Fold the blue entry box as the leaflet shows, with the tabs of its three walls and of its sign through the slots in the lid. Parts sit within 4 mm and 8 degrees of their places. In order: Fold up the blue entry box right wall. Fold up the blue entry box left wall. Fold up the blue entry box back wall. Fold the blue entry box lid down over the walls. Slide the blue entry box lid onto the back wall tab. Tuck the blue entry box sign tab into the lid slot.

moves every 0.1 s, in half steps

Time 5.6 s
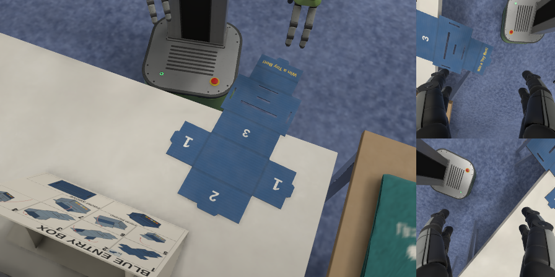C566 R471702445506600497525495403126t518426647i518574647m482574647r482426647e446668516 L566702427497600498514502599126t518574647i518426647m482426647r482574647e544666497

R499500502 L499498502
hold
hold
hold
R501498502
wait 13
R498500499498498501500 L498500499499502498500t500499500i500501500m500501500r500499500
R495500481495490505500t500506500i500494500m500494500r500506500 L494500485498512494500t500494500i500506500m500506500r500494500
R492500457491480513500t500512500i500489500m500489500r500511500e512506468 L487498468496522487500t500488500i500512500m500512500r500488500e499500490
R489500430484464523500t500511500i500489500m500489500r500511500 L478498450492536477500t500489500i500512500m500512500r500488500
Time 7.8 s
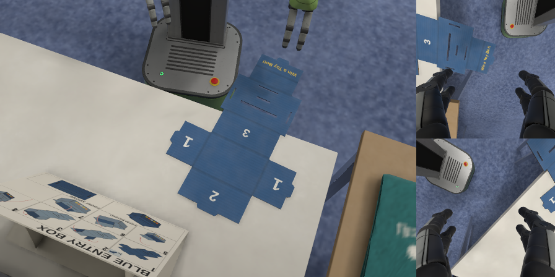C566 R470702439501600493535493407115t518435647i518565647m482565647r482435647e447668513 L564702423503600496525503597114t518565647i518435647m482435647r482565647e544666496

R484502415480448531500t500509499i500489499m500489499r500511499 L470500440490546472500t500491500i500511500m500511500r500489500
R482502405478436540500t500506500i500489500m500489500r500511500 L467500435490554465500t500494500i500511500m500511500r500489500
R482502401476426548500t500505500i500489500m500489500r500511500 L464502433489558460500t500495500i500511500m500511500r500489500
R483502405478422554500t500506500i500488500m500488500r500512500 L463500434486560456500t500495500i500511500m500511500r500489500
R483504411483422557500t500507500i500489498m500489498r500511498 L461502436486558456500t500493500i500511498m500511498r500489498
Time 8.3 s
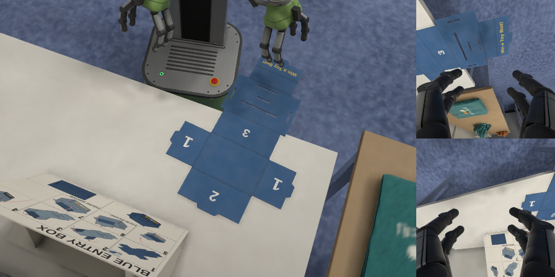C566 R465703413474591468584505445088t518445647i518549647m482549647r482451647e453669502 L556702405530593479568495573088t518555647i518451647m482451647r482549647e540670491

R483504418486424560500t500508500i500489494m500489494r500511494 L460502441485558454500t500492499i500511493m500511493r500489493
R484504421488426562500t500508500i500488488m500488488r500512488 L461502442485558454500t500491499i500512488m500512488r500488488
R484504428491428565500t500508499i500487486m500487486r500513486 L461502444484558452500t500491498i500512486m500512486r500488486
R485504432494428566500t500509494i500489489m500489489r500511489e501510504 L462504448486556452500t500491495i500511490m500511490r500489490
R484506438497430569500t500509491i500497495m500497495r500503495 L462506453486556450500t500491492i500511495m500511495r500489495
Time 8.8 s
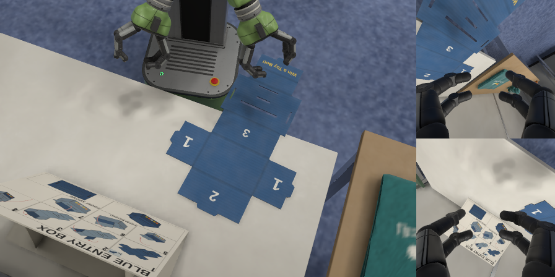C566 R460704392458568441584554503056t518459643i518530631m482530631r482470631e455672499 L546703389547572449588467534055t518541643i518470632m482470632r482530632e535677493

R484506444497434571500t500510488i500497498m500497498r500503498 L463504457484556451500t500490488i500510498m500510498r500490498
R486508450498436573500t500511489 L464506460484554451500t500489489i500511499m500511499r500489499
R486506452498440575500t500509496i500496499m500496499r500504499 L465506464484554451500t500491493i500511500m500511500r500489500
R486508458497442578500t500505503i500487496m500487496r500513496 L464506469483554449500t500493497i500505500m500505500r500495500
R487508462498444580500t500496502i500499500m500499500r500501500 L465506471481554449500t500493499i500505500m500505500r500495500
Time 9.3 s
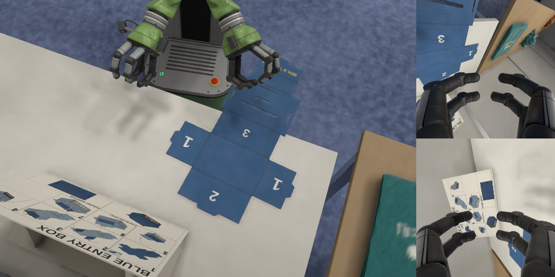C566 R456705378459540418521592534036t518471635i518523629m482523629r482477629e453677501 L537704377541543419573432501028t518527631i518483631m482483631r482517631e536684500

R487508468498446582500t500499497i500502501m500502501r500498501 L466506476481552449500t500490500
R486506471499448584500t500501495 L468506482481552449500t500496499i500501499m500501499r500499499
R487508477499448584500 L466506489480554450500t500496497i500508496m500508496r500492496
R487506483499450584500 L467506495479554448500t500498500i500501500m500501500r500499500
R488506487499450584500t500501499i500501500m500501500 L468506503479552448500t500495501
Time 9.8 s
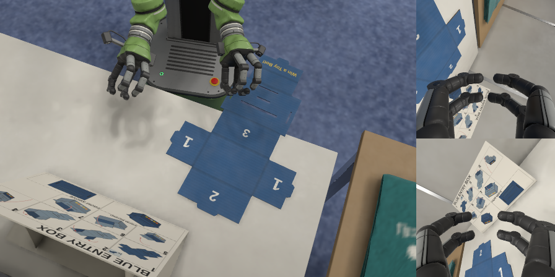C566 R454706371480517404440576526040t518471631i518527631m482527631r482473631e449681505 L527705372511515402532406489014t518519630i518488629m482488629r482512629e539689508

R489506491498454580500t500501500 L471504508481548454500t500497500i500501500m500501500r500499500
R493504498498470551500 L482504509487532470500t500493497i500509496m500509496r500491496
R497500503499488519500 Lt500498500i500498501m500498501r500502501
R499498502 L501498502i500496502m500496502r500504502
hold
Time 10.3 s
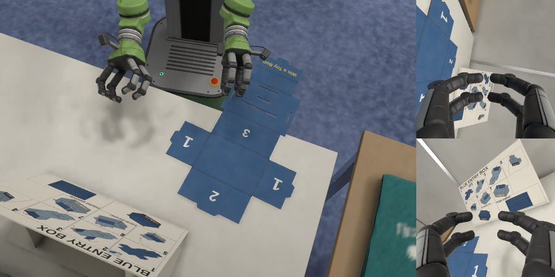C566 R453707370493513401417554513040t518472631i518528631m482528631r482473631e446681506 L523705373495507400513401492011t518514630i518487630m482487630r482513630e540690511

R499498502500496506500 L501498504497504497500
R496498501499482534500 L488500510490522480500
R492502500500464565500 L476502517483540461500
R490504503500456581500 L470504527480548452500
R491502507499452584500 L470502533478552452500
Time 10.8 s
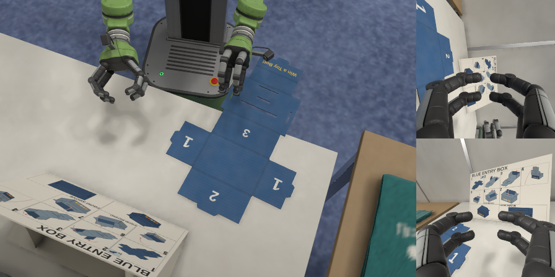C566 R452707369511514402401511490040t518472631i518528631m482528631r482473631e443680506 L517706377469501405486401504012t518514630i518486631m482486631r482514631e540691512

R493502510499452584500 L471504537476554453500
R494502514501452583500 L472502541476554451500
R494500516501452583500 L473502545476552451500
R495500520500450581500 L476500546476552453500
R496500522502448580500 L478500546474554453500
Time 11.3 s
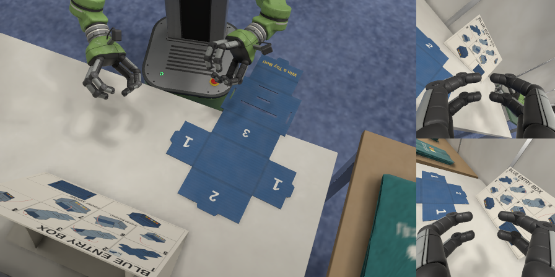C566 R452708374536533413433444451040t518472631i518528631m482528631r482473631e439677504 L509706389430504429456419538013t518514630i518486631m482486631r482514631e540692509

R496498522502446580500 L478500546474554451500
R498496523501444579500 L480498545474554453500
R500496523502442574500 L481498543474554453500
R501498525504438572500 L481498543472556454500
R501496527504434572500 L481498543472556454500
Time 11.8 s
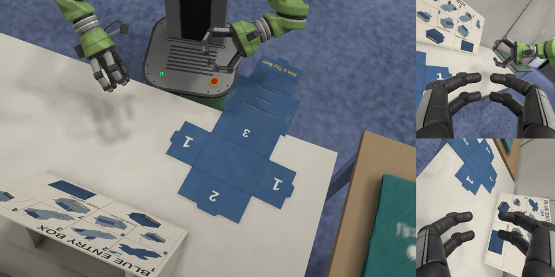C566 R451710380543563435512425435040t518472631i518528631m482528631r482473631e437672498 L504708401410525464456452576013t518514630i518486631m482486631r482514631e542690500

R504496528505430569500 L480496541473556456500
R504496528508428564500 L480494539471556456500
R504496528511426559500 L480494539472556458500
R505496526511424555500 L482494538472556458500
R507498525514426550500 L481496536472554460500
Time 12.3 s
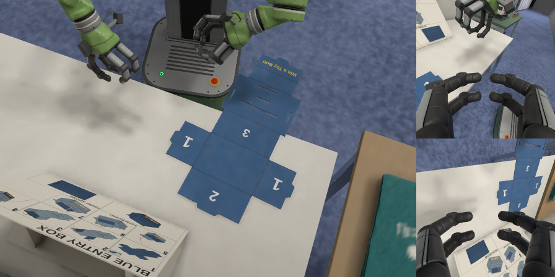C566 R451711388533588467582456464040t518472631i518528631m482528631r482473631e438664487 L499708412416554497488487598013t518514630i518486631m482486631r482514631e543686491

R507498523516430543500 L482496532475550463500
R505498519516442535500 L485496527479542471500
R506496515513454525500 L489496520484534480500
R505498509508474514500 L493496512490520488500
hold
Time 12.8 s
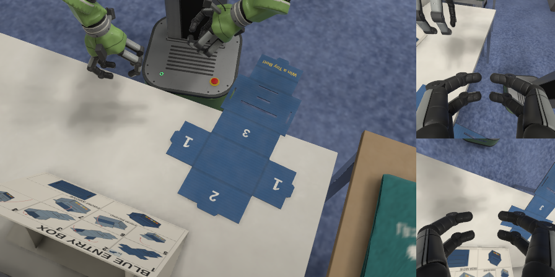C566 R452711392520597488598480498040t518472631i518528631m482528631r482473631e441657477 L497708417429570510515502599013t518514630i518486631m482486631r482514631e540682486

hold
hold
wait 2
R499498504 L499498504
hold
hold
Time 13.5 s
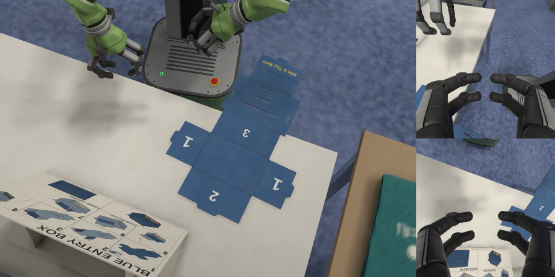C566 R452711392520597488598479498040t518472631i518528631m482528631r482473631e441657477 L497708417429569510515502599013t518514630i518486631m482486631r482514631e540682486

hold
hold
R501498502 B501504498
B503511493
B505520488
B507528484
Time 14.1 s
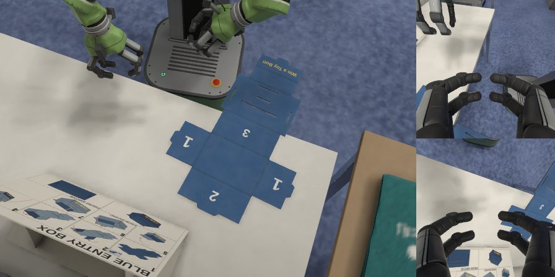C566 R452710392520597487598479496040t518472631i518528631m482528631r482473631e444657476 L497708416429570511517502599013t518514630i518486631m482486631r482514631e543682484

B510536480
B512544475
B513550472
B515554469
B517558466
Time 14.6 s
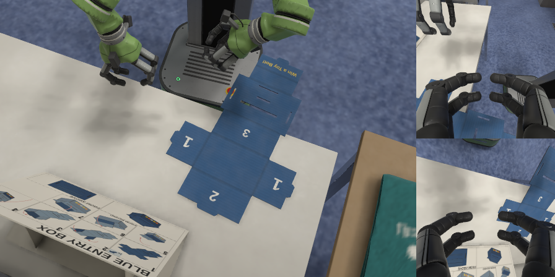C566 R461711385519597486597479487040t518472631i518528631m482528631r482473631e460657470 L509708405430570517526501597013t518514630i518486631m482486631r482514631e559682469

B518562463
B518565462
B518566462
B518566462
B518565462
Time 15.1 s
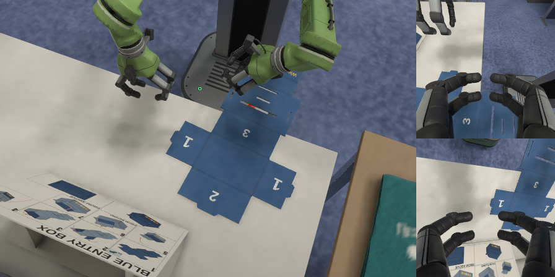C566 R472711375517597483594479474040t518472631i518528631m482528631r482473631e481657460 L521708389433569527538501592013t518514630i518486631m482486631r482514631e580682445

B518564463
B517560465
B516556468
B514551471
B512545474
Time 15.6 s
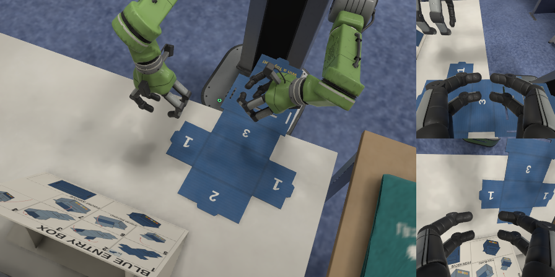C566 R480711364514597482590480463040t518472631i518528631m482528631r482473631e500657448 L531708372437569535549501587013t518514630i518486631m482486631r482514631e596682421

B510538478
B508530482
B506522487
B504514492
B502506497
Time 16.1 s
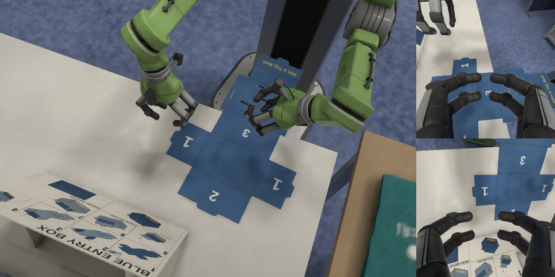C566 R483711359513597481588480457040t518472631i518528631m482528631r482473631e508657441 L535708363439569538555501584013t518514630i518486631m482486631r482514631e602682409

hold
hold
hold
hold
hold
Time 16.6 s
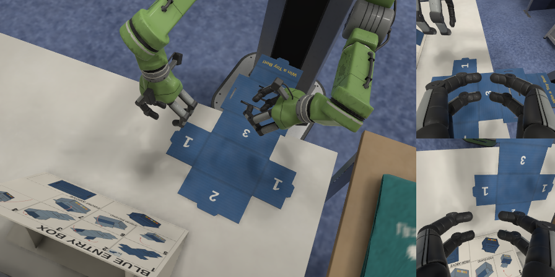C566 R483710360513597481588479457040t518472631i518528631m482528631r482473631e508657441 L534708364439570538555502584013t518514630i518486631m482486631r482514631e602682408

hold
R501506502e499508498 L501506502e499508498
R499520504e499522498 L501520504e499522498
R499536504e499536498 L499536504e499536498
R501546502e499544498 L501548502e499544498
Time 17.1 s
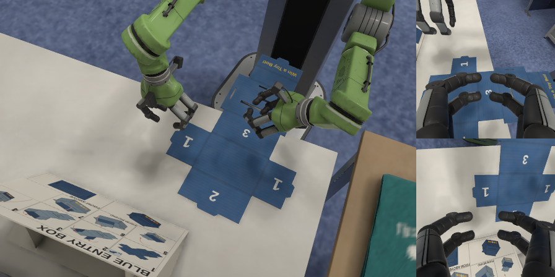C566 R483715359513597481588479457040t518472631i518528631m482528631r482473631e508661441 L534712364439570538555502584013t518514630i518486631m482486631r482514631e602686409

R501554502e499548498 L501554502e499548498
R502552501e499548498 L501550502e499548498
R501548502e499548498 L501546502e499548498
R501544502e499548498 L501544502e499548498
R501544502e499548498 L501546502e499548498
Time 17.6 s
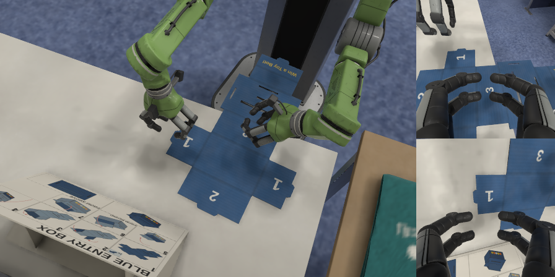C566 R483728359513597481588479457040t518472631i518528631m482528631r482473631e508674441 L534725363439569538555501584013t518514630i518486631m482486631r482514631e603699409

R501544502e499546498 L501546502e499548498
R501544502e499546498 L501544502e499546498
R501538502e499542498 L501538502e499544496
R501524502e499532498 L501526502e499534496
hold
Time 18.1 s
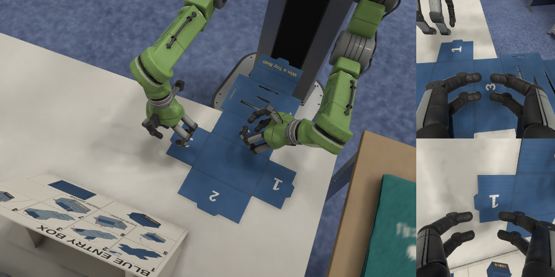C566 R483739359513597481588479457040t518472631i518528631m482528631r482473631e508685441 L534736364439569538555501584013t518514630i518486631m482486631r482514631e602710408

hold
hold
hold
hold
R503512503 L503536503502502499500
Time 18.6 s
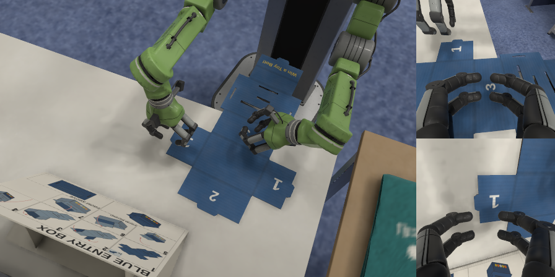C566 R483739359513597481588479457040t518472631i518528631m482528631r482473631e508685441 L534736364439569538555501584013t518514630i518486631m482486631r482514631e602710408

R503524503498500501500 L507568504
R504532505 L505566503
R504530505496500501500 L502544501499500498500
R504530505 L501526502
R503528503 L503526503
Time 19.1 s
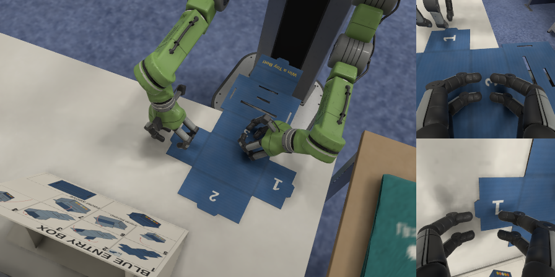C566 R484746360513597479588479458040t518472631i518528631m482528631r482473631e509689443 L535747364440569539555501583013t518514630i518486631m482486629r482515629e603714409

R502520499
R501510498 Lm500499502
Lr500500503
Lm500498503
Lr500499504
Lm500497504
Lr500499505
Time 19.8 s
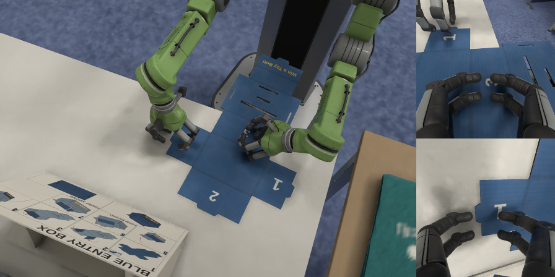C566 R484748360513597479588479458040t518472631i518528631m482528631r482473631e509690443 L534747364440570539555501583013t518514631i518486631m482487629r482515629e602714409

R499500496
Lm500496504r500499505
R499502496
Lm500496504
hold
R501504496 Lm500496504
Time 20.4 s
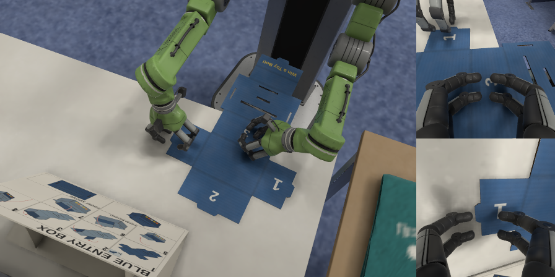C566 R484748360513597479588479458040t518472631i518528631m482528631r482473631e509690442 L535747364440570539555501583013t518514631i518486631m482486630r482515630e602714409

R501508496499502502500 Lr500500505
R501510496 Lm500495504
R503508495
R504504493
R508504492 Lm500495504
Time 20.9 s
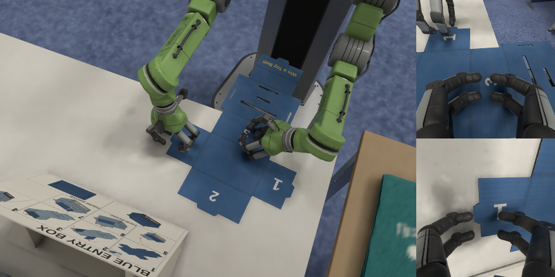C566 R485750359511597478588480457040t518473631i518528631m482528631r482473631e510691442 L535747364440570539555501583013t518514631i518486631m482486630r482514630e602714409

R510504493
R510504493
R510502493 Lr500501505
R509494493498500501500 Lm500494504
R509482493496500501500t500504499
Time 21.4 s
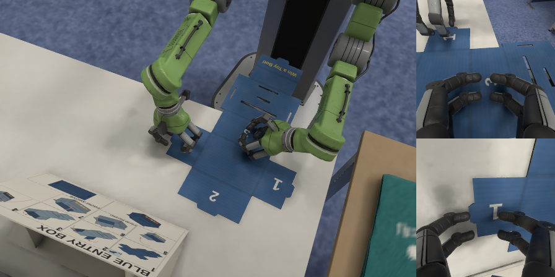C566 R486749359511597478588480457044t518468632i518528631m482528631r482473631e511691442 L535747364441571539555501583013t518514631i518486631m482486630r482514630e602714409

R509468493494500502500t500506498
R516452491492500502500t500507498
R525440487488500503500t500508497 Lr500502505
R540436480487502504500t500509497
R553440475487502506500t500511496 Lm500493504
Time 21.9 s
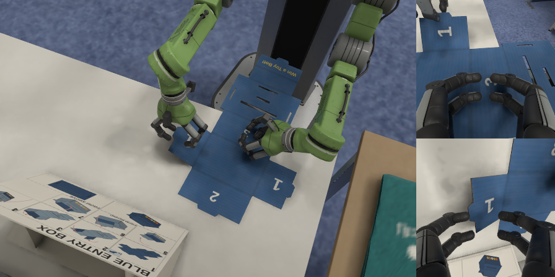C566 R490736357507595470589480459045t518467631i518528631m482528631r482473631e514689445 L535747363441571538555501583013t518514631i518486631m482486630r482514630e602714409

R564452469487500506500t500511497
R573466465487500504500t500510498
R575482462488502503500t500507500
R573496465489502505500t500503501 Lm500493505r500503506
R565516465487500506500t500500502
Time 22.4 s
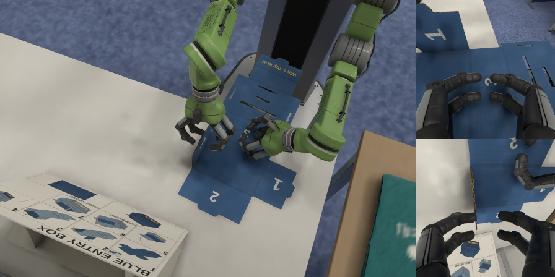C566 R507726348501592460590482461033t518480627i518528631m482528631r482473631e522689445 L535747364440570539555501584013t518514631i518486631m482486630r482514630e603714409

R556538461487500504500t500497503 Lr500504506
R547556462488500503500t500495504
R541562461t501494504
R531558468t501495502 Lr500505505
R519554478t501495501
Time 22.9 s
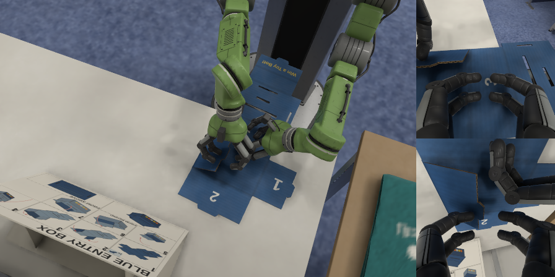C566 R518738339499589454591481462038t519474631i518528631m482528631r482473631e526694444 L535747364440570538555501584013t518514631i518486631m482486631r482514631e603714409

R511546487t500496501 Lr500505505
R506534492 Lr500505505
R501520496
R499514496t500499500 Lr500506506
hold
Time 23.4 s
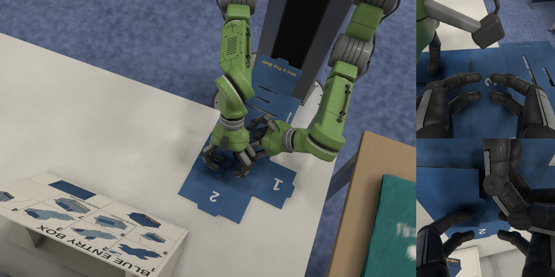C566 R520745338499588453591481462040t519472631i518528631m482528631r482473631e527696443 L535747363440570538555501584013t518514631i518486631m482486630r482514630e602714409

hold
Rt499499501
Lm500492505
hold
hold
Lr500507506
hold
hold
Lm500491505
Rt500500502
hold
Rt501500502 Lr500508506
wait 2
R499508498t500499501
Lm500490505
Lr500508506
hold
R499506498
R501504498 Lr500509506
R501498498
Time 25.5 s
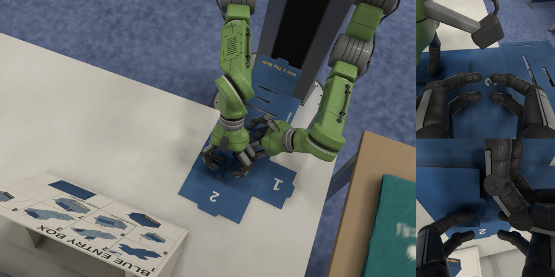C566 R520745338499588453591481462040t519472631i518528631m482528631r482473631e527696443 L535747363440570539555501584013t518514631i518486631m482486630r482514630e602714409

R499490498
R496476501500498500500 Lr500509507
R490460507 L504526505m500489506
R480450516
R469446523t500500499
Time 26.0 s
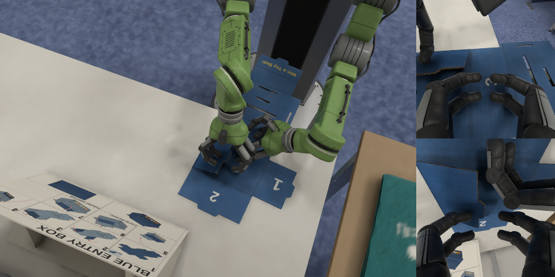C566 R518737340499588453591481463041t519471632i518528631m482528631r482473631e526694444 L535747363440570539555501583013t518514631i518486631m482486630r482515630e602714409

R457464533
R443500541t500501499 Lm500489506
R441524540
R446526530
R455516519 Lm500488506
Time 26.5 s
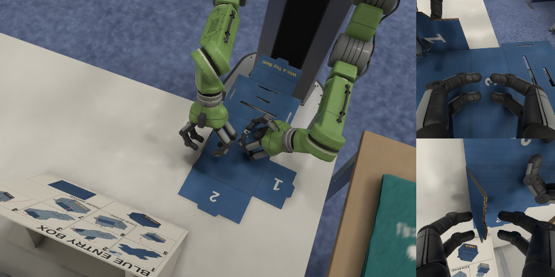C566 R505736349499588453591481463040t519472631i518528631m482528631r482473631e523696452 L535747363440570539555501583013t518514631i518486631m482486630r482515630e603714409

R459510516 Lr500509508
R468502513
R479502508
R490502503
R496502499 Lr500510508
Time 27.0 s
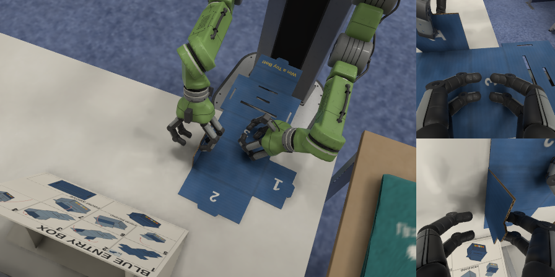C566 R498737352499588453591481463040t519472631i518528631m482528631r482473631e521697454 L535747363440570538555501584013t518514631i518486631m482485630r482514630e603714409

R498502499
hold
hold
Lm500490506
Lr500511508
hold
R499504498
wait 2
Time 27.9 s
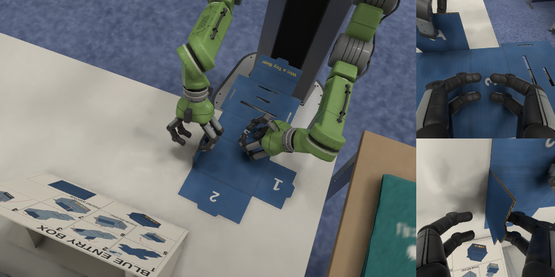C566 R498737353499588453591481463040t519472631i518528631m482528631r482473631e521697454 L535747363440570538555501583013t518514631i518486631m482485631r482514630e603714409

hold
R498502499 Lm500491506
R496502499
Lr500512507
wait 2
R515498494 L504514505504500501500
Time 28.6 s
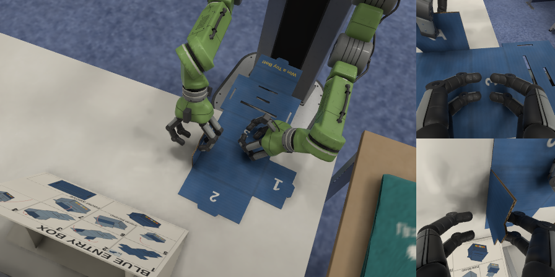C566 R498737353499588453591481463040t519472631i518528631m482528631r482473631e520697454 L535747363440570538555501583013t518514631i518486631m482485631r482515630e602714409

R530490496501502498500 L503500503
R537474512504508493500 L503486503
R537458535506518486500 L504472501499502502500t500503500i500497500m500490504r500512505
R539450558508528477500 L516464483488510501500t500508500i500492500m500491499r500512500
R544454567512538470500t500503500i500497500m500497500r500503500e510492526 L532462460475520499500t500513500i500487500m500494495r500506495
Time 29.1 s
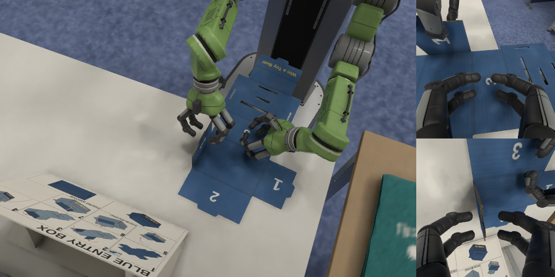C566 R506730358502590456584475452040t519472631i518528631m482528631r482473631e523694458 L536742361441571539557503582018t518517631i518483631m482474636r482528637e603712408

R555476561518546462500t500508500i500492500m500492500r500508500e507504517 L554466427457536496500m500497495r500501494
R562498549522554454500t500507500i500494500m500494500r500506500e507506510 L568472402444548493500m500500496r500498495
R564510536525560449500t500503498i500493497m500493497r500506497e504508505 L567478398440554492500r500498498e492460444
R564512528524562445500t500498500i500498500m500498500r500502500e501508504 L556486411443554489500r500499499e494462458
R552510523522560446500t500501500i500496500m500496500r500504500e499508504 L541490430449552489500e492470471
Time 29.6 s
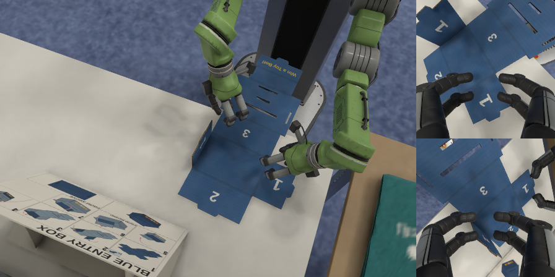C566 R522728369520592467537461415026t519478630i518520629m482520629r482480629e525695462 L552737339457587523584529545039t518528630i518472631m482472630r482528631e601703395

R539514520523556448500e496504507 L527496449456550490500
R531512514521554450500t500504500i500496501m500496501r500504501e496502501 L519502457460550491500e492494486
R526514511521556450500t500504500e496506514 L516508460462550492500
R523514508519556451500t500501500i500499500m500499500r500501500e497512519 L512510463465552493500e496508493
R519518509520556453500t500506497i500489495m500489495r500511495 L510518470465556493500
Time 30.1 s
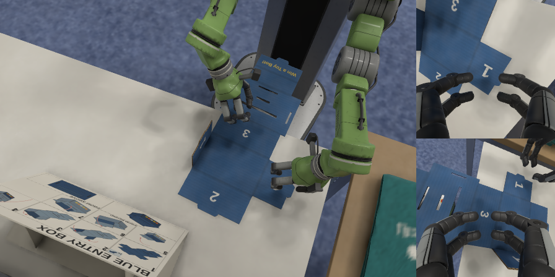C566 R531732373544584467475476406019t519482631i518516631m482516631r482484631e525697466 L557738326470595508595530492040t518528631i518472631m482472630r482528631e599703391

R512512507520556455500t500501500i500499500m500499500r500501500 L504518476465558493500
R508514506522554459500t500502499i500496498m500496498r500503498 L502524485469554492500
R504510505513534473500t500499501i500505502m500505502r500495502 L500516492480534495500
R503504503505512488500t500500501 L499506498491514498500
R501500502499502498500
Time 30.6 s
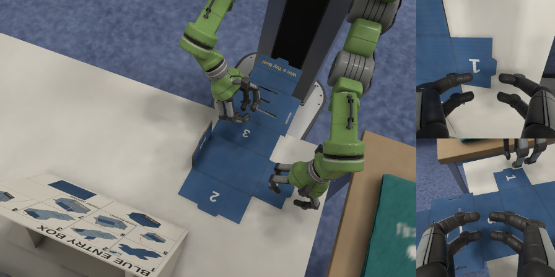C566 R534734373553575460440501420014t519484630i518514630m482514630r482486630e525698470 L558742321475597498586521452040t518528631i518472631m482472630r482528631e598708391

hold
hold
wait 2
R501498504
R500496506
hold
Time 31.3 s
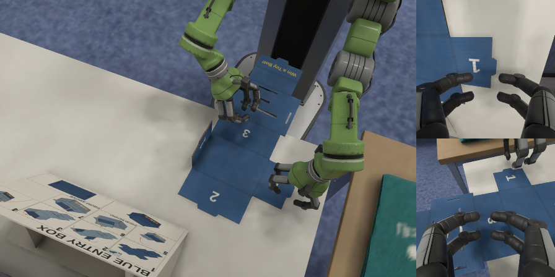C566 R533734373553575460439500420016t519484631i518516630m482516630r482485630e525699471 L558742321475597497586521453040t518528631i518472631m482472630r482528631e598708391

hold
hold
R501500502t500501501i500500501m500500501r500500501
Rt500508505i500499507m500499507r500501507
Rt500526509i500500517m500500517r500504517
Rt500541506i500494522m500494522r500502522
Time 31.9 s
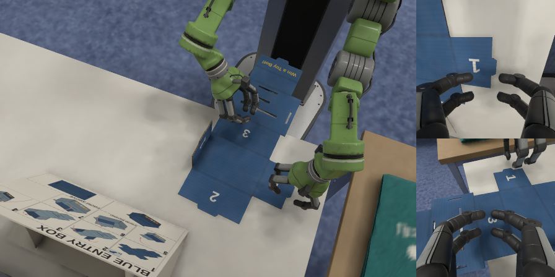C566 R533734374553575460439500420002t519499639i518517642m482517642r482484643e525699471 L558742321475597497586521453040t518528631i518472631m482472630r482528631e598708391

Rt500546496i500493517m500493517r500507517
Rt500535489
Ri500488501r500507502
Rt500516489i500485499m500495500
Rt500512490i500483500m500498500
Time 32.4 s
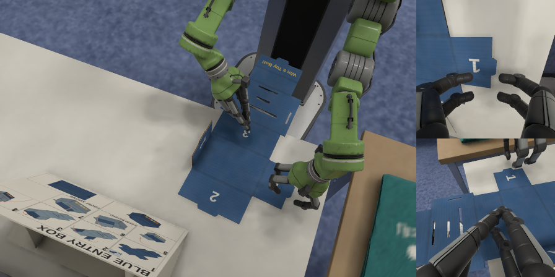C566 R533734374553575460439500420000t519524643i518533658m482510655r482490655e525699471 L558742321475597497586521453040t518528631i518472631m482472630r482528631e598708391

R498502499t500511490i500483499 L501502502
R484516482i500484499 L499512504
R470528469t500513488i500485499 L499522504
R470534469i500487500 L497526505
R479532477t500514487 L499522502
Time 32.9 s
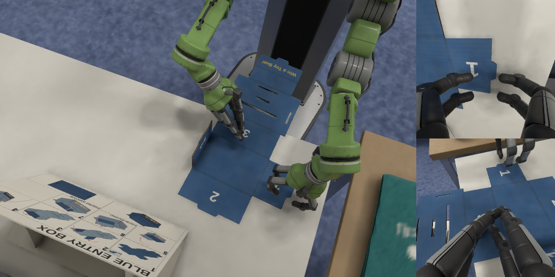C566 R528740368554575460440501420000t519522643i518532658m482509655r482491655e523699465 L558747322475597497586521453040t518528631i518472631m482472630r482528631e598710392

R491530490t500514487 L499518504
R498526501498500501500t500514487i500487500 L501512504
R501524504t500516484i500488500 L499510504
R501528504t500515485i500489500m500499500 L497506503
Rt500513487 L492504502
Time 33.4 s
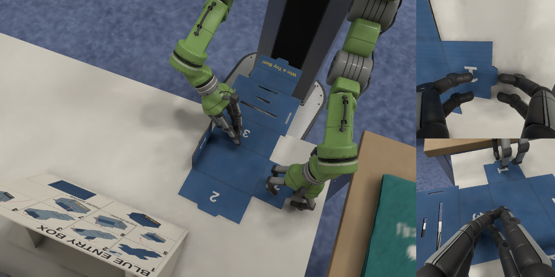C566 R528742367554574459440499420000t519522641i518533658m482509655r482491655e522701464 L557750323475597497586521452040t518528631i518472631m482472630r482528631e598711393

Rt500514485i500490500 L490502501
R501530504m500500501 L488502503
Rt500512487 L488500503
Rt500513486i500492500r500501500 L490494503
L490484503499500502500t500497500
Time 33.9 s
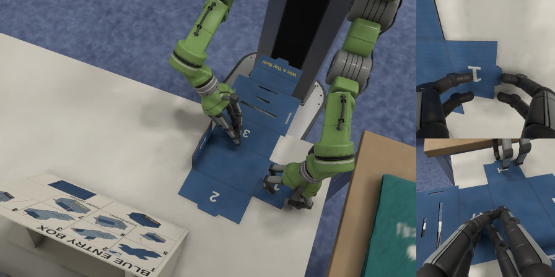C566 R527742367554574459440500420000t519521640i518532658m482508656r482490655e521701463 L556749323475597497586520452043t518531631i518472631m482472630r482528631e598711393

Rt500516485m500499499 L490470503497498503500
Rt500512489i500493500r500501500 L487458506493500504500t500494499
Rt500513487m500500499 L479446512491500505500t500493498
Rt500512489i500493500m500503501 L468436518490500507500
Rm500503501r500501500 L455436523490500507500t500491497
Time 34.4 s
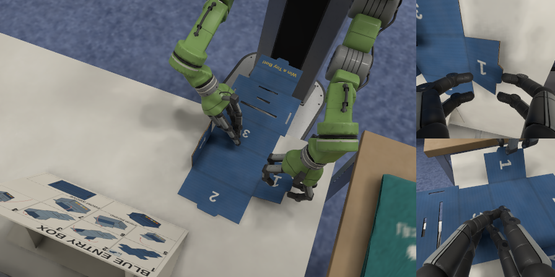C566 R527742367554574459440500420000t519521640i518533658m482508655r482491656e521701463 L552735325472595489585520451044t518532632i518472631m482472630r482528631e597709395

Rt500512488 L442444531488500508500t500490497
Rt500512490 L433460536488500508500t500490497
Rr500499500 L428474539490498509500
Rm500502500 L427490537490498509500
Rr500498500 L429504535490500507500t500499502
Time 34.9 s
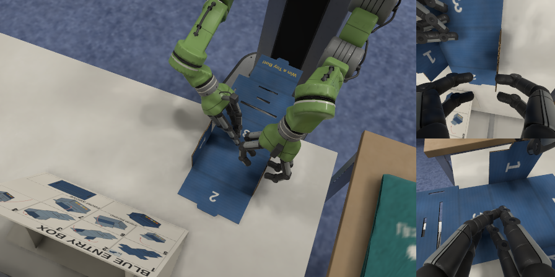C566 R527742367554574459440500420000t519521640i518533658m482508655r482491656e521701463 L535726334466591478584519449033t518521627i518472631m482472630r482528631e593709401

Rt500511490i500493499m500503501r500499500 L433528527488500508500t500502503
Rt500512489i500493499m500502501r500499500 L439548519490500507500t500504503
Rt500512490i500492499r500499500 L447562511t500506504
Rt500515488i500491498m500503501r500500501 L452558507497500503500t500505502
Rt500511491i500493498m500504501 L464556506t500504502
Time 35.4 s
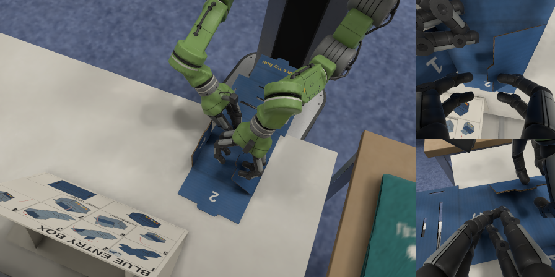C566 R527742367554574459440500420000t519523640i518533658m482508655r482491656e521701464 L522738338463589473583518448038t518526631i518472631m482472630r482528631e591715407

Rt500512490 L478550504
Ri500490498m500504501r500499500 L490538501t500502501
Rt500507494i500486498r500501499 L496526499
Rt500508493i500487499 L498516499
Rt500506494i500490500m500506501r500499500 L499510498
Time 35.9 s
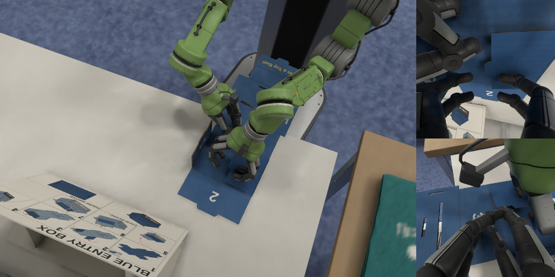C566 R527742367554574459440500420000t519525638i518532656m482508656r482491655e521701464 L519745339463589473583519448039t518528631i518472631m482472630r482528631e591717408

Rm500505500 L499506498
Rt500508492r500501500 Lt500502500
Ri500488499m500505500r500500501
Rt500507493i500490500m500503500
Rt500509492m500504501 L499504498
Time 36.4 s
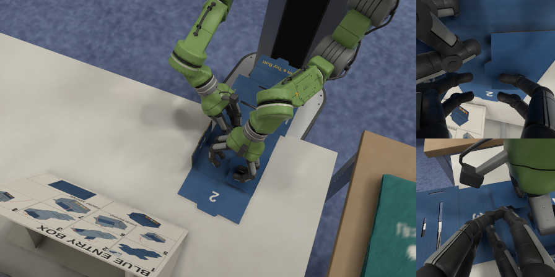C566 R527742367554574459440500420000t519525638i518533657m482507655r482491656e521701463 L519745339463589472583519448040t518528630i518472631m482472630r482528631e591717409

Ri500488500r500498500
Rt500507493i500489500r500499500
Ri500489499m500502500r500498500
Rt499509492i500490499r500499500
Rm500502500 Lt501501501
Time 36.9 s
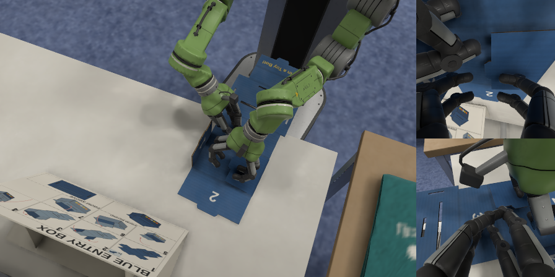C566 R527742366554574459440500420000t519525638i518532657m482509656r482490656e521701463 L519745339463589472583519448040t518528630i518472631m482472630r482528631e591717409

Rt500507494i500490499m500503500
Rt500507494m500501500
Rt500507493i500489499m500501500
Rt500509492i500490500
Ri500488500r500501500
Rt500507493i500490500
Lt500500501
Rt500508492
Rt500507494
Ri500489499r500500499 L498502499t499500501
Rt500509493 L498498499
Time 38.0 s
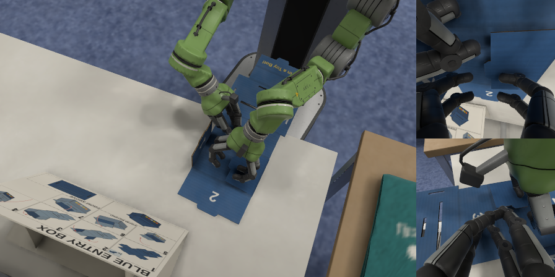C566 R527742367554574459440500420000t519525638i518533657m482509655r482491656e521701463 L520745339463589472583518448040t519528631i518472631m482472630r482528631e591717408

L499490498
Rt500507494i500489499r500502499 L501480498
Ri500489499r500499501 L510466497
Rt500508492i500488499r500498501 L517454495
Ri500489500r500499501 L533446491
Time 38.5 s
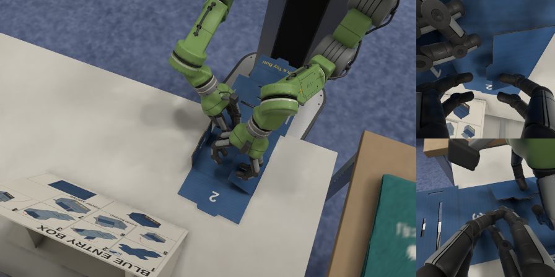C566 R527742366554574459440500420000t519526637i518533657m482509655r482490655e521701464 L521738338463589472583519448040t518528631i518472631m482472630r482528631e591715407

Rt500506494r500503500 L546452487
Rt500508493i500487499r500502500 L564486482
Rt500507493i500489499 L570516476t500500499
Rt500510491i500489499 L561526474
Rt500507494r500500499 L547520476
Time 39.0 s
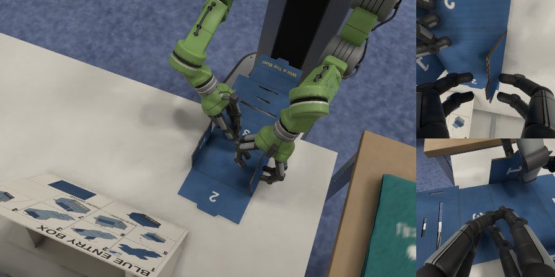C566 R527742367554574459440500420000t519526637i518533657m482510655r482491656e521701463 L536735334462588473583519448040t518528631i518472631m482472630r482528631e597715408

Ri500488499 L539512476
Rt500507494m500500501r500501499 L534506480
Rt499506495i500488498r500503499 L523502485
Rt499508493i500490499 L514500492
Rt500507494i500489499m500502500
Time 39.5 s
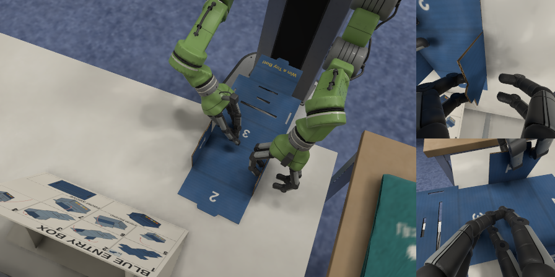C566 R527742366554574459439499420000t519526637i518533656m482508656r482490655e522701464 L544736330462589473583519448040t518528631i518472631m482472630r482528631e600716407

Rt500506494i500489500 L501502498
Rr500503500
Rt500507493m500501500
Rt500509491i500487499
Rt500507494i500489499
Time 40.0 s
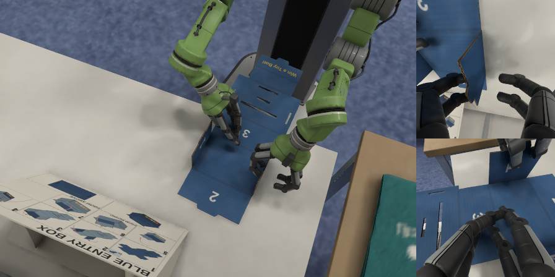C566 R527742367554574459440500420000t519526637i518533656m482509655r482491656e521701464 L544736329463589472583519448040t518528631i518472631m482472630r482528631e600716407

Rt500508494
Rt500509492i500487499
Rt500506495i500489499 L499502496
Rt500507494 L496504495
Rt500505496i500488499
Rt500505495
Rt500507494 L499502498
Rt500505495i500489500
R501524504 L496500499
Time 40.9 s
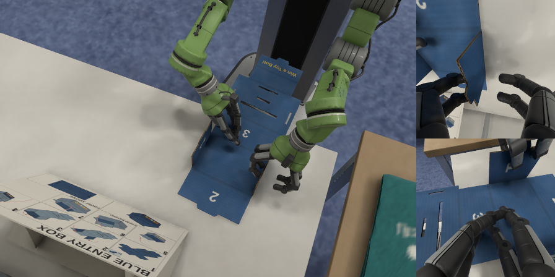C566 R527742367554574459440500420000t519527637i518534656m482509655r482491655e521701463 L544737329463589473583519448040t518528631i518472631m482472630r482528631e599716407

R501510504 L481496499
R506500507502514501500 L463492488
R516498512502550501500i500488499 L449490458
R526496518500582500500i500489499m500499500 L443486437
R531496522500596500500i500488499m500498500r500499500 L444482433
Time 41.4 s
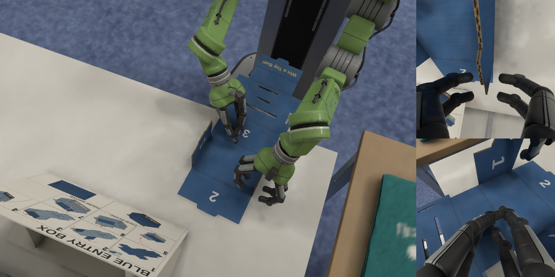C566 R530742368534575443413501450000t519526637i518533656m482510656r482492655e527702475 L533735319463589473583519448040t518528631i518472631m482472630r482528631e593712398

R528496517498584501500i500489499 L446482449501502502500
R517504508496548501500 L451484481507504504500
R504512501i500489500 L463486508512504505500
R500518500t500506494i500487499 L483492521
R501522504i500489500m500500499 L501492525502500501500
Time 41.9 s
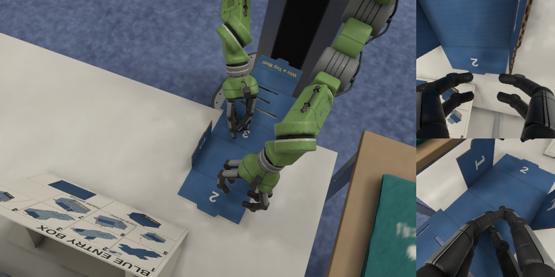C566 R532742369515574434402500478000t519526637i518533657m482508655r482491655e531702486 L524732318460590479581524447040t518528631i518472631m482472630r482528631e586705390

Ri500488499 L511488526501500502500
Ri500490500m500502500 L516474529499502504500
Rt500508493r500499500 L521458538496502507500
Rm500499500 L527448551494502510500
Rt500507494i500488499 L533446564494504510500e529516544
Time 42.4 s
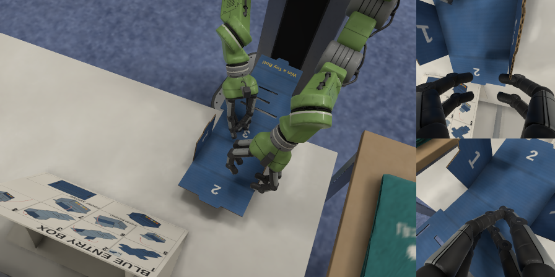C566 R532742369515574434402500478000t519526637i518534657m482508655r482491655e531703486 L529721328455586477579527445040t518528630i518472631m482472630r482528631e591707397

Ri500488499m500500501r500501500 L537454571494504510500e533520549
Rt499507494i500489499r500502500 L540464574494504510500t501500500e537522556
Ri500488498m500501500 L537476573496502509500
Rt500506495i500489499m500502500r500500501 L533488565496502509500
Ri500489499m500505501 L527496551498502507500t500500501
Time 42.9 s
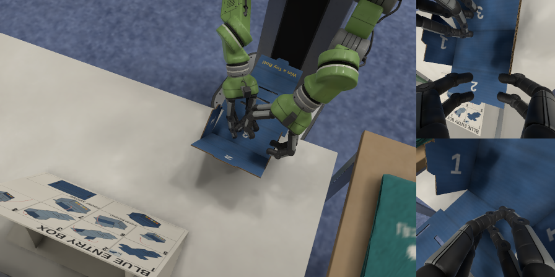C566 R532742369515574434402500478000t519526637i518533656m482509655r482492655e531703486 L538713345447580473575530441039t519527630i518472631m482472630r482528631e600712411

Rt500507494m500502500 L518502532499502504500
R501522504r500501500 L505504511
Rt500506494r500502499 L491506484504500499500t500501501
Rt500506495 L477510457507498494500
Rm500501500r500502499 L464520433508498492500t500502501
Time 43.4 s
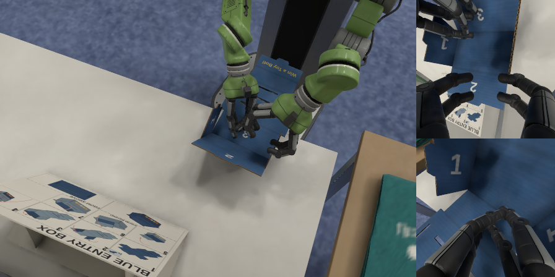C566 R532742369515573434402500478000t519527637i518533656m482510655r482493655e531703486 L537714343448582474576530442038t519527630i518472631m482472630r482528631e600712411

R499518504r500497501 L458528418507496490500
R499508504t500505495m500499500r500497501 L456532411507496490500
R501494504m500501501r500496501 L468536409509494495500
R501476504i500489500m500501501e499506496 L502542404515492508500e486488465
R505456495499492502500r500495501e498508486 L536544400521490523500
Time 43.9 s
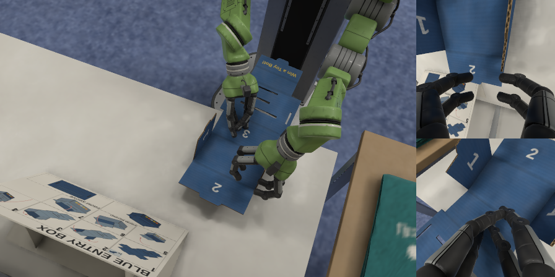C566 R532740369515574435403500477000t519526637i518534656m482511656r482491656e531703486 L531724320451585482579534449040t519528631i518472631m482472630r482528631e592706394

R514444475493474512500m500499500r500497500 L556540403529488536500t500499499
R518444453487456520500i500487499 L551530415530488541500
R514454438484442525500i500489499r500499500 L526518437528488540500
R506468440483438528500r500501500 L501506458525490537500
R493482454484446523500t500506495i500488499 L488500472522490535500
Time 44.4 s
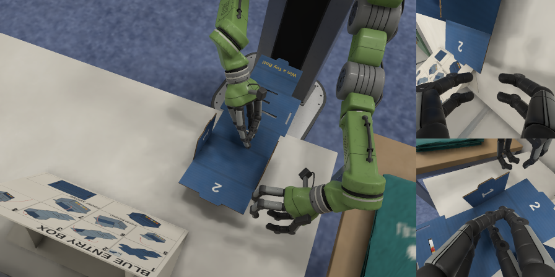C566 R535728356529571436423477440000t519526637i518533656m482510656r482489656e529702472 L536729303426568497565569469039t519528630i518472631m482472630r482528631e600702379

R486494471486458518500i500489499 L485496477522488535500
R483502478488464516500 L486494481523488537500
R486506479490466515500i500487498 L485490485523488537500
R486512479491470513500i500489499 L485488490522486535500
R485518483493474510500 L480484495522484535500
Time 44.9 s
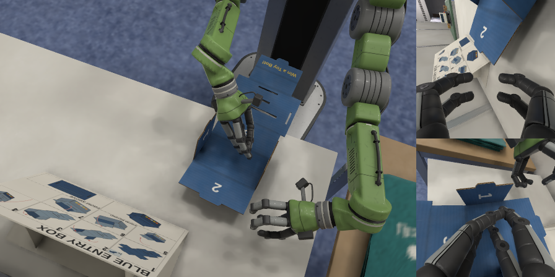C566 R531730349539570440449462423000t519526637i518533656m482510656r482490656e525702461 L532726298409541500541591492039t519528630i518472631m482472630r482528631e602701374

R487528489494478510500i500489500 L478478504521484536500
R490528494496484509500i500489500 L482478509516486529500
R496516499497492505500 L490484507509492516500
R499504502
hold
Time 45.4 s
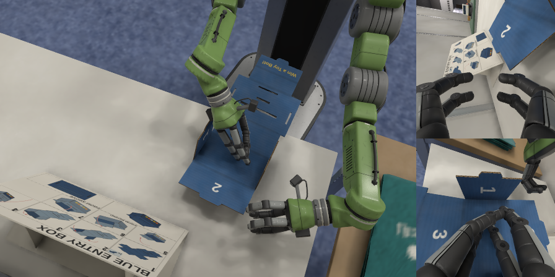C566 R530735348541571442459458419000t519526637i518534656m482510656r482490656e523703458 L528722299404526496526596505039t519528630i518472631m482472630r482528631e603704378

hold
Ri500487499
Ri500489499
L500496506
Ri500487498 L498494509
Ri500488499
Ri500489500
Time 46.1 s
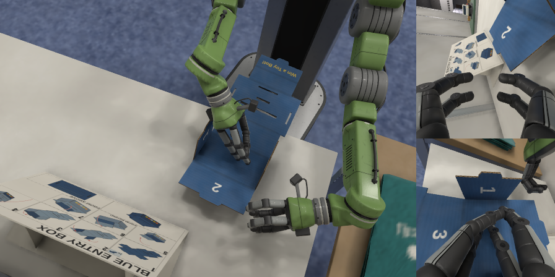C566 R530735348541571442459458419000t519526637i518534656m482510656r482490656e523703458 L528722299404526496526596505039t519528630i518472631m482472630r482528631e603705378

hold
L501500502
Lt500503502i500498502m500497502r500502502
Lt500517508i500482509m500482509r500517509
Ri500488499 Lt500542509i500455511m500454511r500545511
Ri500489499 Lt500560500i500437500m500437500r500563500
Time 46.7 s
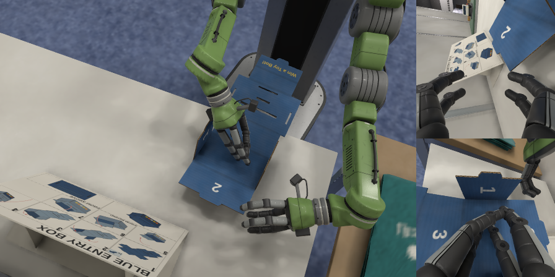C566 R530735348541571442459458419000t519526637i518533657m482510656r482490656e523703458 L528722299404526496526596505095t519555640i518444643m482444642r482556643e603705378

Ri500488498 Lt500554490i500445491m500446491r500555491
Ri500487498 Lt500533488i500468488r500532488
Ri500489499 Lt500515491i500485491m500485491r500515491
Li500494495r500506495
Ri500489500
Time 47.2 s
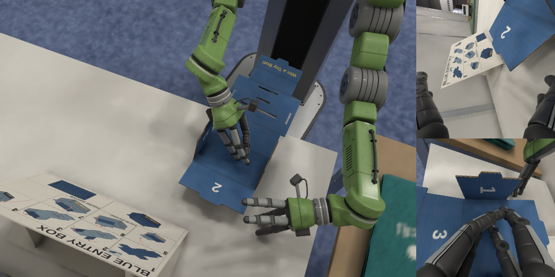C566 R530735348541571442459458419000t519527637i518533656m482510656r482490656e523703458 L528722299404526496526596505126t519601627i518398630m482399629r482602629e603705378

R498504499504500499500i500489500 L488498510
R493518490511502495500 L464500521
R489522482516502491500 L449504527
R490518486520500490500 L453506524
R490512488524500489500r500498500 L464512512500506500500
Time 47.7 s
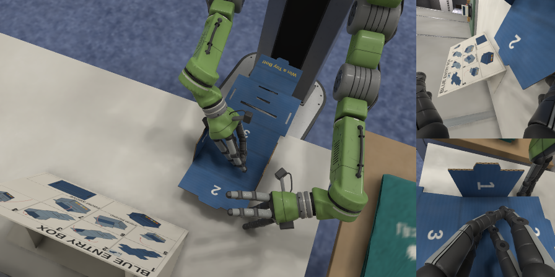C566 R528739345546575451456471415000t519526637i518534656m482510656r482491656e521700451 L519724304404526496526596505126t519601627i518398629m482398629r482602629e600706381

R493514490529500486500i500487499 L472518497500520500500
R492516488532500482500i500489499r500500499 L483512490501526502500
R492522488533500484500i500488499 L493496496
R495524491526500489500i500487498 L502482508
R499522498513500494500t500505496i500488499m500498499 L507462519t500499500r500503498
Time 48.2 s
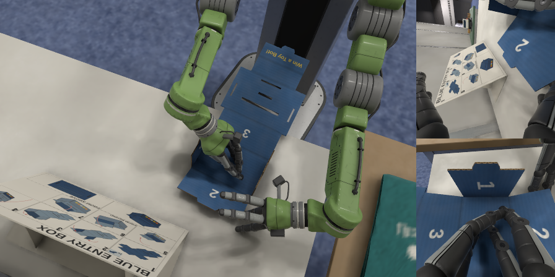C566 R527742341556578471454499411000t519526637i518533656m482509656r482489655e515690435 L517724303404526508526597502126t518602627i518398629m482398629r482602629e597700372

R502520506i500489499m500501500r500499501 L511450526
Rm500499499 L514454534
Rt500505495i500489500m500500499r500500501 L514466535500502500500r500499500
Rr500502500 L514476535
Rm500501500r500501500 L513484532
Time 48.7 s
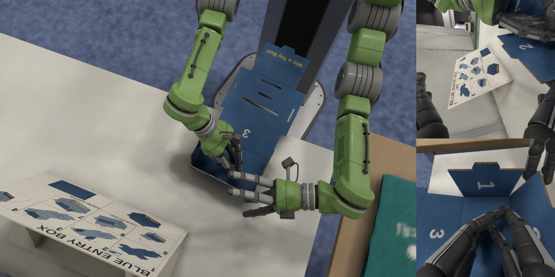C566 R527742342556578471454500411000t519526637i518534656m482508655r482491656e514690434 L521714312404526508526597500126t518600627i518398629m482398629r482601630e600704380

Rm500501501r500503499 L511490526r500501499
Ri500487499 L506494515t501501500
Ri500489499m500498500 L499500502
Rm500501500r500501499 L499506484
R501520504i500488498r500500499 L511514457
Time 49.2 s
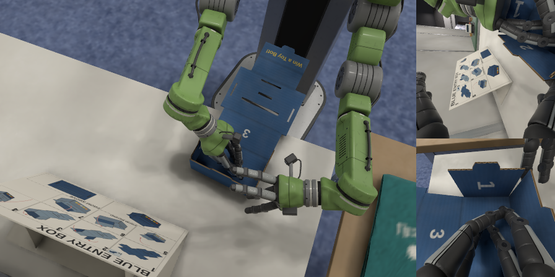C566 R527742342556578471454499411000t519526637i518533656m482509655r482491655e514690434 L522714312404526509526597500126t518601627i518398629m482398629r482601630e600705382

Ri500489499 L530512450
Rr500501500 L553500468
Rr500500501 L561492503
Ri500489500m500501501 L553488541
Rr500502500 L549490578
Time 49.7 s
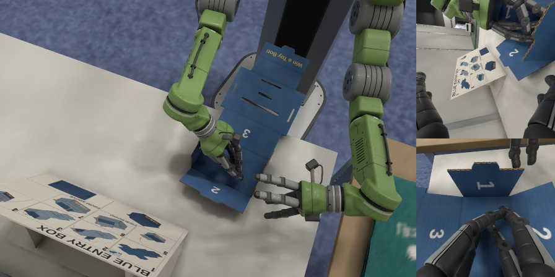C566 R527742342556578471454500411000t519526636i518533656m482509656r482491656e514689433 L535714311404526508526597501126t519601627i518398629m482398629r482601629e605704380

R502520506500500500500r500499500 L554492611
Rm500499499r500499500 L551496606
Ri500487499m500497499 L528498563
Ri500489499m500498499r500500499
Rm500501500r500501499 L498500501
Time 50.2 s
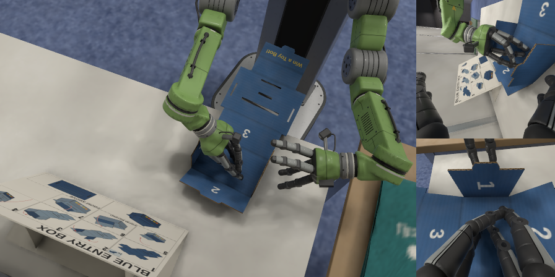C566 R527742342556577471454500411000t519526637i518533656m482508655r482490655e514689433 L543713328404526508526597501126t519601627i518398629m482398629r482601629e610712398

Ri500487498
Rt500506496i500489499r500503499
L497498503
L479494508
Rt500506494m500503500 L460490513500502500500
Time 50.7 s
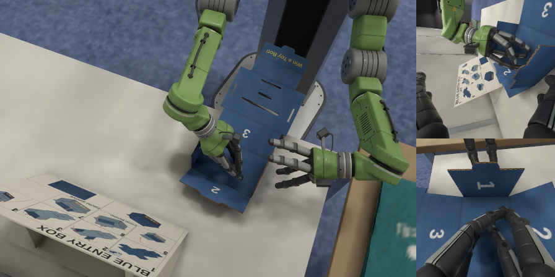C566 R527742342556578471454500411000t519527637i518533656m482508655r482490655e514690433 L541712329404526509526597501126t519601627i518398629m482398629r482601629e609712398

Ri500489500 L458490514
L470492511500502500500
Rm500501500r500504500 L483496507
Ri500486499
Ri500488499
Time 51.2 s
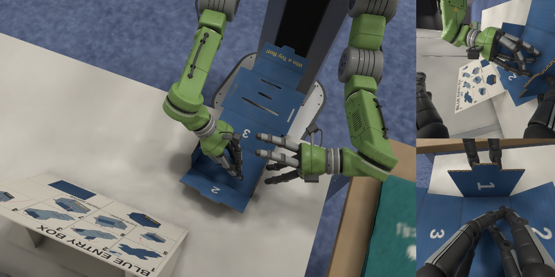C566 R527742342556578471454500411000t519526637i518534656m482510655r482491656e514689433 L535711331404526510526597500126t519601627i518398629m482398629r482601629e607712398

Rm500500501r500502500
Rt499506495i500487499r500501500
Rt499507494i500489499m500498500r500499500
Rt500507495m500501500r500501500
Rt500506495i500487498
Ri500488499r500499500
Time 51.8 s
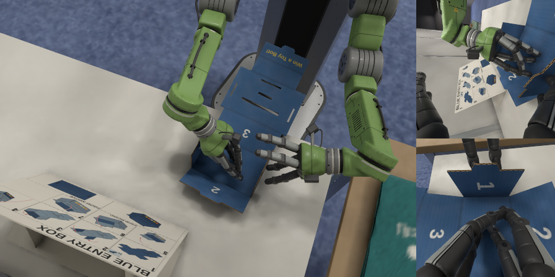C566 R527742342556577471454500411000t519527637i518534656m482509655r482491656e514689433 L535711331404526510526597501126t519601627i518398629m482398629r482601629e607712398

Rt500506495r500499500
Rr500502499
Rr500500499 L500500500
Ri500488500
Rt500505494
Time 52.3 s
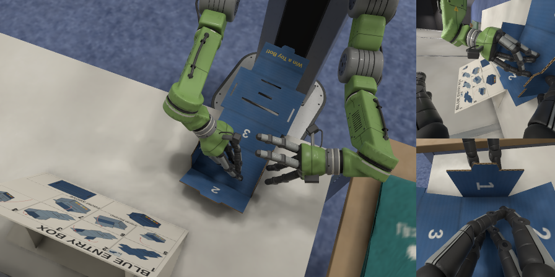C566 R526743341556577470454499411000t519527637i518535656m482508655r482494655e514690434 L535711330404526510526597501126t519601627i518398629m482398629r482601629e607712398

L498500501
Rt500506495m500502501
Ri500488499 L493488498500500492500
Ri500487499m500503501 L483464492499500475500
Rt500509492i500488499m500504501 L471450492497500466500
Rt500506495 L462458498496500470500
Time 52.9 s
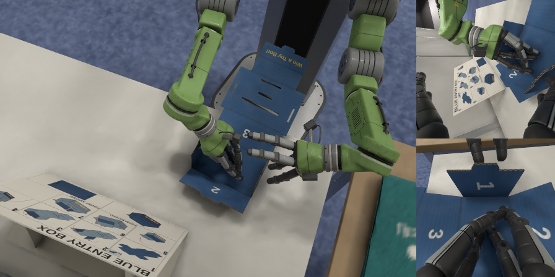C566 R526742341556578470454499411000t519527637i518534656m482507655r482494655e514690434 L532706329408539510539592499126t519601627i518398628m482398629r482601629e604707394

Ri500486498m500505501 L453478511498500480500
Ri500488499 L444496524
Ri500486498 L447508527
Ri500488499m500506501 L469520517
Rt500505495i500488500 L491526507
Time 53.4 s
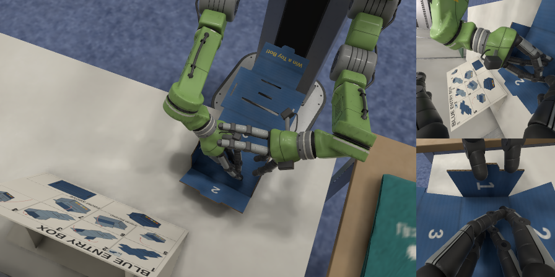C566 R526742341556577470454499411000t519528637i518534656m482508655r482494655e514690434 L521705334412547509547588499126t519601627i518398628m482398629r482601629e599706394

Rt500505494 L501526502
L502520499
L505510496
Rm500505502 L507504496
Ri500488499
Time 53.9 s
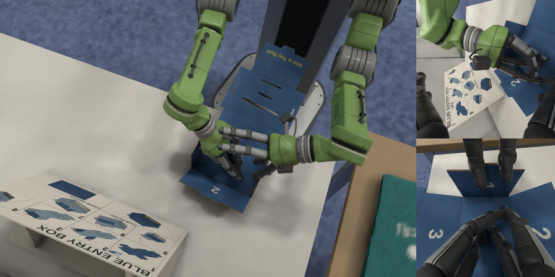C566 R527742341556577470454499411000t519526636i518534656m482508655r482494655e514690434 L522709333412547510547588499126t519601627i518398628m482398629r482601629e600708395

Rt500506495i500487499m500506502 L502498499
Rt500507494i500489499m500505501
Ri500488499m500502500
Rt500505496i500489499m500503500
Rt500507495m500506501
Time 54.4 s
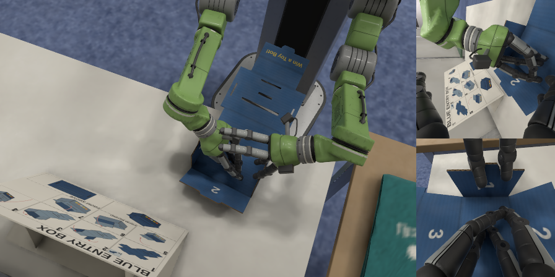C566 R526743341556577470454499411000t519527636i518533656m482507655r482494655e514690434 L522709333412547509547588499126t519601627i518398628m482398629r482601629e600708395

Rm500508502
Rt499505496m500508502r500496501
Rt499505496i500488499r500497501 L498498501
Rt500506495m500506501 L495492504
Rt500506495m500505501 L495482504
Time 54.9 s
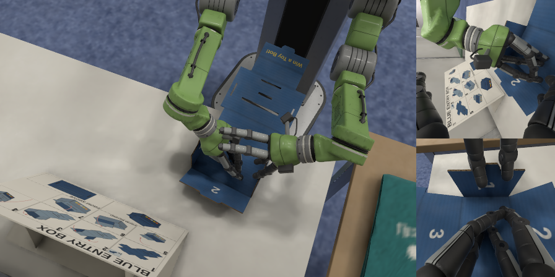C566 R527742342556577470454499411000t519527637i518534656m482508656r482494655e514690434 L522708333412547509547588499126t519601627i518398628m482398629r482601629e600707395

Rr500497500 L500470500
R504520505502502499500m500508501r500496500 L513468494
Rt500505494i500488500m500506501 L530482489
Rm500507501r500495500 L544496486
Rm500509501r500496500 L554500485
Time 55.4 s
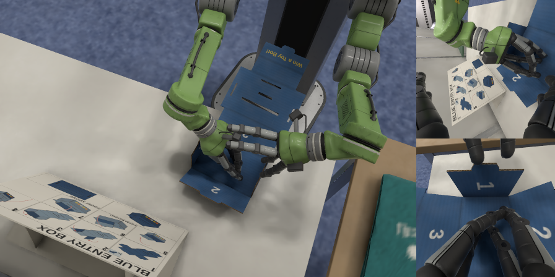C566 R526742342556577470453499412000t519527636i518534656m482508655r482492655e514690434 L527703332412547509547588499126t519601627i518398628m482398629r482601629e601705393

Rm500510501r500498500 L565508502501502504500
Rt500506495i500488499r500498500 L578526534504506515500
Ri500487499m500510502 L594548573508510527500
Rt500507494i500489499m500512502 L609570606511514538500
R502518506502502501500t500509492i500489499m500512503r500498501 L606576618512516542500
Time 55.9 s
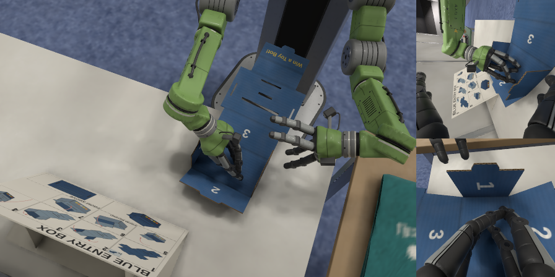C566 R527743342556577470453499412000t519526637i518533656m482509655r482491654e514690434 L549711344406531516531595501126t519601627i518398628m482398629r482601629e611713408

Rt500507495 L586570605511516538500
Rt500507495 L549552578506512527500
Rt500506496i500488499m500508502r500500501 L503534549504508513500
Rt500505496r500499501 L470518533
Rr500500501 L456510527
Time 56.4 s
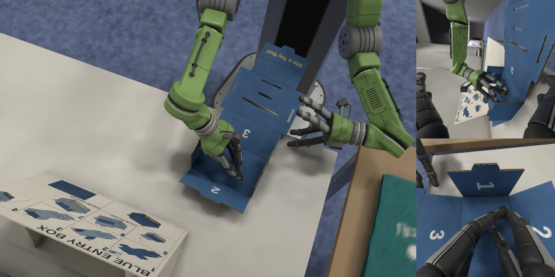C566 R527742342555578470452499412000t519528637i518535656m482509656r482491655e514690434 L558722362403510524512599504126t519601627i518398628m482398629r482601629e613718424

Rm500508501r500498501 L459504518510500497500
Rt500505495m500506501 L468494497526498495500
Rm500507501r500496501 L469496463550494486500t499500500
Rm500509501 L459508420576490476500t499499500
Ri500488500r500495501 L454524397591488470500
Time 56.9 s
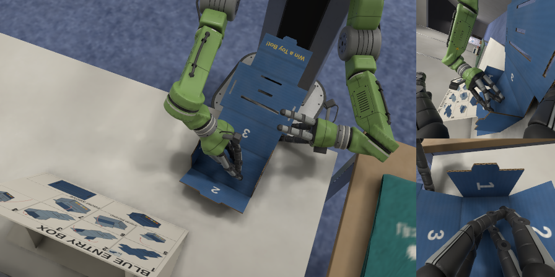C566 R527742342555578470452499412000t519528636i518534656m482510656r482492656e514690434 L549723357404512525521591537126t518602627i518398628m482398629r482601629e612717418

Rm500508501 L457536400590486466500
Ri500488499m500507501r500496501 L465544414584486466500
Rm500508502r500496501 L472550423578484466500
Rm500509502 L477556434572484467500
Rm500508502r500495501 L486560450564484467500
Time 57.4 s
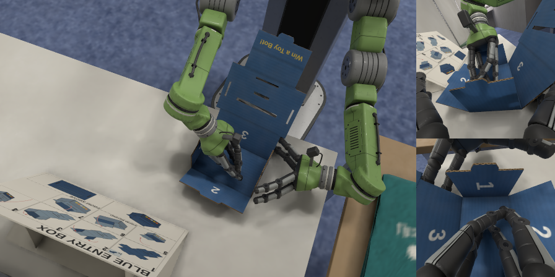C566 R526742341555578470452500412000t519527637i518534656m482510656r482491656e514690434 L540735335406521528533533588126t518600627i518398628m482398629r482601629e608710393

Rm500506501 L490556465550486471500t501501500
L493544475535490476500
Ri500488500 L492528479520498484500
Rt500505494 L488514487510510493500
Rm500505501r500494500 L484504496504520499500
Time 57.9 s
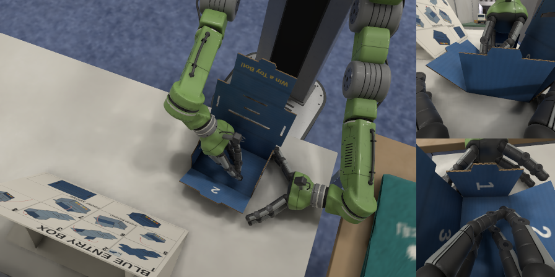C566 R526742342555578470452499412000t519527636i518535656m482511655r482491656e514690434 L538745329410528533534499594126t519602627i518398628m482398629r482601629e605704381

Rt500506495r500494500 L483500505500524500500
Rm500504501r500495500 L487494512499522502500i500506504m500505504r500495503
Ri500488499r500494500 L496488514501514504500
Ri500487498m500504501r500494500 L501484512502504508500i500499500m500511506r500494503
Rt499505495i500488499m500505501r500494500 L505480511502500508500i500497498m500509505r500494503
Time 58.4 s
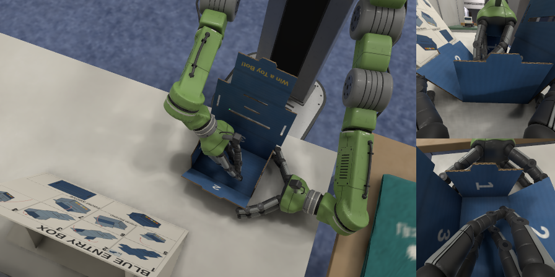C566 R526742341555578469452499412000t519527637i518534656m482509655r482491656e515690434 L536744331414524545547500588126t519602627i518401631m482404633r482596633e602699373

Rt499506495i500488499r500493499 L507480510504500507500r500491506
Rr500492500 L507480510504502507500m500504502r500494504
Rr500491500 L507488510m500508505r500491506
Rm500503501r500493499 L506494507m500512508r500501499
Rm500503501 L505498505
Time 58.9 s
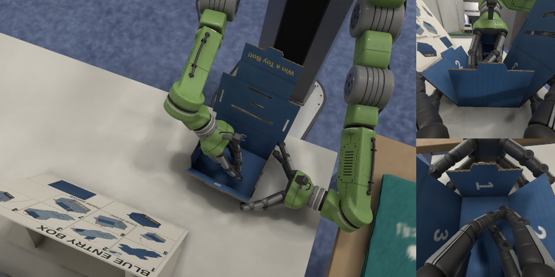C566 R526742341555578469452499412000t519527637i518534656m482510655r482488655e514690434 L538740333414519546547500588126t519602627i518397628m482415640r482588638e603700375

Rt500505495r500494500 L505500505m500510506
Rt500505494i500488500r500502501 L505502505m500505502
Rr500505501 Lt500492505i500511508m500513504r500486507
R504512507i500488500r500506501 L503502503t500483511i500525516m500530508r500469512
R504500505m500502501r500505500 Lt500474514i500539519m500546507r500454512
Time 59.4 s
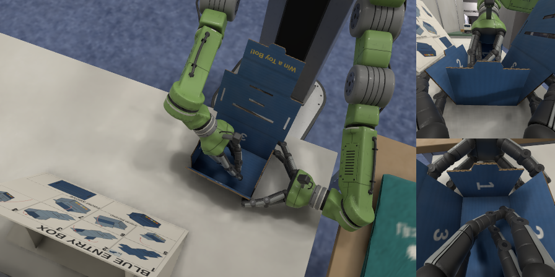C566 R527742342555578470453500412000t519526636i518534656m482511656r482486656e515690434 L539740334414519546547500588126t519596631i518407635m482427645r482581641e604700376

R503492503r500504500 Li500534515
Ri500487499m500501500r500504500 Lt500471512i500543508m500548500r500451508
R501492502t500506496i500489499m500498499r500502500 L499502504500500500500t500477509i500533503m500546499r500454507
R499496504m500497499 Lt500482506i500527500m500545498
Ri500488498 Li500526501m500545498r500451505
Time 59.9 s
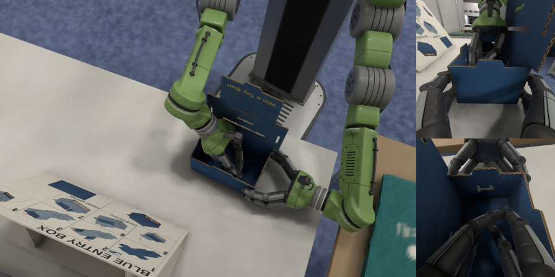C566 R527741342555578470453500412000t519527637i518534656m482511656r482491656e515689435 L539740333414519547547500588116t519571645i518439649m482439649r482571646e604700375

Rt500507494i500489499 Lm500546498
Rt500506495m500499500 Lr500452504
L499498502500500500500
hold
Ri500488499 Lr500453505
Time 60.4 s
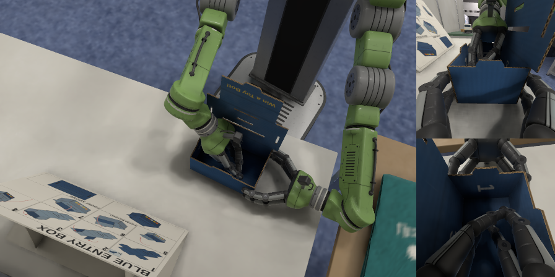C566 R527741342555578470453500412000t519528636i518534656m482509656r482491655e515689435 L539740333414519547547499588116t519571645i518439649m482439649r482571647e604700375

hold
Rt500505495i500488500 L501498504
Lt500488503i500522501m500541499r500459505
Rt500505494 L500500508498500501500t500490503i500520502m500539500r500462506
R495478505 Lt500491503i500518502m500537501r500464506
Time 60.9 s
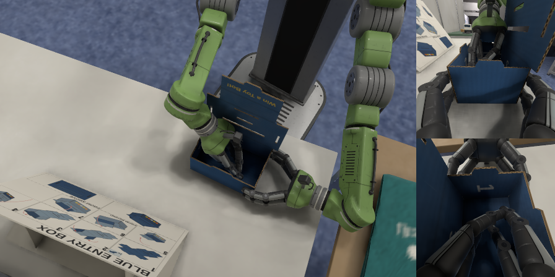C566 R527741342555578471453500412000t519527636i518534656m482509656r482491655e515689435 L539740334414519546547500588117t519572645i518438648m482438649r482571647e604700376

R486440510t500506495 L500500508t500492502i500518502m500536501r500465506
R469410515i500488499 Li500517502r500466506
R454400521i500487499 Lt500492502
R437408534499498498500t500507494i500489499
R418424548t500505496i500488499 Lt500493502i500516502
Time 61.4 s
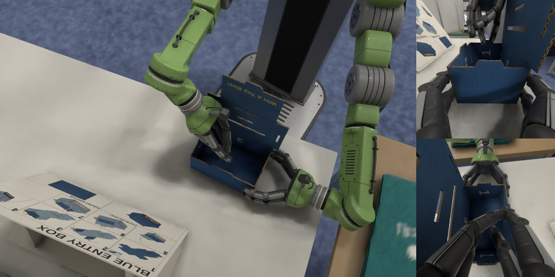C566 R516719348555578470453499412000t519527637i518534656m482509656r482491655e511681437 L539740334414519547547500588117t519572645i518438648m482438649r482571647e604700376

R392442568t500506495e453480526 Lm500535501r500467506
R367454588501500496500t500508493i500488499e443484533
R383470579t500506495
R435484543
R483498513500498500500
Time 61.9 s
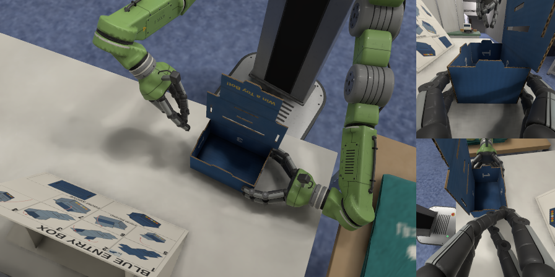C566 R492711363557576469452500412000t519527637i518534656m482509656r482491655e501676444 L539740334414520547547500588117t519572645i518438648m482439649r482571647e604700376

Lt500494502r500468506
Ri500488499 Li500517502
R512502492495500489500 L501502502t500497501i500508501m500518502r500484504
R533512476485498469500 Lt500499500i500499500m500500501r500499500
R553522460480498460500e494548485 Lt500501500m500499500r500501500e499498496
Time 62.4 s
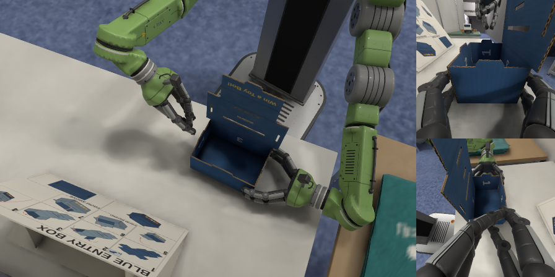C566 R497713359567566465454500411000t519527637i518534656m482509656r482491655e500678444 L539740334414519546547500588120t519573644i518437648m482437649r482573646e604700376

R566528454481498464500e503554482 Lt500501500i500498500m500499500e499496496
R578538451487498477500 L501500502t500502500i500498500m500499500r500501500
R589548448t500505495i500488500 Lt500502500i500498501m500498501r500501500
R597558447 Lt500503501i500494500m500493500r500503499
R600564451 Lt500500503i500493500m500493499r500503499
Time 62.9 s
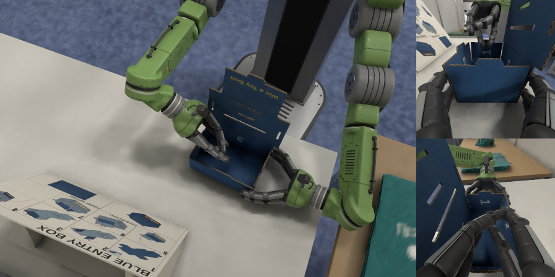C566 R519724345576554462455501411000t519527637i518534656m482509656r482491655e505689439 L539741334414519546547500588126t519579644i518429647m482431649r482577645e604700376

R587560457 Lt500497503i500494499m500494498
R569550466i500487499 Lt499495503i500496499r500499500
R550532478i500488499 Lt499494502r500498501
R532518489 Lt499495502r500496502
R519506495i500487498 Lt500495502i500502501
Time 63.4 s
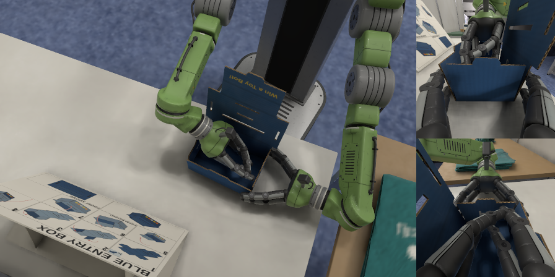C566 R533734338575554462455500411000t519527637i518534656m482509656r482491655e512693434 L539741334414519547547500588126t518575647i518421645m482427647r482575646e604700376

R512502497i500488499 Li500504501
hold
Lt500497501i500505501m500499500
Li500505501
hold
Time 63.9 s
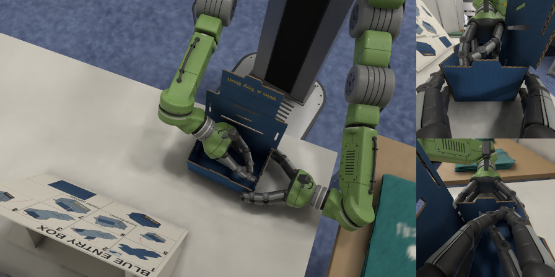C566 R534734337575554462455500411000t519527636i518534656m482509656r482491655e512694434 L539741334414519547547500588126t518573647i518425646m482426647r482574647e604700376

Ri500488499 Lt500498500i500504501
Lt500499500
R501498502t500506496
hold
Li500502502
R501496502t500505495 L501496504t500499500
L502496506t500499500
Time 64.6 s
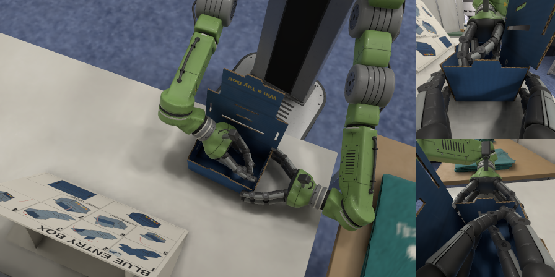C566 R534734337575554462455500411000t519528637i518534656m482509656r482491655e512693434 L539740334414519546547500588126t518573647i518425646m482426647r482574647e604700376

Ri500488500 Lt500500499
Rt500505494 L499498504t500499500i500504501
Lt500500501
Rt500506495i500486499 Lt500499501
R499494504499500496500i500488499
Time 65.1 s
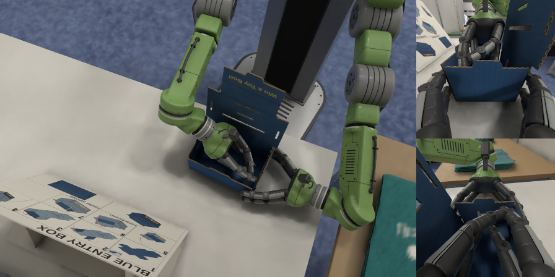C566 R534734337575554462455500411000t519527637i518534656m482509656r482491655e512693434 L539740334414519546547500588126t518575646i518427647m482426647r482574647e604700377

R499484504495502491500i500487499 Li500502501
R499478504493504490500i500488499
R506474500495502491500t499505496i500488499 Li500501501
R513480496499500496500 Lt500498501
R517488493
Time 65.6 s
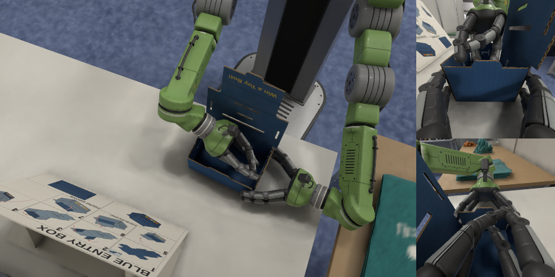C566 R536729336578548459453500412000t519527637i518534656m482509656r482491655e512694435 L539740334414519546547500588126t518574646i518425647m482426647r482574647e604700377

R515500494t500505496
R508508498 Li500503501
R503510503t500505495 Lt500498501
R497506505i500489500
R495500505
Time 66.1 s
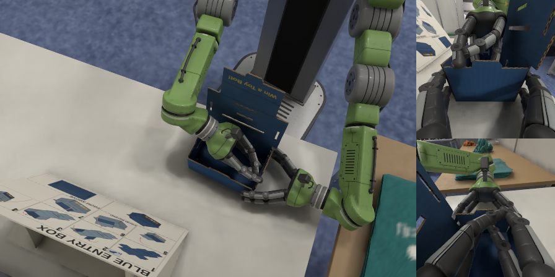C566 R537731335578548459453500412000t519527637i518534656m482509656r482491655e513694434 L539740334414519547547500588126t518574647i518426647m482426647r482574647e604700377

R495500505 Lt500497501
R495500505i500487499
Ri500489499 Li500502500
Ri500488499
Ri500487498 Lt501499500
Rt500505496i500488499
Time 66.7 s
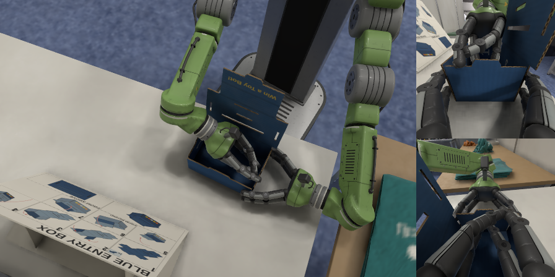C566 R537731335578548459453500412000t519527637i518534656m482509656r482491655e513694434 L539740334414519547547500588126t518573647i518427646m482426647r482574647e604700377

hold
R499498504 Lt500499500
hold
R495500505t500505495
R495500505
Ri500489500 Li500501501
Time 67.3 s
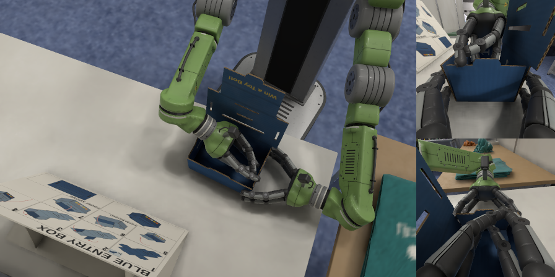C566 R536731336578548459453500412000t519527636i518534656m482509656r482491655e512694435 L539740334414519546547500588126t519574646i518426646m482426647r482574647e604700377

Lt500499501
R499498502
Ri500487499
Ri500485498
Rt500505496i500488499
Ri500487498
Ri500489499 Li500503502
R501498504
R501496504t500505495i500489500
R501494502 Li500504501
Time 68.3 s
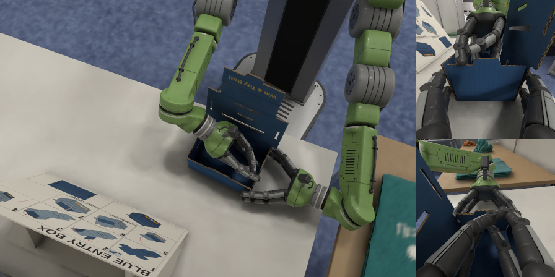C566 R536731336578548459453500412000t519527636i518534656m482509656r482491655e512694435 L539740334414519546547500588126t519575647i518425647m482426647r482574647e604700377

R501488502 Lt499498501
R501486502i500489500
Ri500487499
Ri500488499
Ri500487499 Lt500498500
Rt500507494i500489499
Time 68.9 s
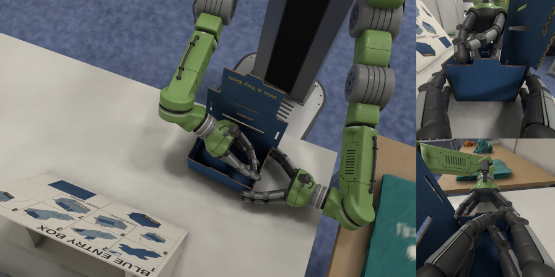C566 R536729336578548459453500412000t519526637i518533656m482509656r482491655e513693435 L539740334414519547547500588126t518574646i518427647m482426647r482574647e604700376

R493494504t500506495 Lt501499500i500501500m500505500r500495500
R481488507i500487498 Li500499500
R465476514501500502500 Lr500495500
R441462527502500506500t500506496i500489499 Li500501500m500499499r500499500
R421448537505500511500t500505496 Lt500488503i500519505m500514504r500485504
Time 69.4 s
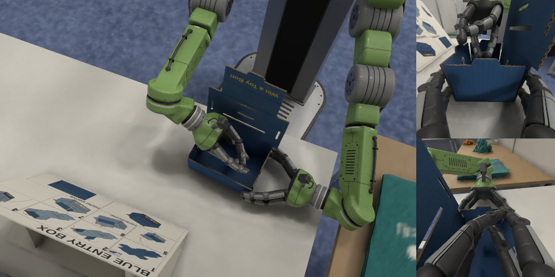C566 R527723339576550459453500412000t519527636i518533656m482509656r482491655e510691436 L539740334414519547547500588126t519574646i518425646m482429646r482570646e604700377

R407444545509498516500 Lt500476506i500538507m500534506r500467505
R402448551512498520500 Lt500465505i500552504m500552502r500449502
R408460551512498520500i500489500 Lm500550500r500449500
R417470551510498520500t500505495 Li500544502m500549500
R425478552510498520500
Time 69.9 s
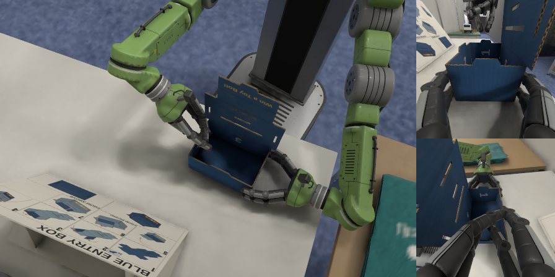C566 R503713352567565464453499412000t519527636i518534656m482509656r482491655e502682439 L539740334414519547547500588116t519566648i518434649m482434648r482566648e604700376

R429482558512500520500
R434486560512500521500i500486499
R446490553512498520500i500488499
R471494531t500505496
Ri500489499
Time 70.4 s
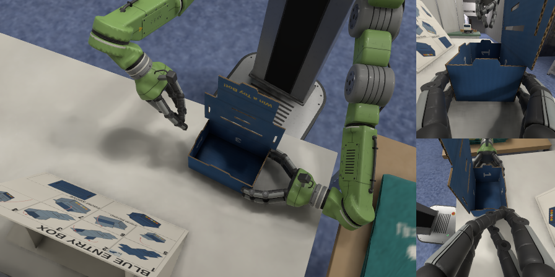C566 R490711363557576470454500411000t519526637i518533656m482509656r482491655e499676444 L539740335414519546547500588116t519566648i518434649m482434648r482566648e604700376

hold
hold
hold
R520486548497500497500e517514537
R538472591495500491500i500489500
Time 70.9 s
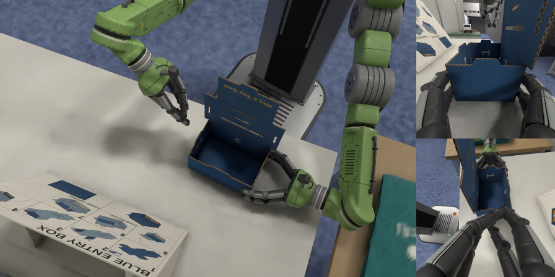C566 R493709369558575469454500411000t519527637i518533656m482509656r482491655e501677446 L539740334414519547547500588116t519566648i518434649m482434648r482566648e604700376

R543470602495502491500t500505495
R540476582496502493500
R550488552498506494500
R563496524501510496500
R580498498503512497500i500487499
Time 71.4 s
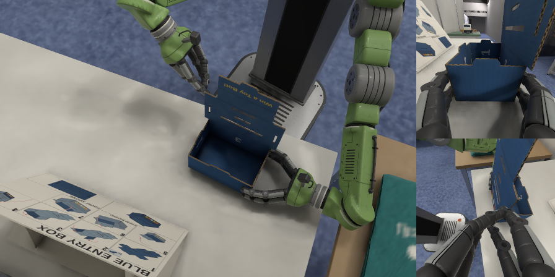C566 R507705383559572463447499415000t519526637i518534657m482509656r482491655e512687463 L539740335414519547547500588116t519566648i518434649m482434648r482566648e604700376

R593498482502510499500t500505496i500489499
R590498464500506500500
R574498454499504498500i500488498 Li500543502m500550500r500449500
R549494447499504498500t500507495i500489499
R525490447499506498500
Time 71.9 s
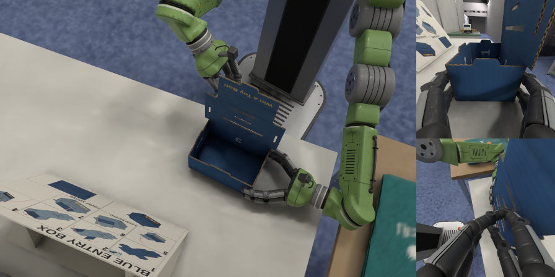C566 R525704371557572461443500418000t519527637i518533656m482509656r482491655e518691461 L539740334414519546547500588116t519566648i518434649m482434648r482566648e604700376

R495484447499512498500
R474482445498518501500
R460488439498520501500t499506494
R457502435498522501500i500489500
R455520436498524501500 Lm501549501
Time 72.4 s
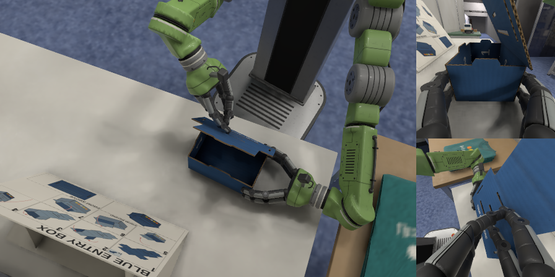C566 R517703355551572453431501427000t519527637i518534656m482509656r482491655e515688450 L539740334413519546547500588116t519566648i518434649m482434648r482566648e604700377

R458534439498524501500
R463542450498522501500t500506494i500488499
R471542464498520501500i500489499 Lt499473503m501551500
R482526482t500506495i500488499
hold
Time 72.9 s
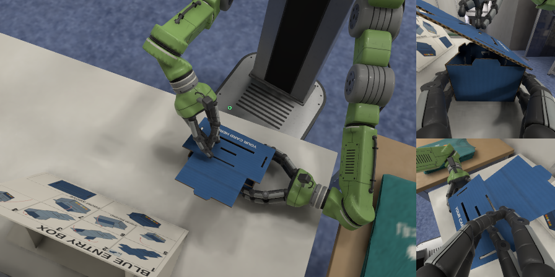C566 R510711344544572446422501438000t519527636i518534656m482507655r482491655e512691445 L539740334413519546547500588116t518566648i518434649m482434648r482566648e604700377

R498500501m500503501
Ri500488499m500504501
R501502502500502500500i500489499 Lt500480504i500532504m500538503r500461503
R495512497500504500500t500505496 L501498502t500493502i500511503m500513503r500487503
R491522490498508501500m500504501e499502496 Lt500501500i500499500m500499500r500501500e499506498
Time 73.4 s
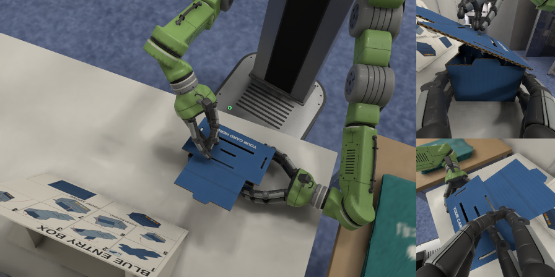C566 R509713344542572445420501440000t519527637i518534656m482508655r482491655e512692446 L539740334413519546547500588118t518567648i518433649m482433648r482567648e604700377

R491526490498508501500i500488499m500505501e499512498 L498498501t500501500i500499500m500499500r500501500e499504498
R495522495500508500500 L498498501t500501500i500499500m500499500r500501500
R495516497m500505501 Lt500501501i500499500m500499501r500501501
R498510499i500489500m500504500 L500498500t500505499i500495498m500495499r500505499
R498506501t500505495 Lt500507498i500492497m500493498r500507499
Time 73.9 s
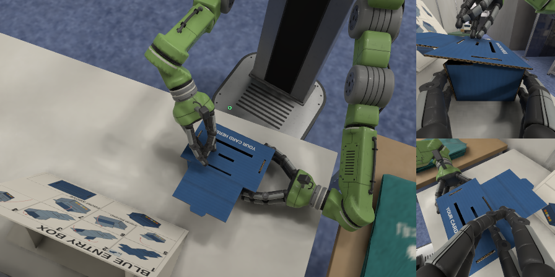C566 R508718342540572443418501443000t519527637i518534656m482511656r482491655e513694446 L539740334414519547547500588126t518573648i518427647m482428648r482572647e604700376

Rm500502500 Lt500507497i500491496r500505498
R499500502i500488499m500501500 Lt500505497i500493496m500497498
Li500495497r500501499
Lt500499500i500497498
R501500502 L499498502i500499499
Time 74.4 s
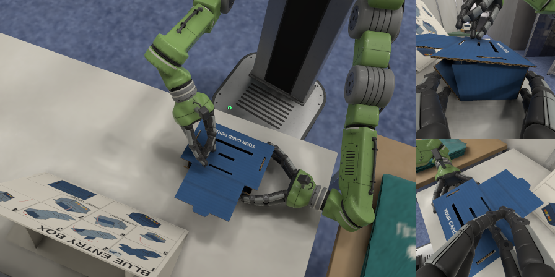C566 R508718342540572443418500443000t519527636i518534656m482511655r482491655e513694446 L539740334414519547547500588126t518578645i518417642m482425646r482577645e604700376

Rm500499500 Lt500498501i500501500m500499500
Rt500505496 Li500502501
Li500503501
R499502502500496500500m500499500 Li500503502
R498504501500492500500m500498500 Lt500498501i500504502
R498504501500492500500 Lr500499500
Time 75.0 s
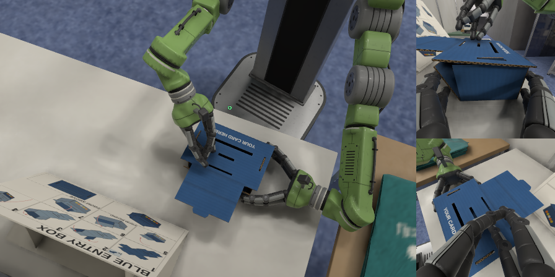C566 R508719341542572444420500441000t519527637i518534656m482510656r482491655e512694445 L539740334414519546547500588126t518577645i518419642m482424646r482577645e604700376

Li500504502
Rt500505495i500489500m500499500 Li500504502
Lt500499500i500501501m500503501
R501500502 Li500499500m500509501r500501500
Ri500487499m500500499 Lt500497501i500504502m500511502r500498501
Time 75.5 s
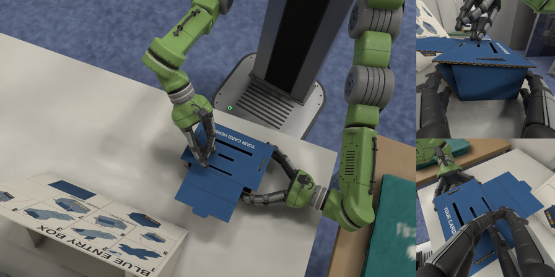C566 R508719341542572445420500440000t519526637i518534657m482509656r482491655e512694444 L539740334414519546547500588126t518576645i518419643m482429647r482577645e604700376

Ri500489499m500501500 Lt500485504i500523507m500521505r500479506
Ri500488499m500500499 Lt500473506i500542509m500536505r500460507
Ri500487498 Lt500467506i500547506m500546503r500451505
Rt500505496i500488499m500499500 Li500538502m500547501
Ri500489499 Lm500547501
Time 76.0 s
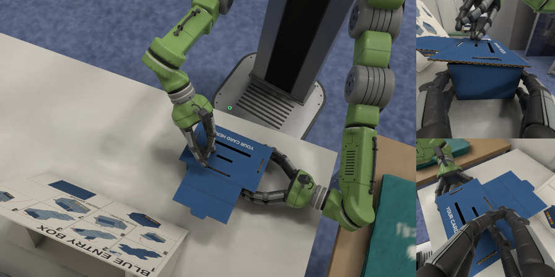C566 R508719341542572445420500440000t519526637i518533656m482510655r482491655e512694444 L539740334414519547547501588116t518567648i518435649m482436649r482568648e604700376

Rm500500501 L499498504
Rm500499500 Li500538502r500458503
Rt500505495i500489500 L499498504
Rm500501500
Rm500500499 L500498506
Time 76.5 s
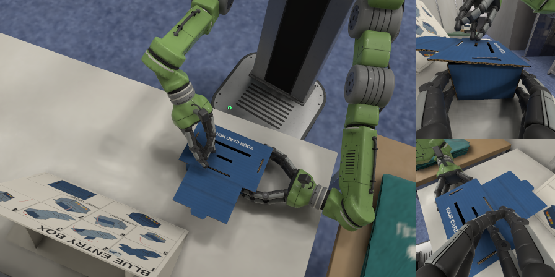C566 R508719341542572445420500440000t519526637i518534656m482509655r482491655e512694444 L539740334414519546547500588116t518567648i518435648m482436649r482568648e604700376

R501508502m500500499
R501514502i500487499m500501500 Lt500478504i500533503m500541503r500465504
R501518502i500489499m500498500 L501498502500500500500t500491502i500514503m500517503r500486503
R501524502 Lt500501500i500499500m500500501r500501500
Ri500488499 L498498501t500501500m500499500
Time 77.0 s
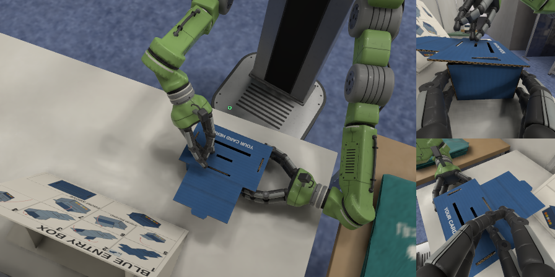C566 R507719341541571443420499440000t519526637i518533656m482506654r482491655e512694444 L539740335413519546547501588119t518569648i518433648m482433649r482569648e604701377

Rt500506496i500489499m500502501 Lt500502500i500499500m500499500r500502500
Rm500504501
Rt500508494
Rt500509492i500489499m500505501
Rt500506495m500506502
L500502500m500501501
Rm500507502 L499502498
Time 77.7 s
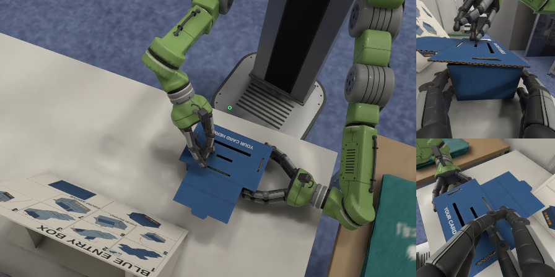C566 R507719341541571443420499440000t519528636i518534656m482506655r482491656e512694444 L539740334413519546547501588122t518571648i518432648m482432649r482570648e604700376

Rm500506501
Rm500507501 Lm500501500
Ri500488499m500508501
hold
R501518502m500510502 Lt500505498i500494498m500494497r500505497
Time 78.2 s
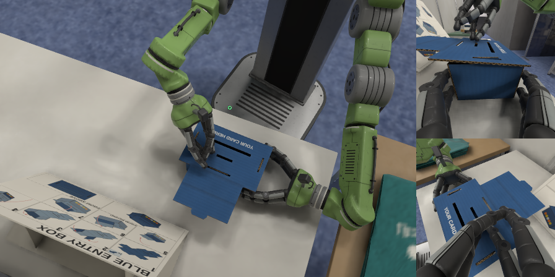C566 R507719341541571443420499440000t519527637i518534656m482506655r482491656e512694444 L539740334413519546547500588122t518571648i518433648m482433649r482571648e604700376

R497504503504498499500m500509502 Lt500507497i500492497m500492496r500508496
R494494502 Lm500492497
R494492502i500488500m500509502 Li500495498m500494498r500503499
Rt500505494m500508502 Li500497499
hold
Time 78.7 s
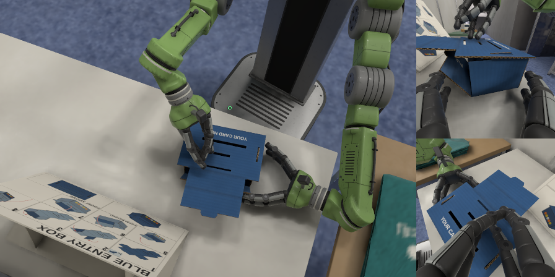C566 R506719341542572445421500439000t519527636i518535656m482515657r482491656e511693443 L539741334413519546547500588126t518578645i518424645m482424645r482577645e604700376

Rm500501500 Li500499500
Rm500501500 Lt500499500
Rt500506495
Ri500487499m500498500
Rt500507494i500489499m500497499
Rt500509492i500488499
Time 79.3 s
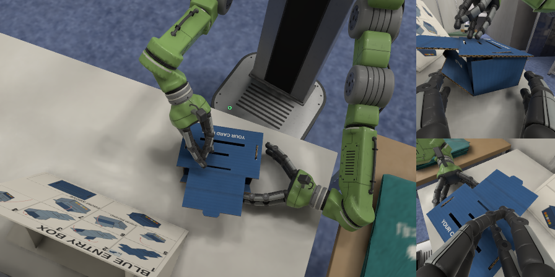C566 R507718341542572445421500439000t519526637i518533656m482515657r482491656e511693444 L539741334413519546547500588126t518577645i518423645m482424645r482577645e604700376

Rt499507495i500489499
Ri500486498m500495499
Ri500488498m500497499
Rt500508493i500488498 L499498504
Rt500505495i500488499m500496499 L500496506
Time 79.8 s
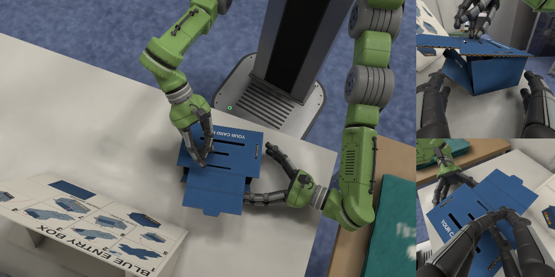C566 R507718341542572445421500439000t519528636i518534655m482510655r482491656e511693444 L539741334413519546547500588126t518577645i518423645m482424645r482577645e604700376

Rm500498500
Ri500487500
Rm500497500
R499500502500498500500t500505495i500488500m500498500
R492504500500476500500
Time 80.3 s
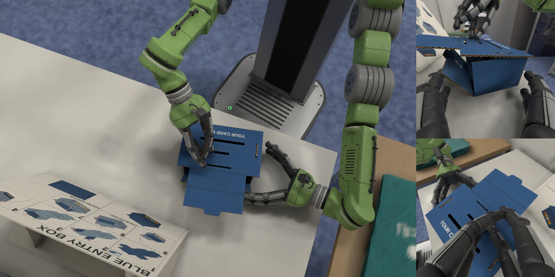C566 R507718341542572445421500439000t519527636i518534656m482508655r482491656e511693443 L539740334413519546547500588126t518577645i518423645m482424645r482577645e604700377

R481508499500450500500m500499500
R481504499499454498500
Rt500506495m500499499 Lt500497501i500503501m500502501r500498501
Ri500488499m500498499 Lt500491502i500508502m500508502r500493502
Rt500506496m500499499 Lt500488501i500512501m500512501r500488501
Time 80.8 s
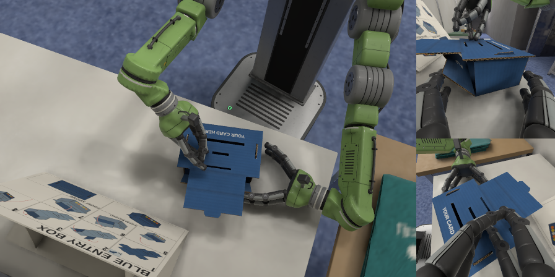C566 R504720341556572458440501420000t519527636i518534656m482505655r482491656e504686435 L539741334413519546547500588126t518574646i518425646m482426646r482575646e604700377

Rm500504501 Li500507501m500506501
Rm500505501 Lt500498500i500499500m500504500r500495500
Rm500505501 Lt500499500i500496500m500502500r500498500
Rt500505495m500505501
R499500502 Lt500500501i500503501m500501500r500498500
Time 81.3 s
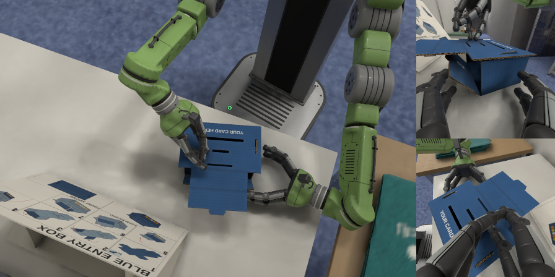C566 R504719341556572458439501421000t519528637i518535656m482509655r482491656e504686435 L539740334413519546547500588120t518565647i518429646m482435647r482565647e604700377

Rt500505494i500488500 Lt500495502i500515503m500511502r500487502
Lt500499500i500504500m500500499r500499500
Li500503499m500499499r500502500
Lt500498499i500503500m500503500r500498500
Rt500506495i500486499 Lt500501499i500500499m500497499r500504499
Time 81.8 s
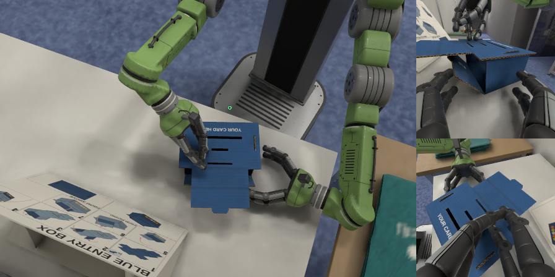C566 R504720341556572458439501421000t519527636i518534656m482510655r482491656e504686435 L539740334413519546547500588110t518563647i518436647m482438647r482562647e604700377

Ri500488499 Lm500498500
Rm500501501 L501498504
Rt500507494i500487498 Lt500501500r500502500
Rt500505496i500488499m500499500 L500498506
hold
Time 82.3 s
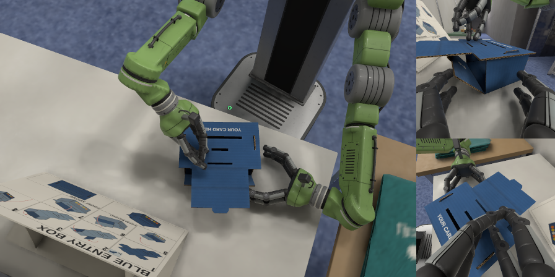C566 R504720341556572458439501421000t519527636i518534656m482511656r482491656e504686435 L539740335413519546547500588112t518564646i518436646m482436647r482564647e604701377

Rm500497499
R501504502m500500499 L501498504
R501510502m500502500 Lt500501500i500499500m500499500r500501500
R501514502m500501500 Lt500507500i500493500m500493500r500507500
R501516502t500505495 Lt500508500i500490500m500492500r500508500
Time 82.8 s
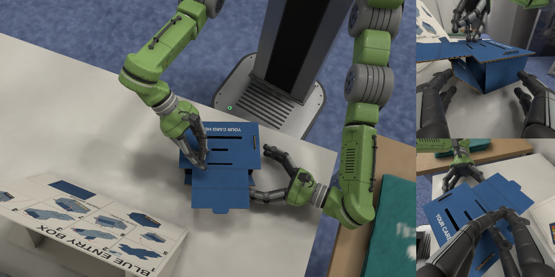C566 R504721341556572458439500421000t519527637i518534656m482510655r482491656e504687435 L539740335413519546547500588116t518566647i518434646m482434647r482566647e604701378

R500512500i500488500 Li500493500
Lt500503500i500498500
Ri500488500
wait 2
Ri500487499
Ri500488499 L500498500
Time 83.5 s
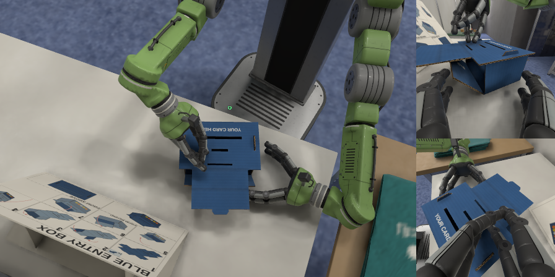C566 R504721340556572458439501421000t519526637i518534657m482509655r482490656e504687435 L539740335413519546547500588126t518573646i518427646m482428647r482573647e604701377

Rt500505496i500487498r500502499 L499500498
Ri500489499
Ri500489499
hold
Rr500504499
Rt500505495 L501498504500498500500t500504498i500496498m500495498r500504498
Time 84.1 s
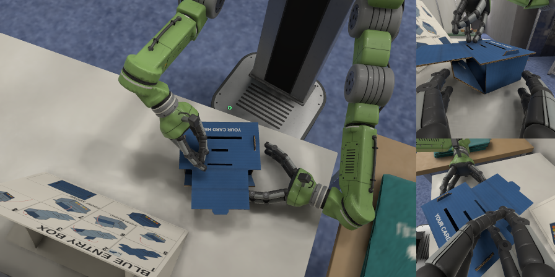C566 R504721340556572458439500421000t519527637i518533656m482509655r482490655e504687435 L539740335413519546547500588126t518573646i518427646m482428647r482573647e604701377

Ri500489500e500502500 L505500509500494500500t500510495i500490495m500490495r500510495e506520521
Rr500505499 L506502513500490500500t500515491i500485491m500485491r500515491e508526535
L505504517500488500500t500518489i500482489m500482489r500518489e508526543
Re501508502 L501502518500486500500t500515489i500484490m500484490r500516490
Rm500500501 L498506523500484500500
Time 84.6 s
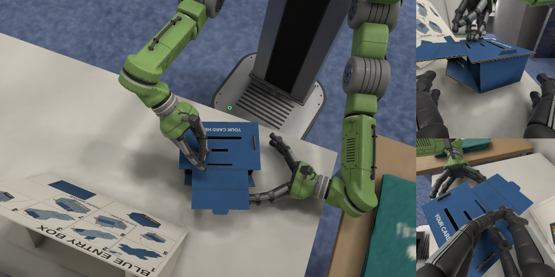C566 R504721340556572458439500421000t519526637i518534657m482510655r482490655e504686435 L540741338409520537538500593126t518595633i518407634m482407635r482593635e607706387

Ri500487499 L496506524500482500500t500503496m500495496
Ri500489499r500505499 L493506527500482500500t500500499
Rt500505496 L491504527500480500500
Ri500488498m500499500 L487502529500478500500
Ri500489499m500498500 L485502527500478500500
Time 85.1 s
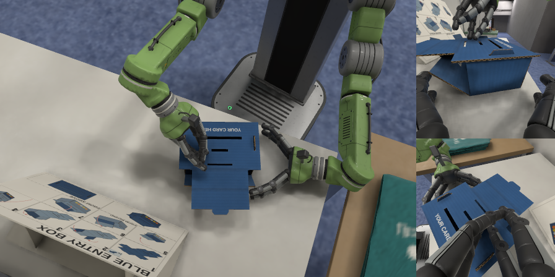C566 R504721340556572458439500421000t519526637i518533656m482509656r482491655e504687435 L538742344404521520520500598126t518596631i518404633m482404633r482596633e609712404

Rm500497499 L482502526500480500500
Rm500496499 L481502520500480500500
R501508502m500498499 L480500512500480500500
Rt500505495i500489500m500501500 L483500505500482500500
R501506502 L486500502500488500500
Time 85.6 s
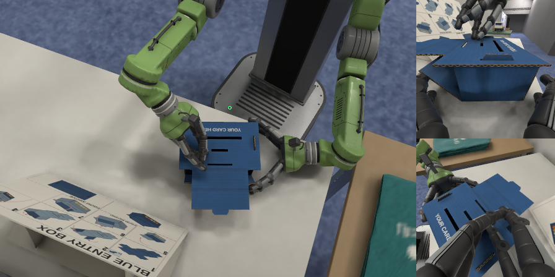C566 R504721340556572458439501421000t519527636i518534656m482507655r482491655e504687435 L533743347402521503504500600126t518596631i518403632m482404633r482596633e610715418

Rm500503500 L489500499501494502500i500501501
R501504502499506502500i500488499 L495500491501502502500
R501504502498512501500i500489499m500503501 L499500484500512500500i500502501
R501504504500520500500t500505496m500502501 L502498477500520500500i500501500
R501506502500526500500m500499500 L503498472500526500500
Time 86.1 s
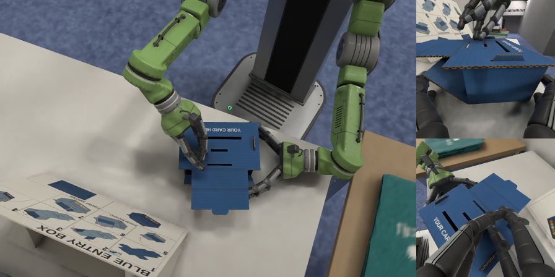C566 R504721340551572452431500427000t519526637i518533656m482509656r482494655e506689438 L532743343403520512512500599126t518596631i518405633m482404633r482596633e608714412

R502506501500530500500i500489499m500501500r500499500 L501500468499530498500
R503506503500532500500t500507495r500498501 L500498465498532499500
R502504506500532500500r500497501 L496498464499532498500t500499501
R500504506502530499500t500505496 L495498468499530498500
R501504504502524499500r500495501 L495498476499524498500
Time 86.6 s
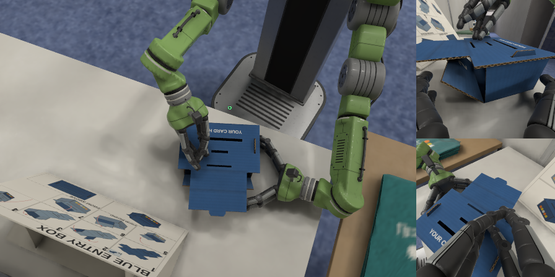C566 R504721340536572440415500448000t519527637i518534656m482509655r482494655e512695445 L532743335410520538539500592126t518596631i518405633m482404633r482596633e603706385

R501504504500518500500r500497500 L496496485499516498500
R499504504500510500500r500495501
Rr500497500
R499504504r500496501
Rt500505495r500497500 L501498502
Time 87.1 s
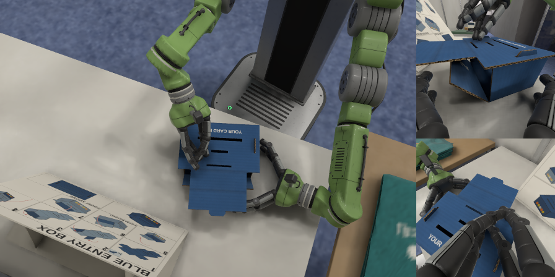C566 R504721340533571438412500453000t519527637i518534656m482509655r482493656e513696447 L532743334412521542543500590126t518596631i518405633m482404633r482596633e602703378

Ri500489500r500496501 L502500508500496500500
Rr500498500 L508500523500486500500
Rr500498500 L510500537500478500500
Rr500498500 L510498543498474501500
Ri500487499m500501500 L508496542499472502500
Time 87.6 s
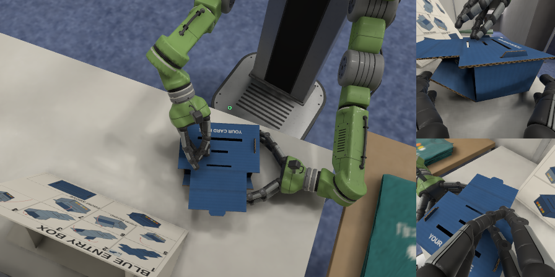C566 R504721340533571438412500453000t519527637i518534656m482509655r482491655e513696447 L534743340406522527528501596126t518596631i518405633m482404633r482596633e605709394

Ri500488499 L505498540501470502500
Rt500505496 L502500535501472502500
Ri500487498 L494500524501476502500i500498499
Ri500488499 L489498513501482502500
Ri500489499m500500501 L488498503500488500500
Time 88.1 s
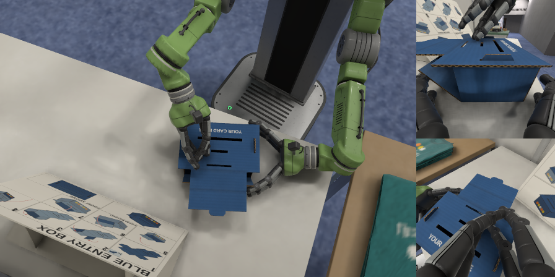C566 R504721340533571438412500453000t519527637i518533656m482509655r482491655e513696447 L533743346402521507507500600126t518596631i518403632m482404633r482596633e609714414

L491498498500494500500t500496504m500505503r500496502
Rt500505495i500489500 L494496502
Rm500502501 L499492504t500495504m500505503r500496502
R501498504m500504501 L502492508t500494504m500505503r500496502
R501494504m500503500 L502492506m500504503r500496503
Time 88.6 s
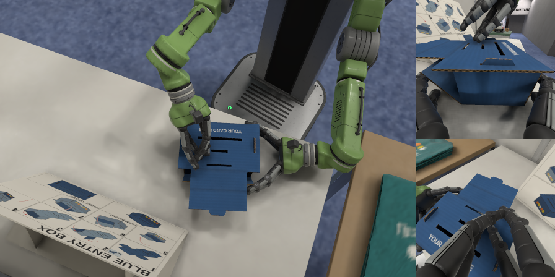C566 R504721340533572438412500453000t519526637i518534656m482510656r482491655e513696447 L532742346402521505506500600126t518589637i518403632m482410636r482591636e609714416

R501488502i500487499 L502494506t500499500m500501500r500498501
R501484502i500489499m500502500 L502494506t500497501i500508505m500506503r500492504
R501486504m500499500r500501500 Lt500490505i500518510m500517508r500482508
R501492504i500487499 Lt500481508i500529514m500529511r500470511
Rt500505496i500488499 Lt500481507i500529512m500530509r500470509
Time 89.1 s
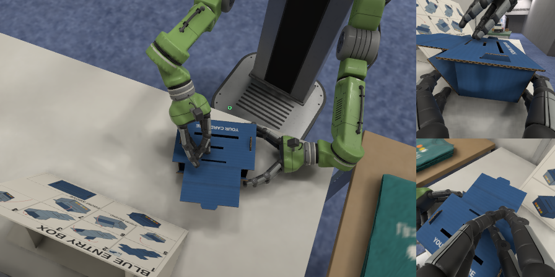C566 R504719340533572438412500453000t519526636i518533656m482510656r482490656e513695447 L532741346402521506506500600126t518575643i518419641m482431646r482572644e609713417

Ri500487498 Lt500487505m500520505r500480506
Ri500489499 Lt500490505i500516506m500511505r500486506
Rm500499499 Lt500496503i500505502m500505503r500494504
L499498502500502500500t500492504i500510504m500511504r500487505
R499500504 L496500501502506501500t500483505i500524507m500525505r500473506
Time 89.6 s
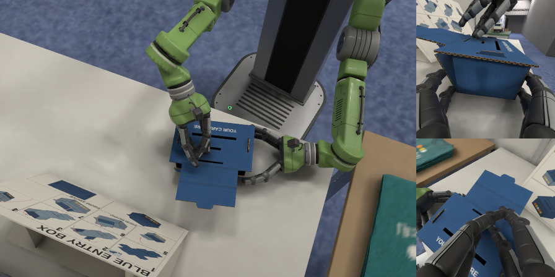C566 R504718340532572438412500453000t519527636i518533656m482510655r482491656e513695447 L532741346402521507507499600126t518572646i518423643m482433648r482570647e609713417

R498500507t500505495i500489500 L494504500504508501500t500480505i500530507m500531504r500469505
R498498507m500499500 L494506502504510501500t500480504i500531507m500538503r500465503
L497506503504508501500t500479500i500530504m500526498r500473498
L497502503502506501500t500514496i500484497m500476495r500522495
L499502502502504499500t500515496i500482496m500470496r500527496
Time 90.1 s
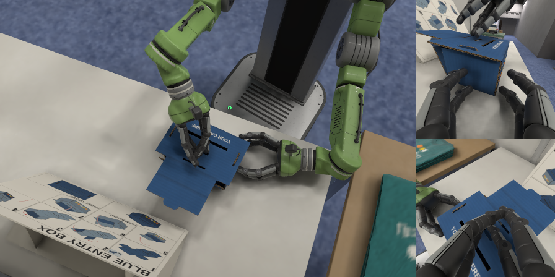C566 R503718341533572438412500453000t519526636i518534656m482509655r482491656e513695448 L531742347403519514514495599087t518554650i518451651m482458651r482543651e608713412

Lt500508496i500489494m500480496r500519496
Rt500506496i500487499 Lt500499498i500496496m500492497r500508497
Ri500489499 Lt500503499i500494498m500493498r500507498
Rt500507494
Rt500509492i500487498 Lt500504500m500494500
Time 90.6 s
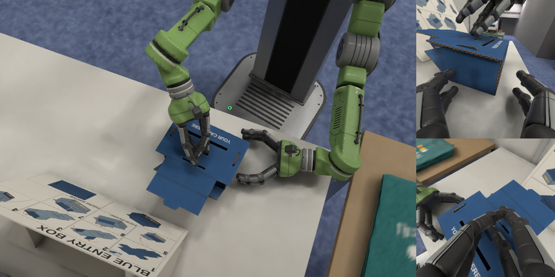C566 R503718341533572438412500453000t519527637i518534656m482509655r482491656e513695448 L531743347403520515514495599111t518564647i518437646m482438646r482563646e608713411

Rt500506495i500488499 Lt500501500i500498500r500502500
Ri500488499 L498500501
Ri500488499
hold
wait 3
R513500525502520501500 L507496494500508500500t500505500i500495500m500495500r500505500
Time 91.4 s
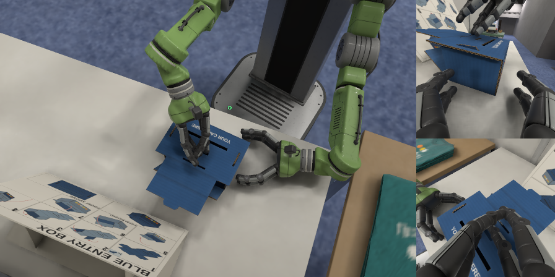C566 R503718341532572438411500454000t519527636i518534656m482509655r482491656e513695448 L531743346403520515514494599113t518564647i518436646m482436647r482564646e608713411

R526500547502542501500t500505495i500488500 L511496487498516499500t500509500i500490500m500489499r500511500
R530500556502550501500 L512496482496518499500t500513497i500485496m500485496r500515496
R527498553502546501500t500505494i500488500 L506498484496518499500t500516493i500484493m500483493r500516493
R523498543502540499500i500486499 L499498482498516499500t500518489i500483489m500482489r500517489
R519500536502536499500t500506495i500488499 L493500481497516497500t500519488i500481488m500481488r500519488
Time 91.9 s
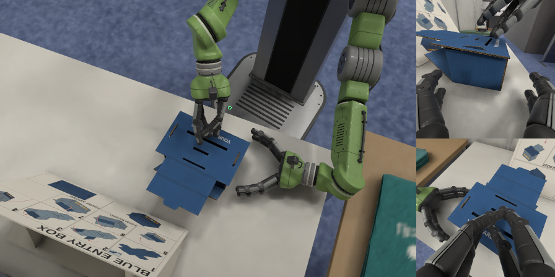C566 R510718354505573432400500493000t519526636i518534656m482509655r482491656e524700464 L532743342407521530530497595126t518587638i518414639m482414639r482586639e606710398

R515502531502528499500i500487499 L488502480497514497500t500516488i500481488m500481488r500519488
R513500525502522501500i500489499 L488502479495514497500t500511490
R509502518502516501500i500487498 L488502479496514499500t500506494m500493495
R506502513502510499500t500505496 L488500479498512499500
R502508508t500506495i500489499 L486502481498510499500
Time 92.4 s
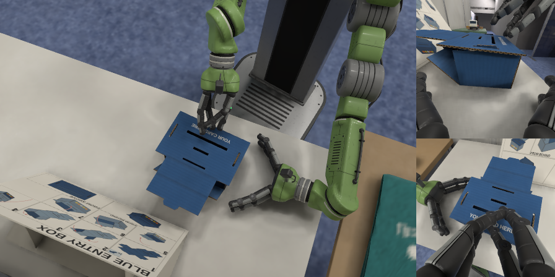C566 R512719358494574433400500508000t519527636i518533656m482509655r482491656e528701471 L529743336411522541541499591126t518601627i518398629m482398629r482602629e602705383

R501514504t500505495 L483502484497508497500
R501518502t500504496i500489500 L480502489498506499500
R501516502 L479500493498504499500
R501516504500500500500 L479500500
R501518502m500501500 L478500504
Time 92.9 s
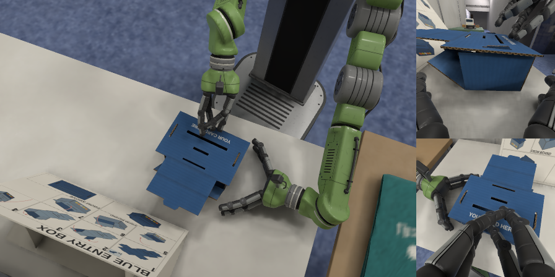C566 R512721358494574433400500509000t519527636i518534656m482509655r482491656e528702471 L524744334413523544546500589126t518601627i518398629m482398628r482602629e597701375

L477500507
L475500507
Ri500489499 L476502509
Rm500500501 L479500508
L490500507
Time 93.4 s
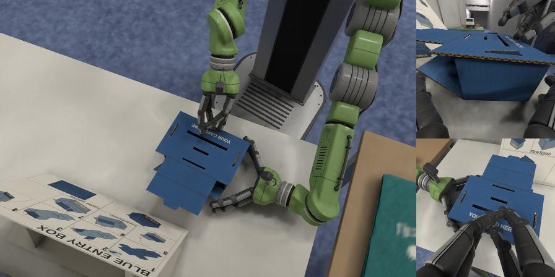C566 R512721358494574433400500509000t519527636i518533656m482508655r482491656e528702471 L518744336413524544545500589126t518601627i518398629m482398628r482602629e595701377

Ri500489499m500501501 L497498503
Rm500499500
Rm500496499
R499518502m500503500 Lt500497502i500503502m500503502r500497502
Ri500489500m500504500 L499494504t500495504i500505503m500506504r500495503
L500488506t500493506i500508504m500509505r500492504
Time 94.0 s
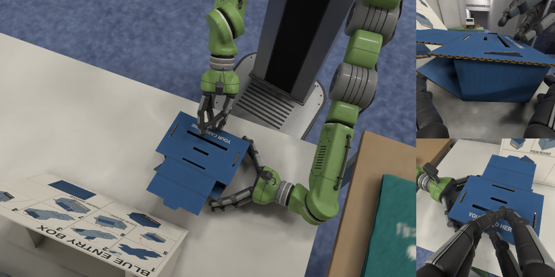C566 R512721358494574433400500509000t519527636i518533656m482507655r482490656e528702471 L518744336413524544545500589126t518599629i518401631m482400630r482599631e595702377

L502484508502502501500i500499500m500506504r500495503
Ri500487499 L505482509504502505500t500493505i500497498m500507504r500493504
Ri500488499m500502500 L507486510504500507500t500490508m500510507r500495504
Ri500487498 L508488512502500506500t500489509m500511508r500492506
Ri500489499m500501500 L507492510t500490508m500512508r500488508
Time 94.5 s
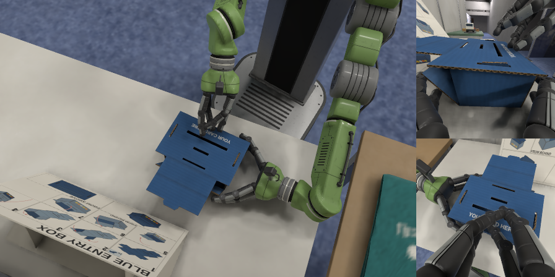C566 R512721358494574433400500509000t519526637i518533656m482509655r482491656e528702471 L520740339413520545545500589126t518586639i518400630m482413639r482590637e596703380

Rr500500499 L506496507t500501499i500503502m500503501r500496502
Rm500501501 L505502505t500497500i500512508m500511504r500488505
L503502503t500493501i500518511m500516504r500484505
Ri500489500 L503502503t500484505i500526514m500526507r500474508
Rt500505495m500503501r500500501 L501502504t500484505i500527512m500527506r500473506
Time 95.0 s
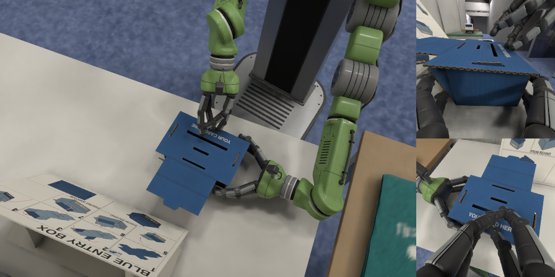C566 R512721358494574433400500509000t519526637i518533656m482508655r482491655e528702471 L521740340413519545546500589126t518576643i518416640m482429645r482571645e597703381

Rm500504501 L501502504t500480507i500535510m500530507r500471506
Lt500480506i500530507m500535506r500466506
Ri500487499m500505501 Li500527506m500535506r500466506
Ri500489499r500499500 Lr500465506
Rt500506496r500498500
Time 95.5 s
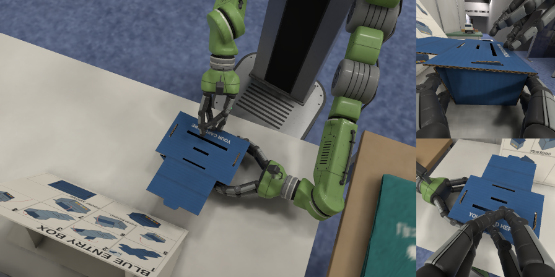C566 R512721358494574433400500509000t519526637i518533656m482508655r482491655e528702471 L521740340413519545546500589126t518569647i518424643m482431647r482568647e597703381

Ri500488498r500499500 Lm500536505r500467505
Rt499507495i500489499 Lt500478504i500533507m500542505r500462504
R501510502t499506495 Lt500476504i500537507m500546504r500458504
R501500502t500505495 Lt500475504i500538507m500547504r500457504
R496488495m500505501
R490476486m500504501 Lr500456504
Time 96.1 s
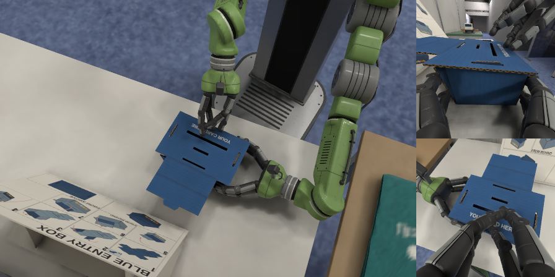C566 R512720358494575434400500509000t519527636i518534656m482511656r482490656e528702470 L521740340413520545546500589126t518569647i518425643m482431647r482568647e597703381

R476474465m500500501
R461484444500496500500m500497500
R442492419500494500500m500496499
R426494398498492501500t500505496
R416492389498490501500
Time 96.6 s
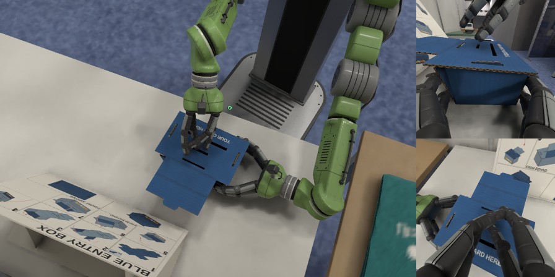C566 R500717341497575434400500505000t519527636i518534656m482509656r482490656e521696452 L521740340413520545546500589126t518568647i518425643m482431647r482568647e597703382

R417492390498490501500
R431492409498492501500
R447496430
R467506455498498501500
R483516476
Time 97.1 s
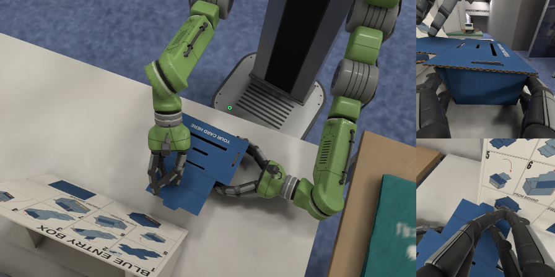C566 R484717319501575434400501499000t519527637i518534656m482509655r482490656e510684432 L521740339413520545546500589126t518569647i518425643m482431647r482568647e597703382

R493524490
R497524497
R498524501i500489500
R501524502498500501500t500505495 Lt500476504i500539506
R501522504
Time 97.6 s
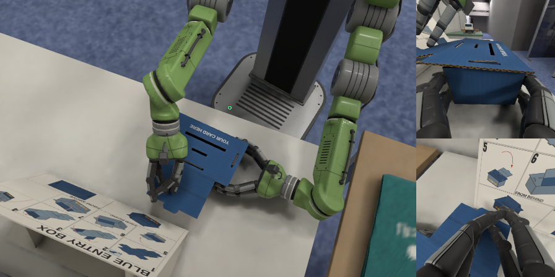C566 R483722317501575433400500498000t519527637i518534656m482509655r482491655e509686431 L521740340413520545546500589115t518565648i518433646m482433648r482565649e597703382

R501520504 Li500529503m500547502
R501516504i500488499
R501512504i500487499
Ri500489499
Rt499505496i500489499
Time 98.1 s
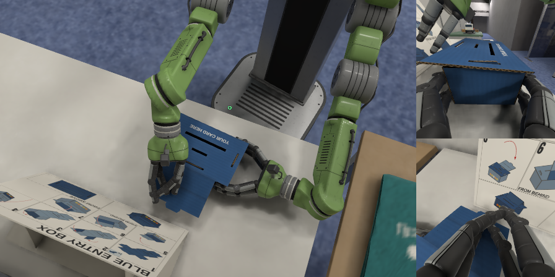C566 R483726317501574433400500498000t519526637i518533656m482509655r482491655e510688431 L521740340413519545546500589116t518565648i518433646m482433648r482565649e597703382

hold
Li500529504m500546503r500461503
Rt500507494
Rt500509492
R499498504t500506495
R501486510 Lt500480503i500531503m500547502
R504474520500498500500
R506464536500486500500e497504519
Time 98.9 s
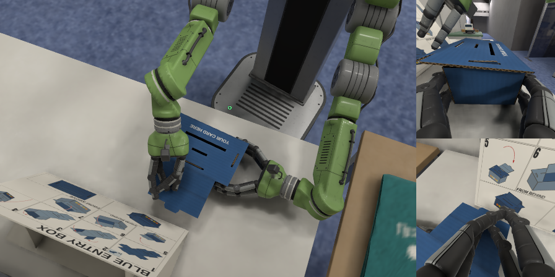C566 R484723320502574433400500497000t519527636i518534656m482509655r482491655e510688433 L521740340413519545546501589116t519565648i518433646m482433648r482565649e597703382

R508464550500472500500e489506526
R511466561498456499500i500488499e481504528
R513472567498448499500
R514486573498446499500t500506496
R516500572498450499500
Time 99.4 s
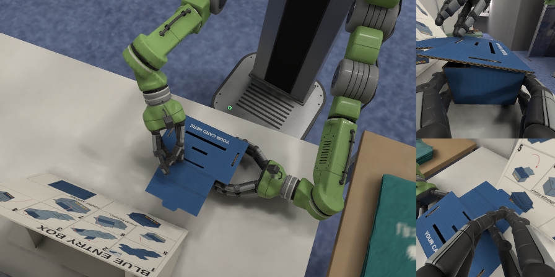C566 R488716336527573437409499459000t519527637i518534656m482509655r482491655e507689441 L521740340413519545546501589116t518565648i518433646m482433648r482565649e597703382

R516508564499458498500
R515508552499468498500t500505495 Lt500486503i500524504m500535504r500471503
R509512533501480498500m500495499 Lt500494502i500507502m500511503r500489503
R505512517m500491499 L501502496t500499501i500498500m500498500r500499501
R502508508t500505495i500488500m500487498 Lt500498501i500496499m500497499r500499501
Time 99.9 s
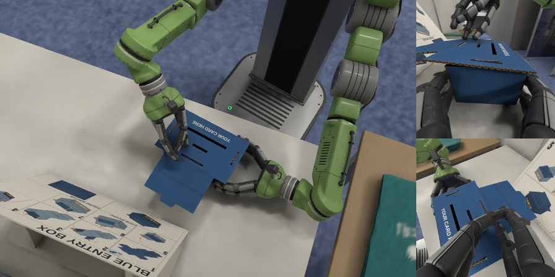C566 R491718345539572443418499442000t519528636i518534656m482525658r482491655e505691445 L521740340414519547548500588120t519570647i518434647m482433649r482569648e597703381

Rm500484498
Rm500482497 L498500501t500497501m500499500
Ri500487499m500485497 Lr500497501
R501502502i500486498m500483496 Lt500496501r500497501
R501504502i500488499m500483496 Lm500502500r500496501
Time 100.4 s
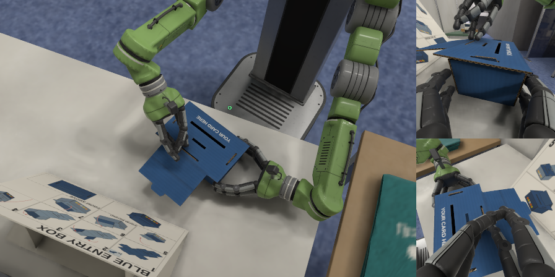C566 R491719345540572443418500442000t519527637i518534656m482510656r482491655e505691445 L521741340413519545546500589123t519569647i518430646m482431648r482569648e597703381

R501506502i500486498m500485496 Lt500495502r500496502
R502506501i500489499m500486496 Lm500502500
R502506499m500489496 Lt500495502
R502506499i500489500m500489496r500501500 Lr500498500
Rm500490496 Lt500496501
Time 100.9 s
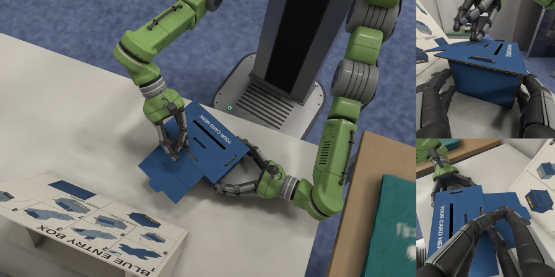C566 R490720345540572443418500442000t519527636i518534656m482504654r482490656e505691445 L521741340413519545546500589120t519567648i518431646m482433648r482566649e597703381

R502506501t500505495i500488500m500492497
Ri500488500m500501500
Rm500504501r500501500 Lr500501500
R501502502i500486499m500504501 L501498502t500500501i500498500m500498500r500503500
R501496502i500488499r500499500 L508498500t500502500i500497500m500497500r500504499
R502490506500504500500 L520498496t500503500r500501500
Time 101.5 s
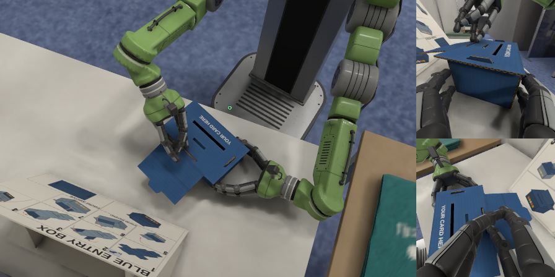C566 R491720345540572444418500442000t519526637i518534656m482506654r482491656e505691445 L522741339413519545546500589122t519567649i518429646m482431648r482568649e597703381

R505490526500528500500i500487498m500503501r500500499 L535498486t500504499i500498500m500498500r500501500
R509494547500550500500i500489499 L547494476t500505498i500498500m500498499r500503499
R512500549498554501500t500506495i500489499 L559490465m500497499r500504499
R509504533498546501500i500489499r500499501 L562490462t500500499i500505501m500499499r500502498
R502514514500528500500t500506496 L559490458505496496500t500493499i500511500m500506499r500495498e522480460
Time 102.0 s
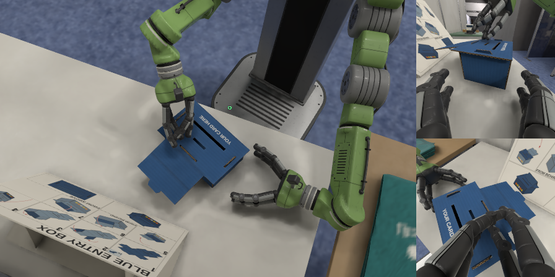C566 R492720353518572433403500474000t519527636i518534656m482509655r482491655e516698460 L534739332413519545546500589126t519572647i518427646m482428647r482572648e602699374

R499520502e506508507 L551492461509492493500t500488500i500513501m500510500r500490499e523492473
R498518501 L547490462514488490500t500489499i500512500m500510499r500490499
R501516502r500498500 L544488465519484486500t500492500i500512500m500510500r500489500
R504512499500498500500t500505495r500499500 L539488470523480485500t500495500i500511500m500510500r500489500
R510510493502494499500i500488500r500498500 L534490474523478485500t500495500i500512500m500511500r500488500
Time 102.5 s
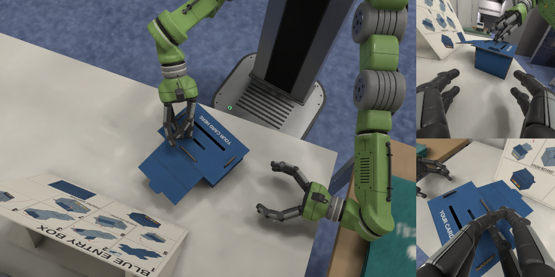C566 R492721353515572432402500478000t519528636i518534656m482509655r482490656e517699461 L546737322410521537534483593095t519557647i518446647m482443647r482556647e608696371

R521508486502490499500r500501499 L525492472523476485500t500495500i500512500m500511500r500489500
R529508479501486502500 L517492470523474485500t500493500i500512500m500511500r500489500
R540508474501482502500i500485499r500499500 L507492467523472485500t500492500i500512500m500511500r500488500
R546508470500480500500i500487499m500499500r500501500 L500490463522472483500t500491500i500512500m500511500r500488500
R548508470501478498500i500486498r500501500 L490492457522468483500t500491500i500512500m500511500r500488500
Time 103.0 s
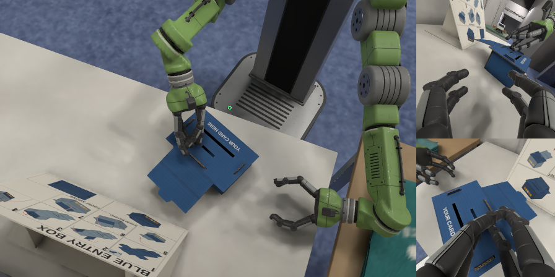C566 R500721347522572434406499467000t519527637i518534656m482510656r482492655e516698456 L550735312406529520508461592067t519547647i518463647m482459647r482539647e611696374

R542508473501480498500i500488499 L481494455524466483500t500491500i500512500m500512500r500488500
R536508479500484500500r500498501 L472494454526464480500t500491500i500512500m500512500r500488500
R527508486500488500500 L469492455524464481500t500488500i500510500m500513500r500488500
R517508493 L478494473515474487500t500488500i500505500m500512500r500494500
R508508498501496498500 Lt500488500i500504500m500506500r500494500
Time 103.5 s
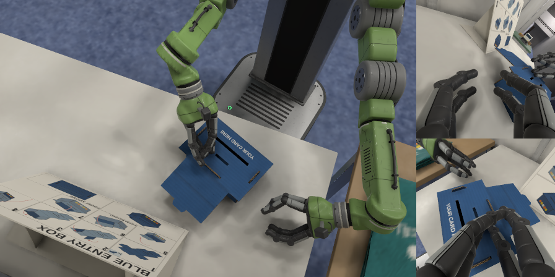C566 R508721342530572437410499456000t519527636i518534656m482509656r482493655e516696451 L544734301409540501476444580036t519531647i518479647m482477647r482523647e608694376

Ri500488499 Lt500494499m500502499r500498499
Lt500493498i500513496m500512496r500486496
Rm500499499r500496501 Lt500497500i500501500m500502500r500498500
Lt500496501
R505508505 L490498501501500498500t500499500i500496501m500497501r500504501
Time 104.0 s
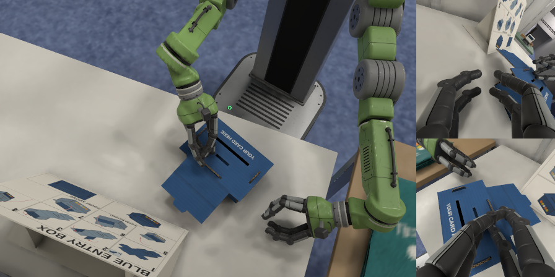C566 R508721342531572438410499455000t519527636i518534656m482509655r482493655e516696450 L544734301409541500475444579022t519521646i518484646m482483646r482516646e608694376

R512508511m500498500r500495501 L459494495510496491500t500499500i500497500m500498500r500503500
R518508518m500497499r500495501 L433492490515494487500t500499500i500498500r500501500
R519508524i500488500 L424490490517492485500
R520506526m500498500r500494501 L429490491517492485500
R516496520i500488500m500500501r500493501 L434490494515492485500
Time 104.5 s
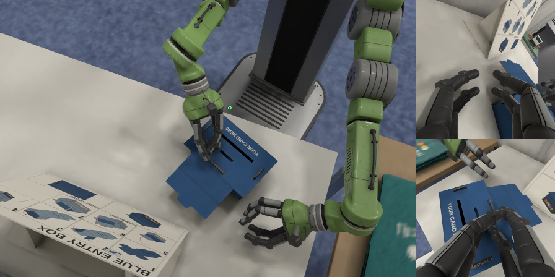C566 R512721345531572438410500456000t519527636i518534656m482508655r482494655e518697454 L529733298413550501465438571023t519520647i518481646m482481646r482519646e600689372

R512490521500496500500i500486499m500501501r500492501 L441492496511492488500
R517486539499490498500i500488499 L448494498510494491500
R524490562498484499500r500501500 L457494502508496492500
R525494572498480499500i500486498r500503500 L465494510505496495500
R520500565499482498500i500488499r500504500 L475494513
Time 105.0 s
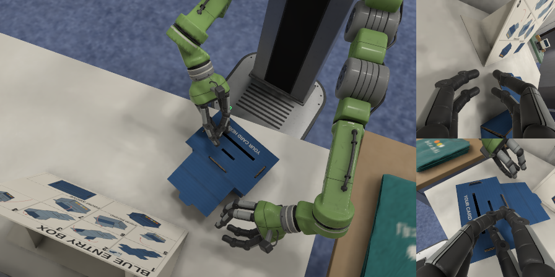C566 R517719357537571440415499448000t519527637i518534656m482509656r482488656e521698463 L516732298418557502457435563023t519520647i518481646m482481646r482519646e592684369

R513508538499488498500 L480496516501498498500
R506518513 L485498513
R501522502 L487500512500500500500
R498518501 L487500512
R499520502 L489498512
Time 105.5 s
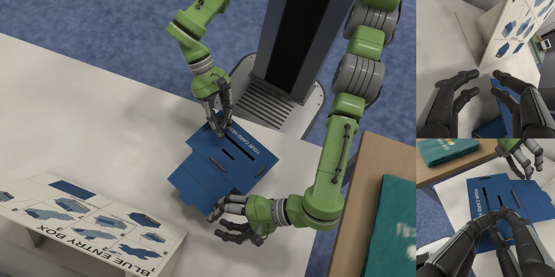C566 R518721361540570441418500443000t519527636i518534656m482509656r482490656e522699466 L512732301418557502456436563023t519520647i518481646m482481646r482517646e590684371

R501520502502500501500t500506494i500488500r500501499 L493500510r500503501
hold
Ri500488500 L497502503r500506502
hold
Rt500506495i500487499 Lr500501500
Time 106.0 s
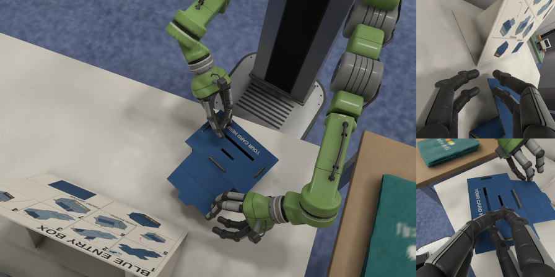C566 R518721361540570441418500443000t519527636i518535657m482509656r482490655e522699466 L511732302418557502456436563023t519520647i518481646m482481646r482520647e590685372

Ri500488499r500502500 L493498506
Rm500500499 L474498520500502500500r500499500
Rt499505495i500487498m500501499r500503499 L459500530500504500500
Rt499505496i500488499m500501500r500502499 L460502528500504500500
L469496517
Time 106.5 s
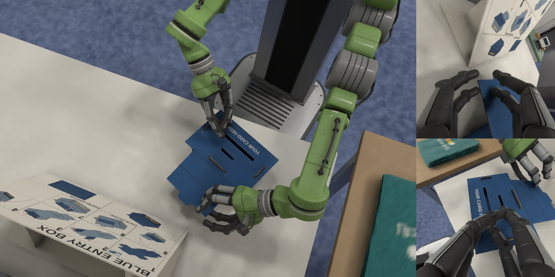C566 R519721361541570441418500443000t519527636i518533656m482510655r482490655e522699466 L505732307418557504458436564023t519520647i518481646m482481646r482520647e587685374

R499518502t500505496r500504499 L482480503502502499500
Rm500499500r500502500 L488462495498504501500
Rm500501500 L493450498487512499500
Rm500501500r500504499 L495448505477520498500
Rt500505495i500488500r500504500 L499442511466528497500
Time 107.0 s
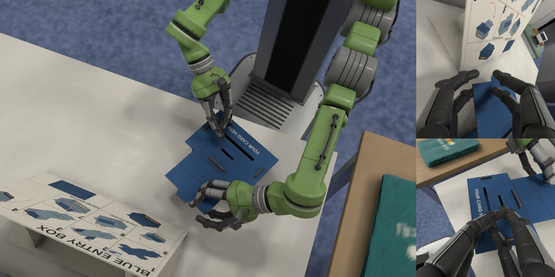C566 R519721361541570441418500443000t519527636i518534656m482509655r482490655e522699466 L502723307419558506463441572023t519520647i518481646m482481646r482520647e585681374

L505444517461532494500
Ri500488500m500500501 L511444524456536492500
Rr500506498 L517448531451542489500m500501500
Ri500488499r500509497 L524452539443548483500
Ri500487499m500502500r500502499 L530460548437552476500
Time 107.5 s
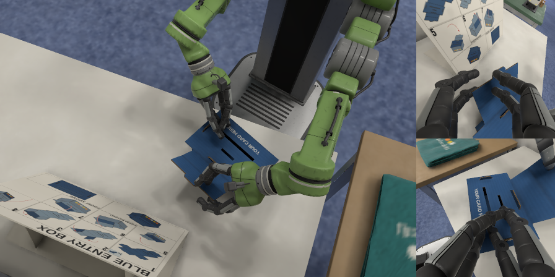C566 R518721361540570441418499443000t519526637i518534657m482507655r482495655e522699466 L505710314426567506489480597023t519520647i518481646m482479647r482520647e586680378

Rt500505496i500488499r500496500 L536468554434552473500m500502500
Ri500487498m500503500r500495501 L542478554434552473500
Ri500489499 L547490557434552473500m500503500
Ri500489499 L549500557437552474500
L546514551441548475500m500503499
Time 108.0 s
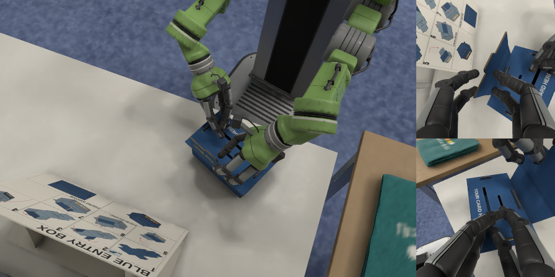C566 R518721361540570441418499443000t519527637i518533656m482508655r482494655e522699466 L517705327442581490535536586023t519520647i518481646m482479648r482520647e590686394

Rt500505495i500489500m500502501 L540526545450542477500m500503499
L529528536462532482500
L511524516474520489500m500503499
L475522484481508497500
Rm500503500 L450520462481500505500i500501500
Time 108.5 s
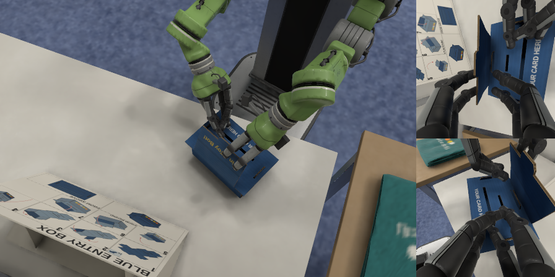C566 R519721361540570441418499443000t519526637i518534657m482508655r482494655e522699466 L521711332448582476559555559024t519520647i518480646m482482647r482520647e593695403

Ri500487499 L454518463481498514500
Rt500505496i500489499 L470516475479498521500m500499500
L483514484476498525500
Ri500487498m500504501 L488512487472498527500m500498500
Rt500507495i500489499 L490516488474500524500i500502500
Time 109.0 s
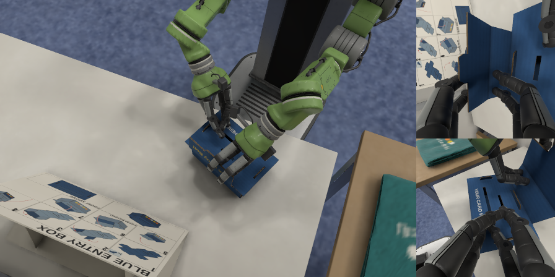C566 R519721361540570441418499443000t519526637i518533656m482510655r482495655e522700466 L513714325436566460547574548024t519520647i518480647m482482646r482521647e594705407

Ri500489499m500503501 L491518490475500524500t500496500i500501500m500504500r500496500
Rm500502501r500501499 L496518495477500523500t500495500r500495500
Rm500502501r500497501 L500516500479500522500
Rt500505494i500488500m500502501 L502510499484500517500t500499500i500504499r500499500
Lt500499499i500506498m500503498r500499499
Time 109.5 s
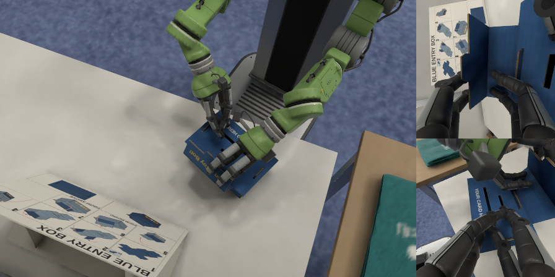C566 R518721361540570441418499443000t519528636i518534656m482509656r482494655e522700466 L512717324426546450533588533020t519515647i518479647m482484647r482515646e600713414

Ri500488500 L498498499502500499500t500501500i500505499m500501499r500501500
Rm500504501 L497494497510500491500t500503500i500502500m500498500r500503501
Ri500487499r500496500e499514498 L495492497523500479500t500504500i500500501m500496500r500504501
Rt499506495i500489499 L492488494534500467500i500499500r500504501
Ri500488499m500506501r500495500 L488480487539500462500t500502500i500500499m500498500r500504501
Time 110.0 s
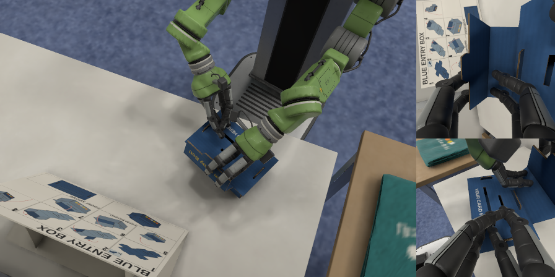C566 R518721361540570441418499443000t519526636i518533656m482508656r482494655e522701466 L511716324433561458544578544022t519518646i518480647m482482646r482517646e595707407

Rt500507495i500487498m500505501r500496501 L485466485543502463500i500501499r500504501
Rt500507495i500488499r500497501 L491444490551508467500r500502501
Rt500505496i500489499 L498426494555514474500t500504500i500496500m500496500r500504500
Rt500505495r500497500 L497422490553516487500r500503500
Rt500506495m500506500r500497500 L489434484547516497500
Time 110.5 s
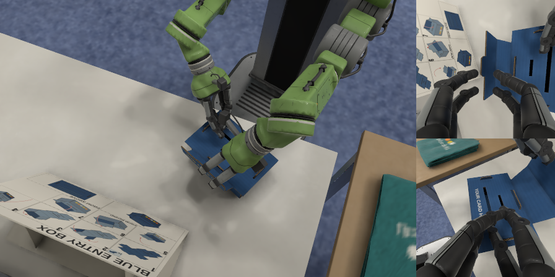C566 R518721361540570441418499443000t519527636i518534656m482508656r482493655e522701466 L509702322450587495564540565028t519522646i518478646m482479646r482522647e581677384

Rr500496500 L479464477536512502500
Rm500505500 L471490473524508506500
Rr500496500 L464508469516504506500
Rm500502500r500498500 L462512469510502506500
Rm500502500r500496501 L476510480
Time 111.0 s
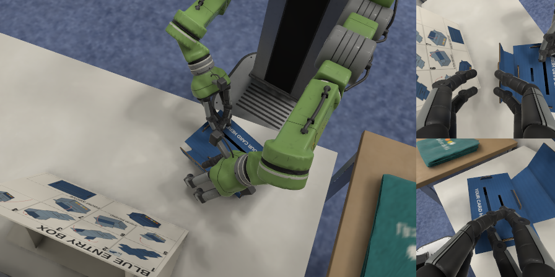C566 R518721361540570441418500443000t519528636i518534656m482508656r482491654e522701466 L502699316449584519568526568031t519523646i518476646m482477646r482523647e574660368

Ri500488500r500494502
R501518504t500505494m500505501
Rm500504500r500496501
Rt500505495r500497501
Ri500488499r500498501
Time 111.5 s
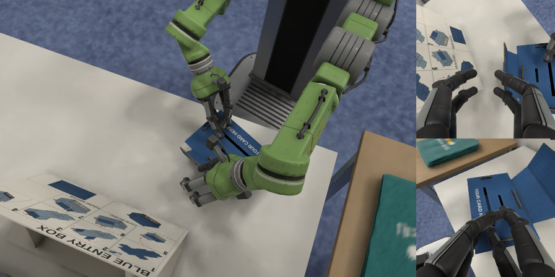C566 R518721361540570441418500443000t519527636i518534656m482506655r482492655e522701466 L501700315448583519568527568031t519523646i518476646m482477646r482523647e573660368

Ri500487499 Le495528491
Ri500489499r500496501 L499502498
Ri500488499
Ri500489499
hold
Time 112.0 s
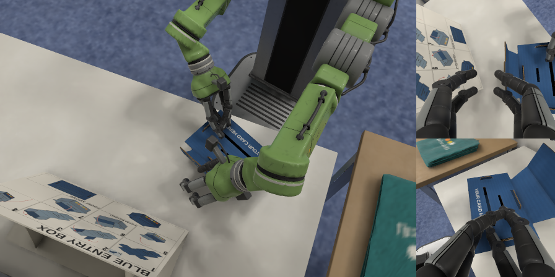C566 R518721361540570441418500443000t519527636i518534656m482506655r482492655e522701466 L501700314448583519568527568031t519523646i518476646m482477646r482523647e573661367

Le494520493
Rt500506496i500489499r500495501e501504502 L499510502503500497500e491516490
L496524501508502492500e485498485
Re501502502 L505520509501502498500e501516502
Re501500502 L519502522489500512500e526556532
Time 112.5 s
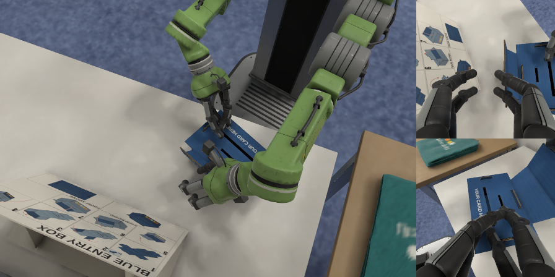C566 R518721361540570441418500443000t519528637i518534656m482505655r482491655e522700466 L500703315450584521569524568031t519523646i518476646m482477646r482523646e572663366

Ri500488499 L535494534481500520500
Rt500505495r500496501 L544494544474500526500
L549502548469500532500r500503501
Ri500488500 L550514550466502535500r500504501
Rt500505495 L547524549465502537500r500505501
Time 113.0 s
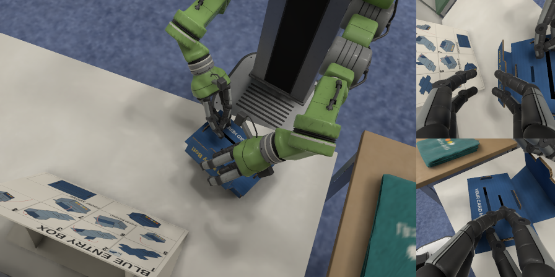C566 R518721361540570441418500443000t519528636i518534656m482505655r482492655e522700466 L511702325431572501559556559031t519523646i518476646m482477646r482520646e587689385

L541536542465502537500r500506501
Ri500487499r500494502 L535540534468502534500r500507501
Ri500488499 L521536521491500511500
L504524507520500482500r500506501
Rr500492501 L493518496540502459500
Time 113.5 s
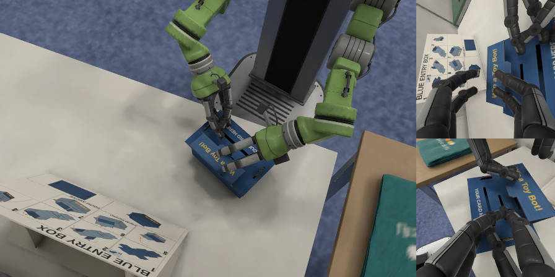C566 R518721361540570441418499443000t519527636i518534656m482506655r482493655e522700466 L517709332421561492550571550031t519523646i518476646m482477646r482523646e597703399

Rr500494501 L489518491550502450500
Ri500488499r500493501 L488518489555500445500r500504502
Rt500506496r500493502 L488518487555500445500
L491520490550500448500
L494522493541500455500
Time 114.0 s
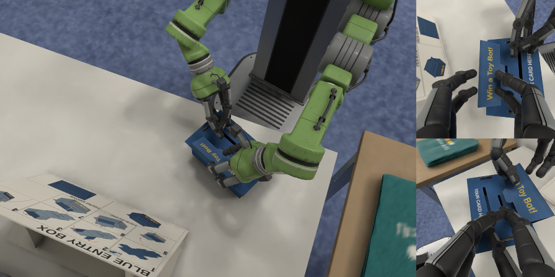C566 R518721361540570441418500443000t519528637i518534656m482505655r482491656e522700466 L515715330457586529571513569031t519523646i518476646m482477646r482526647e581676377

Rr500491501 L501514502
L508506508498498501500r500499500
Rt500505495r500491501 L514506513485498515500r500498500
Rm500504501r500494501 L515504515482500518500r500497499
Rt500505494i500488500 L509502510487500512500
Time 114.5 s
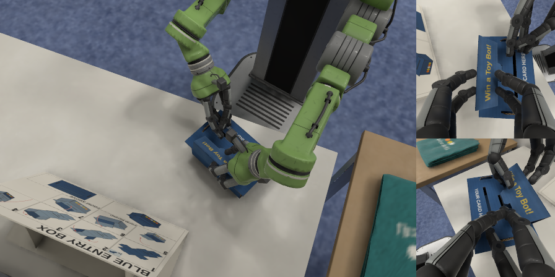C566 R518721361540570441418500443000t519528637i518535656m482505655r482491655e522700466 L517718332460586530571508570031t519523646i518476646m482476646r482527648e581675378

Li500501500r500497499
Lm500501500r500496499
Rm500501500
Ri500486499r500493502 L500500500r500495499
Ri500488499 Li500502500m500502500r500495499
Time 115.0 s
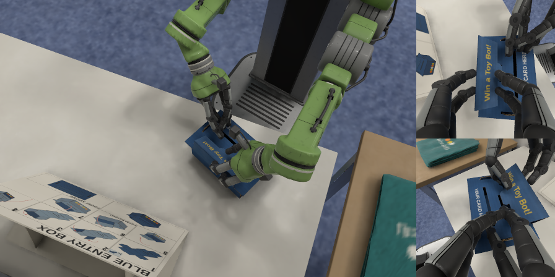C566 R518721361540570441418500443000t519527636i518534656m482506655r482491655e522700466 L518718332458586528571511570032t519523646i518475647m482475647r482526647e582677380

Rt500506495r500495502 L500500500499500502500r500494499
Ri500487498r500493502 L501502502497500505500r500494499
Ri500488499 L502506501493502506500i500503500r500493499
Ri500488499r500492501 L503508503492502508500
Rr500489502 L505508505490500509500m500503500r500493498
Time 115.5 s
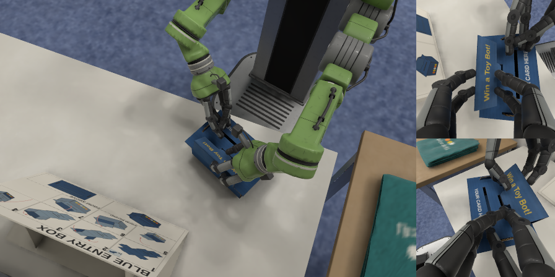C566 R518721361540570441418500443000t519527636i518534656m482505655r482492656e522700466 L518719332454585525570517569032t519523646i518475647m482476647r482525647e584680382

Rr500491501 Li500504499
Rr500492501
Rt500506496 L500500500
Li500505498
Ri500488499r500495501
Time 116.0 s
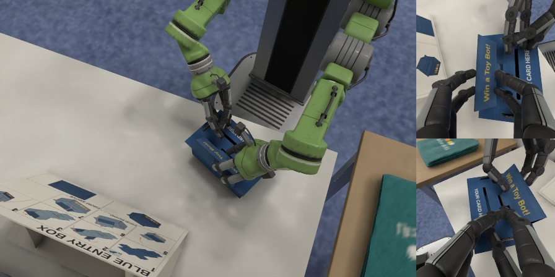C566 R518721361540570441418500443000t519528637i518534656m482505655r482491655e522700466 L518719332452585523570520569031t519523646i518476647m482476647r482524647e585683383

Rt500505495r500493502 L502500501498500501500i500505499
L503500503497500503500m500503499r500494498
Ri500488500r500494502 L505502505493502506500i500505499
Rt500505495i500488500 L508504506492502508500
Rr500492501 L508506508491500511500
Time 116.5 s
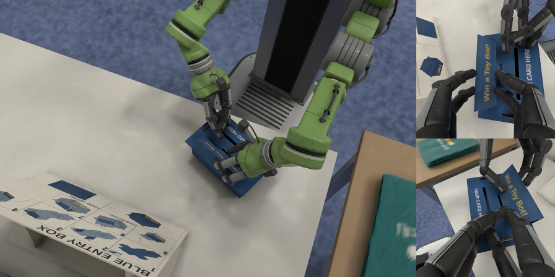C566 R518721361540570441418500443000t519527636i518535656m482505655r482491656e522700466 L519720333448583519569527568032t519523646i518475647m482476647r482524647e587685386

Ri500485499r500495501 L508506508491500511500
Ri500487499r500498500 L506506507493500506500i500507498r500494498
Ri500486498r500492501 Li500508498
Ri500488499
Rr500491501 Lm500505498
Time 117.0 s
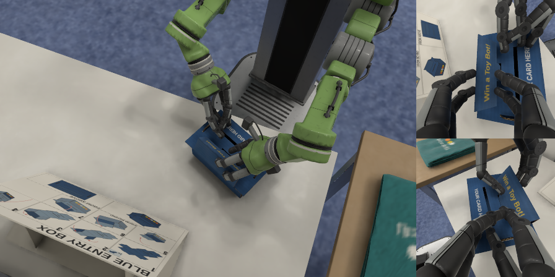C566 R518721361540570441418500443000t519527636i518534656m482505655r482491655e522700466 L520720334445582516567532567031t519523646i518476647m482475647r482525646e590689389

Rr500492501 L500498500i500507498
L506486507499500502500r500492498
Rr500494501 L512474511497500503500i500507499m500505499
Ri500488499m500505501r500494501 L515470517495500504500
Rm500505501r500500501 L516474518r500491498
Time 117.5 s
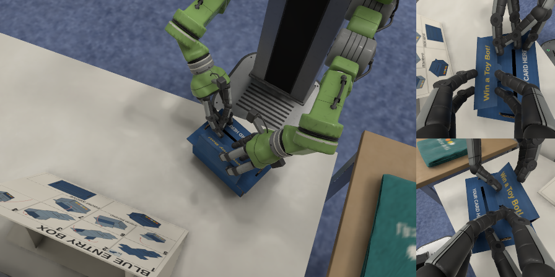C566 R518721361540570441418500443000t519527636i518534656m482502654r482485656e522700466 L522716336444582514566535566029t519523646i518478647m482473647r482526647e591689392

Rr500501500 L513492515499500502500i500504499r500490498
Rt500506496m500508501r500501500 L507506510m500509498r500489498
Rm500508501 L506518507i500498500r500496499
Rm500505501r500497501 L504516505i500496501r500502501
Rt500505495m500504501r500497501 L503512503i500495501r500504501
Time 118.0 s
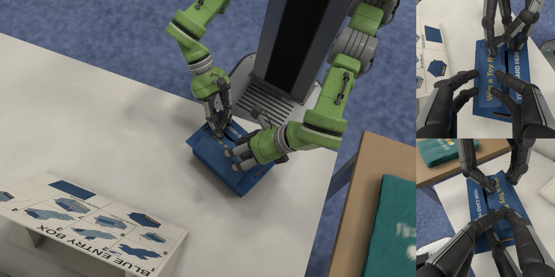C566 R518721361540570441418500443000t519528637i518535656m482505655r482490656e522700466 L524717339443581513566536566028t519523646i518479646m482480646r482518645e593691395

Ri500488500 Lr500505501
L500504500m500501500r500505501
Rm500506501 Lm500501500r500505501
Ri500485499m500504501 Lm500499500r500504501
Ri500487499 L496500495505500496500r500504501
Ri500486498 L492496488510500491500m500499501
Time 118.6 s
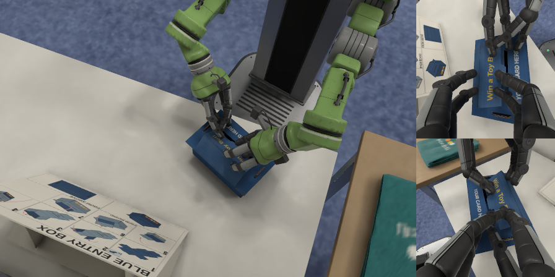C566 R518721361540570441418500443000t519527637i518534656m482509656r482491656e522700466 L524718338444581514566535566030t519523646i518477647m482479646r482524647e593690394

Ri500488499m500505501 L486492481513500488500m500498501
L481490478515500485500
L479492479516500483500m500498500
Ri500488500m500501500 L480498481516500483500
Rt500505494m500498499 L483504484513500486500r500499500
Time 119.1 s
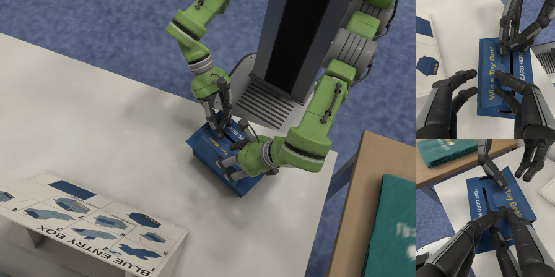C566 R518721361540570441418500443000t519527636i518534656m482513657r482491656e522700466 L519716333455585526570516569030t519523646i518477647m482477646r482526647e585679382

L488506489508498492500r500498500
Rt500506495m500497499 L495504495
Ri500487499 Lr500497499
Ri500489499
Rt499507494i500488499r500496500 Lr500497499
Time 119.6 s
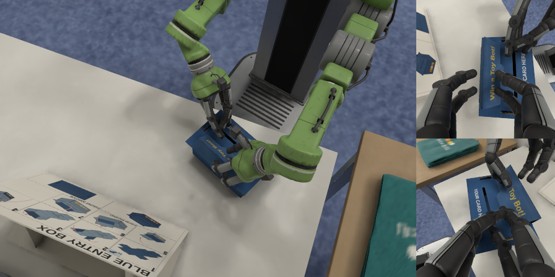C566 R518721361540570441418500443000t519527637i518534656m482509655r482491656e522700466 L518717332458586529570510571030t519523646i518477647m482476646r482525647e582676379

Rt499505495i500487498 Lr500497500
Rt500506495i500488499
Rr500498500
Rr500495501
hold
Rr500494502
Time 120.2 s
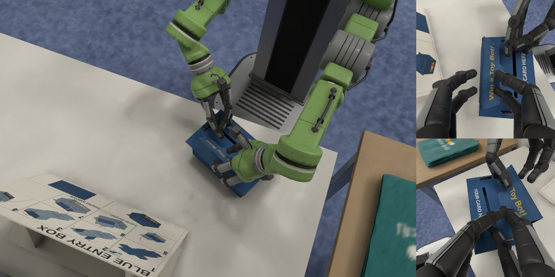C566 R518721361540570441418500443000t519528636i518534656m482509655r482490655e522700466 L518717332458586529570510571030t519523646i518477647m482476646r482523647e582676379

Ri500488500 L498504499
Rt500505494r500495502 L498506499498500501500
Rr500498501 L501508502495500505500
Rt500505495r500497501 L506506507490500509500
Ri500486499 L508508508487500512500
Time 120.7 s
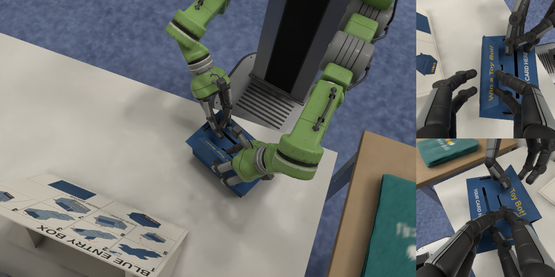C566 R518721361540570441418500443000t519527636i518534656m482509655r482491656e522700466 L518718332456586526570515570030t519523646i518477647m482476646r482523647e584679381

Ri500488499r500497500 L508506508487500514500
Rr500499500 L506504507491502511500
Rt500507494i500487498r500498500
Rt500505496i500488499r500496501 L500502500500500500500
Ri500488499
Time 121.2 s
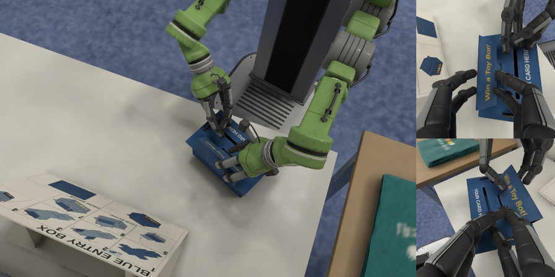C566 R518721361540570441418500443000t519527636i518533656m482509655r482491655e522700466 L519719333450584520569524568031t519523646i518476647m482476646r482523647e587684386

Ri500489499r500496501
Rr500495500 L501502504497500503500r500500499
Ri500489500 L504504505493500506500
L506504507492500508500
Rt500505495 L506504507492500508500
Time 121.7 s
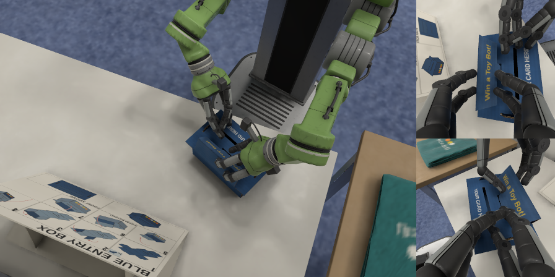C566 R518721361540570441418500443000t519527637i518534656m482509655r482490655e522700466 L520719334447583517568529568031t519523646i518476647m482476646r482523646e589687388

Ri500486499r500493502 L504504507492500508500m500501500
Ri500488499 L504504507491500507500r500500501
Rt500505496i500487499 L503502503495500505500
Ri500489499r500496501 L501502502m500502500
Rr500498501
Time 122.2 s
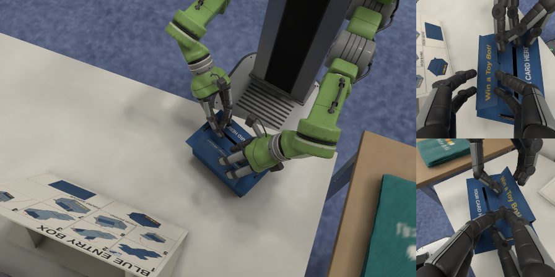C566 R518721361540570441418500443000t519526637i518533656m482509655r482490655e522700466 L521720335443581513566536566031t519523646i518476647m482476647r482524647e591691392

Lm500502500
hold
Rt499505495i500489500 L503496503
Rr500496501 L507490509r500499500
L509484510m500503499
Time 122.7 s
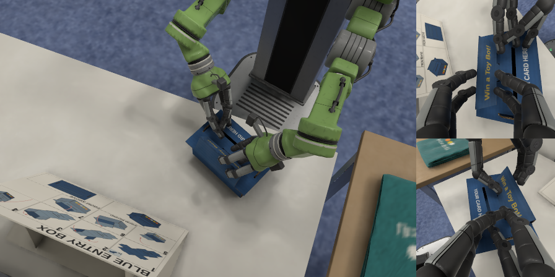C566 R518721361540570441418500443000t519527637i518534656m482509655r482491656e522700466 L521719335443581513566536566031t519523646i518476647m482475647r482523647e592690392

Ri500487499 L509482510m500504499
Ri500489499r500499500 L510484512
L508492514m500505498
Ri500489499 L508504512m500506498
Rt500505496r500497500 L505512509m500507498
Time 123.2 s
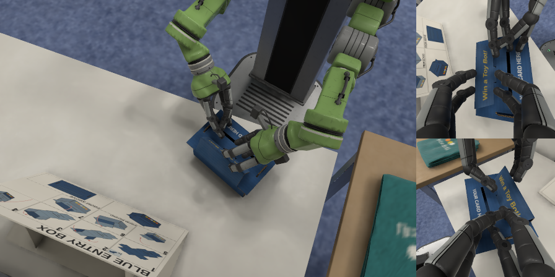C566 R518721361541570441418500443000t519526637i518533656m482509655r482490656e522700466 L524716338443581513566536566031t519523646i518476647m482473647r482523647e593690395

Ri500487498r500496500 L504514505m500509498
Ri500489499r500497500 Lm500510498
Rr500498500 Lm500511498
Rr500497501
Lm500512498
Rt500505495i500489500 L501496504m500512498
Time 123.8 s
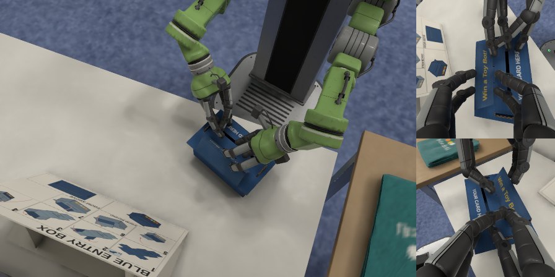C566 R518721361541570441418500443000t519527637i518533656m482509655r482489656e522700466 L524717338442581513566537566031t519523646i518476647m482473647r482523647e594691395

Rr500499500 L501484504t500503500i500498500m500510498r500503500
R501510504 L502470501t500508500i500492500m500504498r500508500
R501498504r500501500 L505460496t500513500i500487500m500493499r500513500
R497480505i500489499e496502495 L512460490t500517500i500483500m500480501r500517500
R494460508t500506496r500501500e495498491 L515466487t500518501i500482500m500474502r500519500
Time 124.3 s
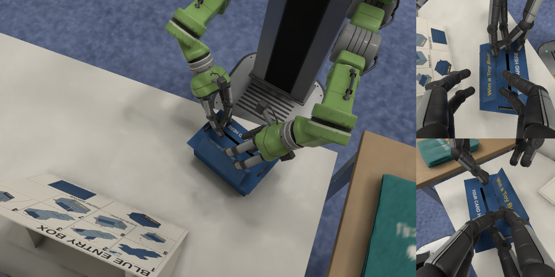C566 R518719362540571442418500443000t519526636i518533656m482509655r482489656e522700465 L526709337443581513566536566060t519539646i518462647m482468646r482537647e594686394

R489450513i500487498e491496490 L524472481503502503500t500518500i500481500m500474501r500519500
R483450519i500489499e489494491 L532470474505502505500t500513500r500514500
R471456529t500506495r500501500e486500494 L541478468507502504500
R461456538t500506494e482498497 L545482460508502506500
R449458548e479498500 L551488452508502508500
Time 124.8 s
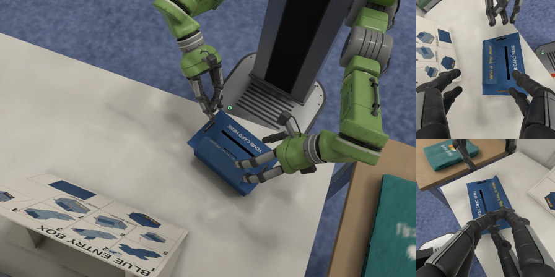C566 R511707368540571441418500443000t519527636i518534656m482509655r482491656e519699465 L535703328439577519565535567092t519554647i518447647m482447647r482554647e596680387

R442458554i500488500e478494502 L556490449511502509500
R458472541e482494501 L542494465
R481488520i500488500
R498498507i500488499 L502500501
Rt500506495
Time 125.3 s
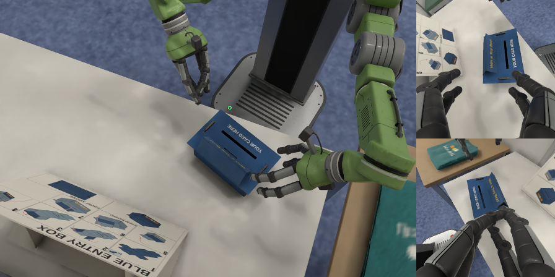C566 R504702375540571442418500443000t519527636i518534656m482509655r482491656e516699465 L541702322437574523565534568092t519554647i518446647m482446647r482554647e599676380

Rt500505496i500485498
Rt500499500i500492499m500507501r500493501
Rt500470516i500512500m500527502r500473502
Rt500437520i500534495m500549497r500456498
Rt500410510i500545490m500551493r500449493
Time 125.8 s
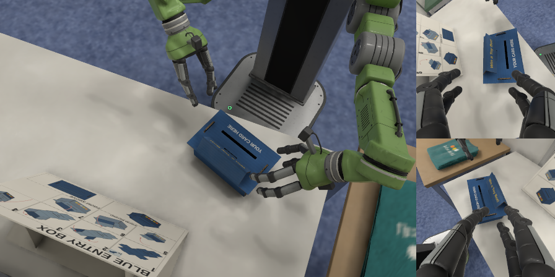C566 R504702375540571442418500443051t519485655i518552655m482540657r482462657e516698465 L541702322437574523565534568092t519554647i518446647m482446647r482554647e599676380

Rt500425497i500535490m500543489r500456489
Rt499457491i500518493
Rt499481493
Rt500494497i500500499
hold
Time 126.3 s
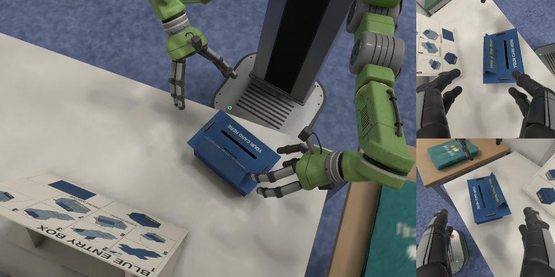C566 R504702375540571442418500443126t518424647i518576647m482573647r482426647e516698465 L541702322437574523565534568092t519554647i518446647m482446647r482554647e599676380

Rt500500499i500499500
Rt500501500
Ri500499500
Rt500501500
hold
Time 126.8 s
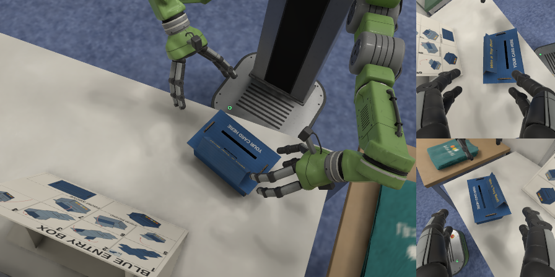C566 R504702375540571442418500443126t519425647i518575647m482574646r482426647e516698465 L541702322437574523565534568092t519554647i518446647m482446647r482554647e599676380

hold
Rt500501500i500499500
hold
hold
hold
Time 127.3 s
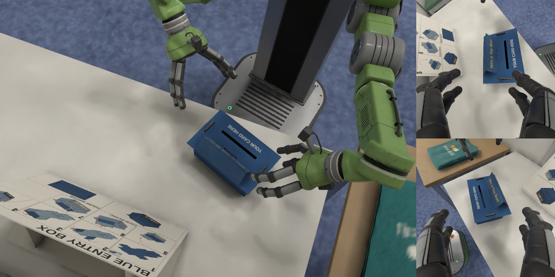C566 R504702375540571442418500443126t519426647i518574647m482574646r482426647e516698465 L541702322437574523565534568092t519554647i518446647m482446647r482554647e599676380

done
